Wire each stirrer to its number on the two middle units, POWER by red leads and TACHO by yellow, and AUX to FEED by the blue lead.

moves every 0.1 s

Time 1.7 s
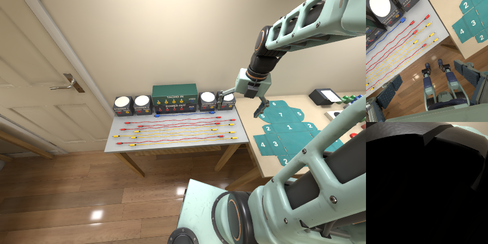C555 R556608345500600501595501469138e540499268

hold
B499502503
B497507510
B495513520
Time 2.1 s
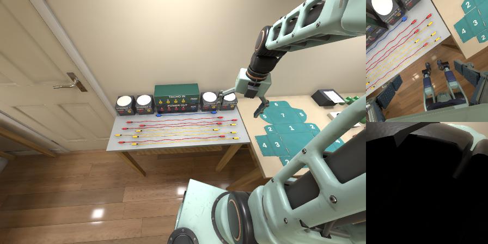C555 R556608345499600501595501469138e540499268

B492520531
B490525539
B488529545
B487532550
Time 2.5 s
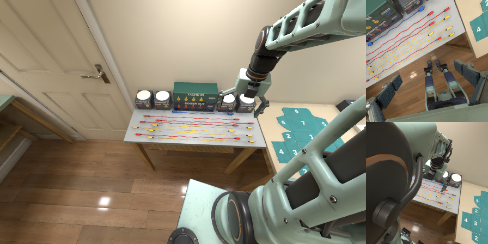C555 R556608345500600501595501469138e540499268

B486534552
B486533551
B486532549
B488529545
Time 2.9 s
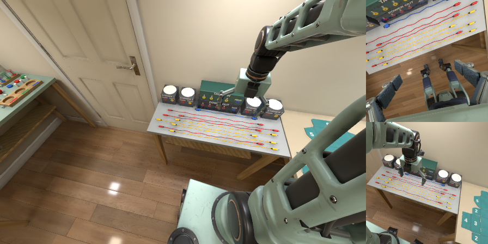C555 R556608345500600501595500469138e542499268

B490525539
B492519531
B495513521
B497507512
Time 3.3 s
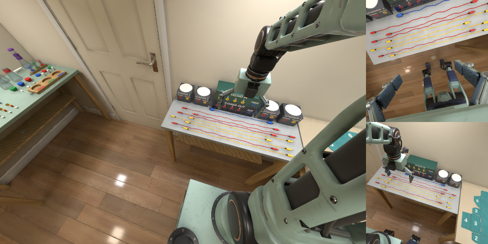C554 R556608345500600501595500469138e541499268

hold
hold
hold
hold
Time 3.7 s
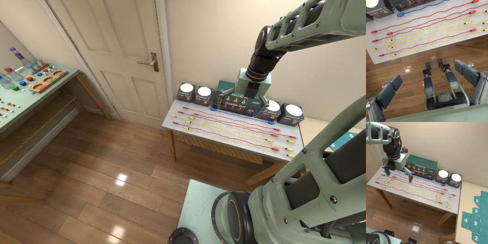C555 R556608345500600501595501469138e540499268

hold
R508505503
R516511506500502500482
R524518509502508501500
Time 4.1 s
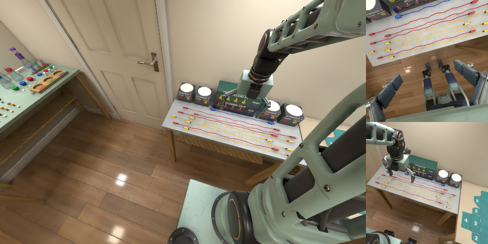C555 R561611347499600501594501467134e541499271

R530521511503514501466
R533523512504517500500
R534524514505518500469
R534524513505518500500
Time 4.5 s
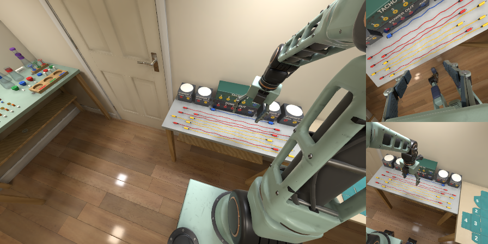C555 R575622352499600507583505444090e545502280

R534523512504518500472
R533523513504517499500
R533524513505517499471
R534524513505518499500
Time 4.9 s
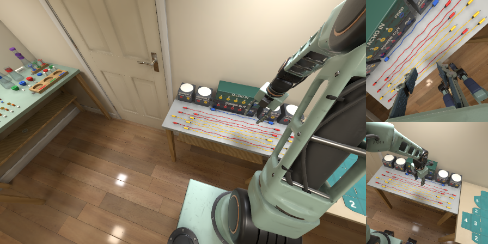C555 R590632358502599513565508424052e550507291

R534523512504518498475
R533523513504517498500
R534523513504518498481
R534523512504518497500
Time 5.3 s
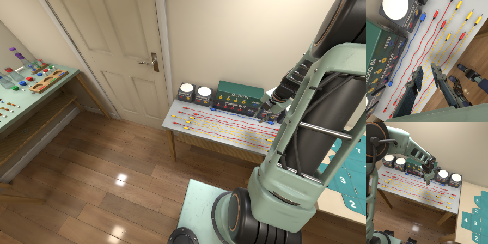C555 R606642363508598517542512410026e556514301

R534523512504518497500
R533523513504517497500
R533523512504517497500
R533524512503518497500
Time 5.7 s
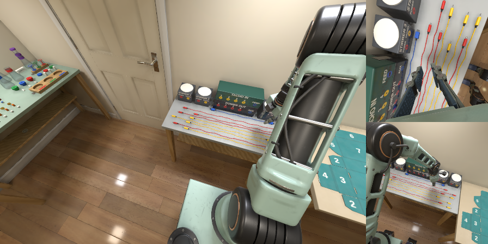C555 R620653368517597518517515403026e561524311

R533523512503518497500
R533523513503518496500
R533522512503517496500
R532522512502517496500
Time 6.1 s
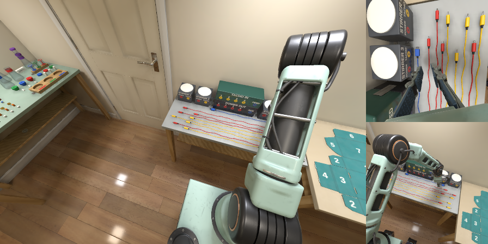C555 R635663374526595516491518402026e564537321

R530521512502516496500
R524517510502510497500
R518512506501504498500
R510506502
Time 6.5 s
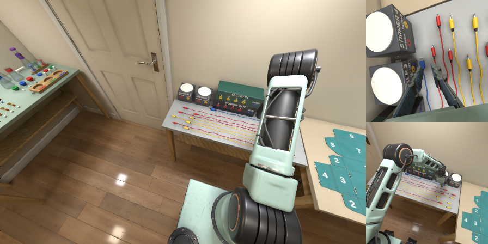C555 R645669377530594513479520404026e566550328

R502502501
hold
R499499500500500500500
R500500500
R500500501501500500488
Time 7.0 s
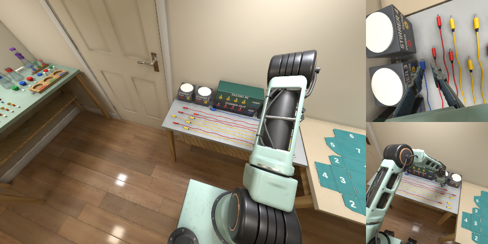C555 R645670377531594513479520404026e567550328

R497502505502500500500
R494505509504500499500
R491511513507499498500
R490514514508498498500
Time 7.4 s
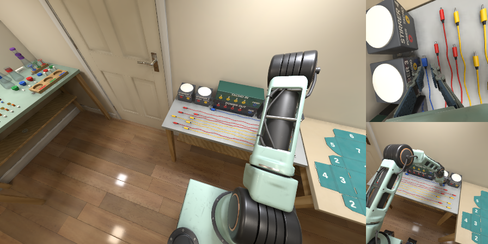C555 R643672381532593519480526406016e567550328

R493513509506498498500
R496512505504499499500
R499511502
R500508501
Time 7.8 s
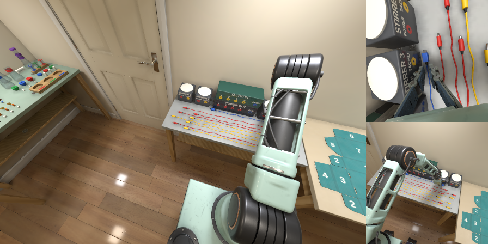C555 R641678384533591526482533407014e570552328

R500506500
R500505499
hold
R500501500
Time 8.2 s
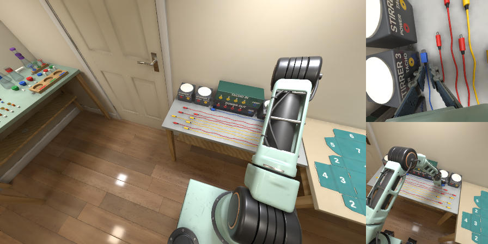C555 R641680384533591526482533407014e571553328

hold
R500501500500500500486
hold
hold
hold
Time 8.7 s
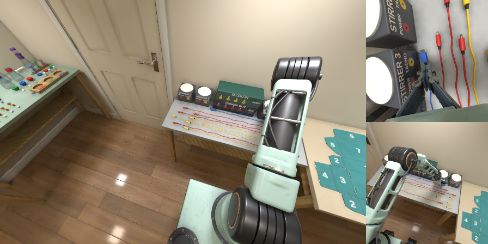C555 R641680384533591526482533407000e571553328

R499499497
R498498492
R497498488
R495499487
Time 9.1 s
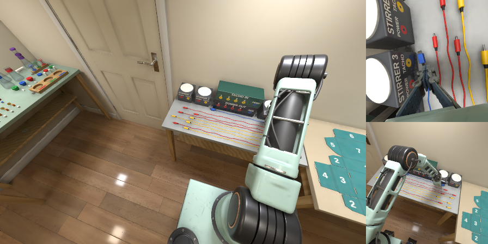C555 R640679381533591526482533407000e571550326

R496499491500500500514
R498500495
hold
R500500501
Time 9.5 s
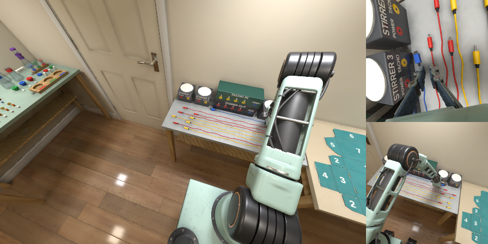C555 R639679378533591526482533407014e572548325

R501497500
R502490500
R504486500497501501508
R507486500492503502500
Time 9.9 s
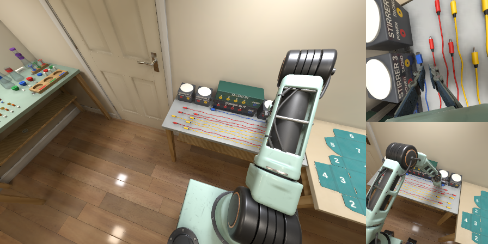C555 R639676378533591525482532407014e570547325

R509487501488505503511
R511489501487506503500
R512492500488505502500
R512495500491504501500
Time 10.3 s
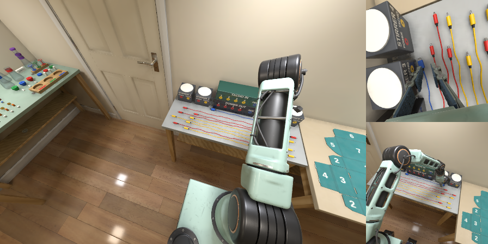C555 R644671378529595505474513404026e564556332

R508497500495503501500
R504499500
hold
hold
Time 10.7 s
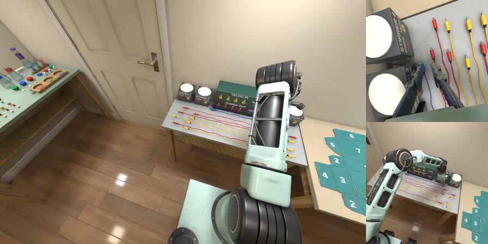C555 R646670378528596500471509405026e565560333

hold
R497502503503497502487
R494505506506495505500
R494506507508493507500
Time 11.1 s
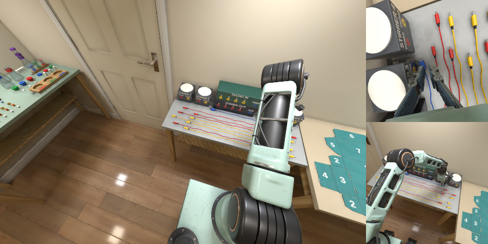C555 R645671380524597507475513404013e568558331

R494506508510492509500
R494508507510492510500
R496508505509491509500
R497510504508492507500
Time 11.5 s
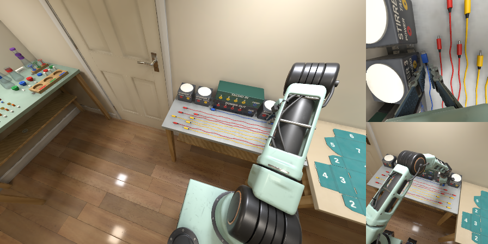C555 R643675383510597522486524404013e580555324

R498510503506495505500
R498510501
R499509500
R499508500
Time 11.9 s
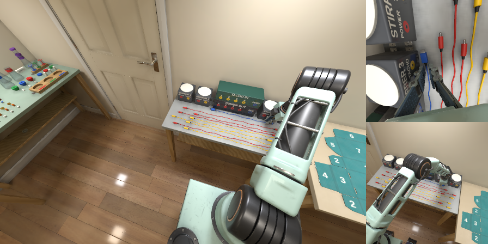C555 R642679383506596526488527404013e585556322

R500505500
hold
R500501500
R500501500500500500487
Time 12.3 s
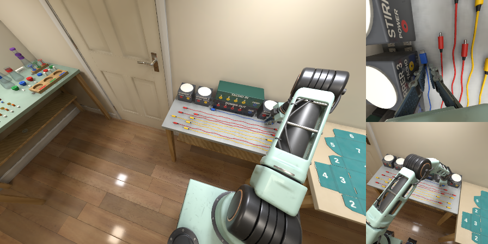C555 R642680383506596526488527404013e586557322

hold
hold
hold
hold
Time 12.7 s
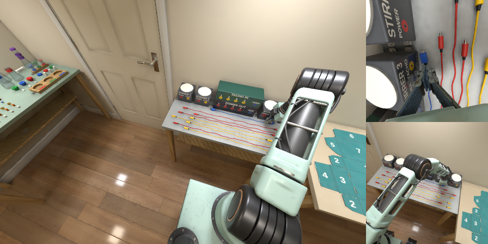C555 R642680383506596526488527404000e586557322

hold
hold
hold
R501497500
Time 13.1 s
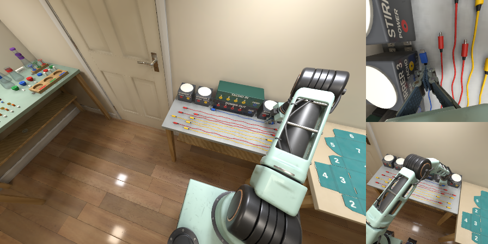C555 R642680383506596526488527404000e586557322

R500493500500500500514
R494491502497503501500
R487493505493507502500
R484498506492509502500
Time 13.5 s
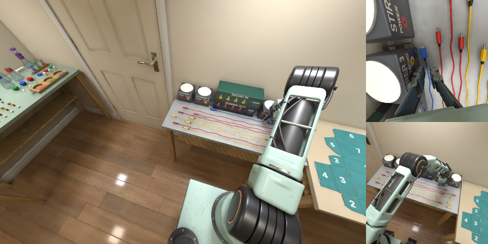C554 R640677384505598521482522404014e581557324

R486502505492509501500
R492505502495505501500
R497508501
R500508500
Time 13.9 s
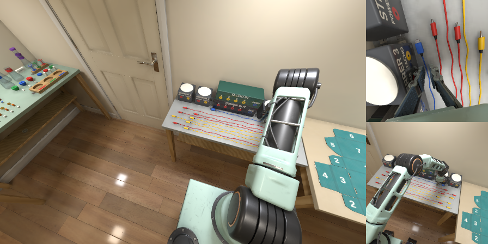C555 R636679385505599514474514404014e577561328

R500507500
hold
hold
R500500500500500500486
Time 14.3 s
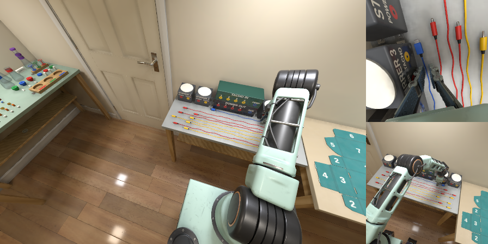C555 R636680385505599514474515404014e577562329

hold
hold
R500501500
hold
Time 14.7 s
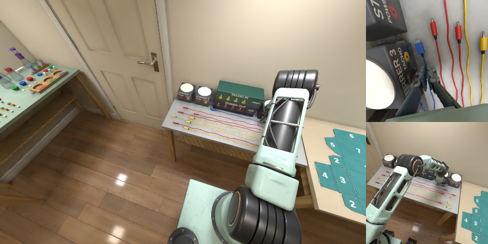C555 R636681385505599514474515404002e577562329

hold
hold
hold
R499496499
R499492497
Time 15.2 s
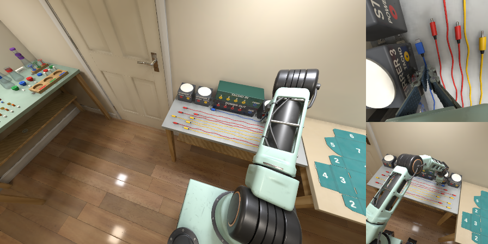C555 R636680385505599514474515404002e577562328

R496488493498501497500
R494488489495501495500
R492491487493500494500
R492496488493500496500
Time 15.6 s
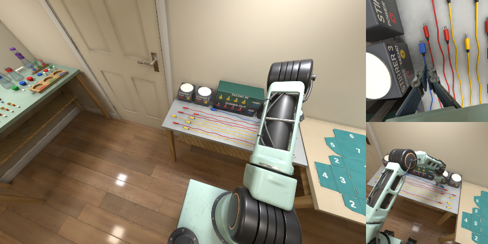C555 R633676381511599508475511404002e570556330

R495502492
R498507497498500502500
R501510503500500504500
R503510506501500504511
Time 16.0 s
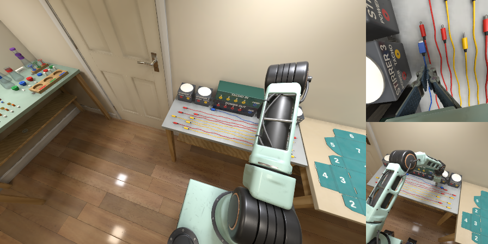C555 R632678380509599505474507404002e570558330

R503506504501500503500
hold
hold
R500499500
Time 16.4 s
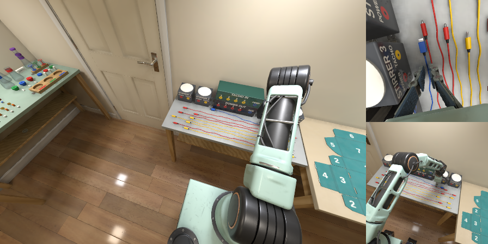C555 R633679381507600505474507404013e573561330

R501493500
R504487499500500499509
R510484498498498495500e490495502
R516484498495496491512
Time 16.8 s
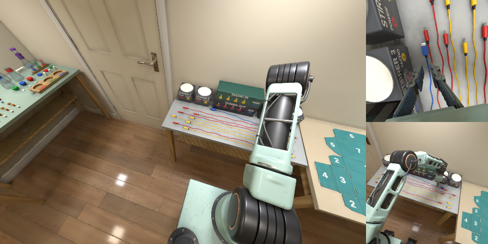C554 R636674380512599503477506403026e571558330

R519487498494496489500
R521491497495496488500
R519495497497497491500
R514497498498498495500
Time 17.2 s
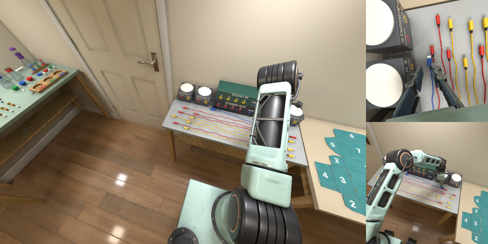C555 R644670379526597498482503402026e566560333

R508498499
R503499500499499499500
hold
hold
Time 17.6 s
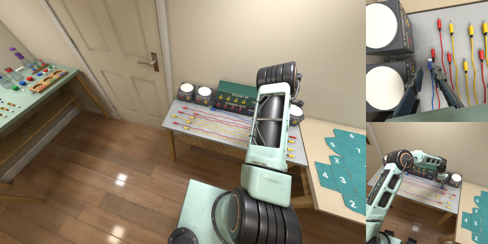C555 R645670379527596497483502401026e566561333

R501507497503505499500
R502513494505509499500
R501517494505508499500
R501517496504506499500
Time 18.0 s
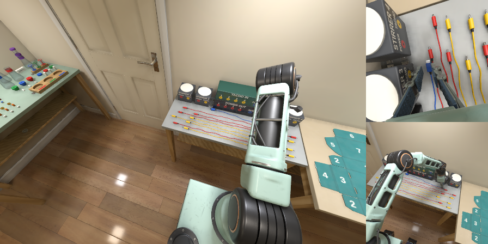C555 R646675377528596500473508404026e566561333

R500514498
R500510500500501500500
R501505502
R501502503
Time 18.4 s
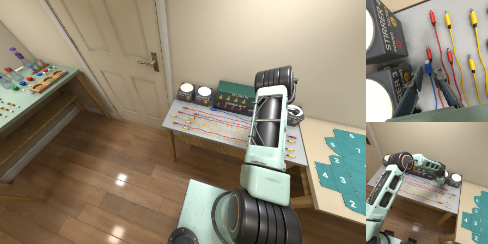C555 R646679377529596500471509405026e567564334

R501501504
R501501504
R500502503
R498503501
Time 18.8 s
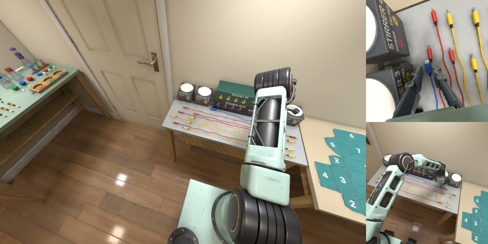C554 R646679378529596500471509405026e567566334

R497503501
R496504501
hold
hold
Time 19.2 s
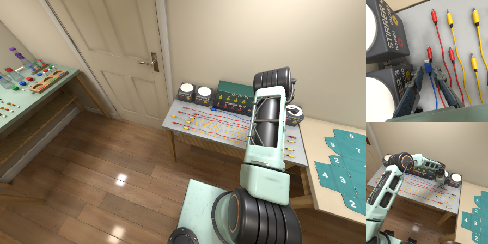C554 R646679378529596500471509405026e566566334

R497504501500500501475
hold
hold
R499503501
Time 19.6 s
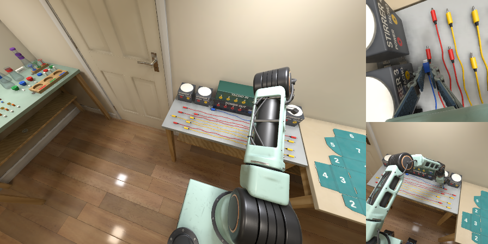C554 R646679378529596500471508405016e566566334

hold
hold
hold
hold
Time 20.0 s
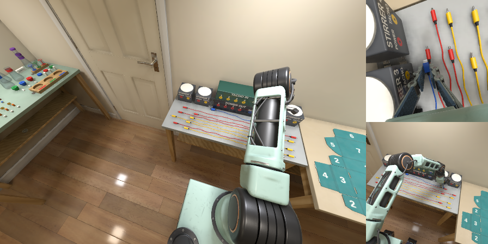C554 R646679378529596500471508405016e566566334

hold
R498494501501499500500
R497486501501497500500
R495482501500491500500
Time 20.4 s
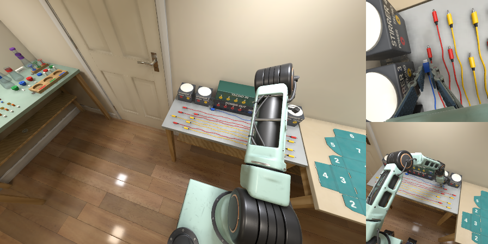C555 R645677378529596501473509404016e565562333

R493484501499485500500
R491488502499483500500
R489491502500483501500
R488493502500482501500
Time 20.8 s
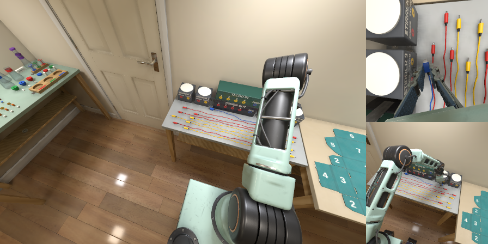C555 R641671379528596508497509400016e565553330

R487494502500482500500
R486495503500482500500
R486496503500482500500
R486497503500483500500
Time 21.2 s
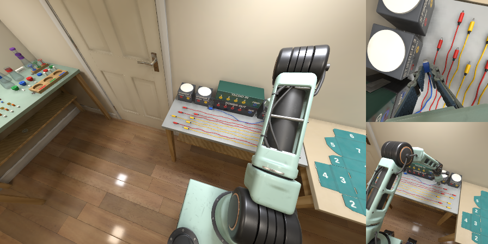C555 R634669380525596516528509404016e567546326

R486498503500483501500
R486499502500482501500
R486499503500482500500
R485500503500482500500
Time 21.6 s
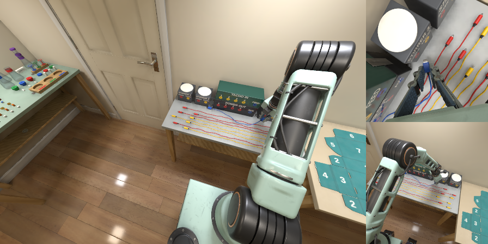C555 R628668382520596522552508415016e571541321

R485500503500482500500
R486501502500482501500
R486500502500482501500
R485500502500483500500
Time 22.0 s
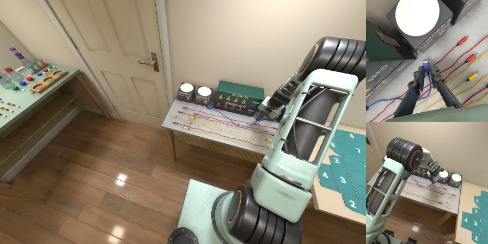C555 R622668383513596526573508433016e575538317

R485501503500483500500
R485502503500482500500
R486502502500482501500
R486502503501483501500
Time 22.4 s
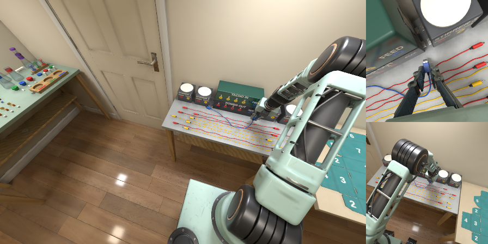C555 R616669384506596529589508454016e580538314

R486502504501483500500
R488502508500488500500
R491502511500494500500
R495501510
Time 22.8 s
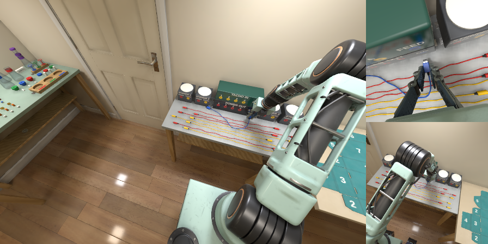C555 R611670387502595530595508468016e583539313

R500500507
R502499503500500500500
hold
hold
hold
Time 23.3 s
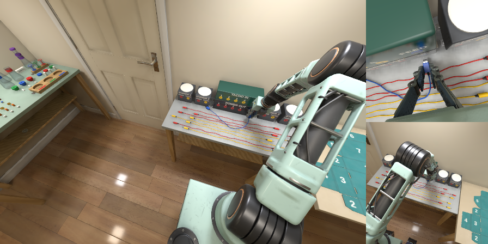C555 R611669389502595530595508469016e582540314

R503500503
R505500507499499499500
R505500508
R503500508
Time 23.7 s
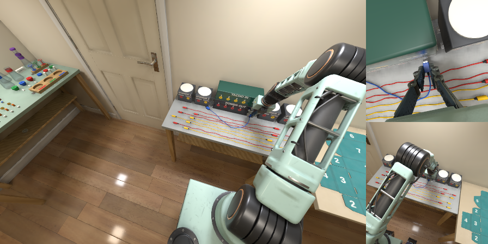C555 R613670391502596529595507469016e582542315

R503499507
R503500508
R503499510
R504499511
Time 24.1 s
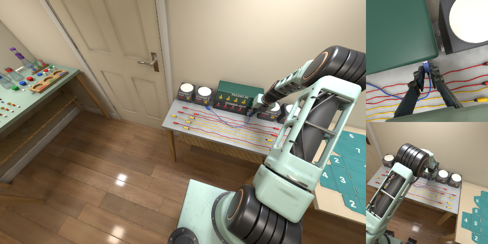C554 R614669393502596528595507469016e582543317

R504499513
R504499514
R504499512
R503499510
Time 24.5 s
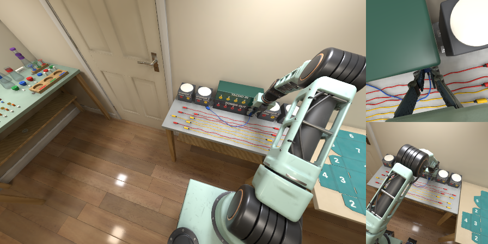C554 R614669395502596527595507470016e582545318

R502500506
R501501502
R500501499
R499501498
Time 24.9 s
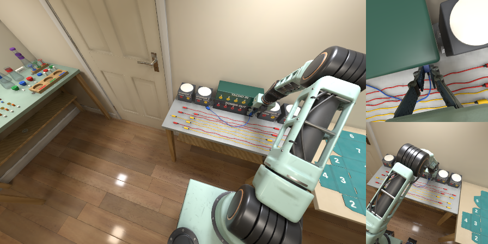C555 R614669394503596529595507469016e582543317

R499501498
hold
hold
R499501498499500500510
hold
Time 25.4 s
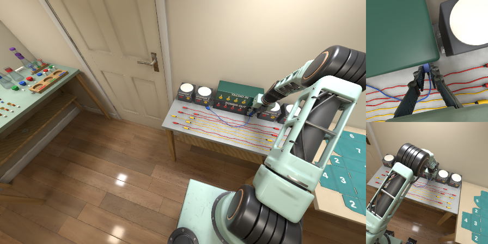C555 R614669393503596529595506469019e582543316

hold
hold
R500495498
R498487494
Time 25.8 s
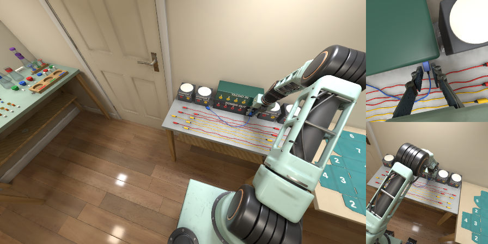C555 R614669393503596529595506469026e582542316

R493479491500496500500
R487471491499490499500
R477472494497486498500
R467479500497483497500
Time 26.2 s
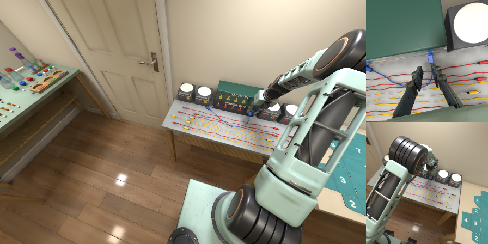C554 R607658390501596527598504482026e578533311

R460488506497483497500
R459495511497483497500
R458501513497483497500
R459505515498483497500
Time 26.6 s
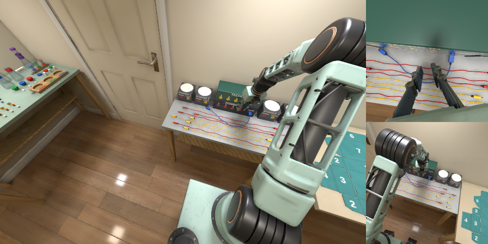C555 R590655394499597523600499508026e570531314

R460508516499483496500
R460510516499483496500
R460511517499483496500
R462512517499483496500
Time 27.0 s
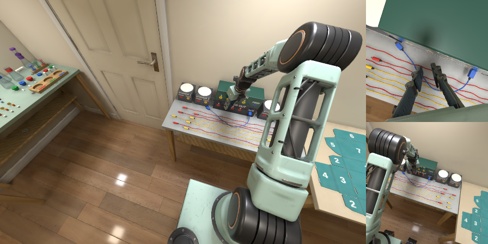C555 R572659401500598521594493533026e562534320

R462513518499483496500
R462514518500483497500
R463514518500483497500
R465513517501484496500
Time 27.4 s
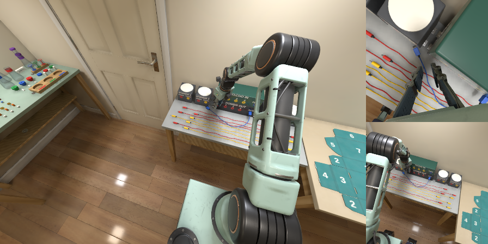C555 R556665409500598520582489556026e555542327

R469512515501488497500
R478509511501494498500
R487506507
hold
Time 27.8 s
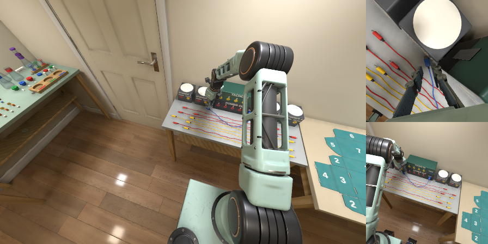C555 R545669414501598520574485565026e548547331

hold
hold
hold
R503506501502500505496
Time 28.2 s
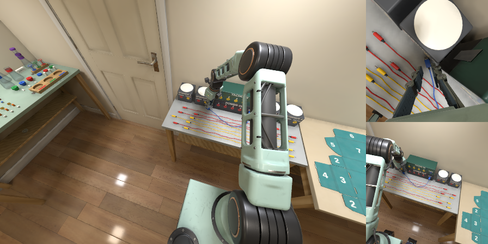C555 R545669414501598521574485565026e548547331

R505512502504500509500
R507515502505501509500
R504515502504501507500
R501513501
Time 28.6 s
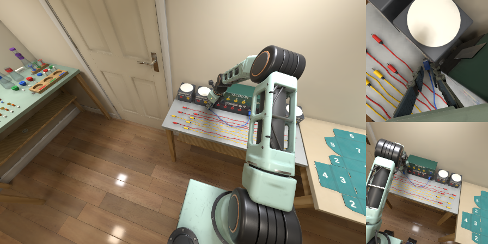C554 R547674415491596527576490564022e558550331

R502516499
R500519499
R499521498497500503478
R499521498
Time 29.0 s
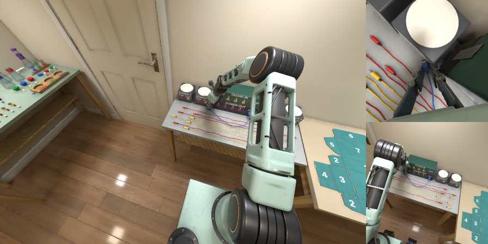C554 R548674418492595530576486564022e558550333

hold
R498521497
R497521496495499505500
hold
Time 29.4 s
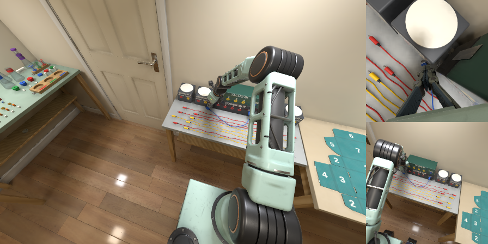C554 R548674418492595532576485563000e557550332

hold
hold
R499509496497500502523
R499498497499500500500
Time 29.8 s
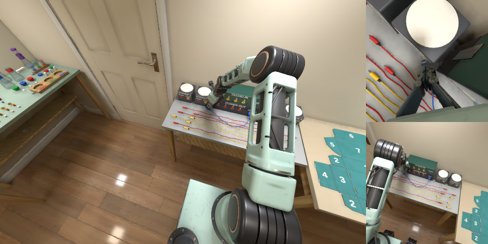C554 R547676416492595531576486564000e557549331

R500489500501502499500
R501490494500503498500
hold
R501500499
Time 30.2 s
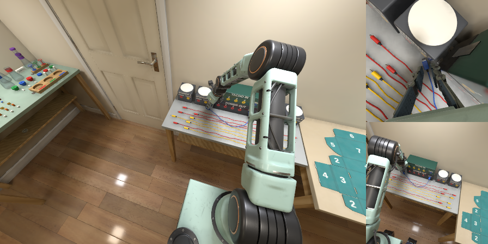C555 R548672415495595532577483561023e554545329

hold
hold
R499506500
R499512500500499500500
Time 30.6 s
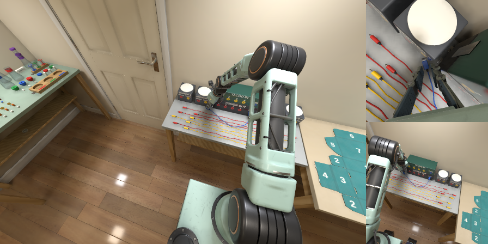C555 R548673415495595532577483562023e554546330

R498514501
R498511502
R499509501
R499506501
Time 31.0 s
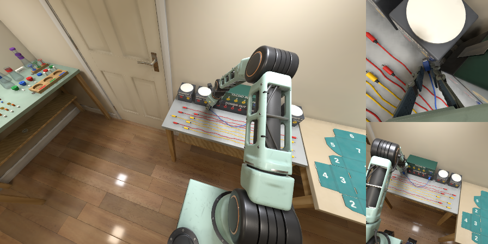C555 R547678415495595532577483562023e554550332

R499504501
hold
hold
R500500500500500500477
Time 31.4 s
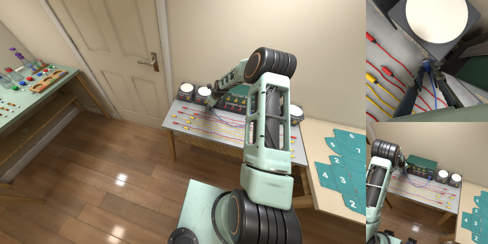C555 R547679415495595532577483562023e554551332

hold
hold
hold
hold
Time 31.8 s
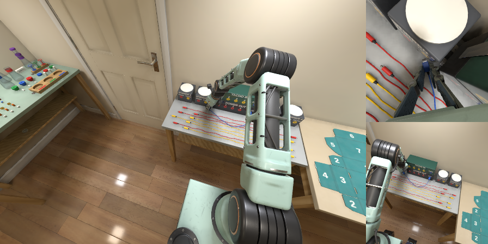C555 R547679415495595532577483562016e554551332

hold
hold
hold
R500491496
R500479492500502500500
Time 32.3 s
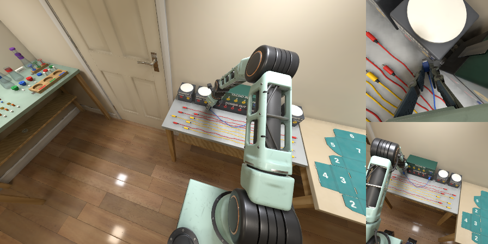C555 R547677414495595532577483562016e554549331

R504467488500509500500
R510462484499515500500
R521463481499518500500
R530467479499519501500
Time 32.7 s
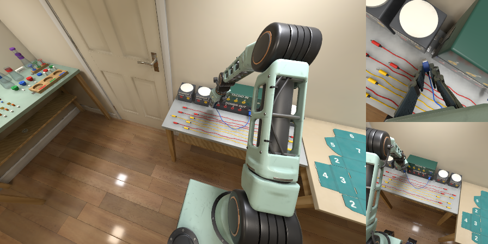C555 R551663408501595532587483546016e550535324

R538474479499519501500
R543481480499519501500e500482485
R544486481499520501500e502487488
R546489482499520500500e505490490
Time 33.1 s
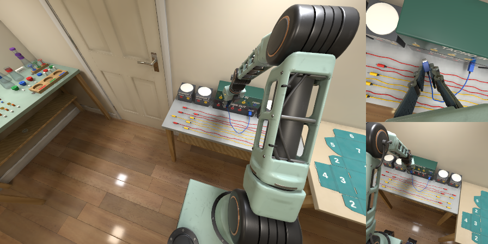C555 R571653398509595530598486515016e551526316

R548492482500519500500e507494493
R548495483500519501500
R548497484500519501500
R548498485500519500500
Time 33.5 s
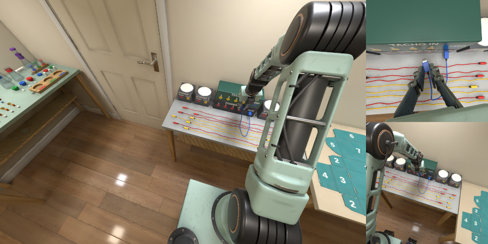C555 R592651390516595527598488486016e555524313

R546499485500518500500
R544500487500517501500
R534500495500511500500
R522500503500505500500
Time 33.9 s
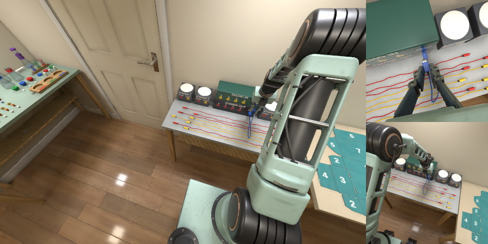C555 R609651386520595523594489467016e560526314

R511500507500502499500
R504501506
hold
R500500501
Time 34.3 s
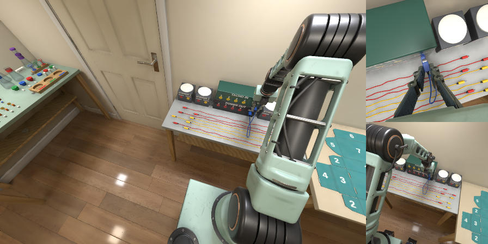C555 R611651388521595523593488465016e561528315

hold
hold
hold
R500500505500500501500
R501500509500500502500
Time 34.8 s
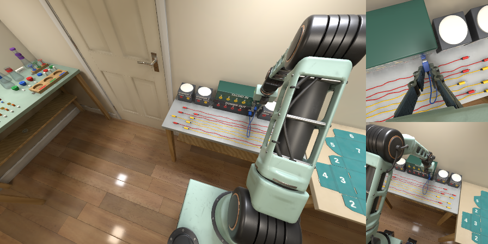C555 R611651390520595523593489466016e562529316

R502500509
R503500508
R503499508
R503499508
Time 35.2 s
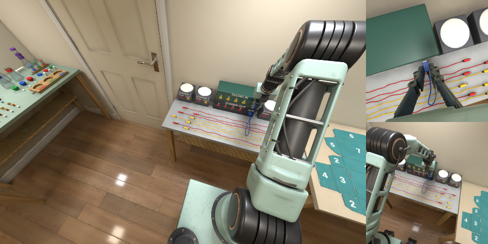C554 R612651392518596522593490466016e563531317

R502499509
R503499512
R504498513
R504498513
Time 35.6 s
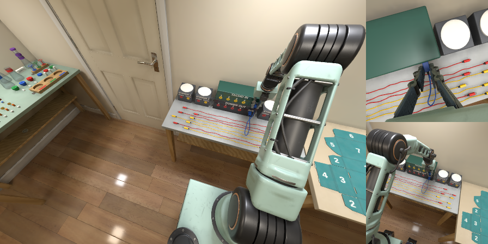C554 R613650394518596520593490466016e563533319

R503498512
R503498511
R502499507
R501500502
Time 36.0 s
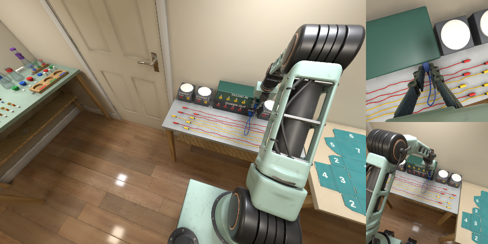C554 R613651394518596521593490466016e563533319

R500500500503500499500
R499500498
hold
hold
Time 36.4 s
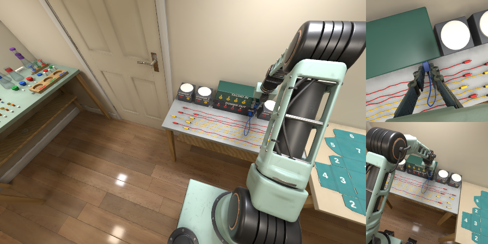C555 R613651393519595523593490465016e563531317

R499500498499500500510
hold
R500500499500500500500
hold
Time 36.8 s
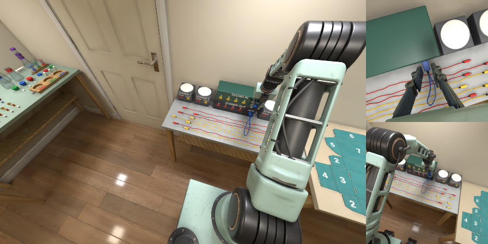C555 R613651393519595523593490465026e563531318

R500498499
R496491497500499500500
R491483495500497500500
R479482497500492501500
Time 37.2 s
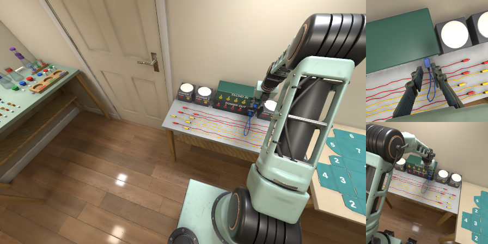C555 R610646392518595524594490469026e562528315

R466486500500486501500
R458495505500482501500
R455502509500481502500
R456508510500481502500
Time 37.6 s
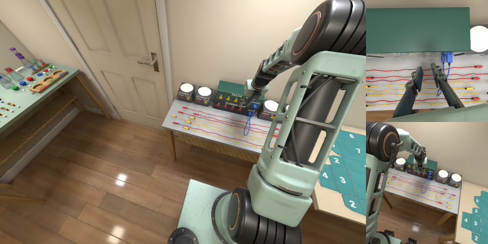C555 R591644394510596527599491495026e559523311

R457510511500481502493
R457512512500482502500
R457512512500482502500
R457513512500481502500
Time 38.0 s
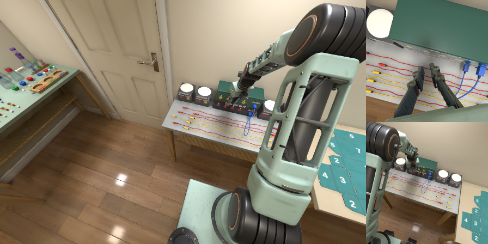C555 R572650399500596528597493523019e559526314

R458512512500481502500
R457513512500481502500
R457513512500481501500
R458513512499481501500
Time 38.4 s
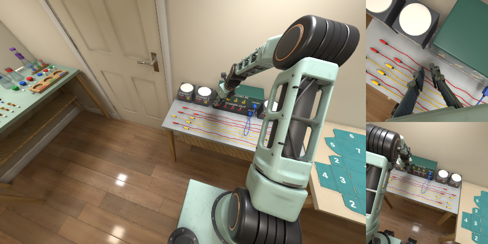C555 R554655405490596526586495550019e559531319

R458512512499481502500
R458512512500481502500
R457513511500482501500
R457513511499482501500
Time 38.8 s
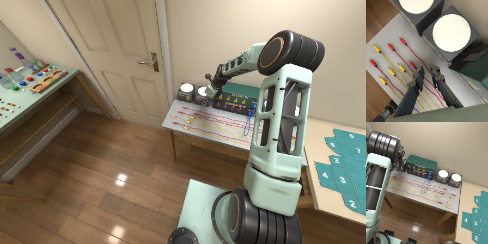C555 R535661410482596521569497572019e557540326

R458513512499481501500
R459512512500481501500
R457512511499482501500
R459512511499483501500
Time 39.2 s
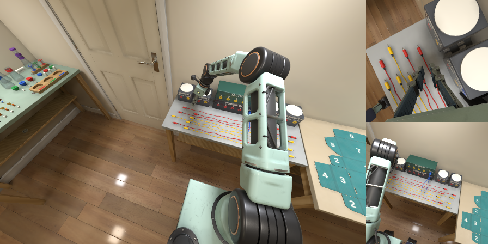C555 R519665415477596514549499587019e551552333

R461512511500484501500
R470510509500489501500
R478507506500495501500
R489503503
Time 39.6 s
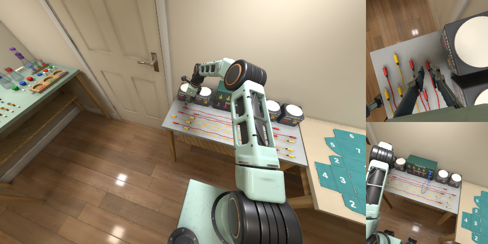C555 R504670419474596509533501594019e545563338

hold
hold
R501500500500500500500
hold
R500501500
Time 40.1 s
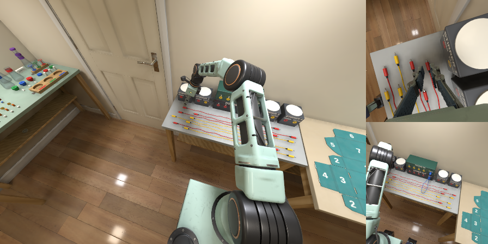C555 R504670419474596509533500594019e544563338

R500506501500499500500
R500512501501497499500
R500515501
R500515500500498500500
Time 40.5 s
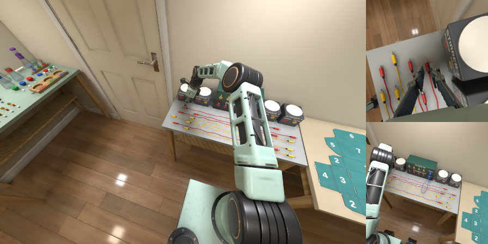C555 R504674420474596509530499595019e544566339

R500514500500499500500
R500511500
R500508500
R500507500
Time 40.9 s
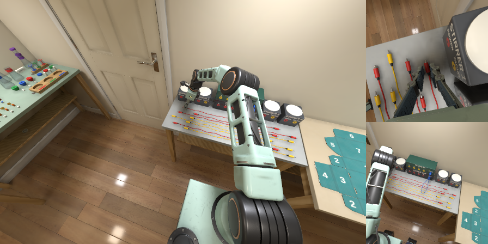C555 R504679419474596508530500596019e543570340

hold
hold
R500500500500500500481
hold
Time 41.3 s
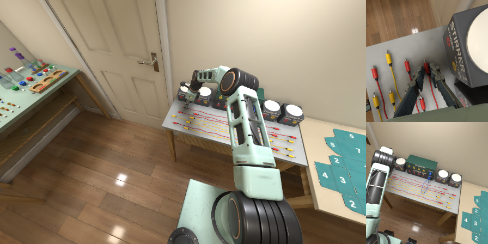C555 R504680420474596509530499596019e543570340

hold
hold
hold
hold
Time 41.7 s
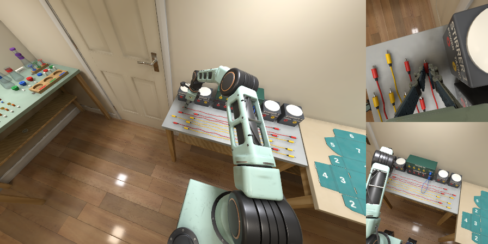C555 R504680420474596509530500596011e543570340

hold
hold
R500490500500501500500
R501480500500503500500
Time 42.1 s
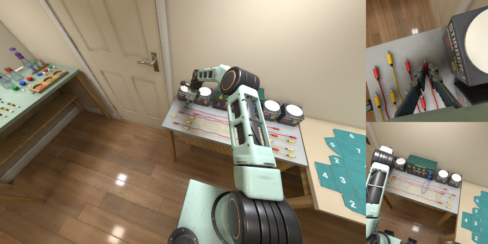C555 R504677419474596509531499595011e543569339

R506472498500508500500
R512470496500514500500
R519472494500518500500
R525477492499519500500
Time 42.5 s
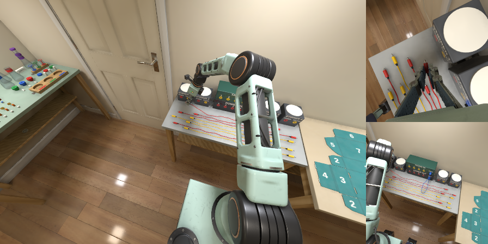C555 R511665417477596515551499586011e546555335

R530484491499518500500
R532489491499518500500
R533494490500518500500
R534496490500518500500
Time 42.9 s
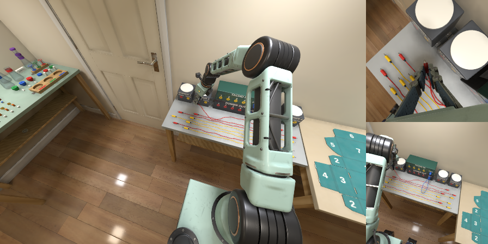C555 R525661413481596521573499569011e550544329

R534498489500518500500
R534500490499519499500
R534502490499519499500
R534503490500518500500
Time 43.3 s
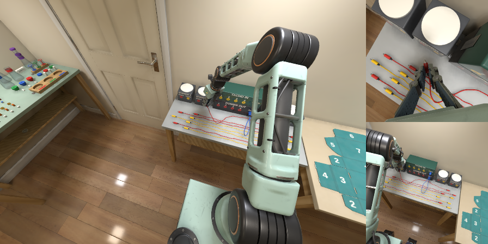C555 R540661408488596525589500545011e552538325

R534504489500518500500
R534505489500518500500
R534506489500518499500
R534506490500518499500
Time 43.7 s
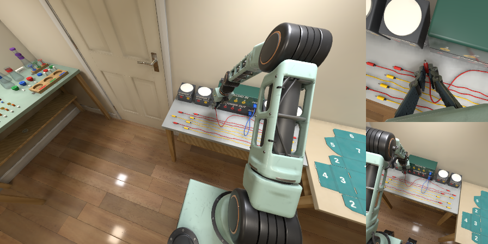C555 R555664403495596528598500519011e554535323

R533506490500518500500
R534507489500519500500
R534508489500519499500
R533508490500518499500
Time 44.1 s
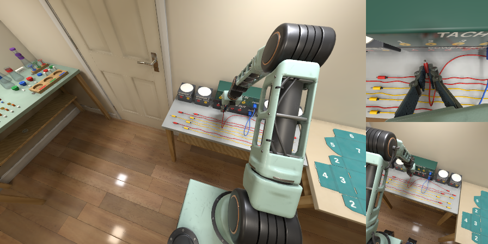C555 R569667399503596528600500491011e555534322

R532509490500518500500
R531508492500517500500
R527506498500511500500
R519504505500505500500
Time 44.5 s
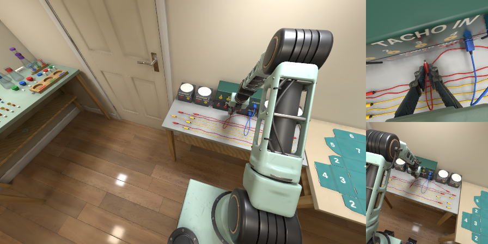C555 R582670397508596527596500471011e557536323

R511502506
R504500506
hold
hold
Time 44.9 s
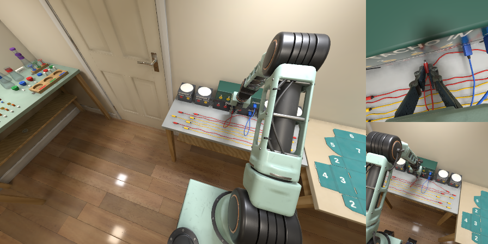C555 R584670399508596527595500470011e558538324

hold
hold
R500501504
R500501507500501500500
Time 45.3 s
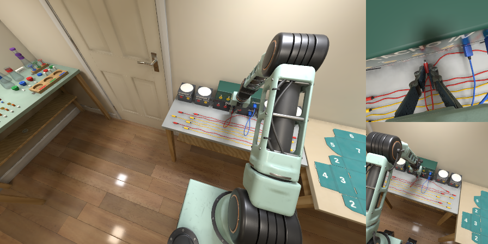C555 R584670400508596527595500470011e558539325

R501501508
R502499508
R502499507
R502499509
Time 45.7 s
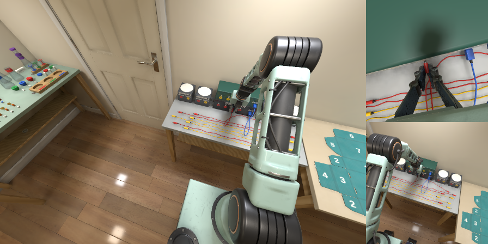C554 R585670402508596526595500469011e557541326

R503499510
R503499511
R504498513
R504498514
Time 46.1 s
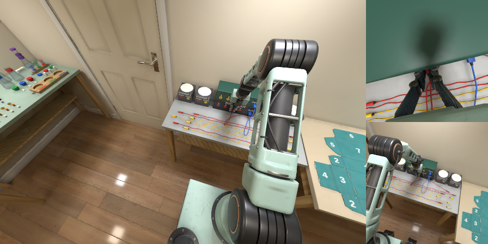C554 R585670404508597524595500469011e558543328

R503498511
hold
R502499507
R501500503
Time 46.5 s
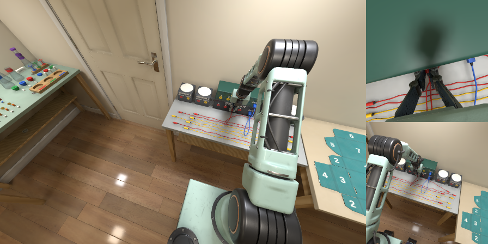C554 R585670404508597525595500469011e558543328

R500500500
R499500498
hold
hold
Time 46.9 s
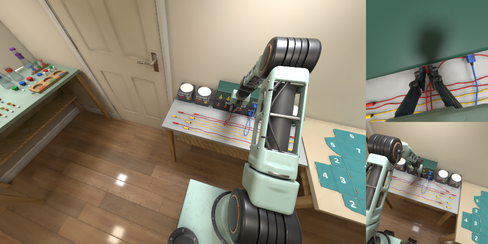C555 R585670403509596527595500469011e557541326

R499500498500500501510
R499500498500500501508
hold
hold
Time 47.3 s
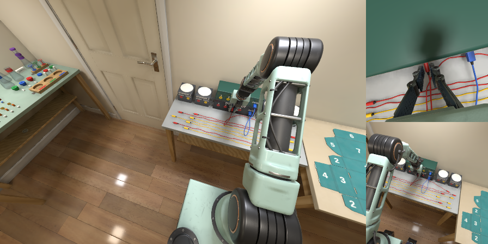C555 R585670403508596527595501469019e558541326

R500498500
R500490499
R500480497500502499500
R502471494499508499500
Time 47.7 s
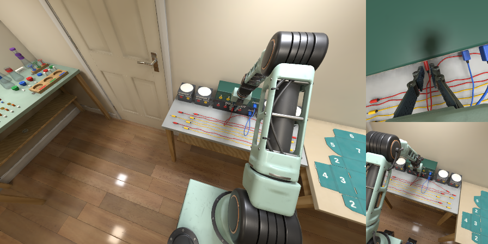C555 R585664402509596527594500467019e557538325

R505466493499515500500e478480490
R512465491500518500500e480481489
R518467488500518500500e485483489
R524473486500518500500e491487491
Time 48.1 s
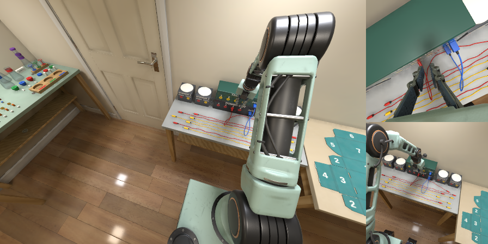C555 R591650397515596524582501443019e549530320

R529479485500519500500e496491493
R533485484499519500500
R535489484499518500500
R537493484500518499500
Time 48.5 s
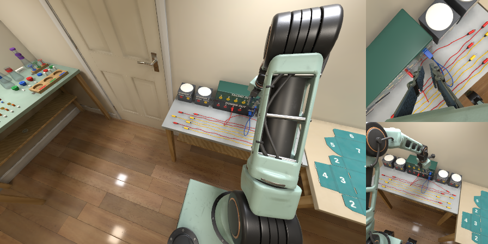C555 R605643390521596518563501423019e549527318

R537496484500519499500
R536499485500518500500
R537502485500518500500
R538503485500518500500
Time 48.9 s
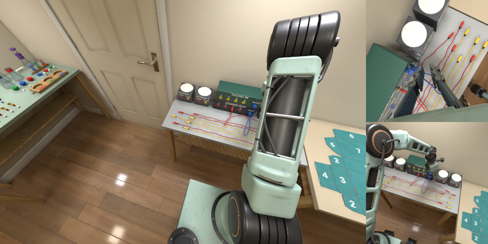C555 R621643383525596512539501408019e553530319

R537504485500518500500
R537506485500519499500
R537507485500518499500
R536509486500518500500
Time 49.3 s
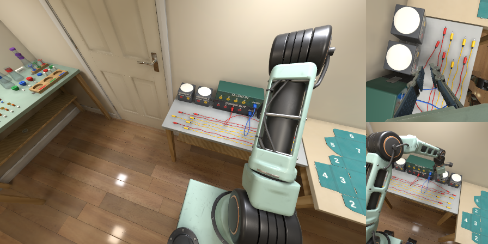C555 R638646376527596505512501401019e559536323

R536511486500519500500
R534515487500518499500
R531519488501518499500
R526526489501518500500
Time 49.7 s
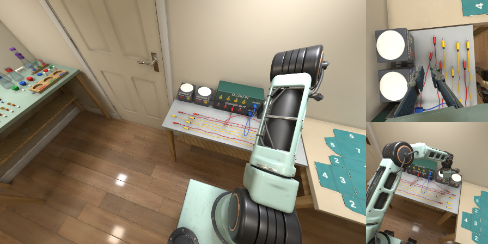C555 R650652371527596498487501401019e567547327

R520530492501516500500
R511527496500511499500
R504521499500505499500
R500511500
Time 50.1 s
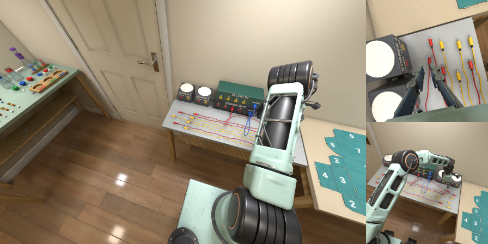C555 R656664369526596493470501404019e572558329

hold
R500499500
hold
R501501500500501500500
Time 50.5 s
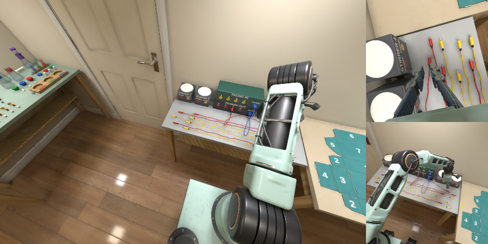C555 R656664369527596494471502404019e572558329

R502505498500505500500
R504509496500509500500
R506513495500510500500
R505514495500510501500
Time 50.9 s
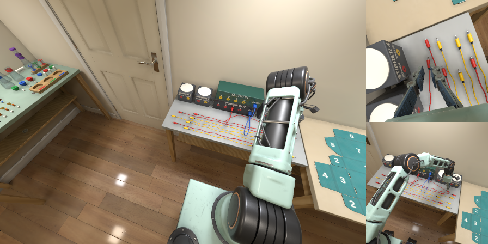C555 R658669367525596490459502409019e574563330

R504515496500509501500
R504515497501507500500
R502516497500505500500
R502515498500504500500
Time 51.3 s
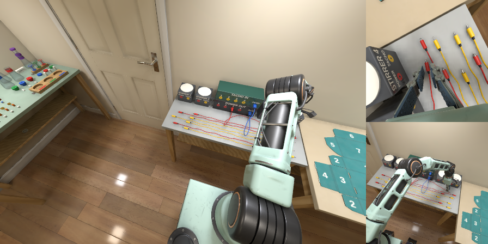C555 R659675366523596488450501414019e577569331

R501513499
R501511500
R500508501
R499506500
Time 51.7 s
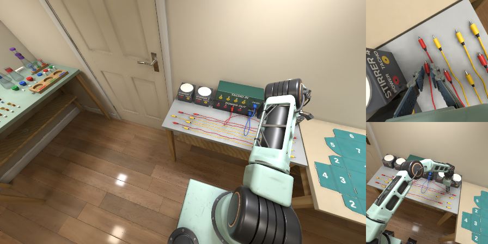C555 R659680366523596488449501414019e578573331

R499504500
hold
hold
R500500500500500500481
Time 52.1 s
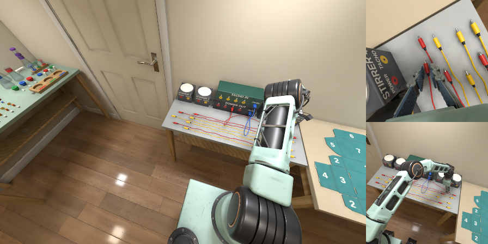C555 R659680366523596488449502414019e578573331

hold
hold
hold
hold
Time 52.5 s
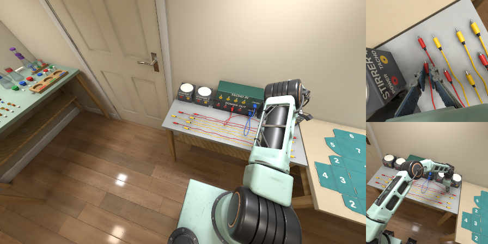C555 R659680366523596488449501414011e578573331

hold
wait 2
R500491501500498500500
R499482501500496500500
R497481501500490500500
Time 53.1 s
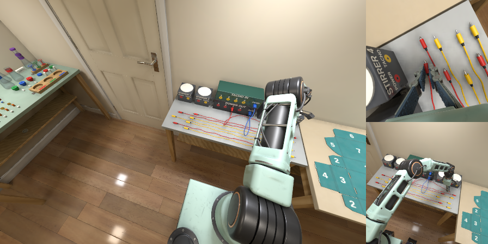C555 R659677366524596489451502413011e577570331

R496487502500484500500
R495490502499482500500
R494491503499481500500
R492493504500481500500
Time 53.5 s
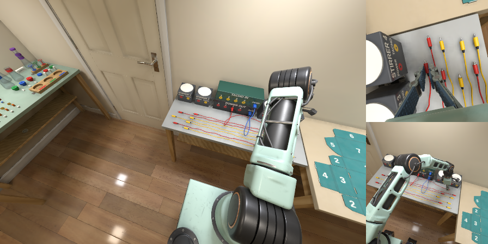C555 R657672367527596495476501403011e575561329

R491494504500481500500
R491495503500482500500
R491496504500481500500
R491497504500481501500
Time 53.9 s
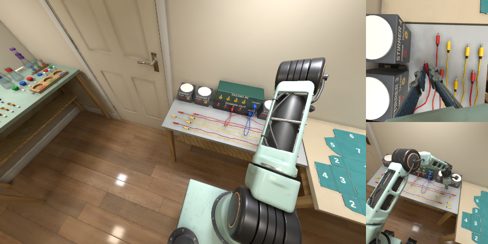C555 R653669369528596503505501400011e574553326

R490497504500482501500
R490498505500481500500
R490499505500481500500
R490499504500481500500
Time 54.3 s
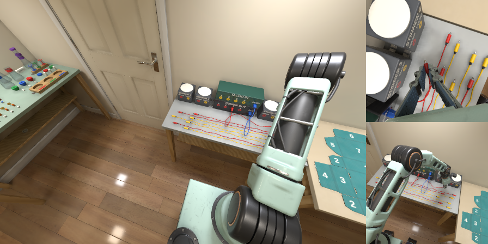C555 R649669371526596510533501406011e576547322

R490500504500481501500
R489500505500481501500
R489500505501482500500
R489500504501481500500
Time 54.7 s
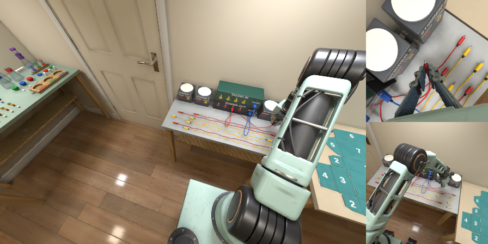C555 R644669373522596517558501419011e580543318

R490501504500481501500
R490502504500481501500
R490501505500482500500
R490501505500482500500
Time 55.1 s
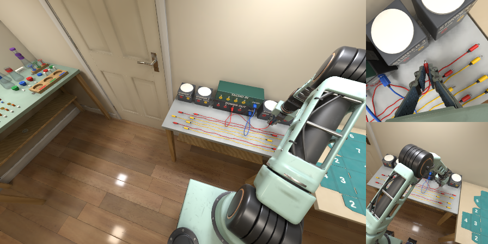C555 R640669375516596523579501439011e585542313

R490502505500481500500
R490502505501481500500e510501492
R490502506501482501500e509502494
R491501510500487501500e506504498
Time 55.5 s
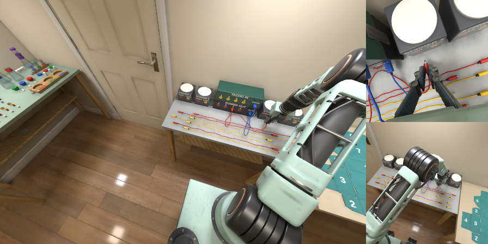C555 R636670377510596527593501463011e589542310

R494502513500493500500e502506503
R497502511500497500500e500506504
R500501507e500504503
Re500502501
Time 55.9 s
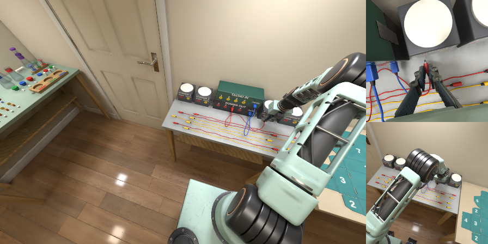C555 R634670382507596527595501470011e590545311

hold
hold
hold
R502499503499500499500
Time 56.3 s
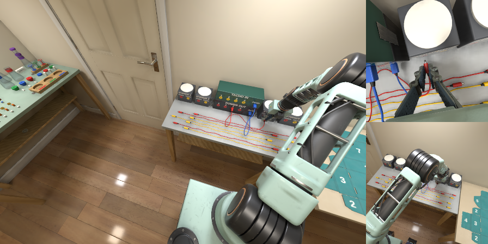C555 R634670382507596527595501470011e590545311

R503499506
R503499508499500499500
R502500507
R502500508
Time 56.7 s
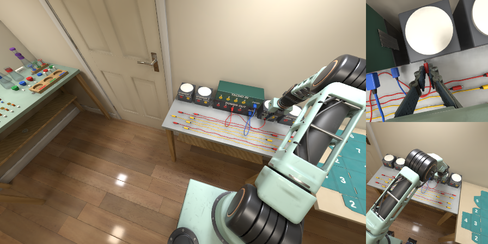C555 R636670385508596526595500470011e589546313

R502499508
R502499510
R503499511
R503499513
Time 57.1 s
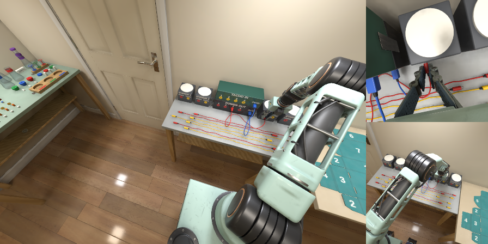C554 R636670387507597524595500470011e589548315

R504498514
R504498514
R503498510
R502498507
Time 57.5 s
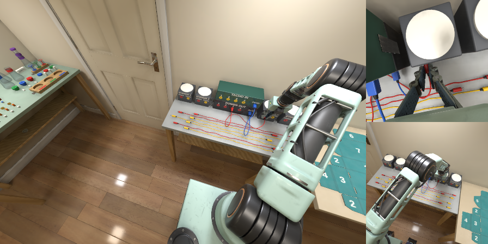C554 R636670388507597524595500470011e589550316

R500499502
R500499500
R499499498
R499499498
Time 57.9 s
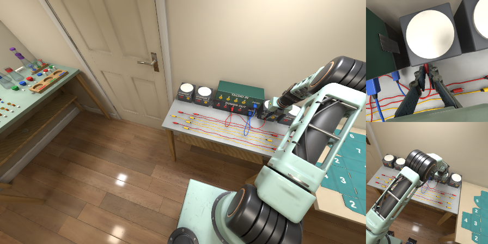C555 R636670387509596526595500470011e589548314

hold
hold
R500499500500500500500
hold
hold
hold
R500500500
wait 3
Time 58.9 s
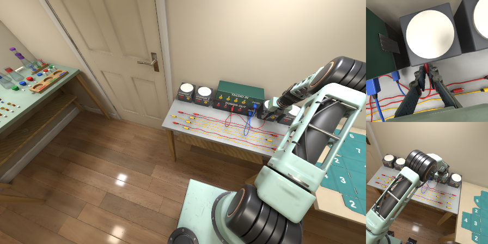C555 R636670387509596526595500470011e589548314

R500500500500500500510
R500500500500500500508
hold
hold
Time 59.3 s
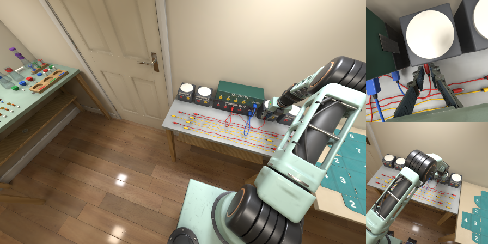C555 R636670387509596526595500470019e589548314

R500498499
R500490498500501500500
R502482497500504500500
R504480495500510500500
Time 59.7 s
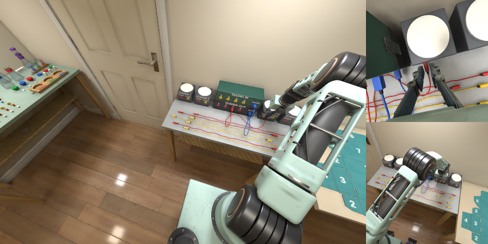C555 R637665386510596526594500465019e588545313

R507482493500515500500
R511487492500517500500
R513491490500518500500
R515495489500518500500
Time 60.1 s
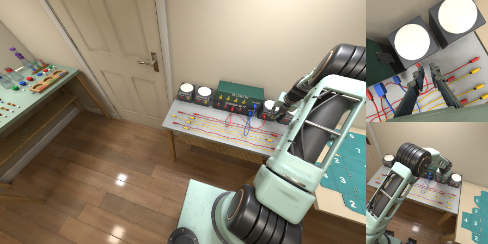C555 R641659382516596523582500443019e583540314

R515497488500518500500
R516500487500518500500
R515502488500518500500
R515503488500518500500
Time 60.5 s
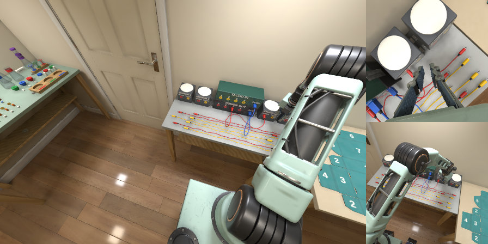C555 R648660376521596518563501422019e581541316

R515503488500517500500
R515503488500517500500
R515504488500518500500
R514505488500518500500
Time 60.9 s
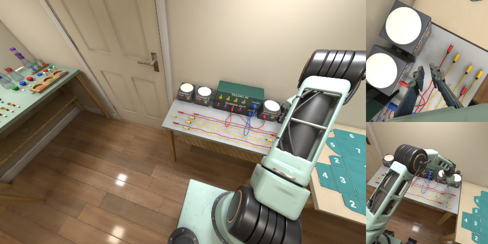C555 R654661372524596513543501410019e580544318

R514506488500518500500
R515506488500518499500
R515506488500518499500
R514507488500517500500
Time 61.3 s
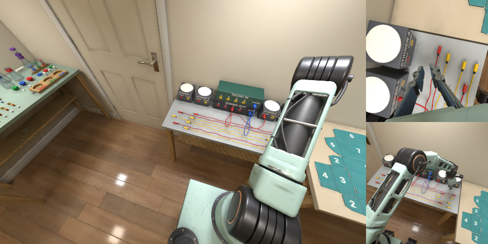C555 R660664366527596506517502401019e580549321

R514507488500517500500
R514507488500518500500
R514507489500518500500
R514507488500518500500
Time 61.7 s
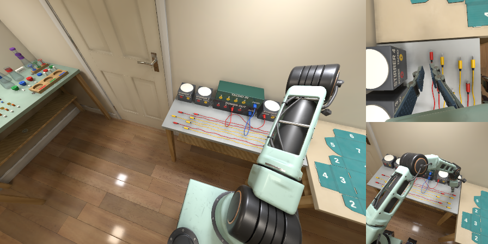C555 R667667360527596498486502401019e582556323

R514508488500516500500
R514507489500511500500
R512507490500505500500
R508504493
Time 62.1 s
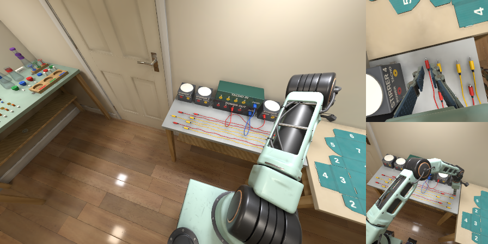C555 R672670356526596494472502404019e586562323

hold
R500500501500500499500
hold
hold
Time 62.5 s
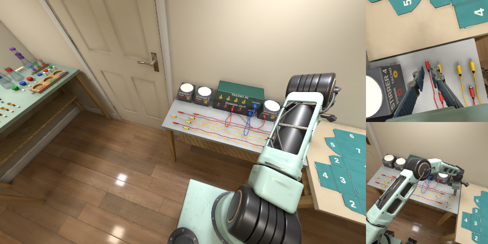C555 R673670356527596494472502404019e586562323

R501505500
R501511500
R501515500500501500500
R501515500
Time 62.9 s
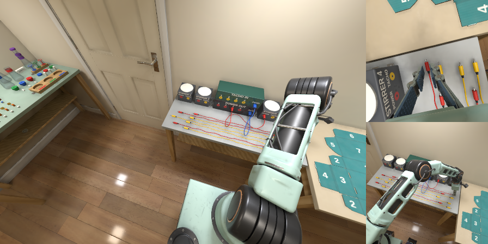C555 R673675356527596494472502404019e587565324

R501513500
R500511500
R500508500
R500506499
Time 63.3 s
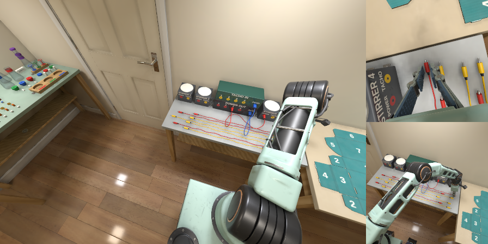C555 R673679356527596494471502404019e588568324

R500504499
hold
hold
R500500500500500500481
hold
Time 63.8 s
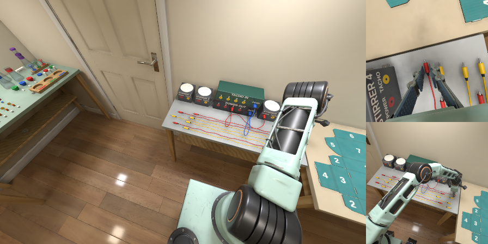C555 R673680356527596494472502404019e588569324

hold
hold
hold
hold
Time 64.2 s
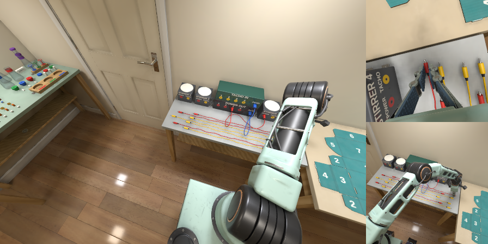C555 R673680356527596494472502404011e588569324

hold
hold
R500490500
R499478501500498500500
R494466503500493500500
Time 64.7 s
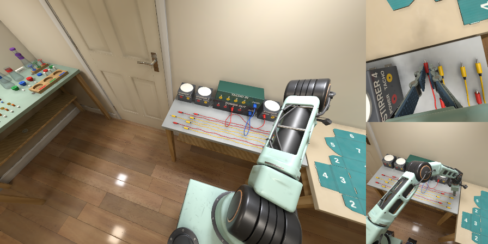C555 R673676356527596494473502404011e587565324

R488459505500488500500
R479458509499484501500
R471460512499483501500
R463466516499483500500
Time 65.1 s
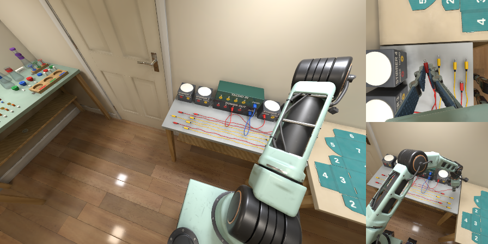C555 R665658359528596500495502400011e579548321

R458472517500483500500
R456478518500483500500
R454482519499483501500
R453485520499483501500
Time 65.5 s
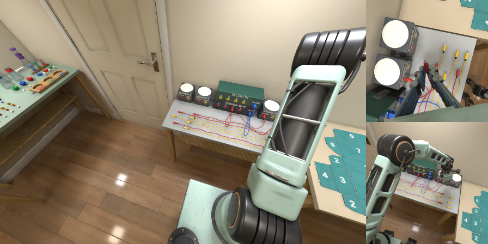C555 R645647367527596507521502402011e567534318

R452488520500483501500
R451490520500483500500
R451492520500484500500
R451494520500483500500
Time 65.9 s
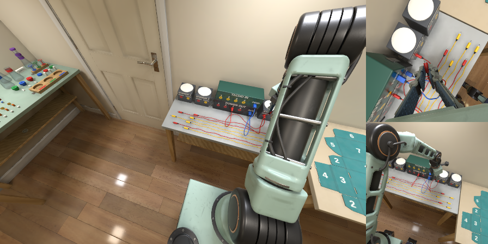C555 R624643376525596514545502411011e557526314

R452496519499483501500
R451497520500483501500
R450499521500483500500
R451503521500483500500
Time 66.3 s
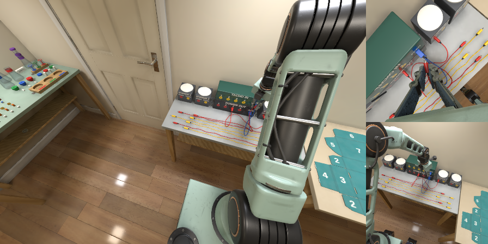C555 R602641385521596520567501425011e550522313

R451507521500483501500
R454512521500483501500
R456518520500483500500
R460527519500483500500
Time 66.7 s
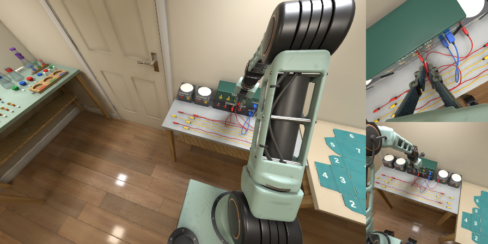C555 R582647394515596524584501445011e545524315

R466535517501483501500
R478541513501484501500
R488542508501486500500
R495533505501491500500
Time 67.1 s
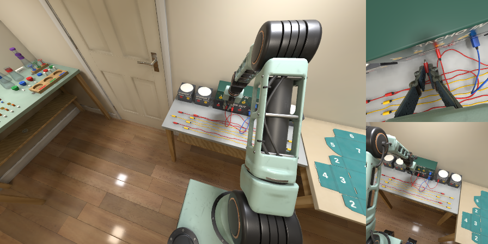C555 R571664401509596527594500467011e548534323

R499523503500496501500
R502512503
R503504504
hold
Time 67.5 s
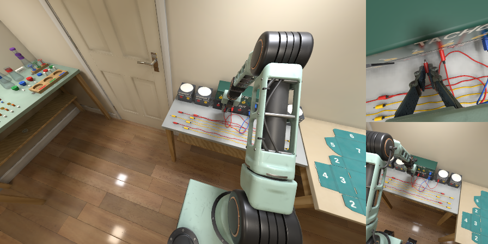C555 R571670402507596527595501470011e551539326

hold
R500499500
hold
hold
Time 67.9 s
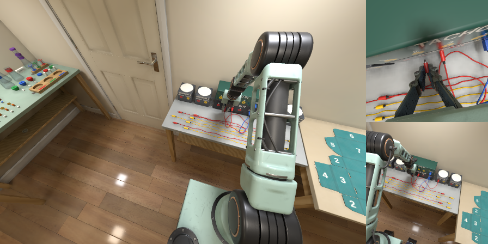C555 R571670402507596527595501470011e551539326

hold
R501501503
R502502506500500499500
R503502508
R502500508
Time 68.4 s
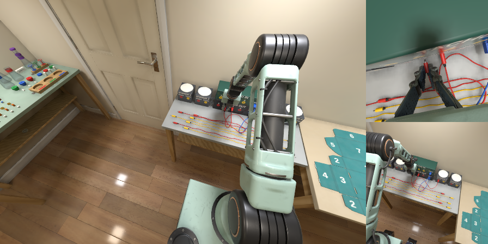C555 R572670405508596527595500470011e550540327

R502499508
R503499508501500500500
R503498510
R504498511
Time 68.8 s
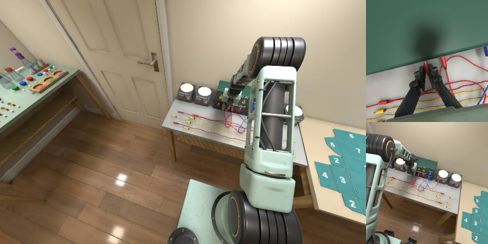C554 R573670407508596526595501470011e551542329

R504498513
R505498514
hold
hold
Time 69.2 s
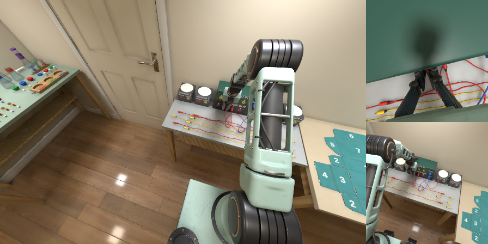C554 R573670408507597525595501470011e551543330

R502499506
R501499502
R500500500
R499500498
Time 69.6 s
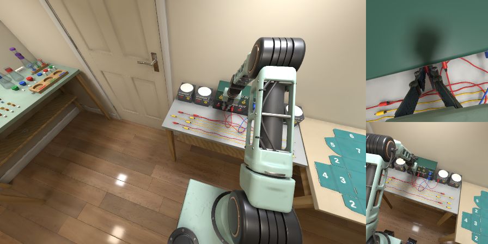C555 R573670407508596527595501470011e551542328

hold
hold
R500500498500499500510
R500500498500499500508
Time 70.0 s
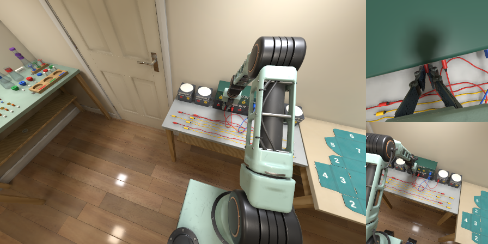C555 R573670407508596528595501470013e551542328

hold
hold
R500498500
R499490500500499500500
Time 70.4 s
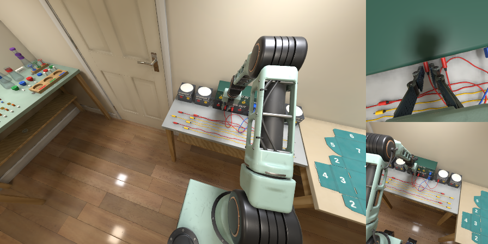C555 R573670407508596528596501471019e551541328

R497482500500497500500
R493479499499491500500
R489482498499484500500e507487490
R484487498500481501500e509490491
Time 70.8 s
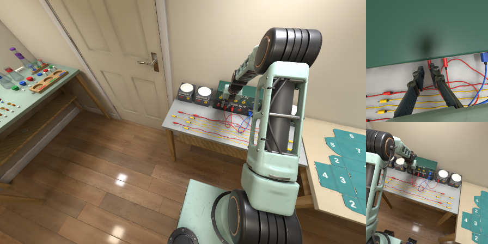C555 R570662406505596528599500484019e552536324

R480490498500481501500e509492492
R479494497500481500500
R478498497500481500500
R479501497500481500500
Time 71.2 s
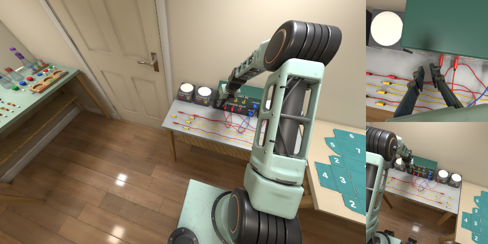C555 R561659405496596528599500513019e556533321

R478502498500481501500
R478503497500482501500
R478503497500482500500
R478504497500481500500
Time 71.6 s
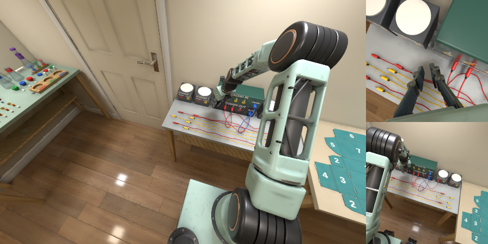C555 R551660404489596526592500540019e559534321

R478505497500481500500
R479506497500481500500
R479506497500481501500
R479506498500481501500
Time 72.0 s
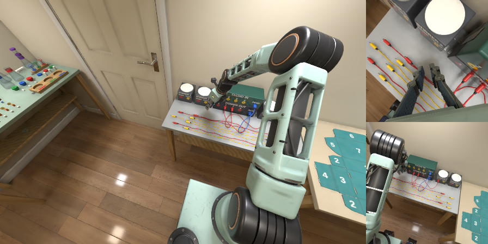C555 R542663403482596522576500565019e562538323

R479507497500481500500
R479507497500481500500
R479507497500481500500
R480508497500482500500
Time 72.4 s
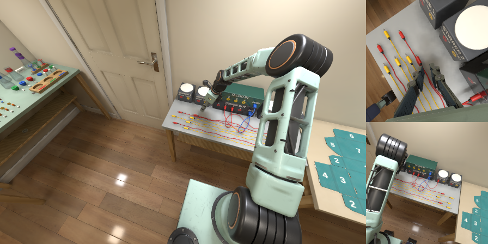C555 R533666402476596515554500584019e563542325

R479508497500483500500
R480507497500488500500
R483507497500493500500
R489504498
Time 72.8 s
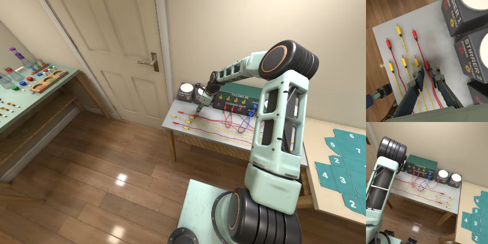C555 R524669401474596511537500593019e561546328

R496501500
hold
hold
R499505501500499500500
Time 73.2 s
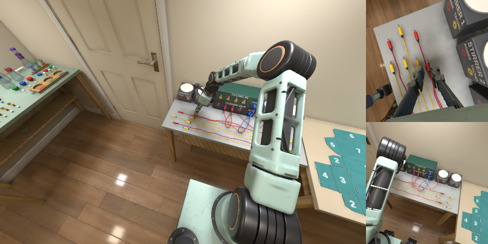C555 R523669401474596511537500593019e561547328

R498509502500497500500
R498512502500497500500
R498512503500498500500
R498513502500498500500
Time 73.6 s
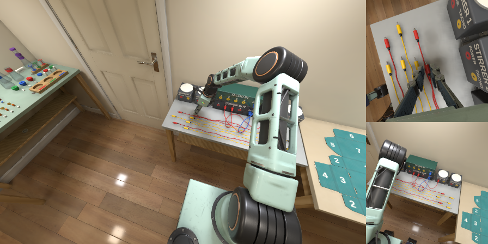C555 R522674402474596509533500594019e561551331

R499513501
R500511501
R500508501
R501505502
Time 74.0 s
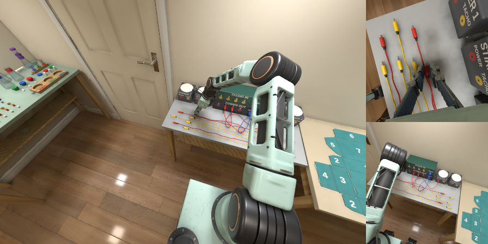C555 R522679402474596509532500595019e560555332

R502502504
R502501506
R502501506
R503501503
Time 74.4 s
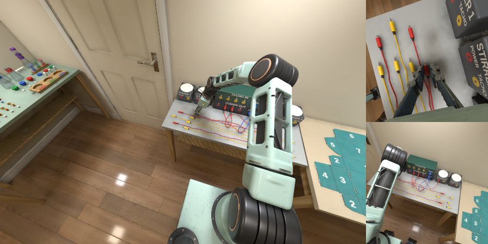C555 R523680404474596509532500595019e561557333

R505501499
R505502498
R504502499
R503502499
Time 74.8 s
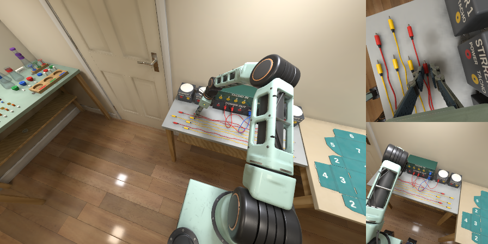C555 R525680404473596509532500595019e562557333

hold
hold
R501502500500500499481
hold
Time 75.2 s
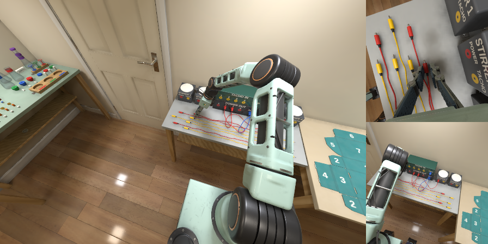C554 R525680404474596509532500595017e562557333

hold
hold
hold
hold
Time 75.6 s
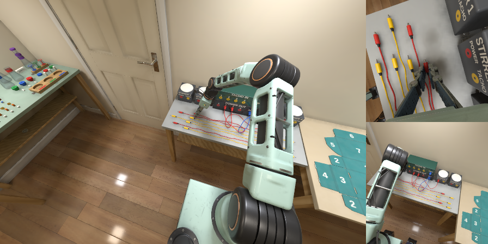C555 R525680404474596509532500595011e561557333

hold
hold
R500492501500502500500
R500485502500505500500
R500485502500511500500
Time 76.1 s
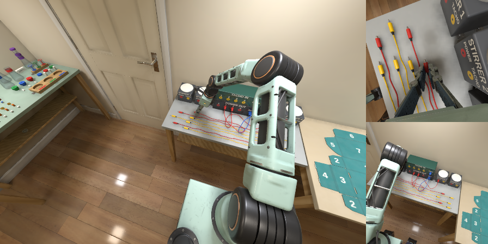C555 R525676404475596511538499593011e561554332

R499491502499516500500
R499494503499519500500
R499496503500519499500
R499496503500519499500
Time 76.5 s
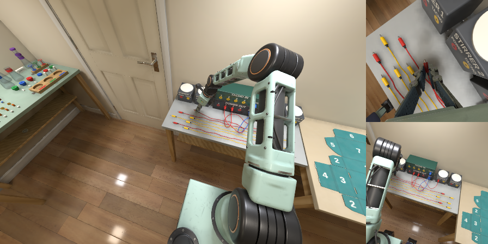C555 R525674405479596517562500579011e556548331

R499496503500519499500
R500497503499519499500
R500497503499519500500
R499497504500519500500
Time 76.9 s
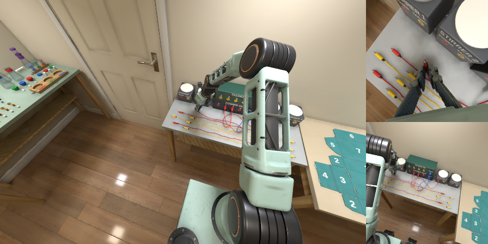C555 R525672407484597521580500560011e548545330

R500497504500519499500
R500498504500519499500
R499498505500519499500
R499499504499519500500
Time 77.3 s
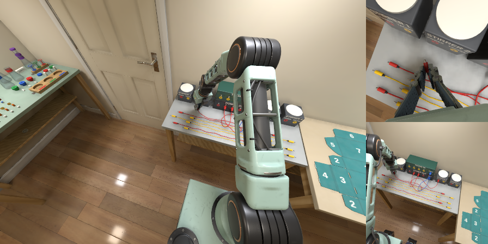C555 R524671409492597525595500531011e539543330

R499498504499519500500
R500499505500519499500
R500499505500519499500
R499500504499519500500
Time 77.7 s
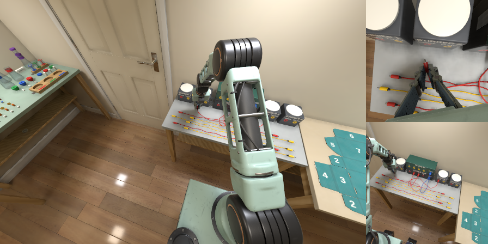C555 R524671411499597525600500502011e529543330

R500499504499519500500
R500499506500519500500
R500499507500518500500
R501500510500513500500
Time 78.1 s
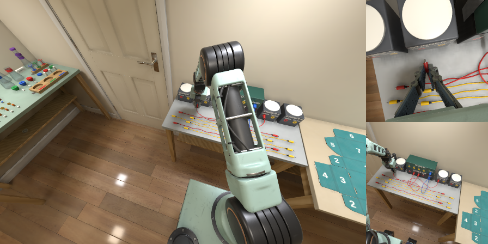C555 R524670413505597524597501477011e521546330

R502500513500508500500
R502500511500504500500
R502500506
R501500503
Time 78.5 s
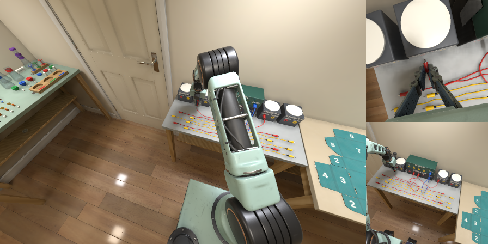C555 R525670417506597523595501470011e520550331

hold
R500500500
hold
hold
R500499504500501500500
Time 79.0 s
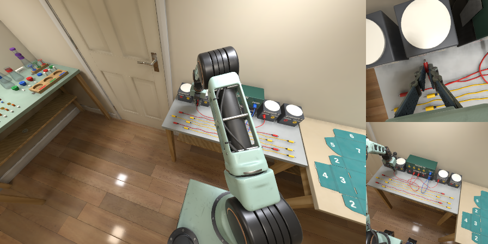C555 R525670418506597523595501470011e520550332

R499499507
R500500508
R502500508
R503499508
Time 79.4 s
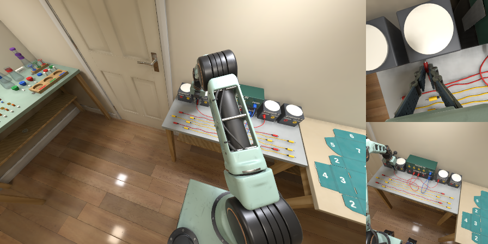C555 R525670421506597523595501469011e520552333

R503498508
R504498509
R504498510
R504498512
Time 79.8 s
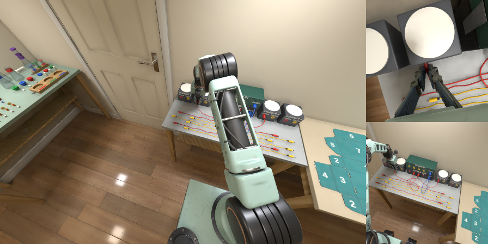C554 R526670423506598521595501469011e522555334

R505498512
hold
R504498510
R502499506
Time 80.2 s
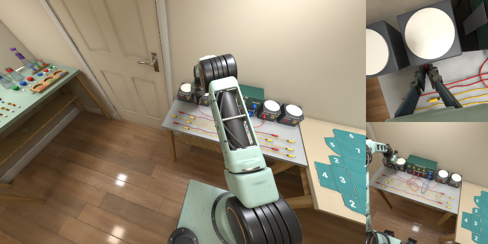C554 R526670423506598521595501469011e522556335

R501499502
R500500500
R500500498
R500500498
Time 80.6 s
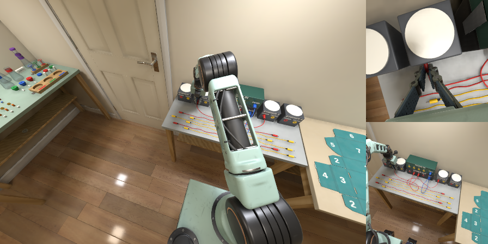C555 R526670422506597523595501469011e521554333

hold
hold
R500499498500500500510
R499499498500500500508
hold
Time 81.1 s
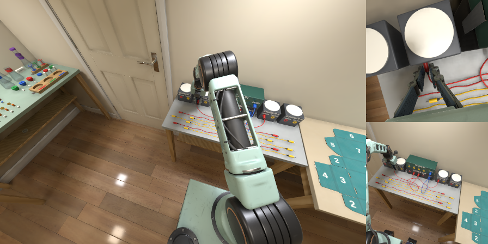C555 R526670422506597523595501469019e521553333

hold
R500496498
R499487495
R501475491500503500500
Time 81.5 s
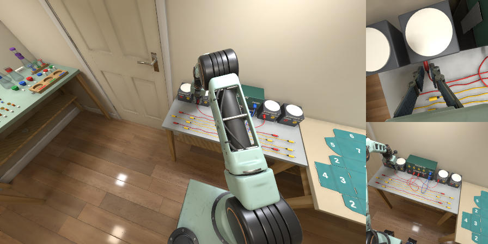C555 R525667421506597523595501469019e521551332

R505465485500508500500
R514462479500512500500
R524464475500513499500
R533471473499513499500
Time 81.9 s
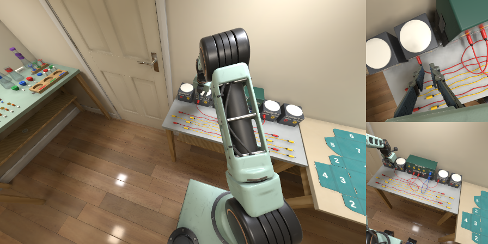C555 R531652413510597523589501455019e520536324

R539479473499513500500
R544485473499514500500
R546489474500514499500
R546493475500513499500
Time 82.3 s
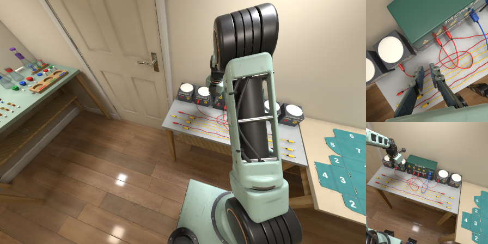C555 R549645401515597521578502438019e524526316

R547496476500513500500
R549498477500514500500
R548500477499513499500
R548501477499513499500
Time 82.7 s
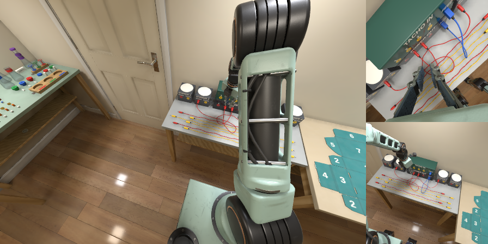C555 R570644390518597517565502424019e531523314

R548502478500513499500
R548504479500513500500
R549505478500514500500
R548506478500514499500
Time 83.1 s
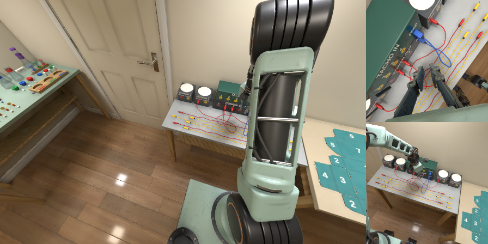C555 R592645380522597513548502412019e539522314

R548506479500513499500
R549506479500513499500
R549506480500513499500e518509507
R548507479500513500500e520511508
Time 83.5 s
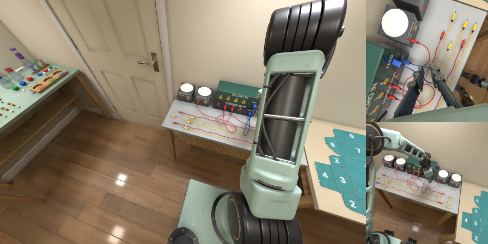C555 R613648371525597509529501404019e548526316

R548507480500513500500e523512506
R549507479500513499500
R549506479500513499500
R548508479500513499500
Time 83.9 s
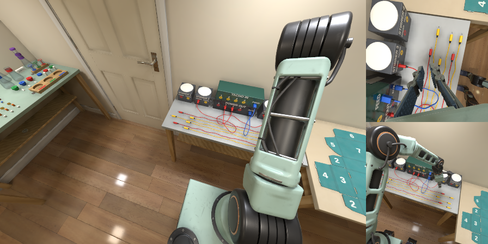C555 R632650362526597504512501401019e559531319

R547510480500513499500
R546513481501513499500
R546517480501514499500
R541522482500513499500
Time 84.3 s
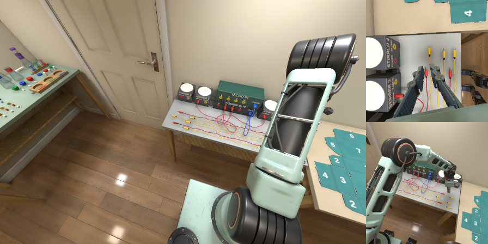C555 R655656352527596499489502401019e572540321

R534528485500512499500
R523529491500509499500
R511525495500505499500
R503517499
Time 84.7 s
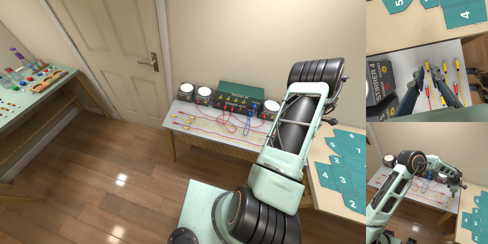C555 R666668347526596494475501403019e580552323

R500507500
hold
hold
hold
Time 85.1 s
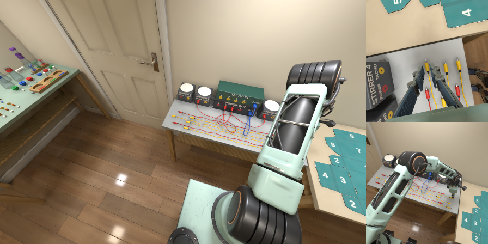C555 R666670347527596494475501403019e581553323

R500506502501501500500
R500511502501502500500
R500514501500502500500
R500515501500502500500
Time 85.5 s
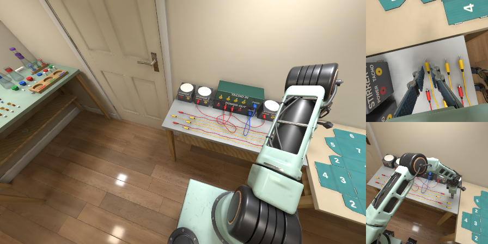C555 R666673348527596495473502404019e581556324

R500513501
R500511500
R500508500
R500507500
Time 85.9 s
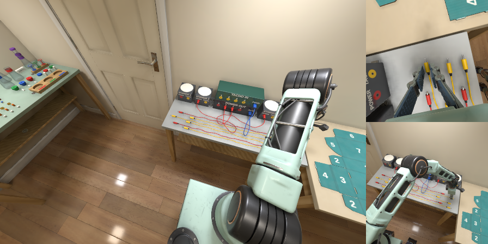C555 R666679348527596494472502404019e582560325

hold
hold
R500500500500500500481
hold
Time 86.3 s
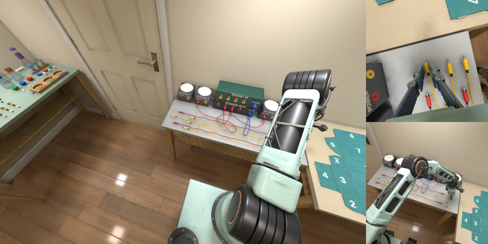C555 R666680348527596494472502404019e583561325

hold
hold
hold
hold
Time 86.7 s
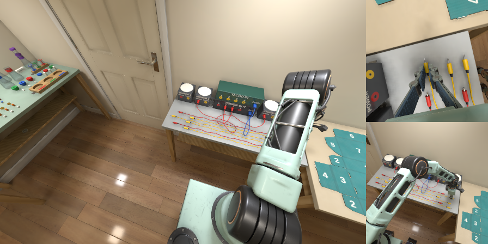C555 R666680348527596494472502404011e583561325

hold
hold
R500490500
R499478500500498500500
R495467502500492501500
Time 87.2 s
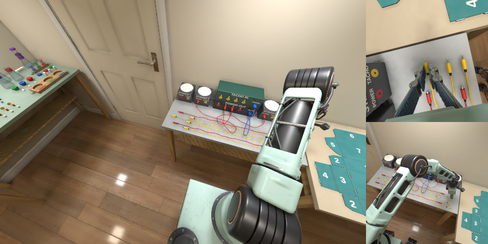C555 R666676348527596495473502404011e582557324

R491460505500486501500
R482459509499483500500
R473462514499482500500
R466467518500482500500
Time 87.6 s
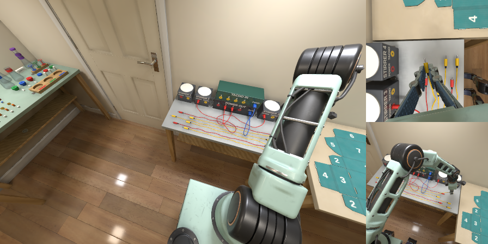C555 R658658352528596501497502400011e575541319

R462473519500482500500
R459479521499481500500
R457484522499481501500
R457488522500482501500
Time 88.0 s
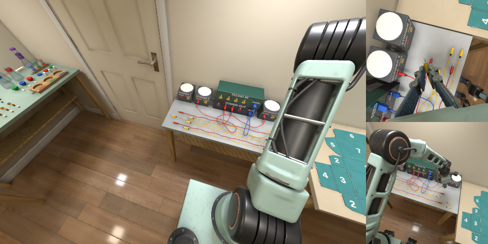C555 R640648361527596509526502403011e565529314

R457490522500482500500
R456492522500482500500
R455494523500482501500
R454495523500482501500
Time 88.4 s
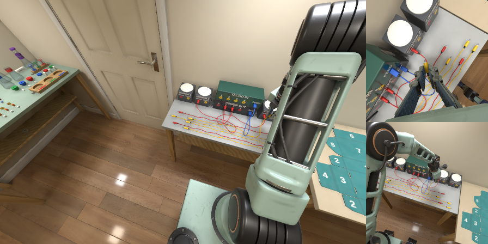C555 R624645370524596515548502412011e557523311

R454496523500481500500
R454498523500481500500
R455499523500482501500
R455500522500482501500
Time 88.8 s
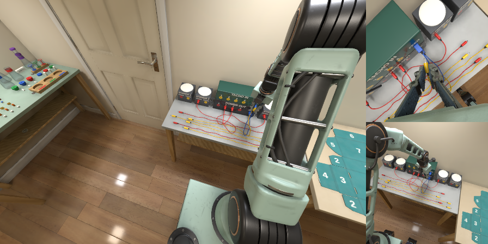C555 R601643382518596521573501432011e551521310

R455501522500481500500
R454502523501481500500
R455504523501482501500
R459507523500483500500
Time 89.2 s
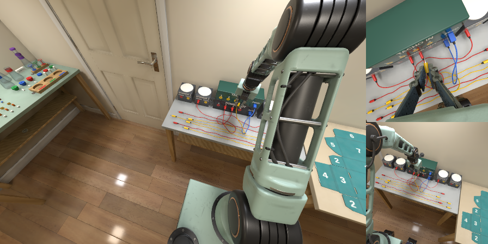C555 R581644392512596526589501455011e548521312

R466511522500485500500
R478515518500490501500e497512513
R490515513501495501500
R498509509
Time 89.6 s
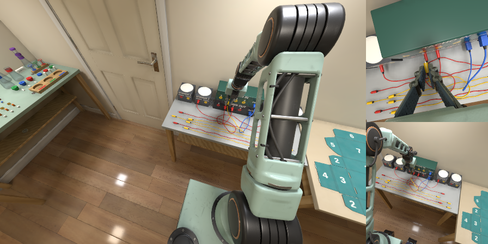C555 R571650400507596527595501470011e546526317

R501503506
R502500503500500500500
hold
hold
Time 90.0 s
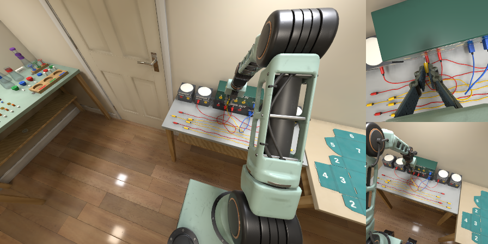C555 R571651402507596528595502470011e547528318

hold
R501500502
R502501505499501499500
R503501507
R503501508
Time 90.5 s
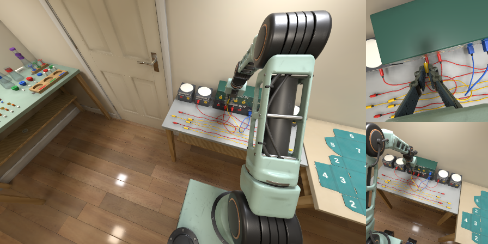C555 R572651403508596527595500470011e546529320

R503500507
R502499507
R503498508
R503498509
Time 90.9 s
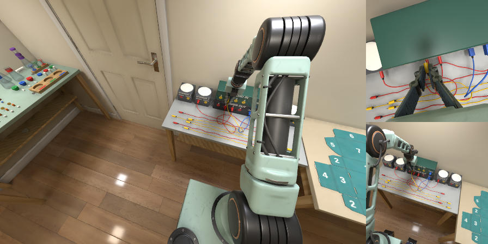C554 R572651406508596526595500470011e547531321

R503498509
R504498511
R505497512
R505497513
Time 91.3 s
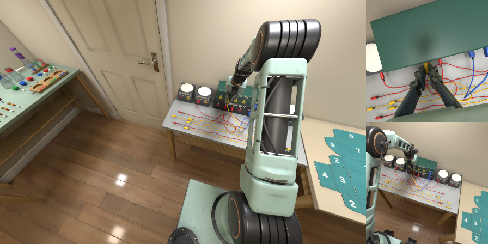C554 R573651407507597524595501470011e547533323

R504497512
hold
R502498506
R501499502
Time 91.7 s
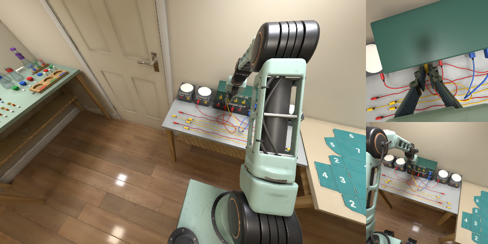C554 R573651408507597525595501470011e547533323

R500500499
R499500498
R499499497
hold
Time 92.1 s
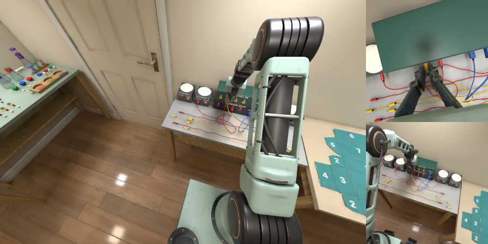C555 R573651407508596527595501470011e547531321

hold
R500499499500500500500
hold
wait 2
R500500500
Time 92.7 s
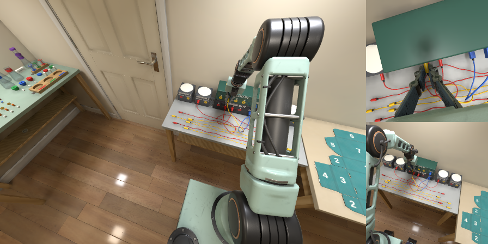C555 R573651407508596527595501470011e547531321

hold
hold
hold
R500500500500500500510
R500500500500500500508
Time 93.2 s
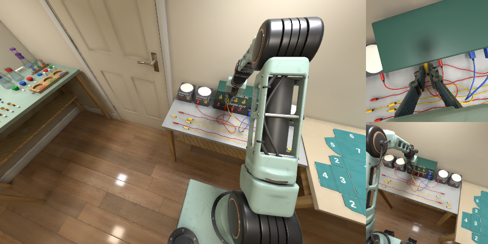C555 R573651407508596527595501470016e547531322

hold
hold
R500498499
R499489498500499500500
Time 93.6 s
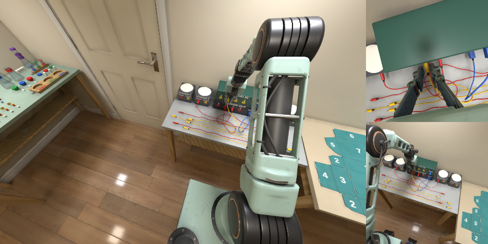C555 R573651407508596527595500470019e547531321

R497481497500496500500
R492479497500490500500
R486483496500485500500
R481490495500482500500
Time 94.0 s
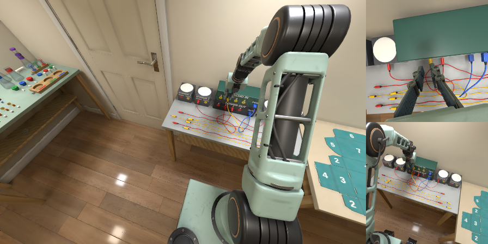C555 R568643405504596529599500486019e548526317

R477496495500482500500
R476502495499482500500
R477505494499482500500
R477507494500482501500
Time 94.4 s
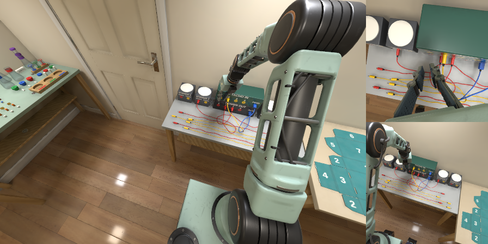C555 R559643403497596528599500510019e550524314

R477508495500482501500
R478510494500482500500
R478511494500482500500
R479511495500482501500
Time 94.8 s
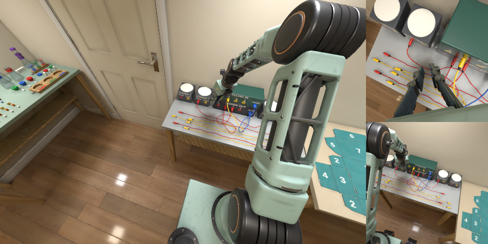C555 R548648401489596526591500541019e553525315

R479511495500482501500
R480511495500482500500
R479512494500482500500
R479513494500483500500
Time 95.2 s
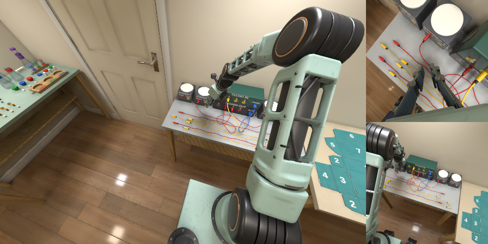C555 R539653398482596522577500564019e556528317

R479513494500482500500
R479512495500482501500
R480512495500482501500
R480513495500482500500
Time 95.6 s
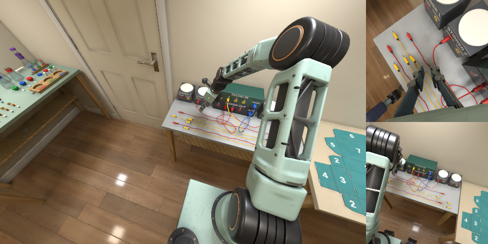C555 R530659396477596516557500582019e558533320

R480513495500482500500
R480513495500482500500
R481513495500482500500
R479513494500482500500
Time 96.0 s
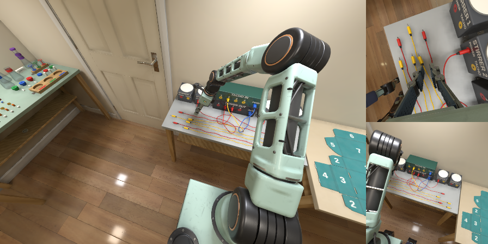C555 R521665394474596509532500595019e559539324

R480513494500484500500
R482512496500490500500
R485510496500495500500
R491506497
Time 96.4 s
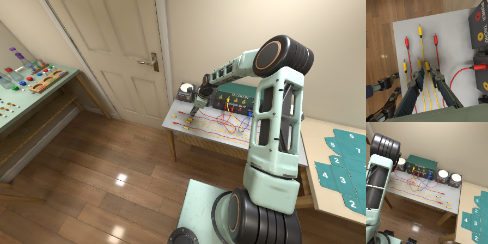C555 R514669392473596505519500598019e556543328

hold
hold
R500500501
R498506502500499500500
R497513503
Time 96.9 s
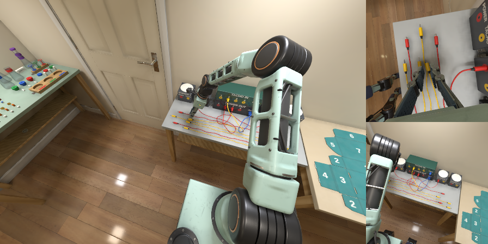C554 R513670393473596505518500598019e556544329

R497518503500499500500
R498518502
R499515501
R499509501
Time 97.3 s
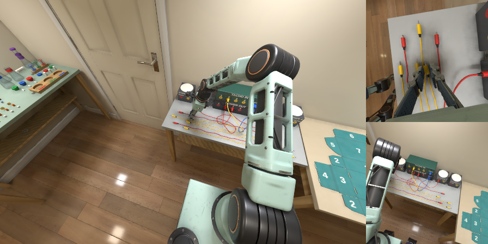C555 R512678393473596505517500599019e555550332

R500505502
R501502505
R501501506
R501500506
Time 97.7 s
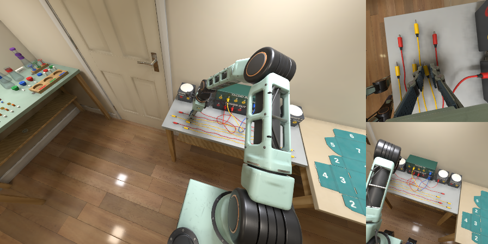C555 R513679395473596505517500599019e555552333

R503501503
R505502500
R505502499
R504502499
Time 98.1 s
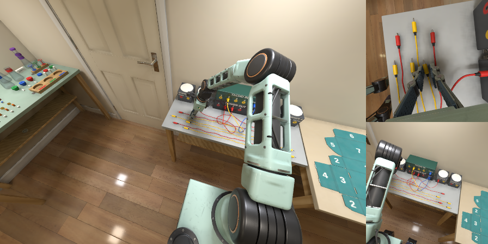C555 R514680396473596505517500599019e556553333

hold
hold
R501501500500500500481
hold
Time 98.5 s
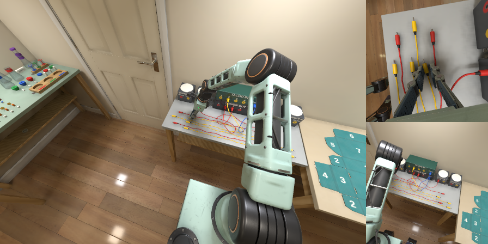C555 R515680396473596505517500598019e556553333

hold
R500500500
hold
hold
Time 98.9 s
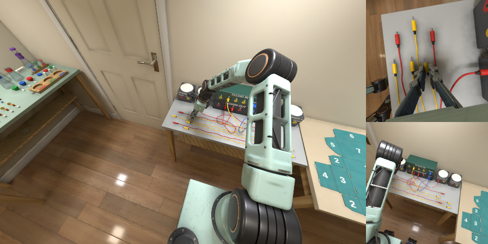C555 R515680396473596505517500598011e557553333

hold
hold
R500491500500501500500
R500482500500503500500
R501480500500509500500
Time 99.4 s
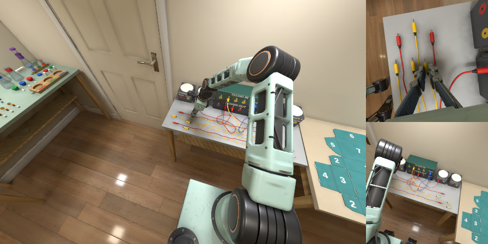C555 R515676395473596506519499598011e556550331

R501482501500515500500
R502484502500518500500
R503485502500518500500
R503485503500518500500
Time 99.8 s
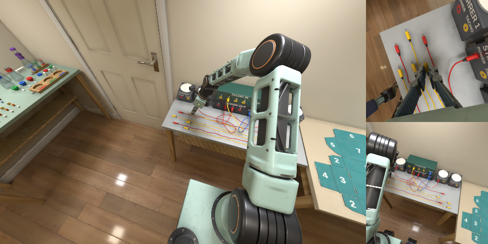C555 R516669396475596513543499590011e553541327

R504486503500518500500
R506486503500518500500
R507487504500518500500
R508488505500518500500
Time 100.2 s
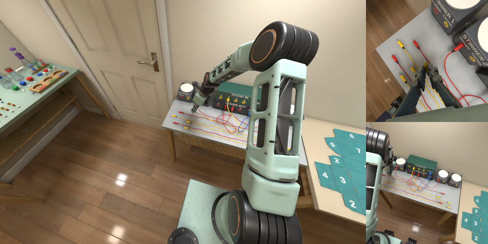C555 R518663397478596519564499577011e549535324

R509489506500518500500
R511490507500518500500
R511493507500518500500
R512495508500518500500
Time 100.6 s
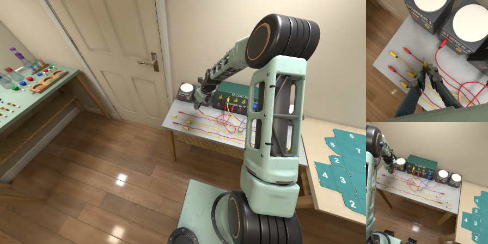C555 R523659400484596525584500554011e544531321

R513496508500518500500
R513498508500518500500
R513499508500518499500
R513501509500518499500
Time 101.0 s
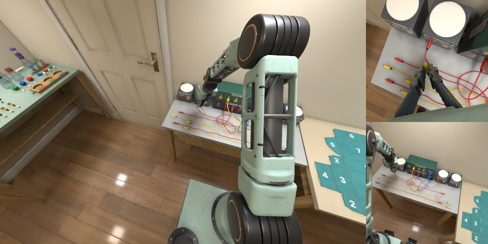C555 R528658404491596528596500529011e538530321

R512503509500519500500
R512506508500519500500
R511508507500518500500
R509509507501518500500
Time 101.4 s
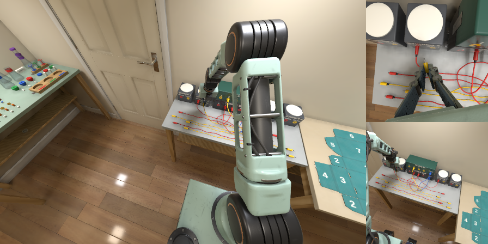C555 R533659407498596529600501504011e532533323

R508512506501518499500
R505513506500518499500
R504514505500517500500
R503516505500512500500
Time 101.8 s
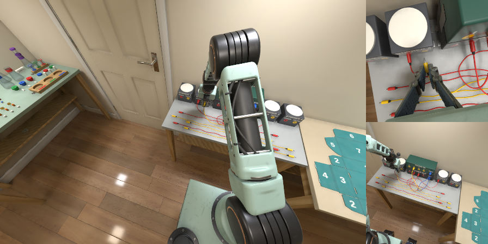C555 R536665410507596528597501474011e524539326

R503517504500506500500
R502510505
R502503504501501500500
R500500503
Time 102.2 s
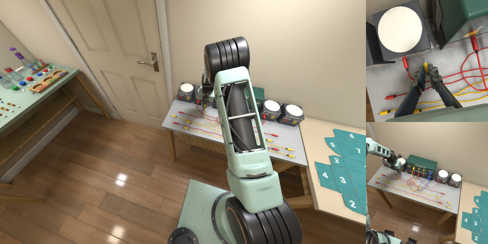C555 R537670412508596528595501468011e523544329

hold
R500499500
hold
hold
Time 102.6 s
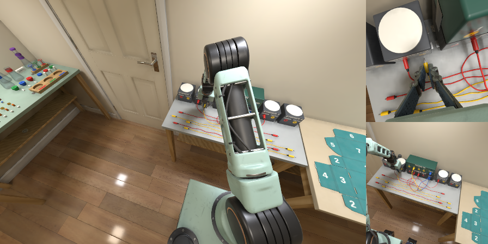C555 R537670412508596528595501468011e523544329

hold
R500501504499500501500
R500501507
R501501508499501500500
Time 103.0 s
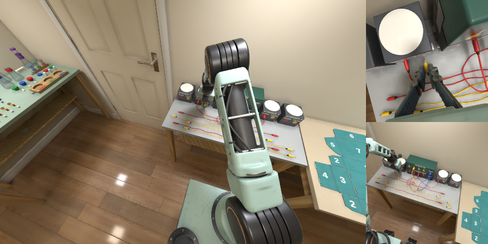C555 R537670414508596527595502468011e524545330

R502501508
R503500508
R504499508
R503498509
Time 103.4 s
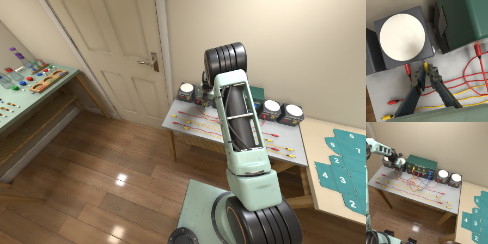C555 R538670417508596526594501467011e524548331

R503498508
R504498509
R504498511
R505497512
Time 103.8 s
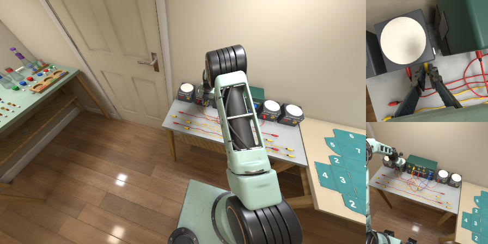C554 R539670418508597525595501467011e525549333

R504497511
R504497511
R504498510
R503499507
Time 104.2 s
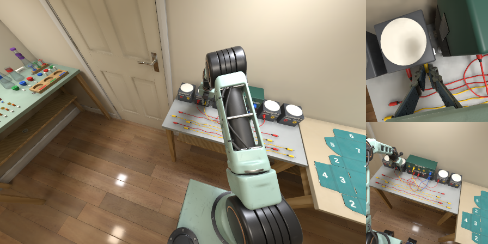C554 R539670419507597524595501468011e526550333

R501500502
R500500500
R499500498
R500500498501500500500
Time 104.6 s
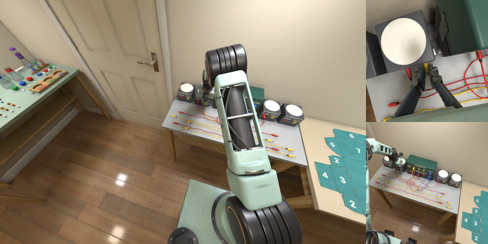C555 R538670418508596527595501467011e525548332

hold
hold
R499500498500500500510
R499500498500500500508
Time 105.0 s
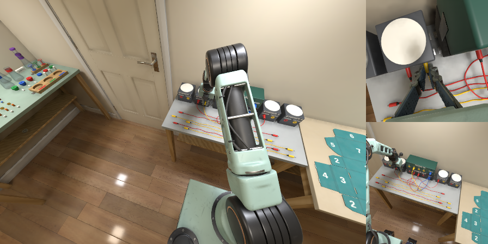C555 R539670418508596527595502468013e525548331

hold
hold
R500498500
R500490500500501500500e495496497
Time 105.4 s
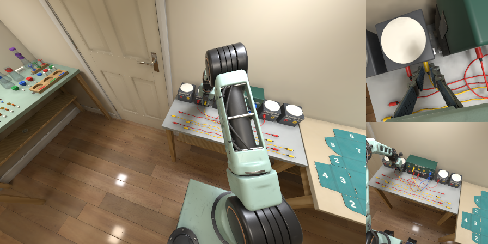C555 R538670418508596527595502468019e525548331

R501479500500502500500
R506466497500507499500
R514458493500513499500
R523459487500515500500
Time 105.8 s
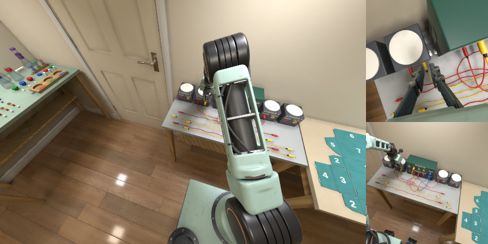C555 R541656416511596527591501458019e522540326

R533463483499516500500
R541471479499517500500
R545479476500517500500
R548486475500517500500
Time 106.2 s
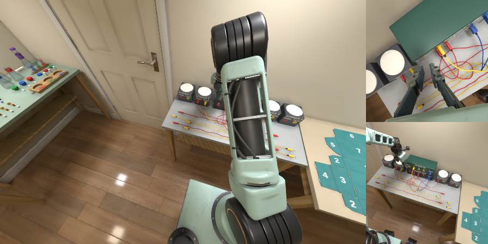C555 R558643407516596523577502437019e525530320

R548490475499517500500
R548494474499517499500
R548497474499517499500
R549498474500517500500
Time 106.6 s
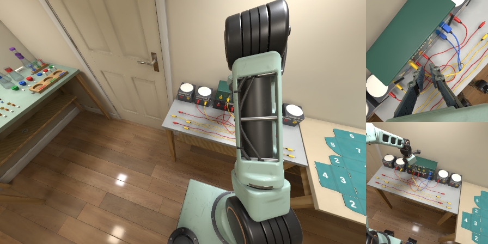C555 R579640396522596518558502419019e530526317

R549500474500517500500
R549502474500517500500
R548504473499516500500
R547505474499516500500
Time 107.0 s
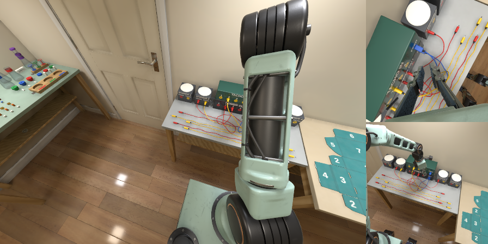C555 R600641384525596512536502407019e537526318

R548506475500517499500
R548508475500517499500e517510509
R547511474500517500500e519513510
R547514475500516500500
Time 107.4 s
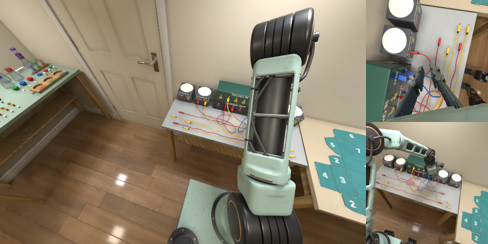C555 R621645372527596505511502401019e546531321

R545517475500516500500
R543524476500517500500
R539530479500517499500
R529536484500515499500
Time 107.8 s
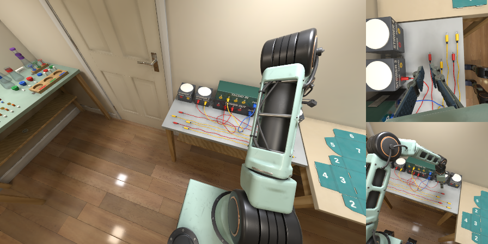C555 R640655362527596498486502401019e558541326

R520539489500514499500
R511534494501509499500
R503525499501504500500
R500512500
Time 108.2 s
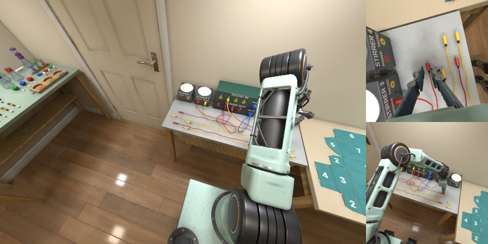C555 R646669359526596494471502404019e564552330

hold
hold
hold
R499506500
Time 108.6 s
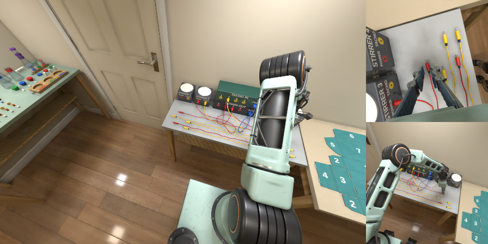C555 R646670359526596494471502404019e564552330

R499512500
R499515501500501499500
R499515501
R499514500
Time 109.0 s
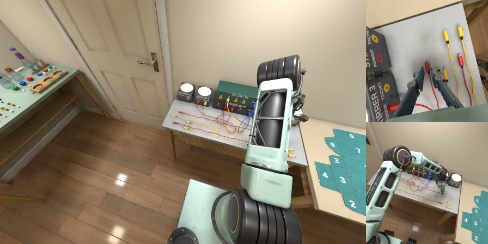C555 R645676359527596494471502404019e564556332

R500511500
R500508500
R500506500
hold
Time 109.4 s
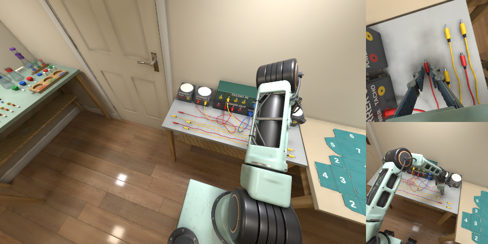C555 R645680359527596494471502404019e565559332

R500501500
R500500500500500500481
hold
hold
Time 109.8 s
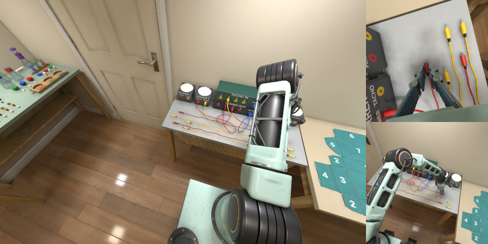C555 R645680359527596494471502404012e565559333

hold
hold
hold
hold
hold
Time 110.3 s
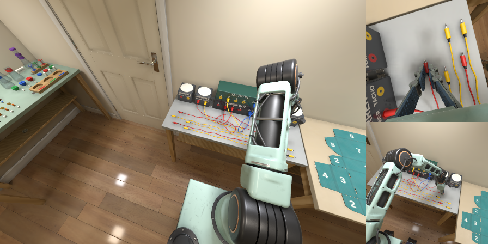C555 R645680359527596494471502404011e565559333

R500491500
R500480500500498500500
R498467501500493500500
R494460502499488500500
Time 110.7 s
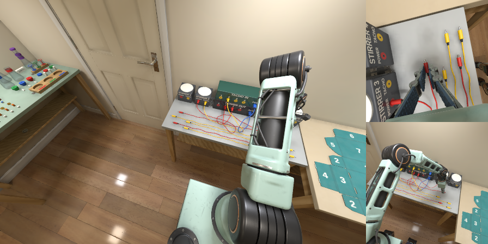C555 R645670360528596496478503403011e564552330

R488454505499485500500
R481454508499483500500
R474459511499483501500
R468463513499483501500
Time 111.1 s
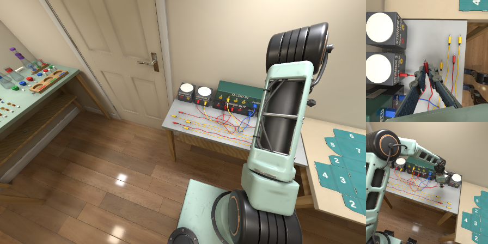C555 R635651364528596503503502400011e557536323

R463470515500483500500
R458475517500483500500
R455481518499483500500e475482488
R454486519499483500500e476486489
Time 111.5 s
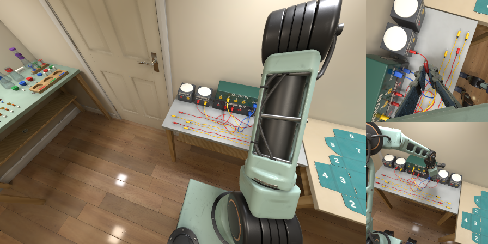C555 R617641371527596509529501404011e546525316

R453490519500483500500e480488489
R453493519500483501500e483489489
R453495520500483501500
R453498519500483500500
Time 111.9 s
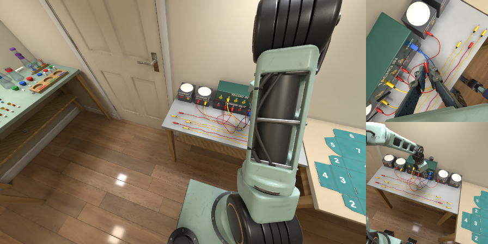C555 R596638380523596516553501415011e538520311

R452501520500482500500
R453504521500483500500
R454509522500483501500
R455514523500482501500
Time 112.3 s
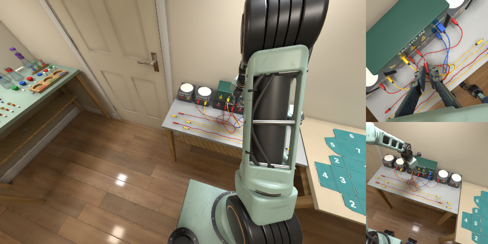C555 R575640389519596521573501432011e532520311

R459520523500482500500
R463527523501483500500
R471534522501483501500
R480540521500483501500
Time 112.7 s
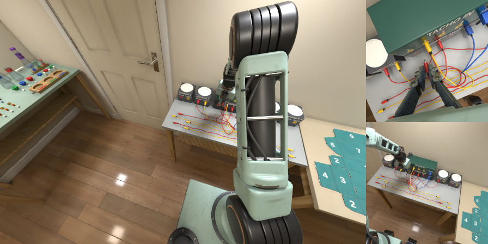C555 R561653399513596526589501453011e531527318

R489541518500484500500
R495540514501486500500
R499531509501491501500
R502521506501496501500
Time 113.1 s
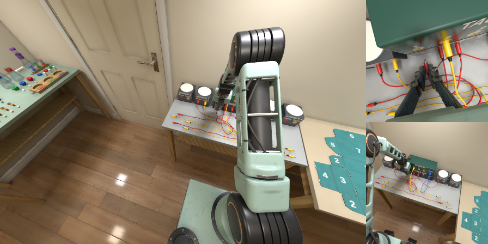C555 R558668405508596527595501469011e537538326

R503510505
R502504504
R501500503
R501500501
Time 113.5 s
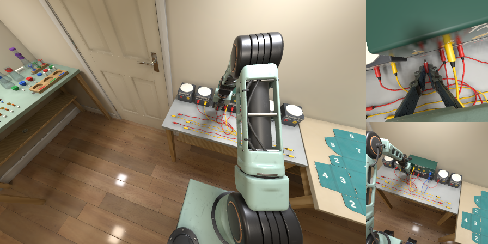C555 R559670406508596528595501470011e539540328

hold
hold
R501500503
R501499506499500500500
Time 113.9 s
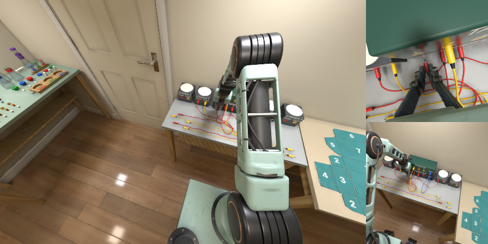C555 R560670407508596528595501470011e539541329

R502499507
R502499508
R503500508
R503499508
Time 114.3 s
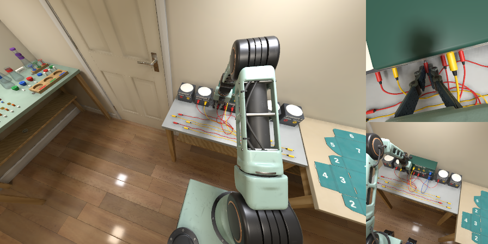C554 R560670410508596526595501470011e539543330

R504499509
R504499512
R504498513
R505498514
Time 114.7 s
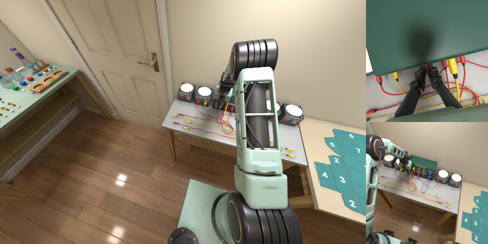C554 R561670411507597524595501470011e540544331

R505498514
R504498511
R502499506
R501499502
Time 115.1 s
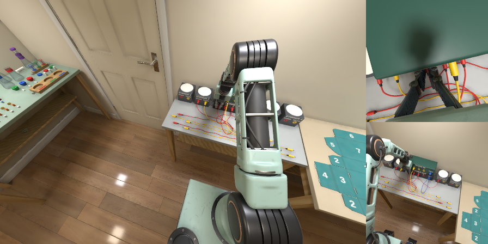C554 R561670412507596525595501470011e540545331

R500500499
R499500498
R499500498
hold
R500500498500500500500
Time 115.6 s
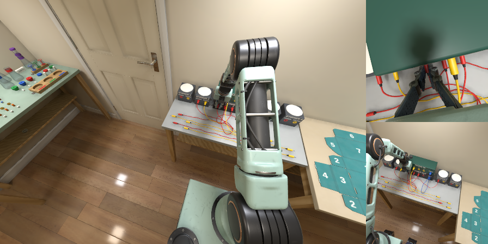C555 R561670411508596527595501470011e539543330

hold
R499500498500500500510
R499500497499500500508
hold
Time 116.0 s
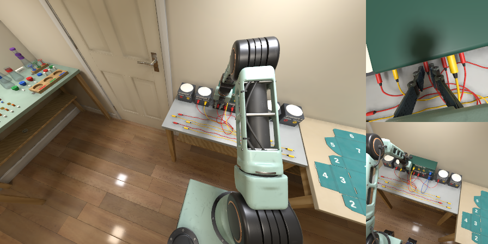C555 R561670411508596527595501470018e539543330

R500500501500500500500
R500499501
R498491500500499500500
R495482499500497500500
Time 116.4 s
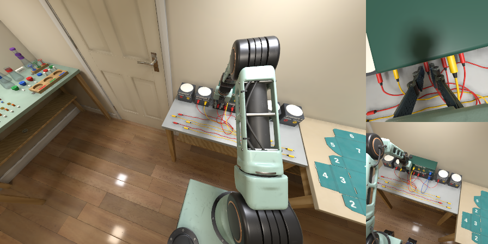C555 R560669411508596527595501470019e539542329

R488480498500491500500
R481483498500485500500
R477488498500482500500
R475492497500481500500
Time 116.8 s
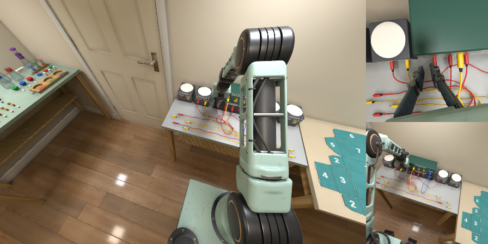C555 R553661410503596529599500489019e540536325

R474495497500481500500
R473497497500481500500
R474498497500482500500
R474499497499482501500
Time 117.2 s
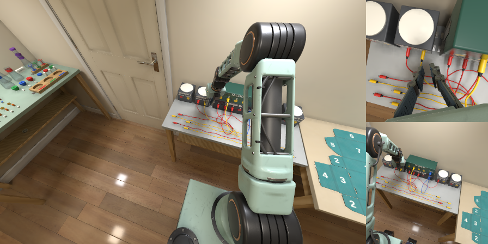C555 R543660409496596529599500515019e542534324

R473501497499481501500
R473502497500481500500
R473502497500482500500e499502502
R472502497500482500500
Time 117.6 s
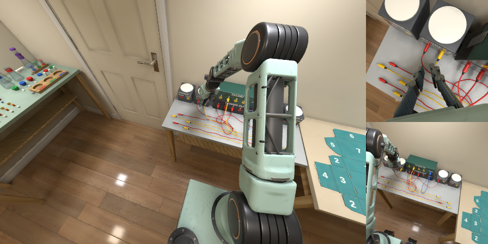C555 R530660407488596525589500545019e544535325

R472502497500481501500
R473502496500481501500
R474502496500482500500
R473502497500482500500
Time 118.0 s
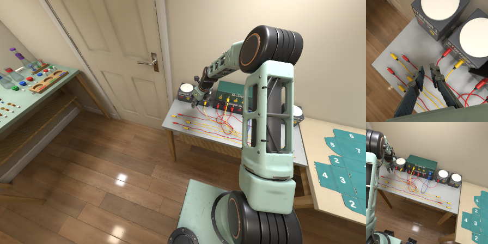C555 R518661406481596521573499568019e544537326

R474503497500482500500
R475504497500482500500
R474504497500481500500
R474505497500481500500
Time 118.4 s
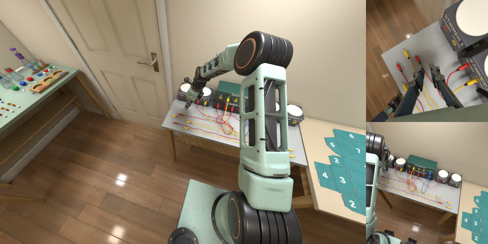C555 R506663405477596515551499586019e543541329

R475509497500482500500
R477512497499483500500
R484515498500488501500
R492516499500494501500
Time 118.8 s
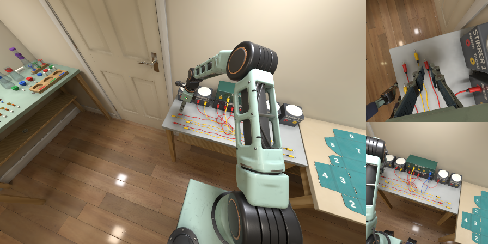C555 R497668403474596508529500596019e542548333

R497510499
hold
hold
R500500500
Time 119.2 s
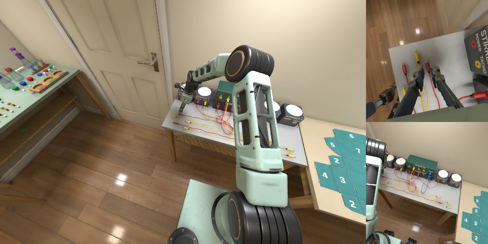C555 R496670403473596508527500596019e541550334

R500502500
R500506500
R501511500501499499500
R501514500
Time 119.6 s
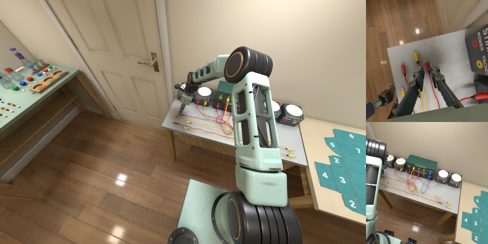C555 R496673403474596508527499596019e541552334

R500515499500499500500
R500513500
R500511500
R500508500
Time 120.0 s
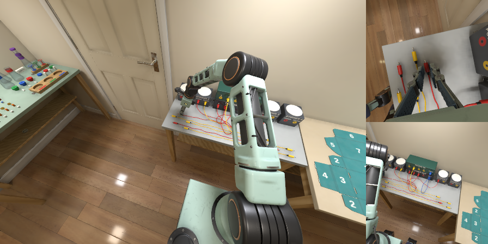C555 R496679403474596508526499597019e541556336

R500506500
R500503500
hold
hold
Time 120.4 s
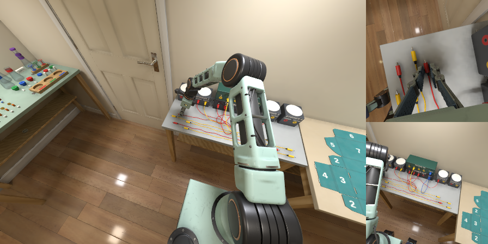C555 R496680403474596508526499597019e541557336

R500500500500500500481
hold
hold
hold
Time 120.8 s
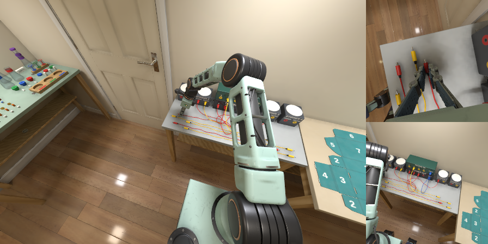C555 R496680403474596508526499597012e541557336

hold
hold
hold
hold
R500491501500502500500
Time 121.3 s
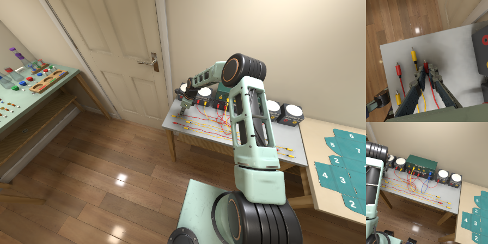C555 R496680403474596508526499597011e541557336

R499483501500504500500
R499483502500510500500
R500488503500515500500
R499491505500518500500
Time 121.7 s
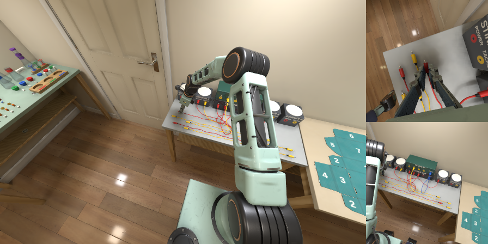C555 R496674404475596511537499593011e539551334

R499491505500518500500
R498493506500518500500
R499493507500519499500
R498495508500519500500
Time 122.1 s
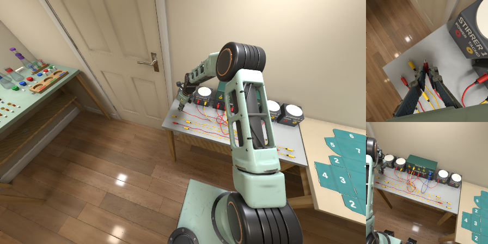C555 R495671407479596518564500577011e532547332

R498495509501518500500
R498496509501518500500
R498497509500518500500
R498499509500519500500
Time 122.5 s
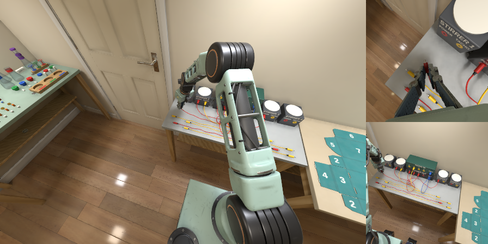C555 R494669411484596524582500557011e525545330

R498500509500519499500
R498500509500518499500
R498499510501518500500
R498500510501518500500
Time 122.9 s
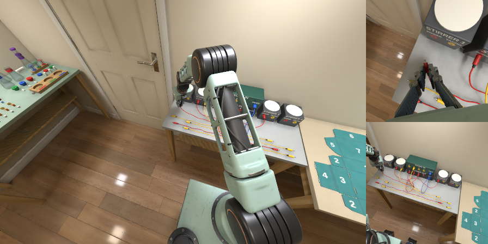C555 R493668415491596527595500531011e515547329

R498501510501518500500
R498502509500518500500
R499501509500519500500
R498501509500519500500
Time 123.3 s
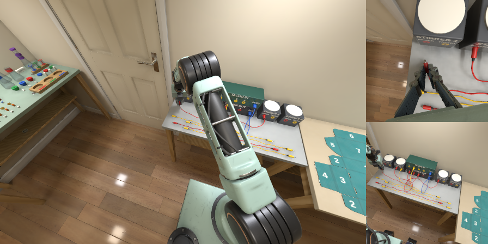C555 R492669419499596528600500504011e507552329

R498502510501518500500
R498502510501518500500
R499502510501517500500
R500502513500513500500
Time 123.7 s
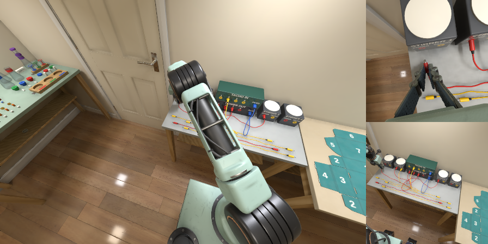C555 R492670423506596528597501476011e501559329

R501502515500508500500
R503501512
R502500507
hold
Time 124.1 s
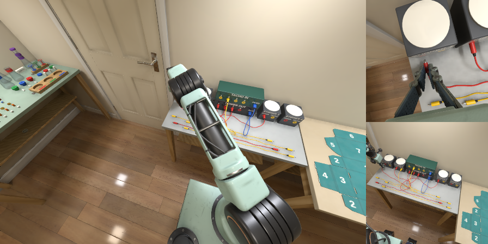C555 R492670428508596527595501470011e501566331

R500500501
hold
hold
R500500503499500501500
R500500506
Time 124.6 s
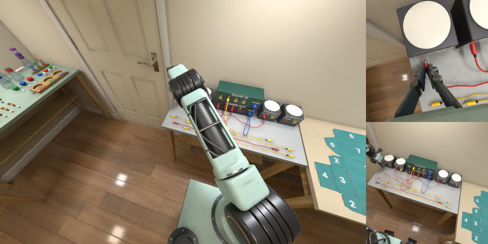C554 R492670429508596527595501470011e502566332

R502501508
R502500508
R502499508
R503499508
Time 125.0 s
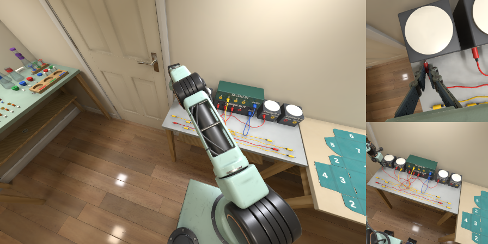C554 R493670432507596526595501470011e504571334

R504499510
R504498511
R505498512
R505498512
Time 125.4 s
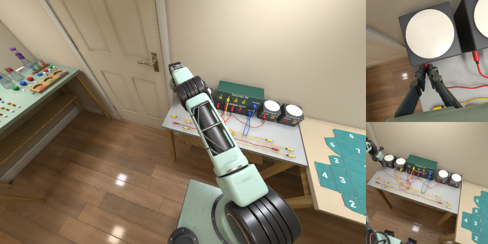C554 R494670433507597524595501470011e506575335

hold
R504498510
R503498507
R501499503503500500500
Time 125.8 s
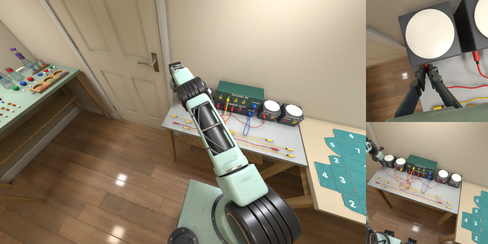C554 R494670434507597524595501470011e506575335

R500500500
R499500498
hold
hold
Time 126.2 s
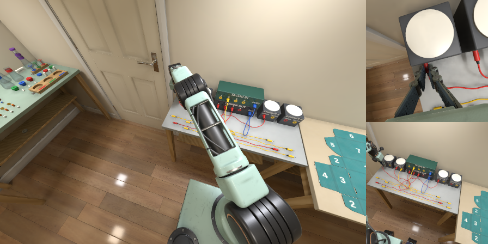C555 R493670433507596527595502470011e505572334

R500500499500500500510
R500500499500500500508
hold
hold
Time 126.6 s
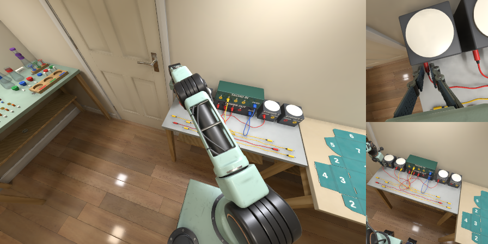C555 R493670433507596527595502470019e504571334

R500499499
R500491499
R500483499500497500500
R499481498500491499500
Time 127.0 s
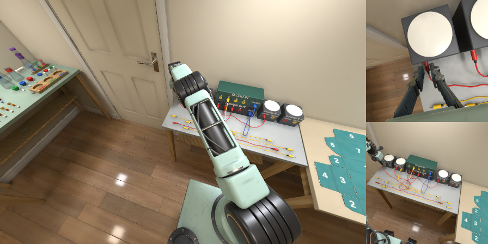C555 R493668432507596527595502470019e505568333

R499484495500485499500
R497488492500483500500
R497490490500482500500
R496494488499482500500
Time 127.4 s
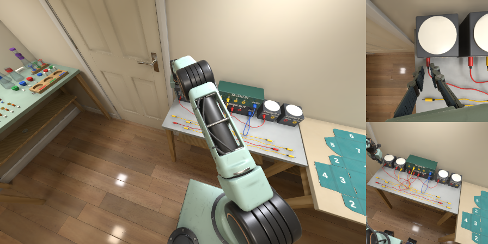C555 R492661429500596528600501495019e507558331

R496496487499482500500
R496498486500482500500
R496500486500482500500e508486496
R497502486500483500500
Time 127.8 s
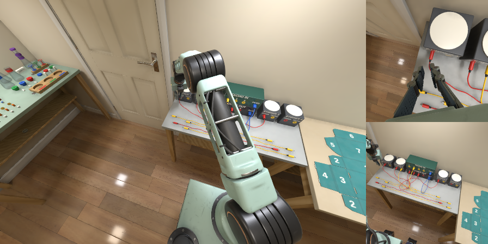C555 R491660423493596528597500523019e511550329

R497503486500483500500
R497503486499482500500
R496504486499482500500
R496505487500482500500
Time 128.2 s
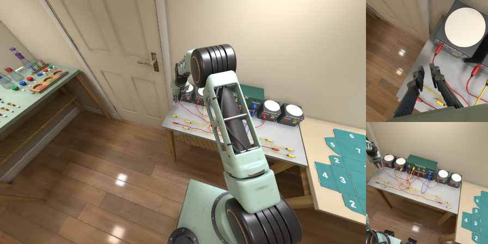C555 R489661418487596525589500545019e517546329

R496504487500482500500
R497505487500483500500
R497506486499483500500
R497506486499482500500
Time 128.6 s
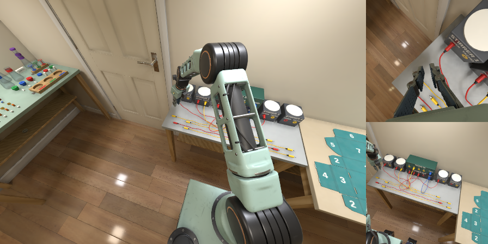C555 R487663412481596521572499570019e522545330

R497507487500482500500
R497507487500483500500
R497507487499482500500
R497507487499482500500
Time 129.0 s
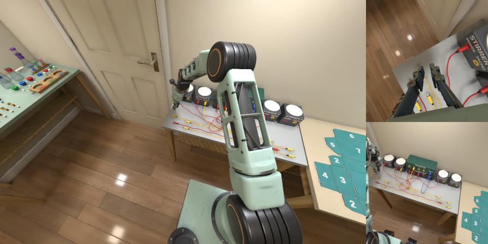C555 R486666406477596514550499586019e528546331

R497507487500484500500
R496507485500488500500
R497507486500494500500
R498505492500498500500
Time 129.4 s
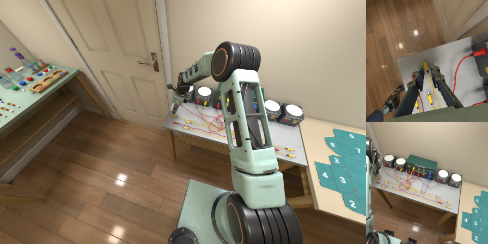C555 R485669400475596510534499594019e530546331

hold
R500500499
hold
R500500500
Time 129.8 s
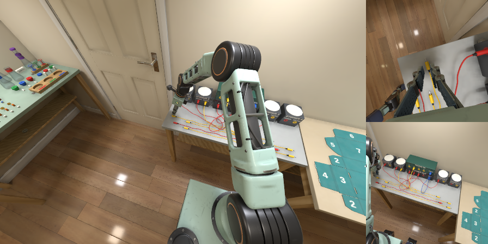C555 R485670399475596510534499594019e530546331

R500501501
R499506501500498501500
R499511501499496501500
R499514501499496500500
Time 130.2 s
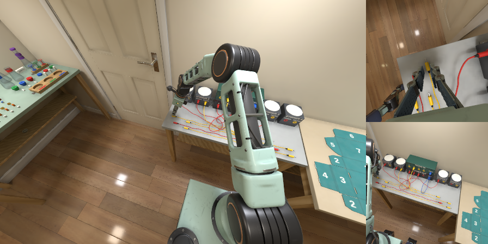C555 R484672399474596509532499595019e531549333

R499515501500497500500
R500514500
R501511500
R500508500
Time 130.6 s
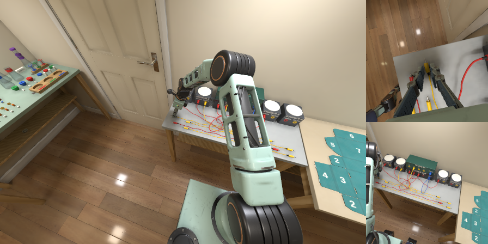C555 R484678399473596508528500596019e531553335

R500506500
R500503500
hold
R500500500
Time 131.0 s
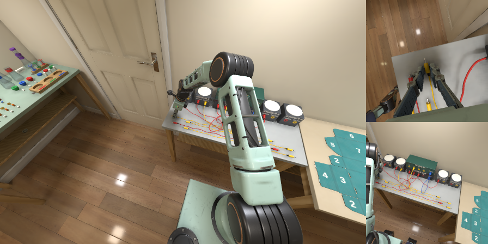C555 R484680399473596508528500596019e531554335

R500500500500500500481
hold
hold
hold
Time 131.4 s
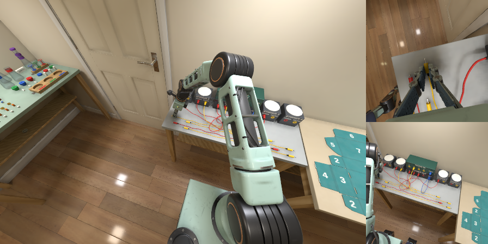C555 R484680399473596508528500596012e531554335

hold
hold
hold
hold
R500490500500501500500
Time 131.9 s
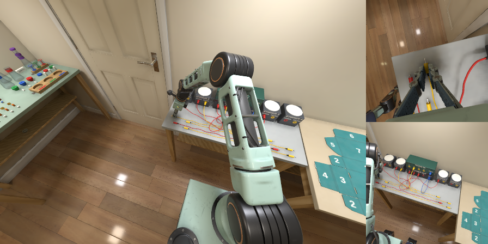C555 R484680399473596508528500596011e531554335

R502479500500503500500
R507468500500508500500
R514464500500514500500
R523462500500518500500
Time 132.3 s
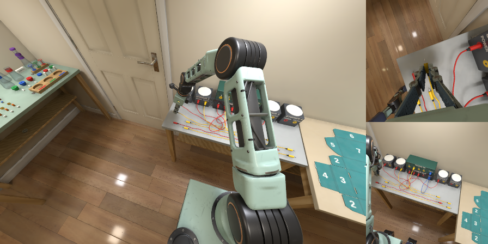C555 R488666399475596513543499590011e532544330

R530466498499518500500
R536472498499518500500
R539476499499519500500
R542480499500519500500
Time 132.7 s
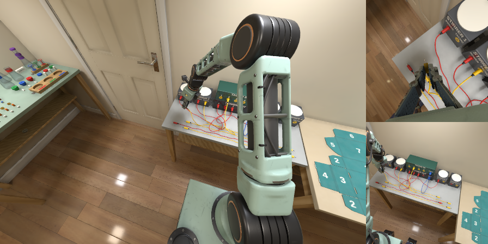C555 R502655398478596518564500577011e536531322

R542483498500518500500
R544485498500518500500
R543487498500519500500e504486487
R545489498499519499500
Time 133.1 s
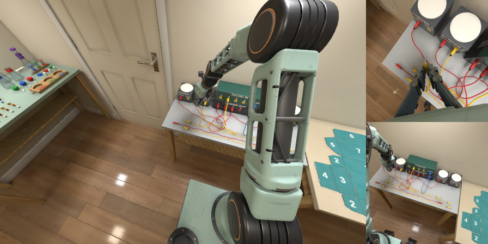C555 R524647397484596525585500552011e540524315

R545490498499518499500
R545491498500518500500
R546492498500519500500
R546494498500519499500
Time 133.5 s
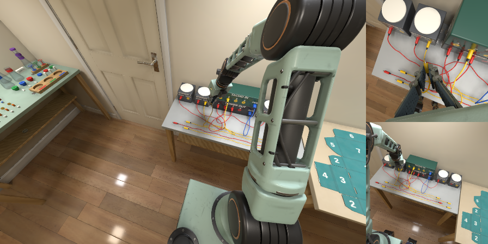C555 R544643396492596528596501526011e543520311

R545495498500518499500
R546495498500518500500
R546497498500519500500
R546500498500519500500
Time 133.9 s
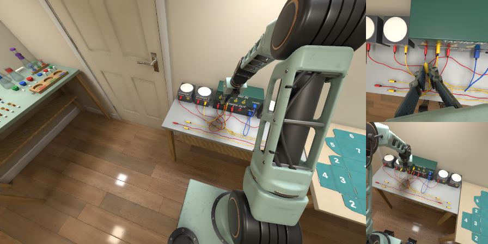C555 R564642395500596529600501498011e546519310

R546504499499519499500
R542511502500518499500
R535518504500516499500
R522521504500510500500
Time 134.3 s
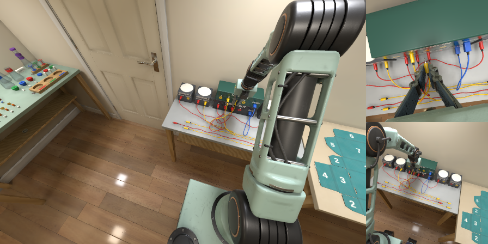C555 R581647395507596527596501473011e549524314

R509519504500505500500
R503511504
R501503505
R501500503
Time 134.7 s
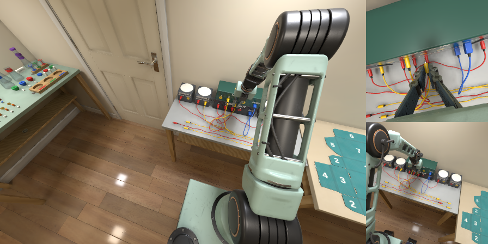C555 R583651398508596527595501470011e551528318

hold
hold
hold
R501499504
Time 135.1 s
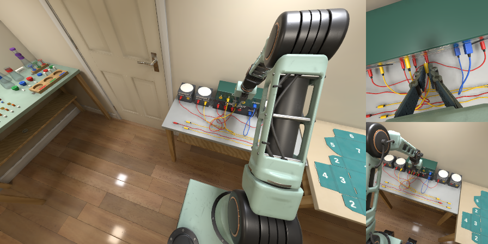C555 R583651398508596527596501470011e551528318

R502499507
R502500508
R502500508501500500500
R503500508
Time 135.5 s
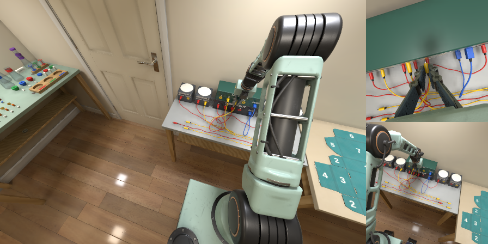C555 R584651401508596527596501470011e551530319

R503499508
R502498509
R503498509
R503498510
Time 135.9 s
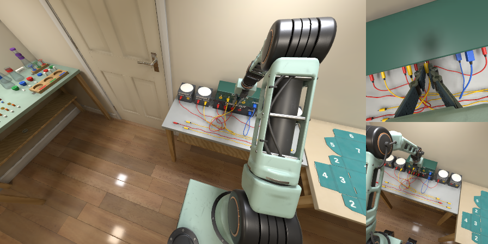C554 R585651403507596526596501470011e552531321

R504497512
R504497513
R504497515
hold
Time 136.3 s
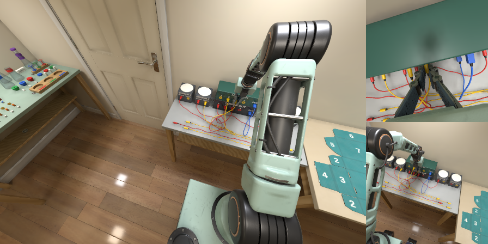C554 R585651404507597525596501470011e552533322

hold
R502498507
R501499503
R500500500
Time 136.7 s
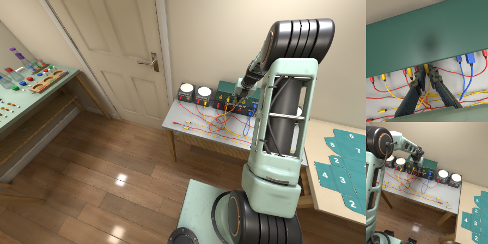C554 R585651404507596527596501470011e552532321

R499500499
hold
R499499499
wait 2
R499499499500500500510
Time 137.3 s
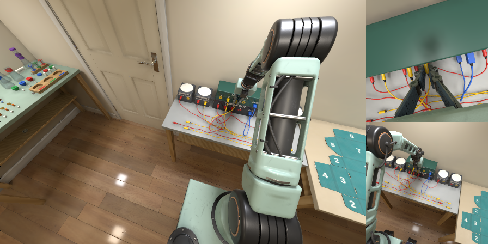C555 R585651403508596528595501470011e551531320

R499499498500500500508
hold
hold
R501496500
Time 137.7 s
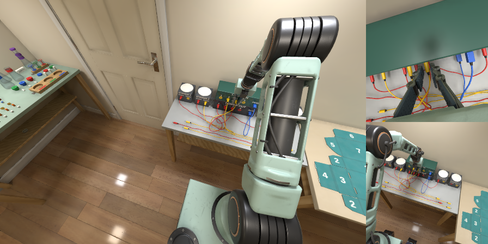C555 R585651403508596528596501470021e551531320

R501486500500501500500
R504478496500505500500
R510476490500512500500
R515481484499516500500
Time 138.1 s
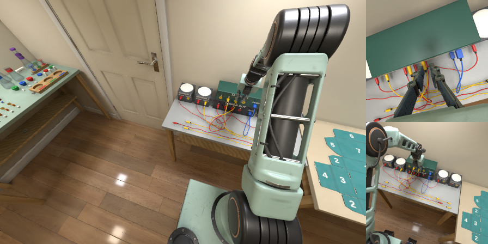C555 R587643401510596527593501462019e549527317

R520487479499518500500
R521494477500518500500
R522500475500518500500
R522503476500518500500
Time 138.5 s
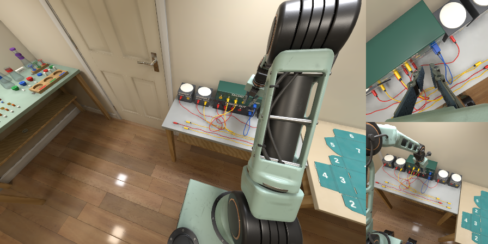C555 R597640390517596523577502436019e547523314

R523505476500519500500
R522506476499518499500
R522507475499518499500
R522508476500518500500e496505505
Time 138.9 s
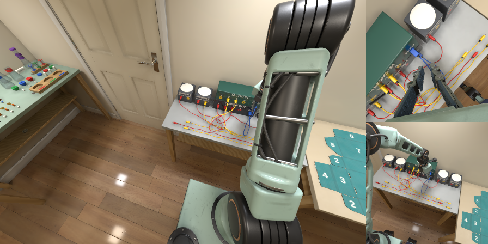C555 R607643379523596517556502417019e546523314

R522510476500518500500e498506506
R521510477499518500500e500507506
R522510476499518500500e502508507
R522511477500518500500
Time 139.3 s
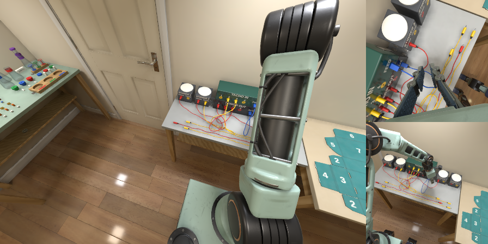C555 R616647368526596510531502405019e546525316

R521511477500518500500
R521511476500518500500
R521510477500518500500
R521512477500518500500
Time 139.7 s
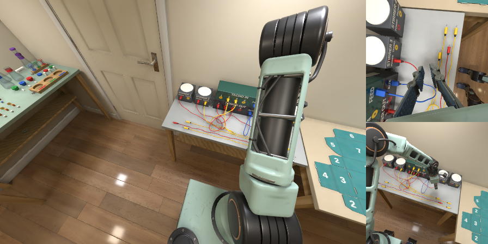C555 R625652358527596503504502400019e548529319

R520513478500518499500
R519515478500518500500
R517518480500518500500
R514520484500514500500
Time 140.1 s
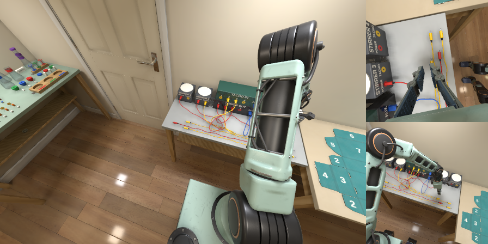C555 R633658350527596496479502402019e553536324

R507520491500507500500
R503515496500503500500
R501507499
hold
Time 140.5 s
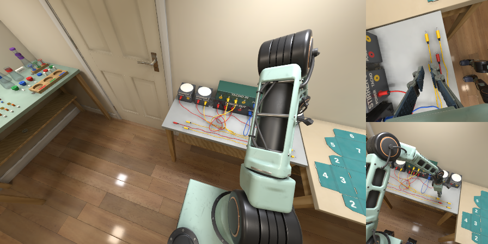C555 R635665347526596494472502404019e556540326

hold
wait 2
R500504499
R499510499500501500500
R499513499
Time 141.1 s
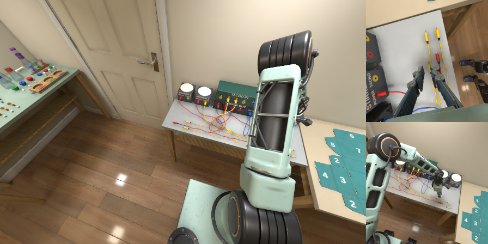C555 R634667347526596494472502404019e556541327

R500514499500501499500
R500515498
R499515499500501500500
R500515499
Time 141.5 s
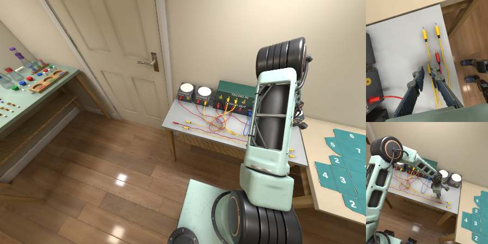C555 R634673347527596494471502404019e557545329

R500515499500501500500
R499513499
R499509500
R501505502
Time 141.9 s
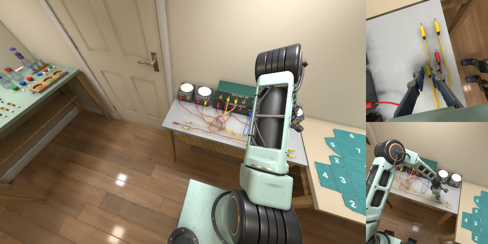C555 R634679346527596493470502405019e559548330

R501502503
R501501504
R501500505
R499501503
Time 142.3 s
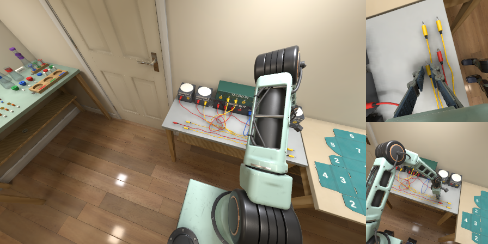C555 R635679348527596493470502405019e559550331

R496502502
R495502501
R495501501
R497501501
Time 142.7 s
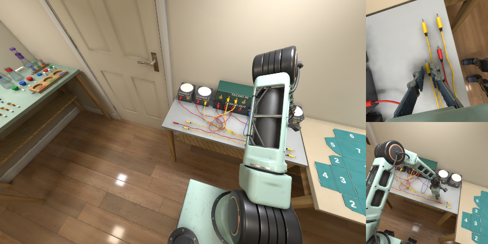C555 R633680349527596493470502405019e557550331

hold
hold
R501500500500500500481
hold
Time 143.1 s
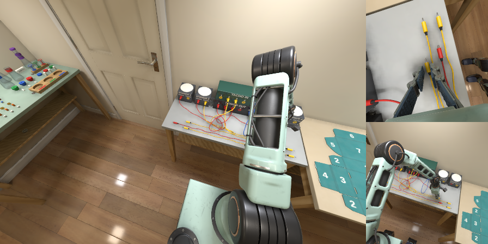C555 R633680349527596493470502405017e557550331

hold
hold
hold
hold
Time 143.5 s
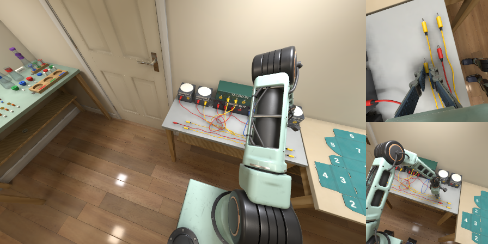C555 R633680349527596493470502405011e557550331

hold
hold
R500491500500499500500
R500482501500497500500
R501480502500491500500
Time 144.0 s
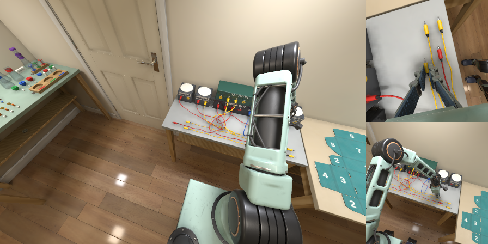C555 R633675349527596495474502404011e557547330

R502483504499485500500
R503485505499482500500
R503486506500482500500
R504487507500482500500
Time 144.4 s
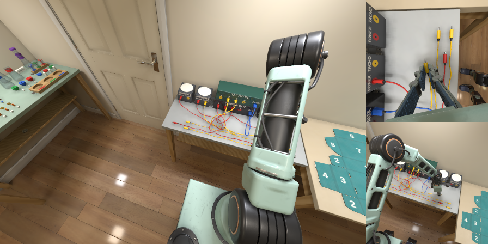C555 R634669351528596501500501400011e559539325

R504488509500482501500
R505489511500482501500
R506490511500482500500
R506491512501482500500
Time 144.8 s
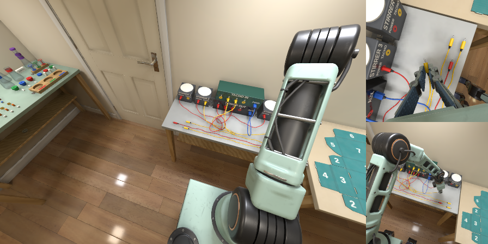C555 R636664356527596509527501404011e565534319

R506493512501483500500
R507493513500482500500
R506495513500482500500
R506496513501482500500
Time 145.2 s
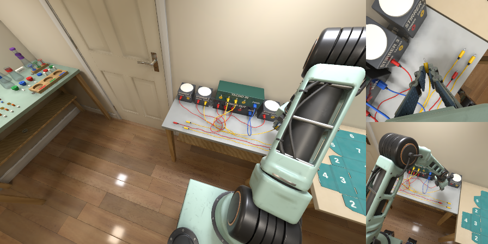C555 R639661361524596516552501415011e572533314

R507496513501482500500
R507497514500482500500
R507499514500482500500
R507502514501483500500
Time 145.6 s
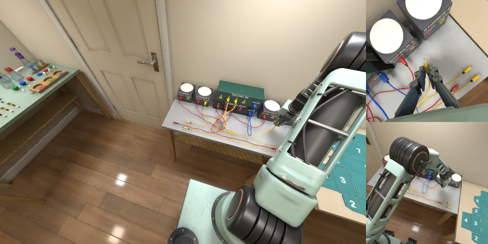C555 R643660367519596522574501432011e580534310

R506504513501483500500
R506506513500482500500
R505508512500482500500e517514498
R504511510500482500500
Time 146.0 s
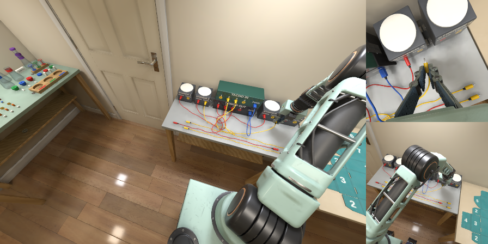C555 R645663373513596526589500455011e588539308

R504513508501483500500
R503515506501488500500
R502516505500494500500
R501510505500498500500
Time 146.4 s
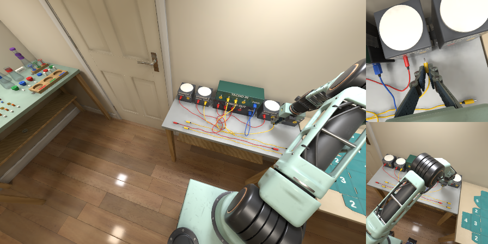C555 R646669375508596527595501469011e594545308

R502503505
R501500503
hold
hold
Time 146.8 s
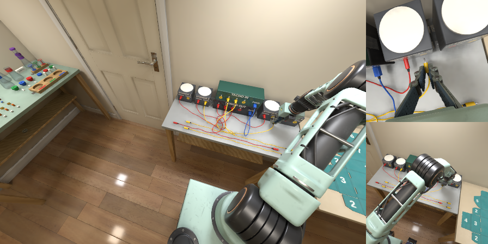C555 R647670377508596528595501469011e595547308

hold
R501499502
R502499505
R503500507
R503501508
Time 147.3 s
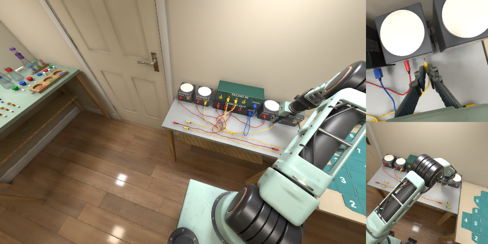C555 R647669378508596528595501469011e595548309

R503500508500499499500
R502499507
R502498508
R502498509
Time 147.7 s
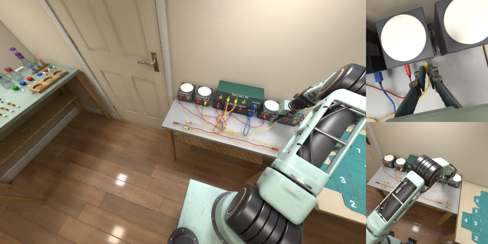C555 R648670381509596527595500470011e594550311

R502498509
R503498511
R503497512
R503497511
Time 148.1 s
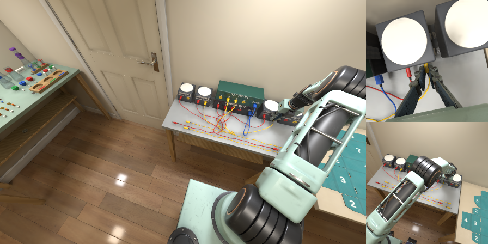C554 R649669383508596525595500469011e594552313

hold
hold
R502498506
R501499502
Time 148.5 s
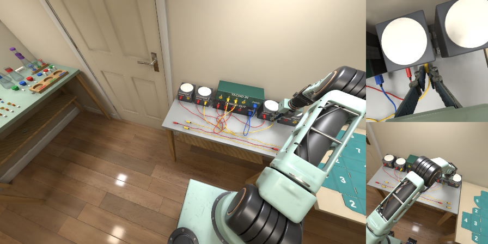C554 R649670383508596526595500470011e594552313

R500500499
R499500498
R499499498500500500500
hold
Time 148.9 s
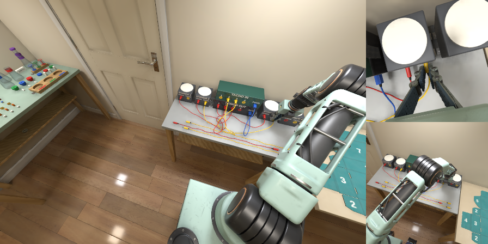C555 R649670382509596527595500469011e594551311

hold
R500500500
hold
hold
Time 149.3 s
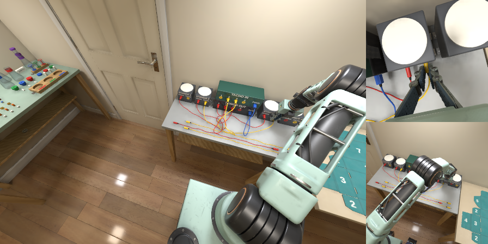C555 R649670382509596527595500469011e594551312

hold
R500500499500500500510
R500500499500500500508
hold
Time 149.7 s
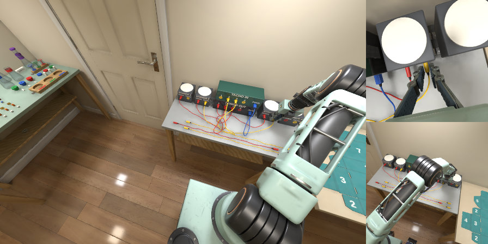C555 R649670382509596527595500469019e594551311

hold
R500496500
R500488498500501500500
R500482495500505500500
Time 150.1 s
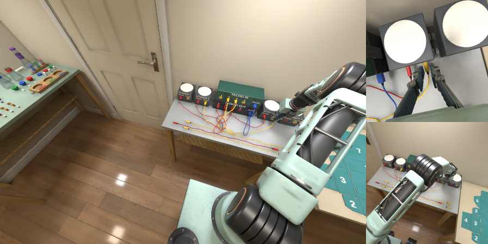C555 R649666381509596527595500468019e594549311

R501481493500511500500
R502483490500516500500
R503487486500518500500
R503492483500518500500
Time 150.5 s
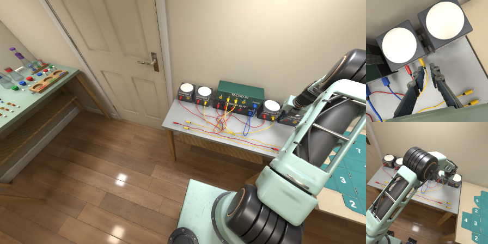C555 R650660376516596525584500446019e588542310

R504496482499518500500
R504498482499517500500
R504500481500517500500
R505501480500518500500
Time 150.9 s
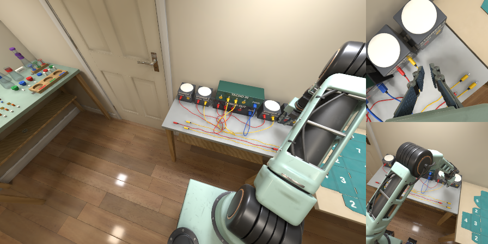C555 R651659368521596520567501426019e584538311

R504502480499518500500
R503503481499518500500
R503504482500518500500
R504504481500517500500
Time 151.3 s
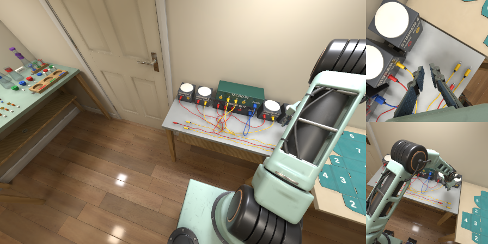C555 R653660360525596514545501410019e579537314

R504505481500518500500
R504506482500518500500
R504506481499517500500
R503506481499517500500
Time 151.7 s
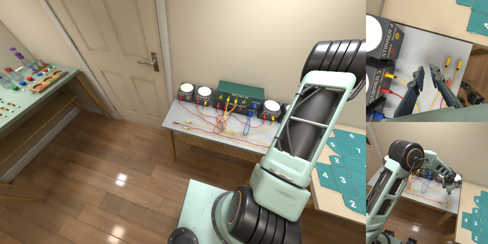C555 R654663351527596506519501402019e577538316

R503506482500518500500
R503507482500518500500
R504507481500518500500
R504507482500518500500
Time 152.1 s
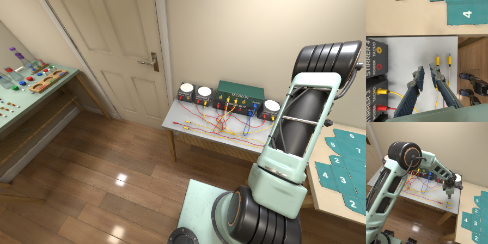C555 R656666343528596499491502400019e575541320

R503507482500517500500
R503508482500515500500
R503507482500510500500
R502506485
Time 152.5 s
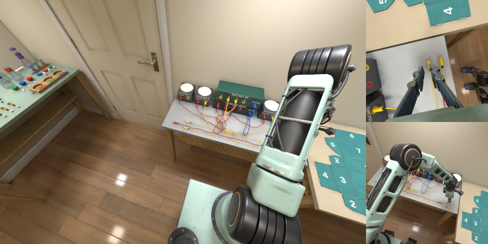C555 R657669336527596494473502404019e575544321

R502503492500501500500
hold
hold
hold
hold
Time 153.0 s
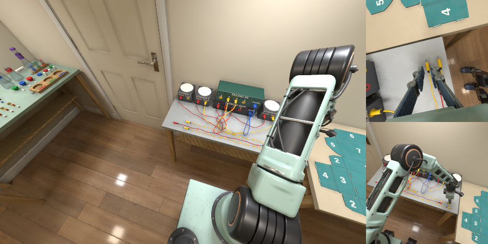C555 R657670335527596494473502404019e576544321

R500506501500501500500
R500512501499502500500
R501516501499502500500
R501516501
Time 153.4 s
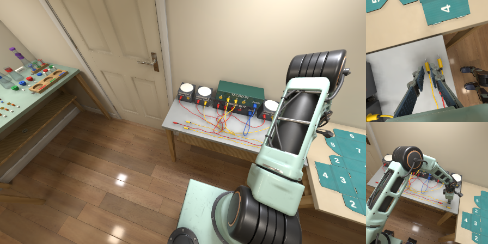C555 R657674335527596493470501404019e576548323

R500514500501501500500
R500511500
R500508500500500500500
R500506500
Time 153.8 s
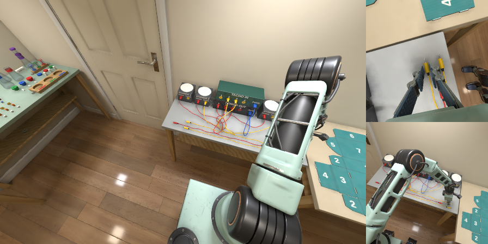C555 R657679335526596493470501405019e578551323

R500503500
hold
hold
R500500500500500500481
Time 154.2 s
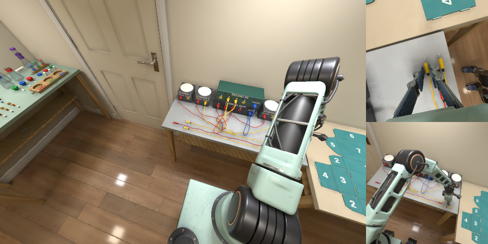C555 R657680335526596493470501405019e578552324

hold
R500501500
hold
hold
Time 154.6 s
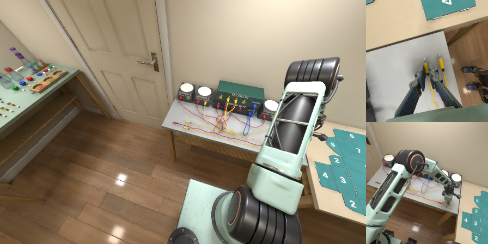C555 R658680335527596493470501405011e578552324

hold
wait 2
R500490500500499500500
R498478501500498500500
R493465505500492500500
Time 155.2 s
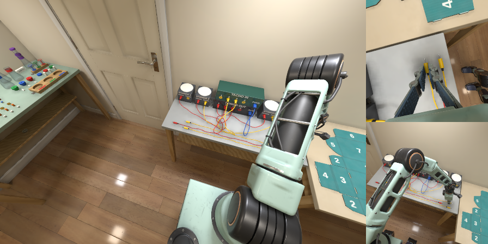C555 R657675335527596494471502404011e577548322

R485459510500486500500
R475459517500483500500
R467465522499482500500
R462471526499481500500
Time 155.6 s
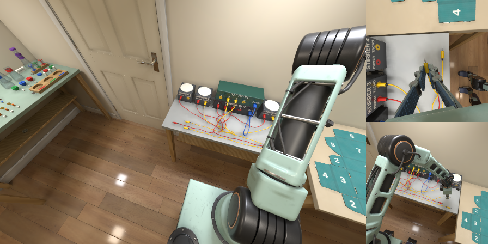C555 R647658342528596500495502400011e567533317

R459476528499481501500
R457480529500482501500
R455484530500482501500
R455487530500481500500
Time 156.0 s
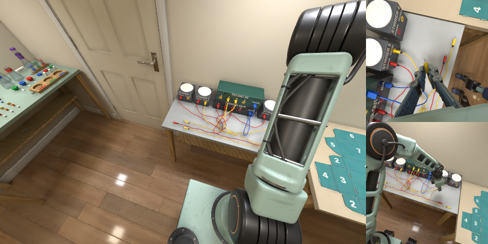C555 R631650353527596507520501402011e556524312

R455489530500481500500
R454490530500481500500
R454491530500481500500
R454493531500482501500
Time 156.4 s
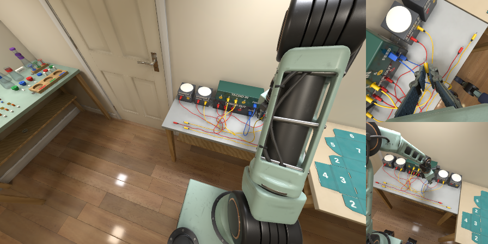C555 R608645368525596515550501414011e547519310

R454494531500482501500
R454495530500481501500
R454495530500481500500
R454495531500481500500
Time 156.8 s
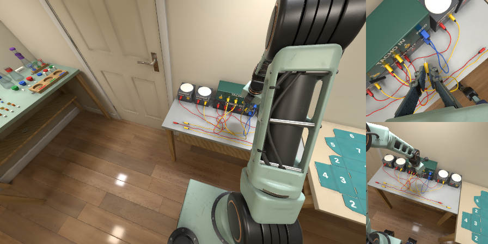C555 R588642382519596521573501431011e541518309

R454497531500482501500e488504505
R454500531501482501500
R456504531501481500500
R461511530500482500500
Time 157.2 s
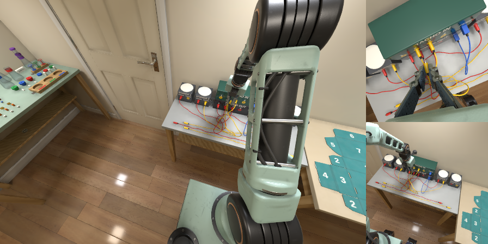C555 R568642395513596526589500454011e537521313

R467519527500484501500
R481522519501490501500
R494520510501495501500
R500511505
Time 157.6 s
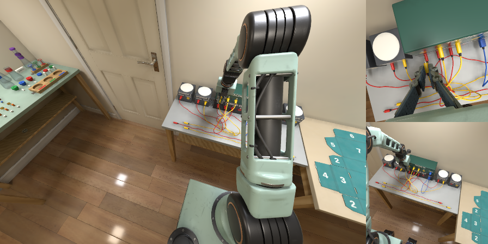C555 R559650404508596527595501470011e537528319

R502503505
R501500503
hold
hold
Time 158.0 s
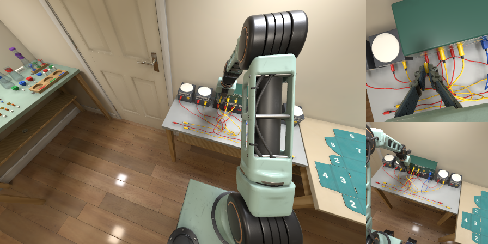C555 R559651405507596527595501470011e538529320

hold
R501499503500500499500
R502499505
R502500507
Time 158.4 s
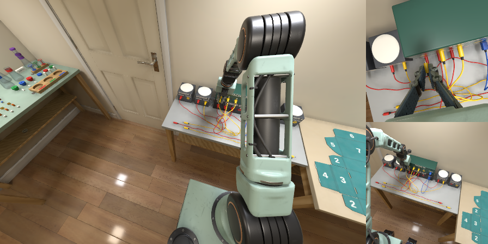C555 R559651407508596527595500470011e538530321

R503500508
R503499508
R503499508
R503499508
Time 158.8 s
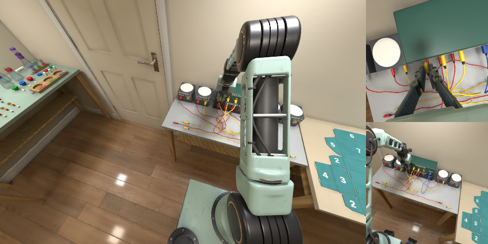C555 R560651410508596527595501470011e538532323

R503498508
R503498508
R504498510
R504498511
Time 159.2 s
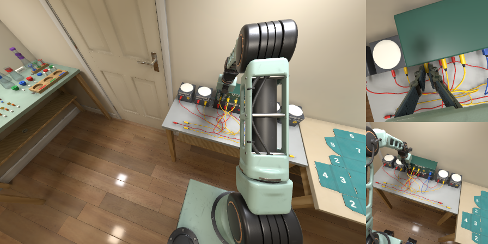C554 R561651412508596526595500470011e539534324

R504497510
R504497511
R504497510
R503498506
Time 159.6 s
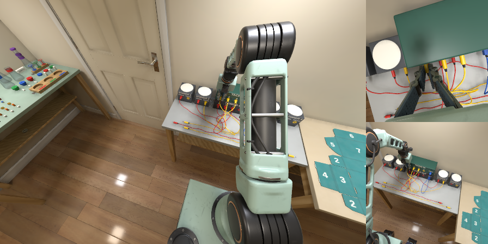C554 R561651412507597524595500470011e539535325

R501499502
R500500500
R500500498
R500500498
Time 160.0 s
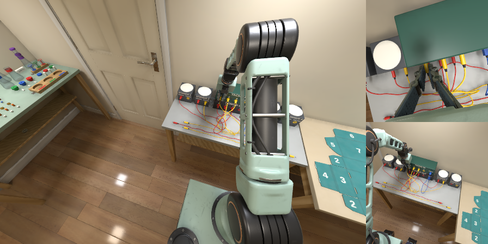C555 R561651411508596527595501470011e539533323

hold
hold
R500500498500500500510
R500500498500500500508
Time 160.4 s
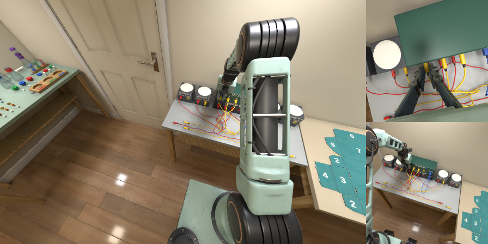C555 R561651411508596528595501470018e539533323

hold
hold
R499495498
R498486496500499500500
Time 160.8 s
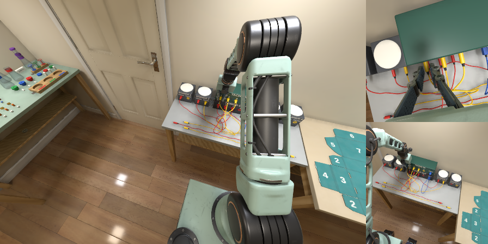C555 R561649410508596528595501470019e538532322

R494480493500494500500
R489481491499487500500
R484486489499483500500
R479493488500482500500
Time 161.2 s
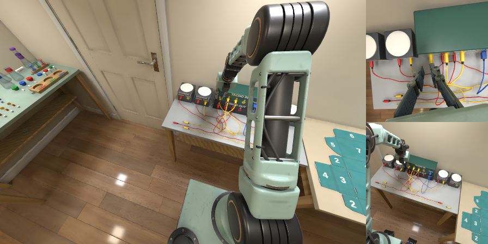C555 R555642406503596528599500490019e540525317

R477499488500481500500
R477504488500481500500
R478507489500482501500
R477509489499482501500
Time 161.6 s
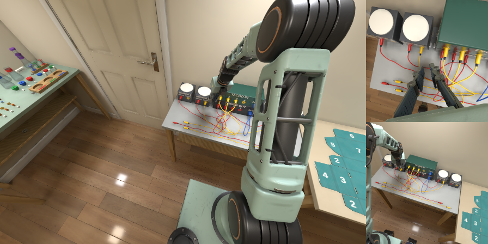C555 R545644401495596528598500518019e543522314

R478510491499482500500
R477512490500481500500
R479512490500481501500
R479512491500481501500
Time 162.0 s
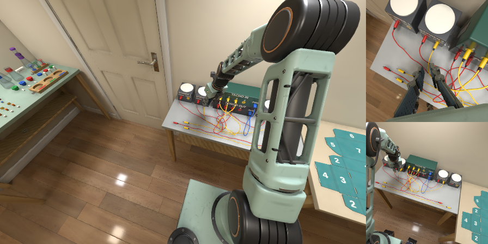C555 R535649397487596525589500545019e547523314

R479513491500482500500
R478514491500482500500
R479514491499482500500
R480514492499482500500
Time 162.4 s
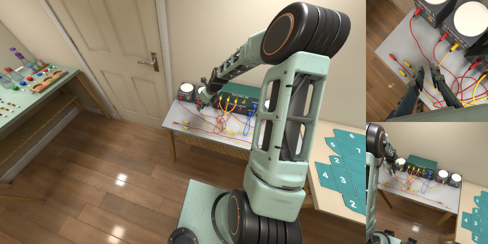C555 R527655393482596521576500565019e549526317

R480514492500482501500
R480514492500482501500
R480514491500481500500
R479514492500481500500
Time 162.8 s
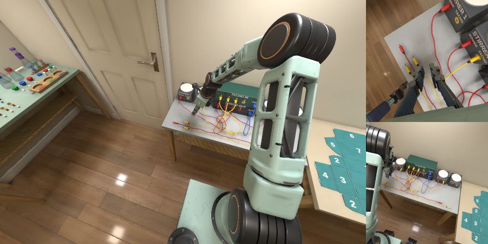C555 R517662389476596514551500586019e551531321

R480515491500482500500
R481515492500482500500
R481514492500485501500
R483513493500492501500
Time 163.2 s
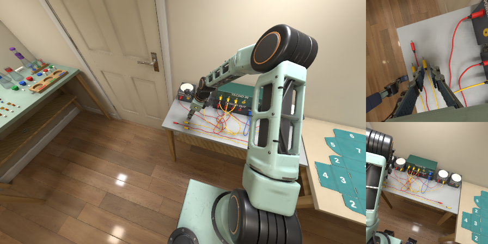C555 R510668386474596508531500595019e552537325

R488509495500497500500
R494504497
hold
hold
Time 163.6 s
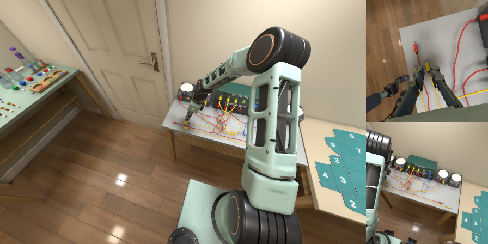C555 R506670385474596508528500596019e550539326

hold
R500505500
R500511499
R500515499
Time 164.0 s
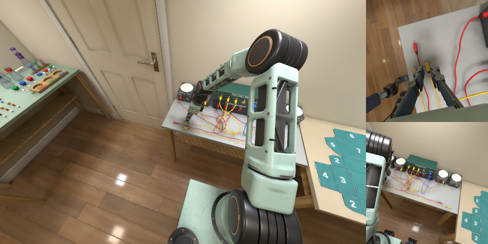C555 R506673385473596508528500596019e550540327

R500516500
R500514500
R500511500
R500508500
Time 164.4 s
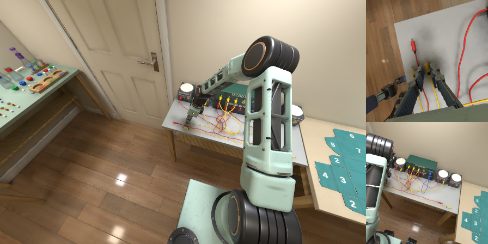C555 R506679385473596508528500596019e550544330

R500506500
R500504500
hold
hold
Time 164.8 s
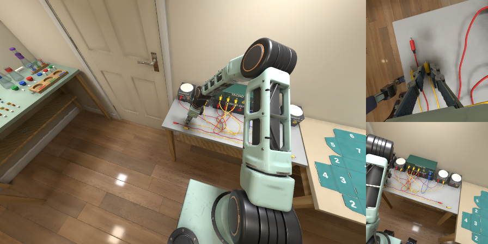C555 R506680385473596508528500596019e550545330

R500499500500501500481
hold
R500500500
hold
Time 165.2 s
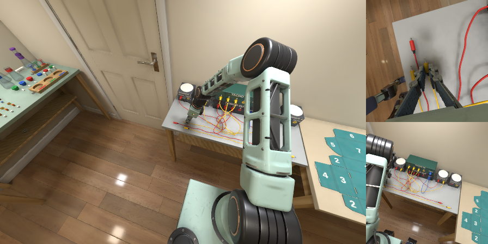C555 R506680385474596508529500596011e550545330

hold
hold
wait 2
R500491502500501500500
R499483504500503500500
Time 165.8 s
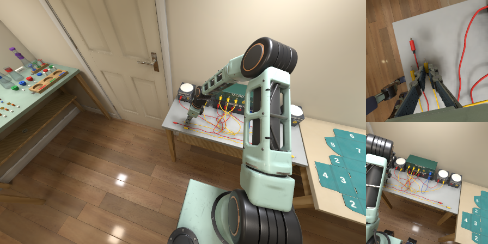C555 R506679385474596508530500596011e550544329

R499481506500509500500
R499484509500515500500
R499487511500518500500
R499489512500518500500
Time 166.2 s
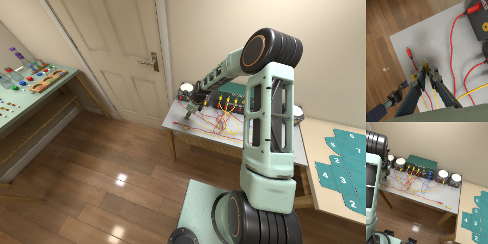C555 R506671389475596513547500588011e546538327

R498490514501518500500
R499492514501518500500
R499492515500519499500
R499492515500519499500
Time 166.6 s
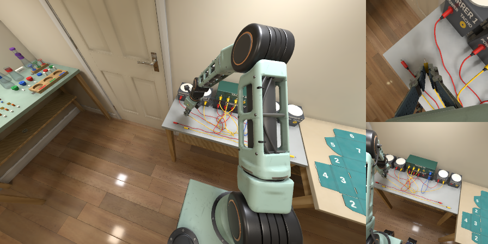C555 R505667395480596520570500571011e538536325

R498493515500518500500
R499494515501518500500
R499494516501518500500
R498495515500518500500
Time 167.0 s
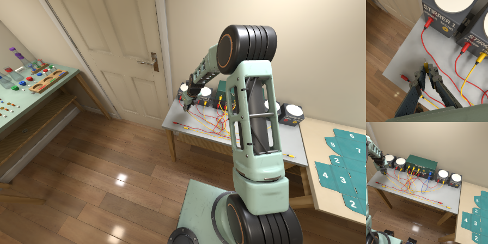C555 R505664402486596525587500549011e529535324

R499496515500518500500
R499496516500518500500e473506499
R499497516500518499500e473508499
R499497516501519499500e476510500
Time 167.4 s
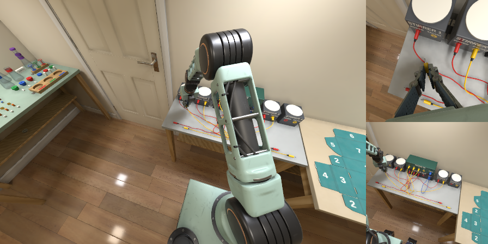C555 R504662409493596527597501524011e519538324

R499499516501519500500e478512501
R499499517500518500500
R500502516500518500500
R500505515501518500500
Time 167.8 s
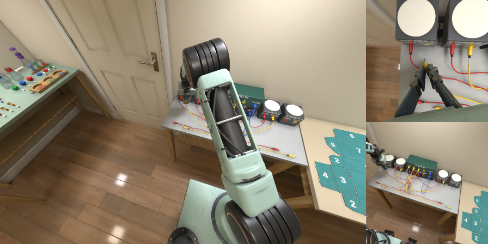C555 R504662416500596528600501496011e510544325

R500508513501518500500
R500510512500517500500
R501514509500512500500
R501516507501506500500
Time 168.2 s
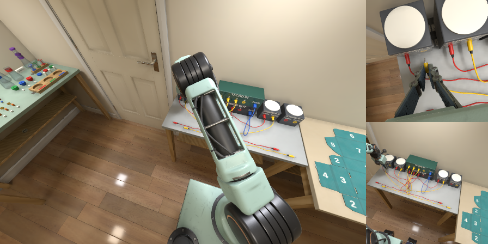C555 R504667421507596527596501472011e504553328

R501510506501503500500
R501503505
hold
hold
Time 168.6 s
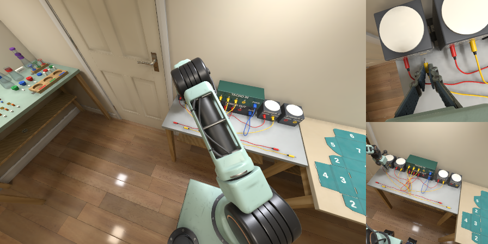C555 R504669423508596528595501470011e504557329

hold
R501500504
R502500507499500500500
R503500508
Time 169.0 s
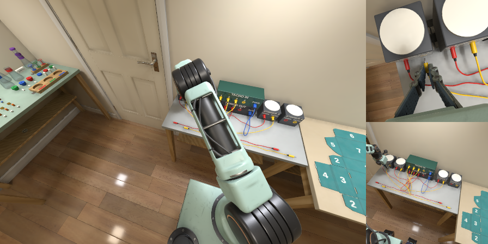C555 R505669424508596527595501470011e505558330

R502500508
R502500508
R503499508
R503499508
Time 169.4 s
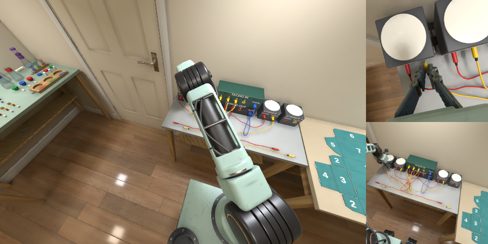C554 R506669427507596526595501470011e506561332

R504499509
R504498509
R505498511
R505498512
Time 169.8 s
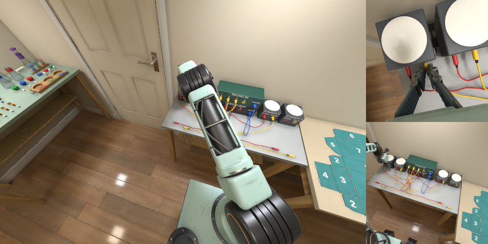C554 R506669429507597525595501470011e508564334

R505498512
hold
hold
R503499506
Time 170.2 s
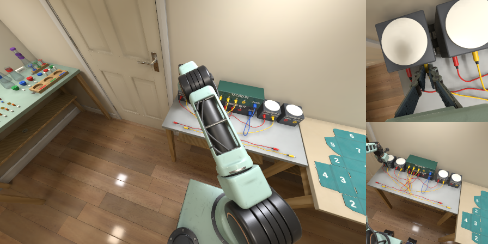C554 R507669430507597524595501470011e508565334

R501500502
R500500500
R500500498
hold
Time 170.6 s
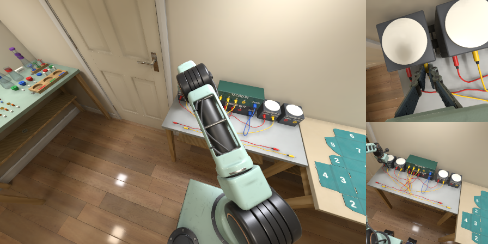C555 R506669429507596527595501470011e507562332

hold
R500500498500501500510
R500500498500501500508
hold
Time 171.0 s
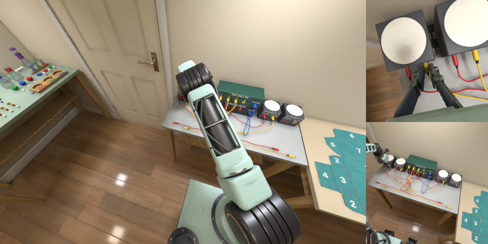C555 R506670428508596527595501469019e507562332

hold
R499499500
R499491500500499500500
R499482499500496500500
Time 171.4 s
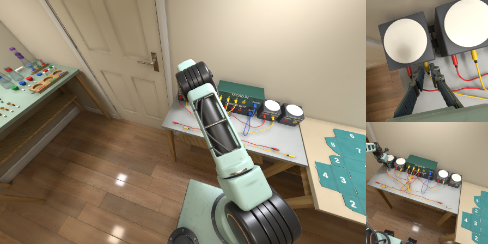C555 R506667428507596527595501470019e507561332

R498480495500491500500
R497483491500485500500
R495487488500482500500
R494490485499482500500
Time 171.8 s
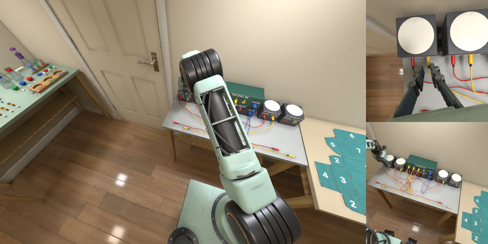C555 R504660424501596528600501492019e510551329

R493494483499482500500
R492497482500482500500
R492500482500482500500
R492501482499482500500
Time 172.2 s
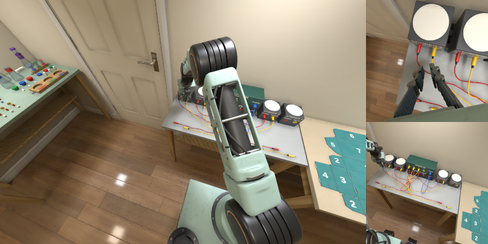C555 R501659416494596528598500520019e515542326

R493502482499482500500
R493503482500482500500
R493504481500482500500
R493504482499482500500
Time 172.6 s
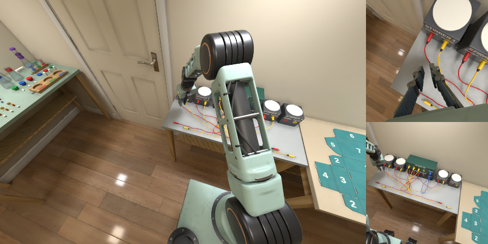C555 R498660408487596525589500546019e520538325

R492505482499482500500
R492506482500482501500
R493506483500482501500
R494505483500482500500
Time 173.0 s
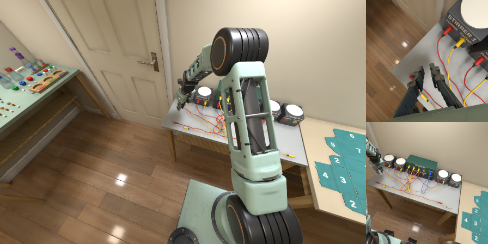C555 R494663401481596521573500569019e527536325

R493506483499482500500e508500501
R492506482499482500500e508501502
R493507482499482500500
R494507483500482500500
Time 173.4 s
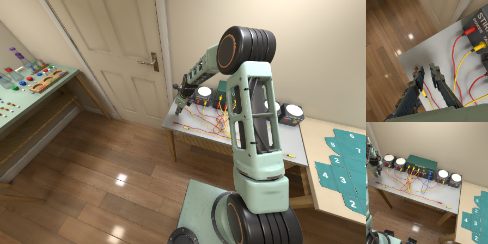C555 R491666393476596514551500586019e531537326

R493508483500482500500
R492508483500483500500
R493507483499488500500
R494507484499494500500
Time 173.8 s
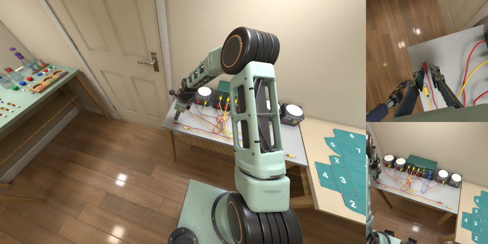C555 R488669387474596509533500595019e534538327

R497504490
hold
R500500500
hold
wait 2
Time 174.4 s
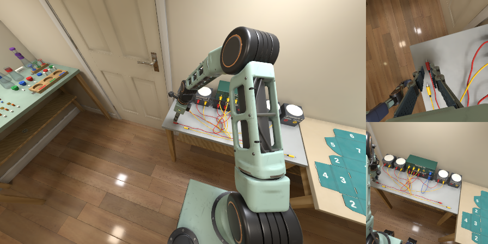C555 R487670384474596508531500595019e534538327

R500506500500499500500
R500512501
R500515501501499501500
R500515501
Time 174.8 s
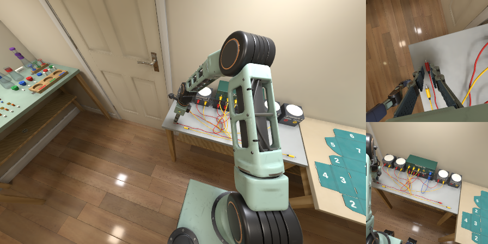C555 R487674384473596509530500595019e534541328

R501514500
R500511500
R500508500
R500506500
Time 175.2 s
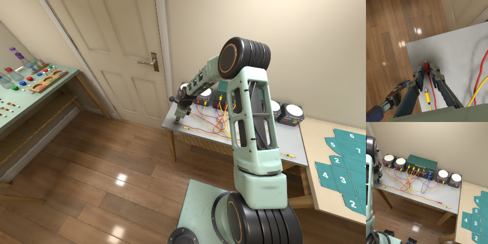C555 R488679384473596509530499596019e534544331

hold
R500501500
R500500500500500500481
hold
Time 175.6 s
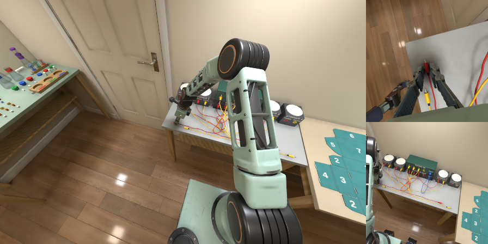C555 R488680384473596509530499596017e534545331

hold
hold
hold
hold
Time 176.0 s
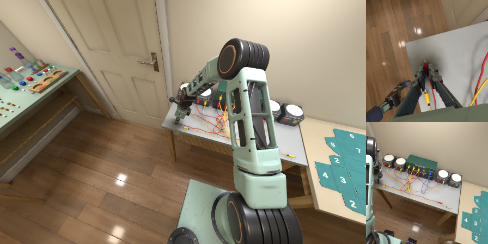C555 R488680384473596509530499596011e534545331

hold
hold
R500490500
R501478500500502500500
R504465500500507500500
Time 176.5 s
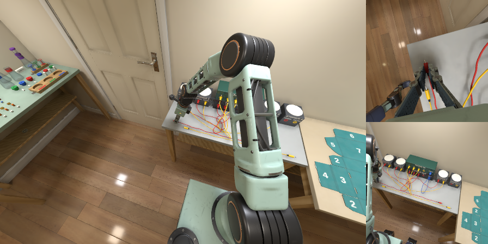C555 R488674384473596510532499595011e534541329

R508457500500512500500
R516453502500516500500
R524454502499517500500
R533460502499517500500
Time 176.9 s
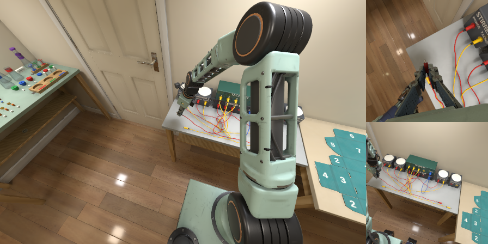C555 R496653385476596516554499584011e536526318

R540466503500517500500
R545472503500517500500
R548477504499517500500
R551482505499517500500
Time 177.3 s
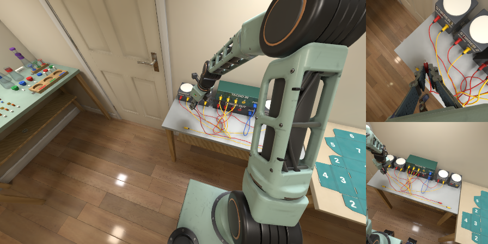C555 R514643386480596521572500570011e541517308

R553487504500517500500e508491487
R554491503500517499500e507493490
R553493503500517499500
R555495505500518499500
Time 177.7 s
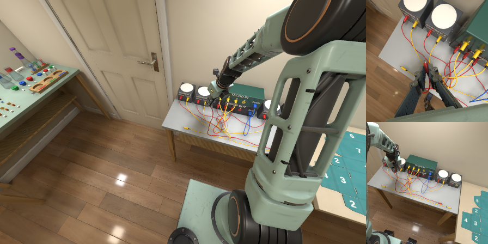C555 R540638387487596526589500546011e546514303

R555497504500518500500
R553501504500517500500
R554504504500517500500
R553507504500517499500
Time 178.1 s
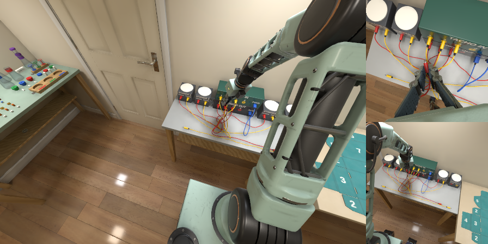C555 R564638389493596528598501521011e552515303

R553511504500517499500
R551517505500517500500
R548524505500517500500
R541533506501518499500
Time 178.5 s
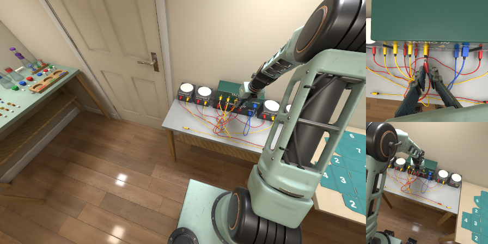C555 R586647391501596529600501495011e558521309

R534539505501518499500
R522543505501516500500
R513544504500514500500
R505535503500509499500
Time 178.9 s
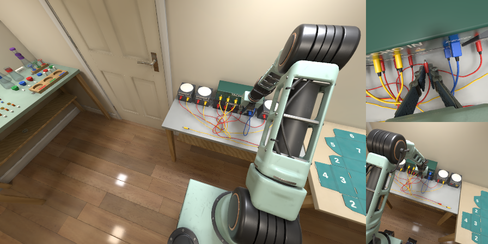C555 R595663393506596528597502474011e562533319

R501524503501504499500
R501511503
R501503504
R500500503
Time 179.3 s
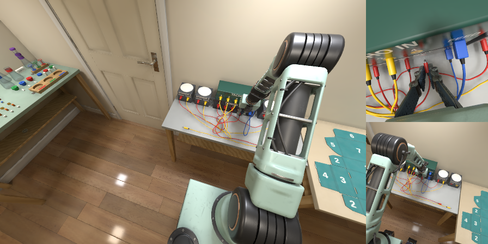C555 R596670394508595529596501470011e563538323

hold
hold
R500500504499501500500
R501500508
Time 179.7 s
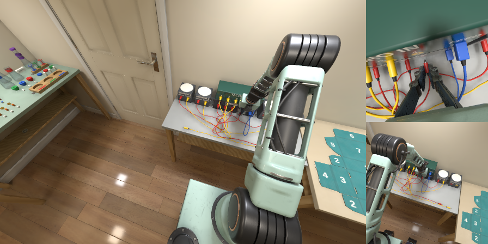C554 R596670396508596528595501470011e562539323

R501500509
R503499508
R503499507
R503499509
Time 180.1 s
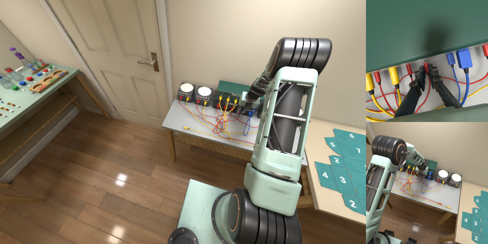C554 R596670398508596527595501470011e562541325

R503499510
R504498511
R504498513
R504498515
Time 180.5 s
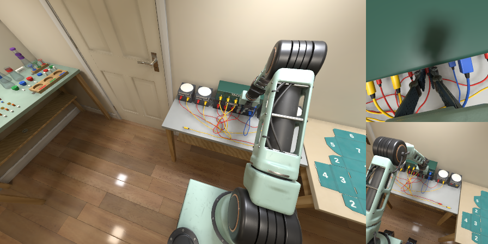C554 R597670400507597525595501470011e562543326

hold
hold
R502499507
R501499503
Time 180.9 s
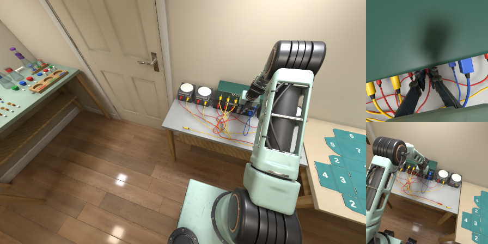C554 R597670400507596526595501470011e561543327

R500500500
R499500498
hold
hold
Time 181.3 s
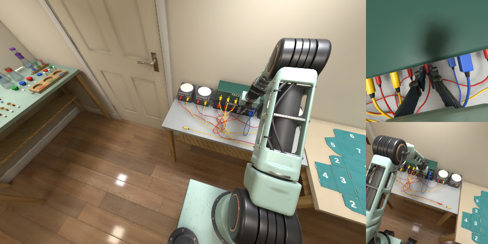C555 R597670399508596528595501470011e562541325

R499500498500500500510
R499500498500500500508
hold
hold
R501499500
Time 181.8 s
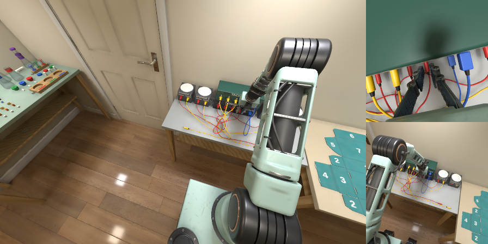C555 R597670399508596528595501469019e562541325

R501491500
R501480500500502500500
R501469497500508500500
R503463494500514500500
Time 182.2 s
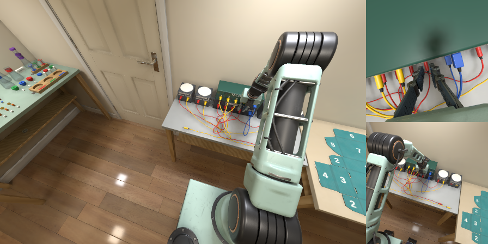C555 R597664399509596528594501467019e559536323

R507461489499517500500
R511463484499518500500e477480489
R516467478500519500500
R518473472500519500500
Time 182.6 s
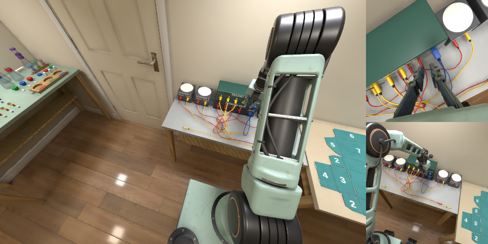C555 R601646391516596524581501441019e550527317

R521479468499518500500
R522485467499518500500
R523490465499518500500
R523494464500518500500
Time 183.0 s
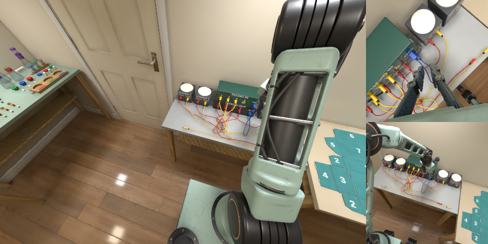C555 R611639377521596519561502421019e547521311

R524496463500519500500
R524499462499519500500
R523501463499518500500
R524503463499518500500
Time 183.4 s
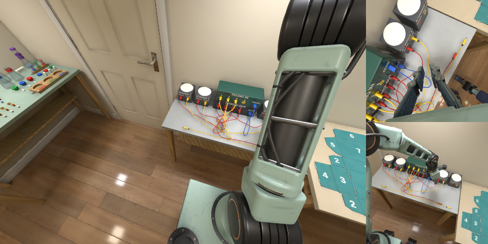C555 R621638360525596512537502407019e548519309

R523506464500518500500
R522509464500518500500
R522513466499518500500
R521518467499518500500
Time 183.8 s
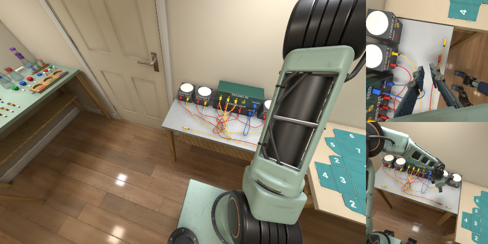C554 R631642345527596505510502401019e551520310

R519525471500518500500
R516530475500518500500
R511535482500518500500
R506537489500516500500
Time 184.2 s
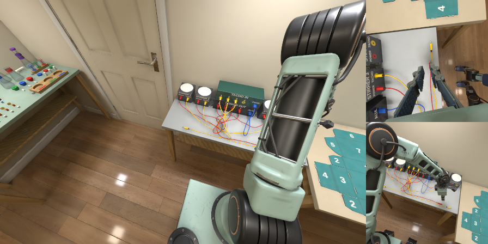C555 R638655334527596497482502402019e558528316

R502531495500511500500
R501522499500505499500
R500512499
hold
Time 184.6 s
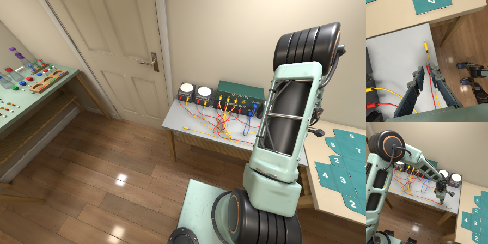C555 R638665332527596494472502404019e561535321

hold
hold
hold
hold
R499505501
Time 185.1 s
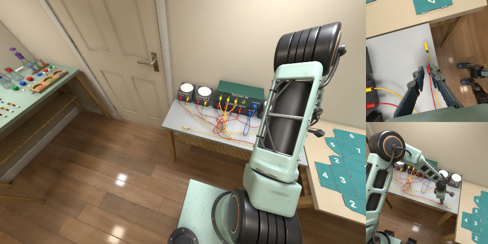C555 R638665332527596494472502404019e561535321

R499510502500501500500
R499512502500502500500
R499513502
R499514502500501500500
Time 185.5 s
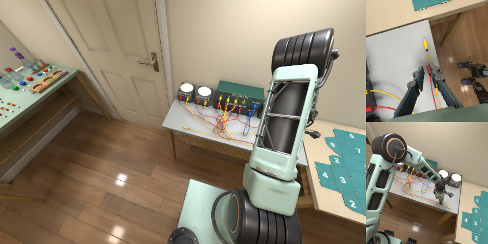C555 R638670333527596494471502404019e562538323

R500515502
R500515501500501500500
R500514500
R499512500
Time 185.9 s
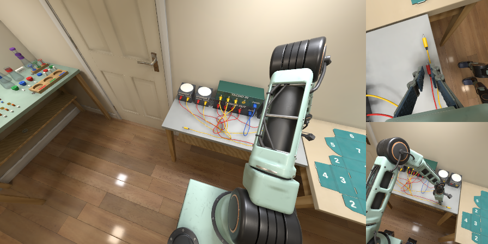C555 R638677333526596493469502405019e564543325

R500509500
R501505502
R501502505
R501501506e497506504
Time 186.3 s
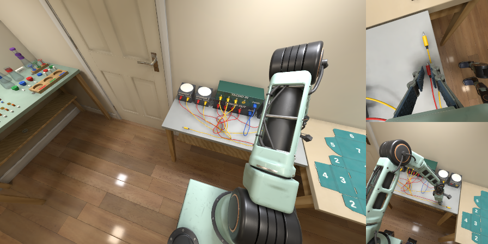C555 R638679335526596493469502405019e565545326

R502500506
R499501504
R496502502
R494503501
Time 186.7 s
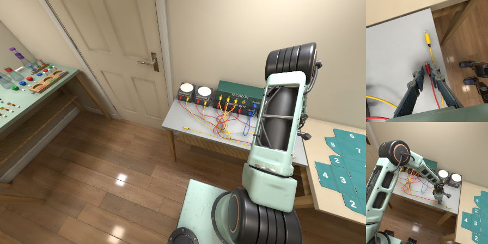C555 R638680336526596493470502405019e563546328

R495502501
hold
hold
R499501501500500501481
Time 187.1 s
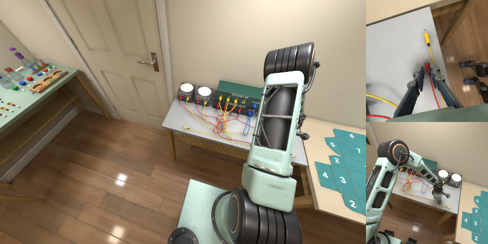C555 R637680337527596493469502405019e563546328

hold
hold
hold
hold
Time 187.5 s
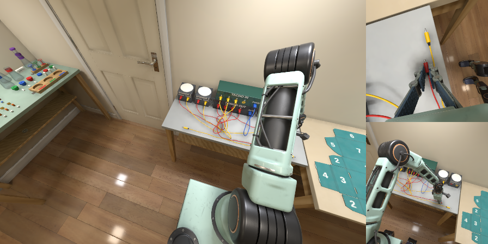C555 R636680337526596493469502405011e563546328

hold
hold
hold
R501491500500499500500
R501482501500497500500
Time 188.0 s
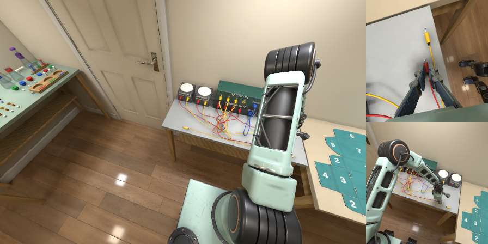C555 R636680337526596493470502405011e563545327

R503479503500491500500
R505481505500485500500
R508484507500482500500
R510486508500482500500
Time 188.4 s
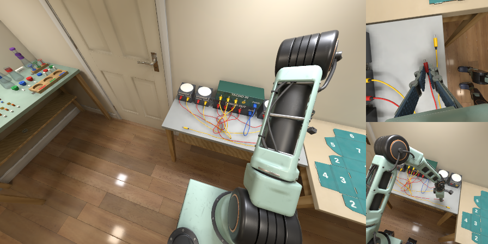C555 R638671338527596498486502401011e564538322

R511488510500482500500
R512490511500482500500
R513493512500482500500
R513495513501482500500
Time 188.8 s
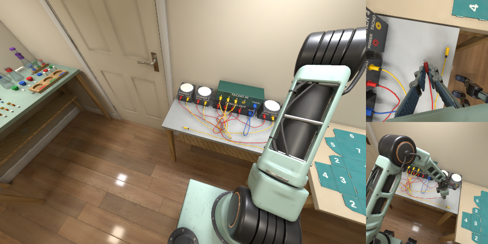C555 R644666343527596506517501401011e571534316

R513496513501482500500
R513496513501482500500
R513498513500482500500
R514499513500482500500
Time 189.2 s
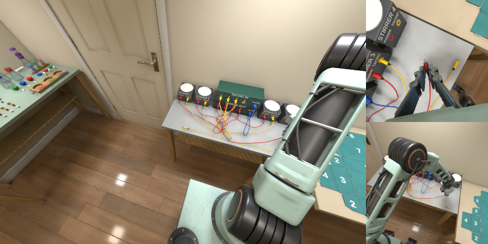C555 R650664349524596513543501410011e579534311

R514500513500482500500
R514500513501482500500
R513500514501482500500
R512501514501482500500
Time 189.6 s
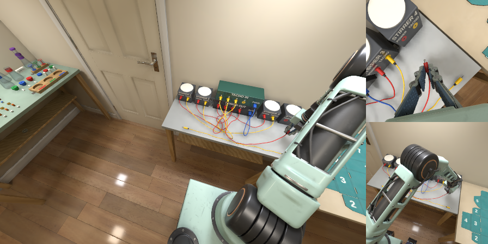C555 R656664355520596519566501425011e589537306

R512502514500482500500
R511503514500482500500
R511504515501482500500
R510505515501482500500
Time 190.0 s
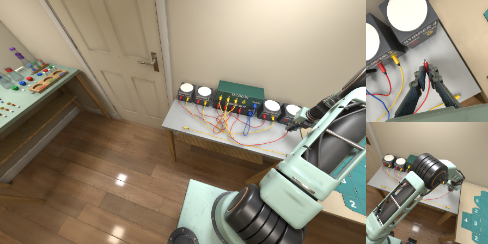C555 R661665361514596524584501446011e597543303

R509506516501482500500
R508507516501483500500
R507508516500488500500
R506508514500494500500
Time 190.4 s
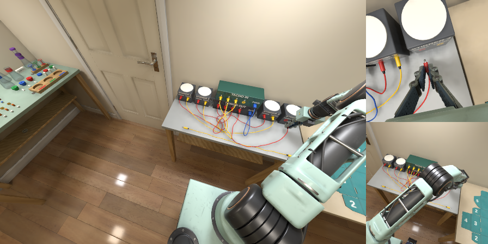C555 R665668367508596527594501466011e603553303

R503505512
R502502507
R501500503
hold
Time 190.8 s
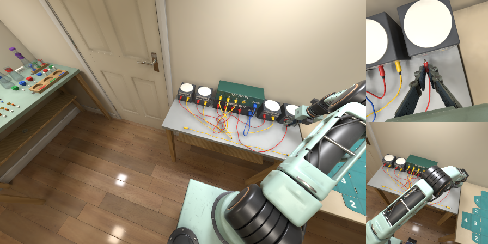C555 R666670371507596527595501470011e604557305

hold
hold
R502499502500500499500
R503499505
R503500507499500499500
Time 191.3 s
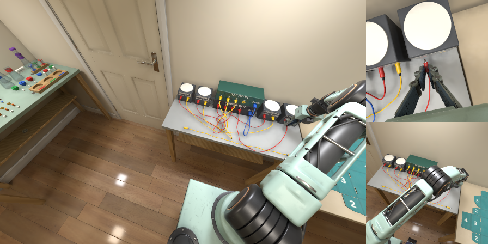C555 R667669372508596527595500469011e604557305

R502500508
R502499508
R502499508
R503499510
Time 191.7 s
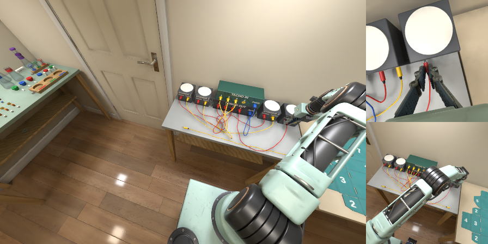C554 R668669375508596525595500469011e603560308

R503499511
R503499513
R504498514
R503498513
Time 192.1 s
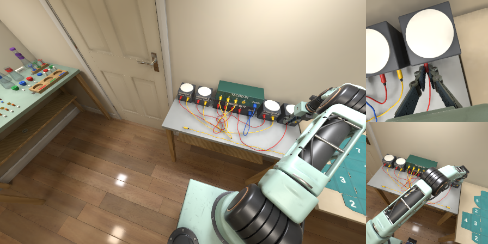C554 R668669376508597524595500470011e603563309

R502498510
R502499506
R501500502
R500500499
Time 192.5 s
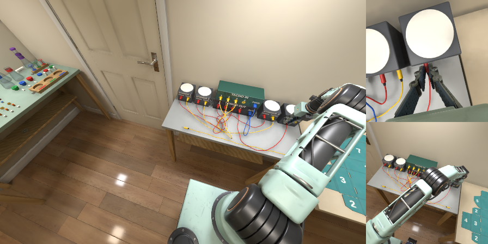C554 R668669376508596525595500470011e603562308

R499500498
R499500498
hold
hold
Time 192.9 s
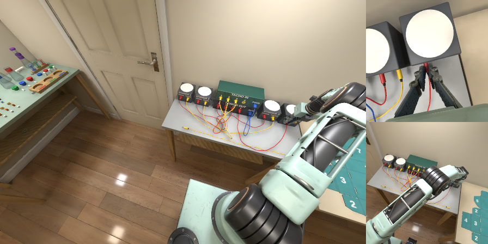C555 R668669376509596526595499469011e603560307

R499500498500500501510
R499500498500500501508
hold
hold
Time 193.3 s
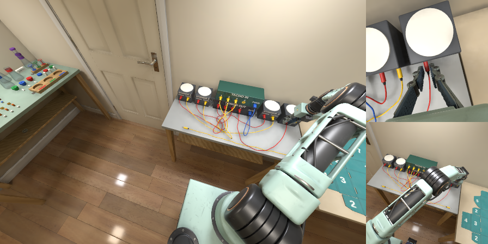C555 R668669375508596527595500469019e603560307

R500495498
R498486494500499500500
R492475489500496500500
R482468486500491500500e489462488
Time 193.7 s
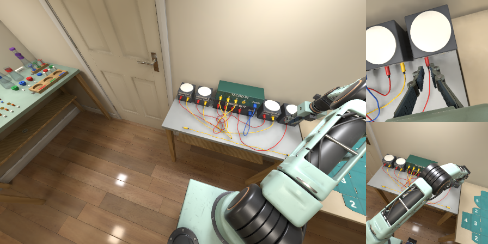C555 R665662372507596527596500474019e602554304

R470468486500487500500
R459473488500486500500
R451481491499485501500
R447487494499485501500
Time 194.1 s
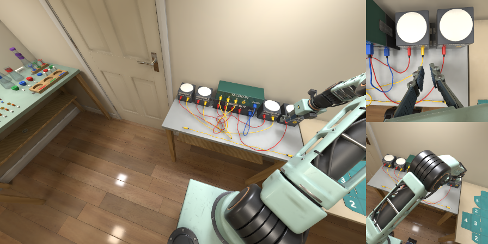C555 R647651367502596528600499495019e595536298

R446493497500485501500
R445498498500485501500
R445501499499485501500
R446502500499485501500
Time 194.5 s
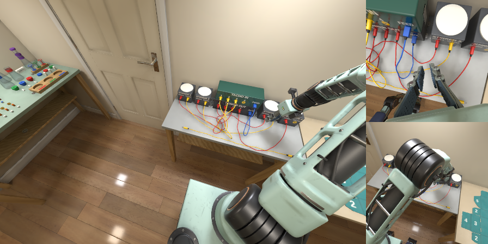C555 R623651367496596528599499517019e588526295

R445504501500485501500
R446505501500486501500
R446507502500485500500
R445508503500485500500
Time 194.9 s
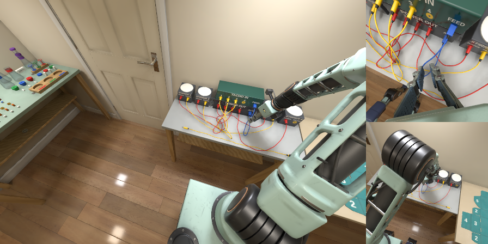C555 R599653368490596526592499539019e582522295

R446509503500486501500
R446508503500485501500
R447508503500485500500
R448509503500486500500
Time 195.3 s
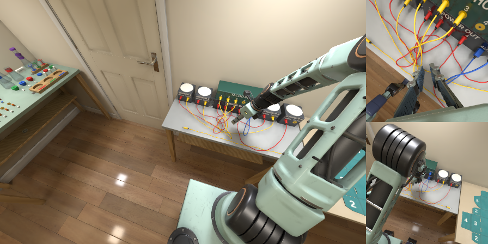C555 R575657369485596523581499558019e577521299

R446509503500485501500
R447509502499485501500
R446509502500485500500
R447509503500486500500
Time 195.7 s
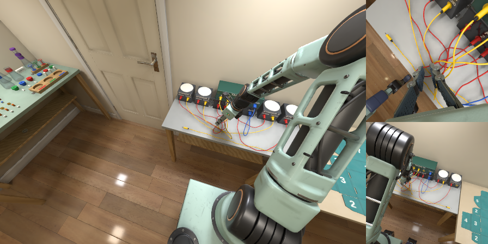C555 R551661371480596519566499575019e570523306

R447509503500486501500
R447509503500485501500
R447509503500485500500
R447509503500485500500
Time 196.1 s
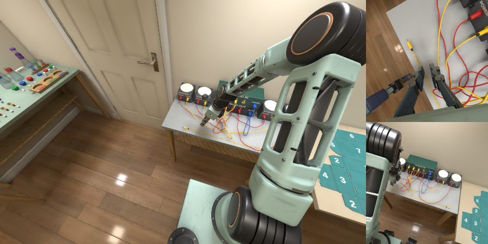C555 R528665372476596513548500588019e561526314

R448509502500486500500
R451508503500487500500
R458507502500490501500e477509512
R470505502501495501500
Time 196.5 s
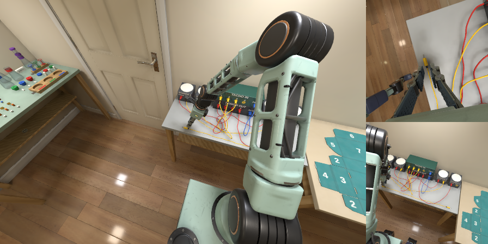C555 R510668373474596509533500594019e550531320

R483503501501498500500
R494501500
hold
R501500500
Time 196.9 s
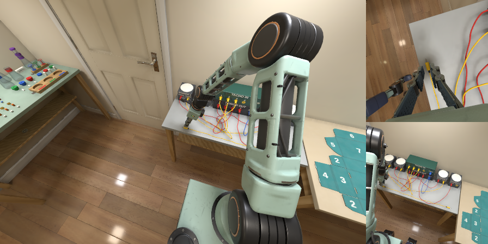C555 R505669374474596509531499595019e547531321

hold
R500504500
R500509500499499500500
R500514501499498500500
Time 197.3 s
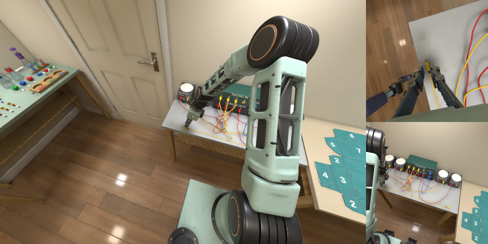C555 R505672374474596508530500595019e547533323

R500517501500498500500
R500516500
R500513499
R500510500
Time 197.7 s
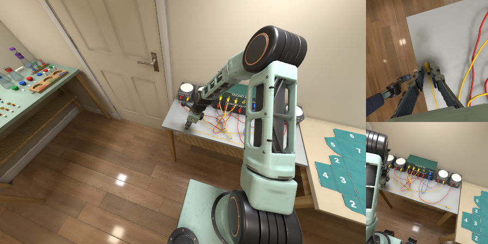C555 R505678374474596508529500596019e547538326

R500508500
R500505500
hold
hold
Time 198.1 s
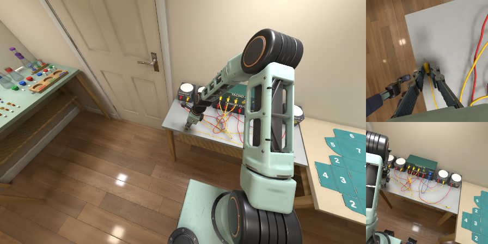C555 R505680374474596508529500596019e547539327

R500500500500500500481
hold
hold
hold
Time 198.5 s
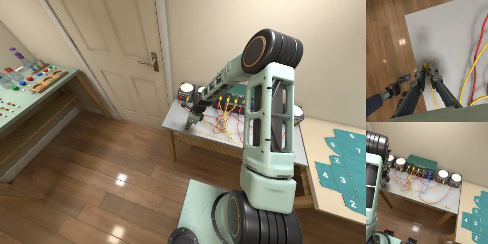C555 R505680374474596508529500596012e547539327

hold
hold
hold
hold
R500490500
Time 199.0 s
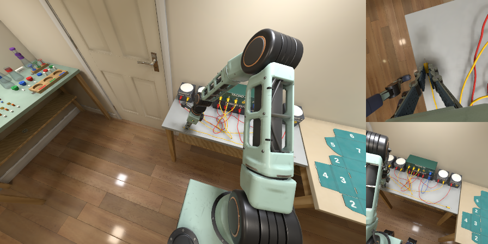C555 R505680374474596508529500596011e547539327

R501479500500502500500
R506468501500509500500
R511462503500515500500
R519460504500518500500
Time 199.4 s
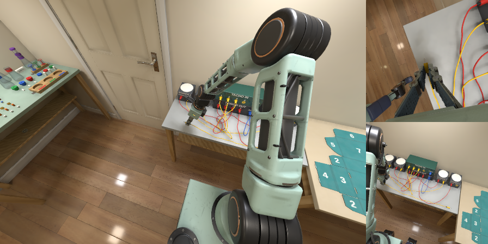C555 R509665375475596513544499590011e547529320

R525464505499518500500
R531468506499519501500
R535472507500519500500
R538476508500519500500
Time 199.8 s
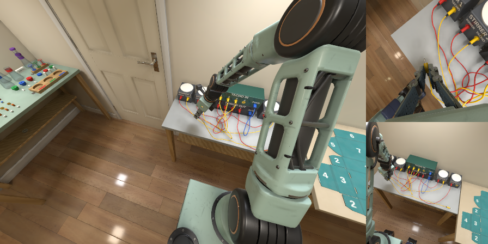C555 R522651377479596519568500574011e549519309

R540479508500519500500
R542482508500518500500
R542484508500518500500
R542485508500519500500
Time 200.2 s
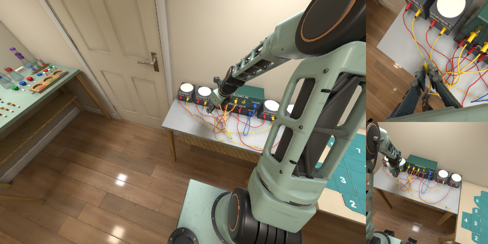C555 R541643380484596524586501552011e552515303

R544487509500519499500
R544489509500518499500
R544491508499519500500
R545492508500519500500
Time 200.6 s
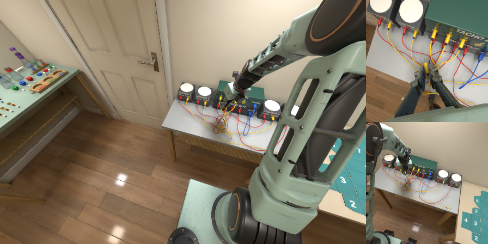C555 R561638384492596527597501525011e553513301

R544493509500518499500
R544496509500519499500
R545499509500519500500
R545505510500519500500
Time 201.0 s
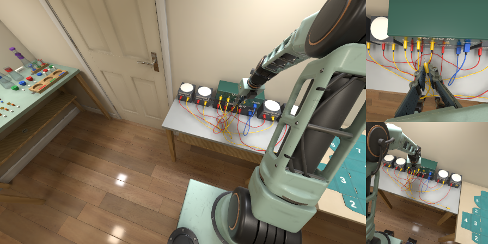C555 R580637387499596528600501497011e556516303

R543511511500519499500
R534521510500518499500
R524528509500516499500
R514528507501511499500
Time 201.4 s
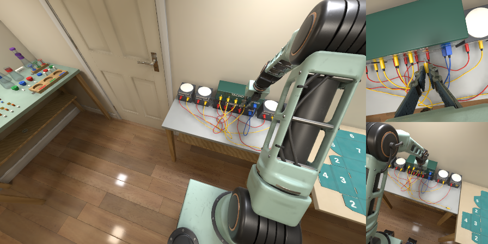C555 R594647392507596527596501472011e559523311

R506522504501505499500
R501512503
R500504504500500500500
R500500504
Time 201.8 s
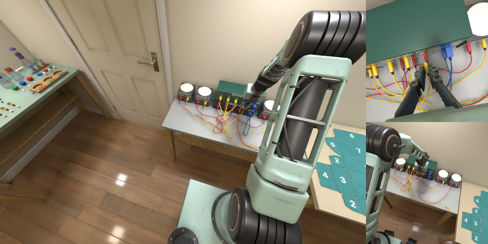C555 R595652393508596527595501469011e559527315

hold
hold
hold
R501499503
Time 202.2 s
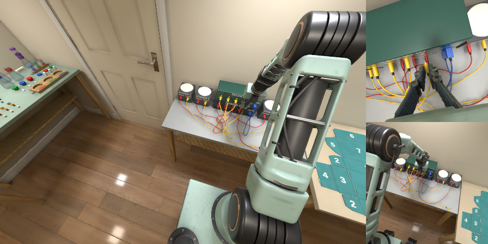C555 R595651394508596527595501470011e559528315

R502499506500501500500
R502500507
R503500508
R503500508
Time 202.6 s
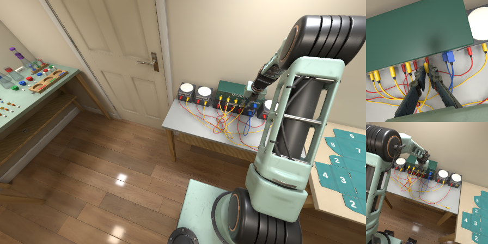C555 R596651397508596527595501469011e559529317

R503499508
R503499507
R503499509
R503498509
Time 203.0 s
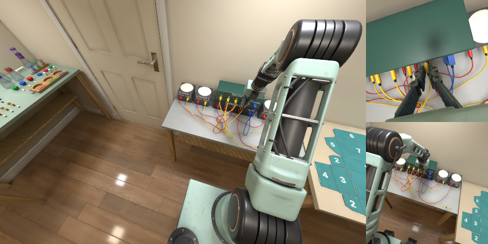C554 R597651399507596526595501469011e560531319

R504498510
R504498512
R504498511
hold
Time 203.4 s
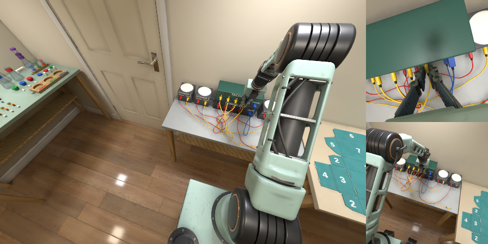C554 R597651400507597524595501469011e560533320

hold
R502499506
R501500502
R500500499
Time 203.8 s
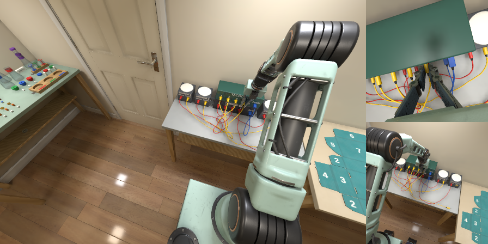C554 R597651400508596526595501469011e560532319

R500500498
R500500498
hold
hold
R500500498500500500510
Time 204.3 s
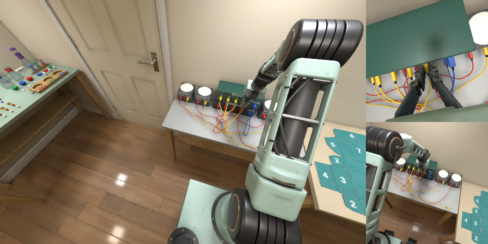C555 R597651399508596527595501469011e560531318

R500500498500500500508
hold
hold
R500496499
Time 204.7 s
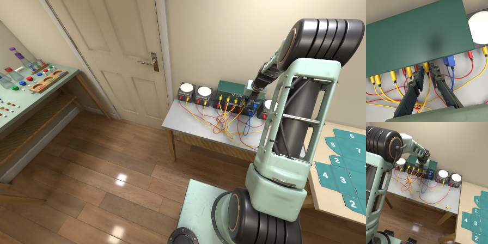C555 R597651399508596527595501469019e560531318

R500487499500501500500
R504478494500505500500
R511474486500511500500e488484489
R518478478500516500500
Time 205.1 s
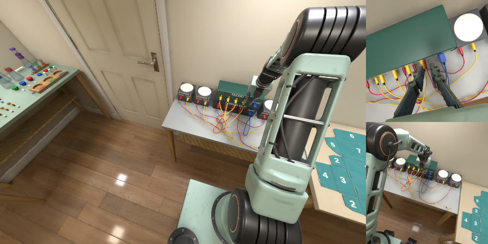C555 R600642395511596527591501458019e557526315

R522488472500517500500
R525497468499518500500
R527502467499518500500
R525506468500518500500
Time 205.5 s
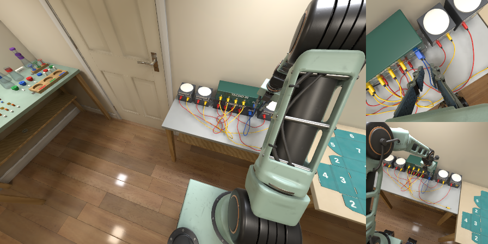C555 R611641381517596522576501435019e555521310

R526508468500518500500
R525510468499518500500
R525512468499518500500
R524512469500518499500
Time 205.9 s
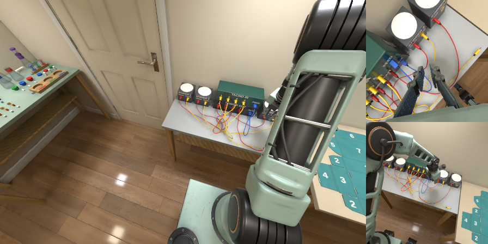C555 R622645367522596517556502417019e557521310

R525513468500518499500
R524513469499518500500
R524513469499518500500
R524513469500517500500
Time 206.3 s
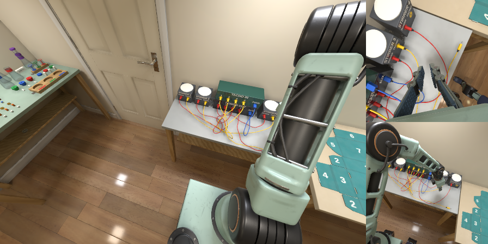C555 R632651353526596510531501405019e560524311

R524513468500518500500
R524514468500518500500
R524514469500518500500
R524514468499518500500
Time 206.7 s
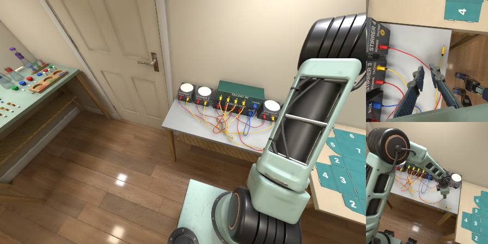C555 R643657339527596503504502400019e566528313

R524513469499518500500
R523513470500517500500
R523513470500517499500
R520511475500513499500
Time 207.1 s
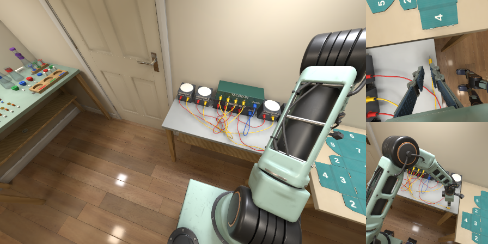C555 R653663326527596495478501402019e572534315

R515508480500507500500
R510505487
R504502494500501500500
R500500500
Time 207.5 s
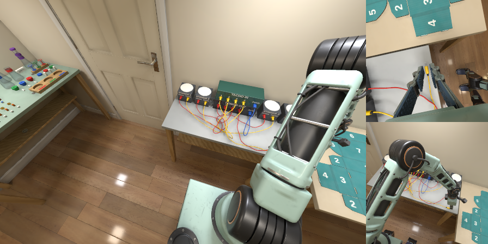C555 R656665321526596494474502403019e577536314

hold
hold
hold
R498505502
R497510504500501499500
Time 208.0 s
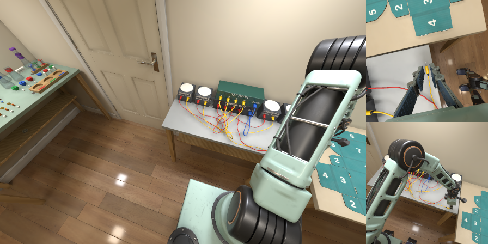C555 R656666321526596494474501403019e577536315

R496512504500502499500
R496513503500502500500
R497513503
R498514503500501500500
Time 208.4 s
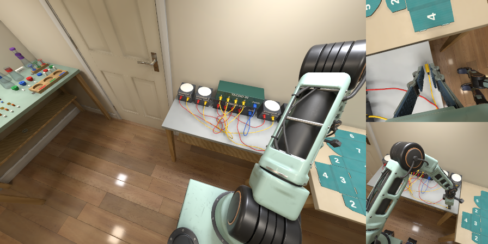C555 R655671323527596494472502404019e577540317

R498515503
R498514502
R499513500
R500510500
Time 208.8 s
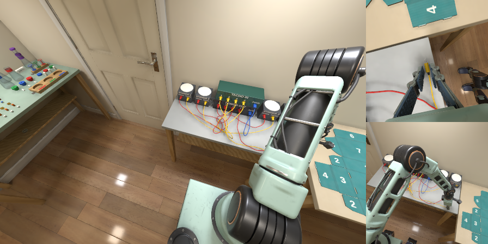C555 R654677324527596493471501404019e579544319

R500509500
R500506500
R500503500
hold
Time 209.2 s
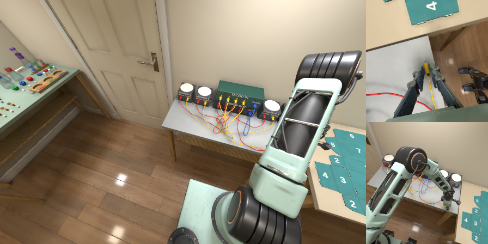C555 R654680324527596493471501404019e580546320

hold
R500500500500500500481
hold
hold
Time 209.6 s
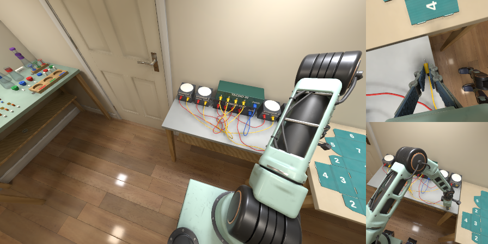C555 R654680324527596493471502404012e580546320

hold
hold
hold
hold
hold
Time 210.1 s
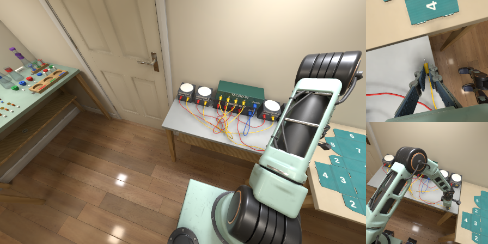C555 R654680324527596493471502404011e580546320

R500491500
R501482502500498500500
R503478505500491500500
R505479507500485500500
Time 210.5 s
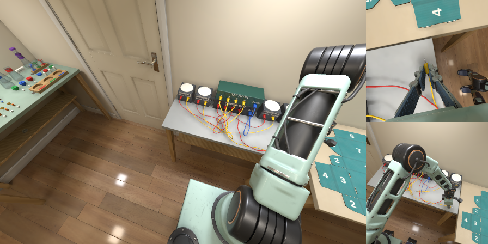C555 R655673325528596496480502402011e579541317

R507482510500482500500
R508484514500482500500
R509487515500482500500
R509489516500482500500
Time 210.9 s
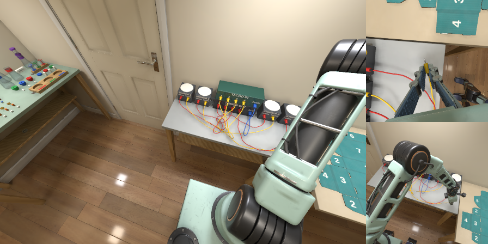C555 R658666331528596503507501400011e581536311

R510490518501482500500
R511492518501482500500
R512493518500482500500
R511494518500482500500
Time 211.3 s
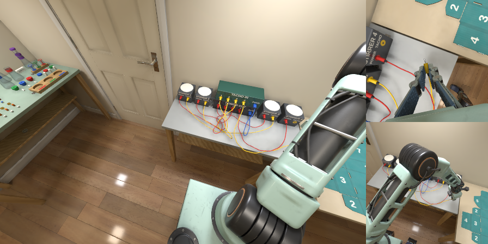C555 R663662339526596510534501406011e586535306

R511495519501482500500
R511496519501482500500e513506494
R511497518500482500500e512508495
R510497519500482499500
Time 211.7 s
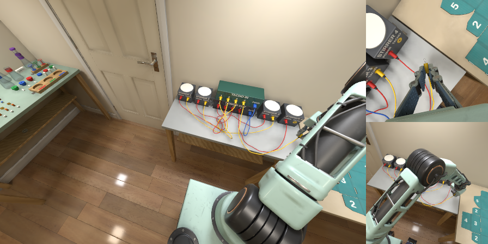C555 R668661347523596517559501419011e592537303

R511498519501482499500
R511499519501482500500
R511501519500482500500
R511503519500482500500
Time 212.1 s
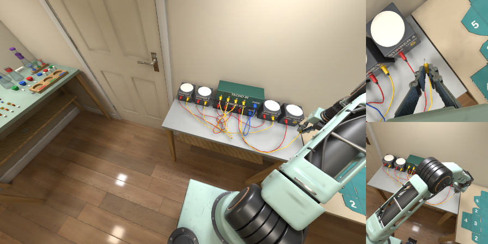C555 R673660355517596523579500438011e599543301

R510505519501482500500
R510507518501482500500
R509511516501482500500
R507515514500484500500
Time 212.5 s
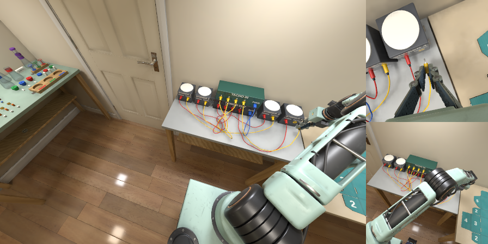C555 R677664362510596527592501462011e606554300

R505517510500489499500
R503516507501494499500
R502510505
R502504505500500500500
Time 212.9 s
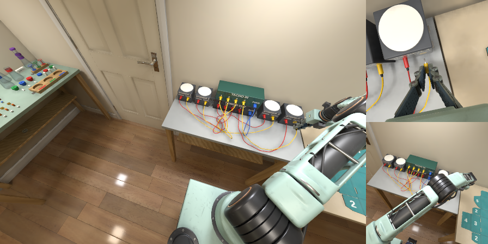C555 R679670365509596528595500470011e609563300

R501500504
hold
hold
hold
R501499503
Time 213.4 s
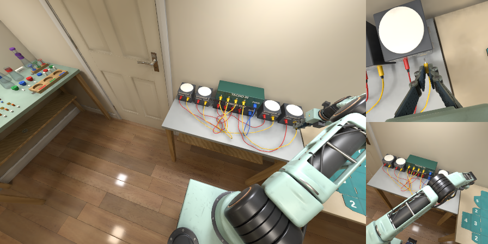C555 R679670366509596528595500469011e609564301

R502499506499500500500
R503500507
R503500507
R502499507
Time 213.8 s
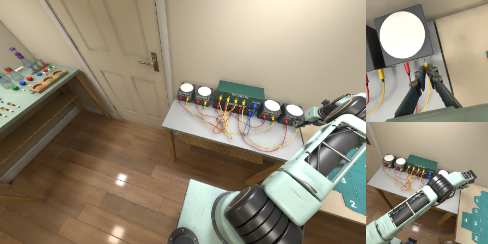C555 R680669369509596527595500469011e609567303

R502499508
R502499509
R502498509
R502498509
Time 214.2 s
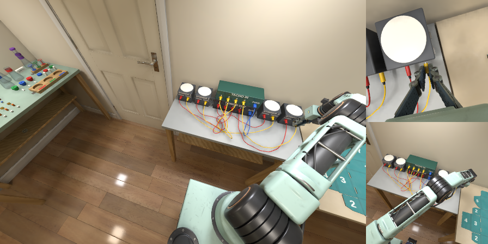C554 R681669371508596526595500469011e609571304

R503498511
R503498512
R503497512
R502497511
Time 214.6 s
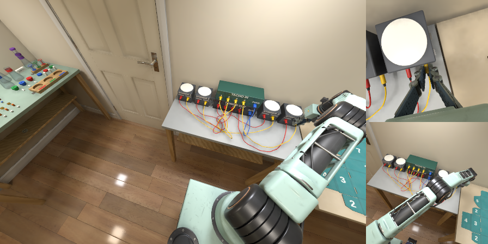C554 R681669373508597525595500469011e609575306

hold
R502499506
R501500502
R500500500
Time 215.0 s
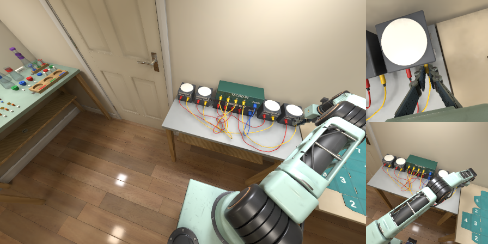C554 R681669372508596526595500469011e609573305

R499500498
R499500498
hold
hold
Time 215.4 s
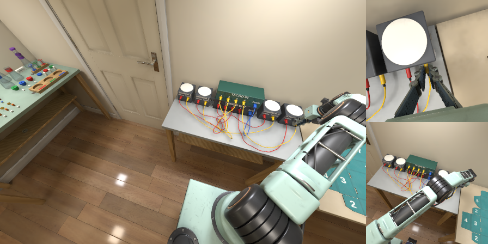C555 R681670372509596527595500469011e609571304

R499500498500500501510
R499500498500500501508
R500499499500500500500
hold
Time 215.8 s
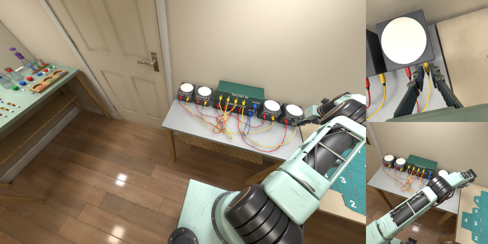C555 R681669371508596527595500469019e609571304

R500495500
R499487500
R493476500
R484467499
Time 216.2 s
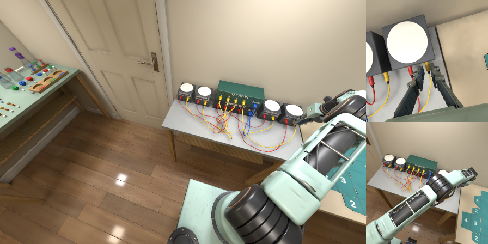C555 R679664371509596527595500469019e608565303

R476463499500500500540
R468464499500500500540
R463467499499500501539
R459469500
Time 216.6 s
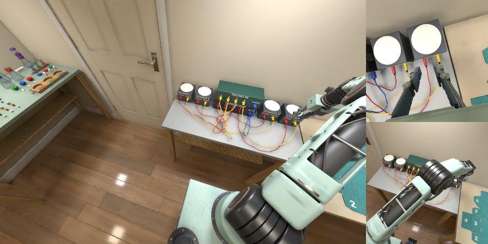C555 R666648371509596527595500469043e599544301

R458472499
R456474499500499501500
R456475499
R457476499
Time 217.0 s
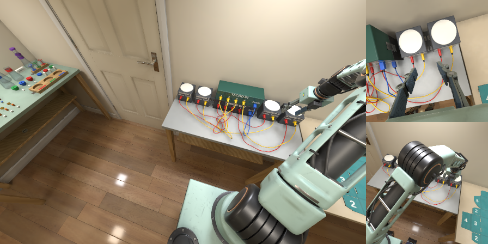C555 R647637371509596528595500469060e587528298

R456476499
R456476499
R457477499
R460478499499499501500
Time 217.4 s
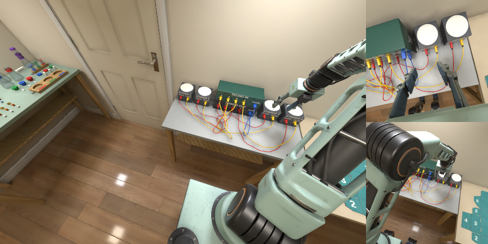C555 R630627371509596528595500469060e573516293

R467482499
R476487500
R486492500
R494497500
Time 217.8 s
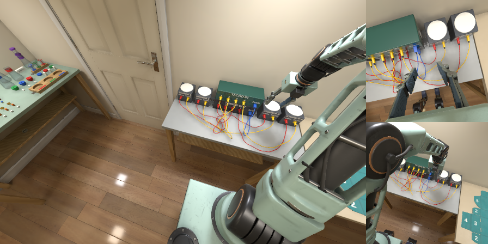C555 R617620370508596527595501470060e566511290

hold
hold
hold
hold
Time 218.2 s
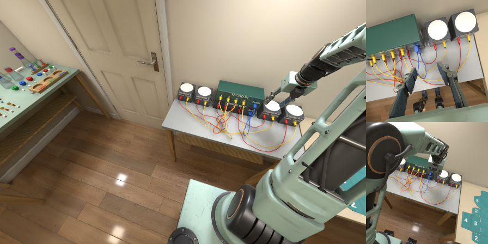C555 R616620370507596527595501470060e566511290

hold
hold
hold
hold
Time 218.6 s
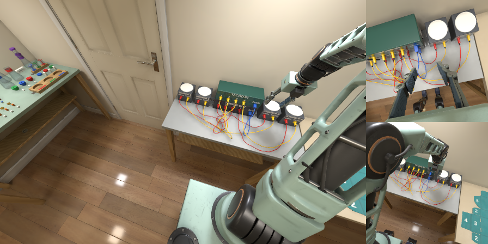C555 R616620370507596527595501470060e566511290

hold
hold
hold
hold
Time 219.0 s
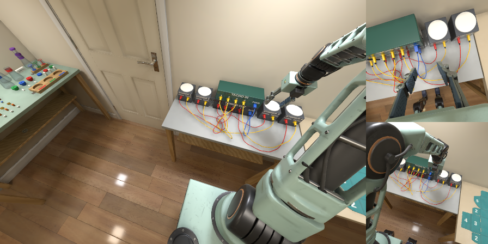C555 R616620370507596527596501470060e566511290

done
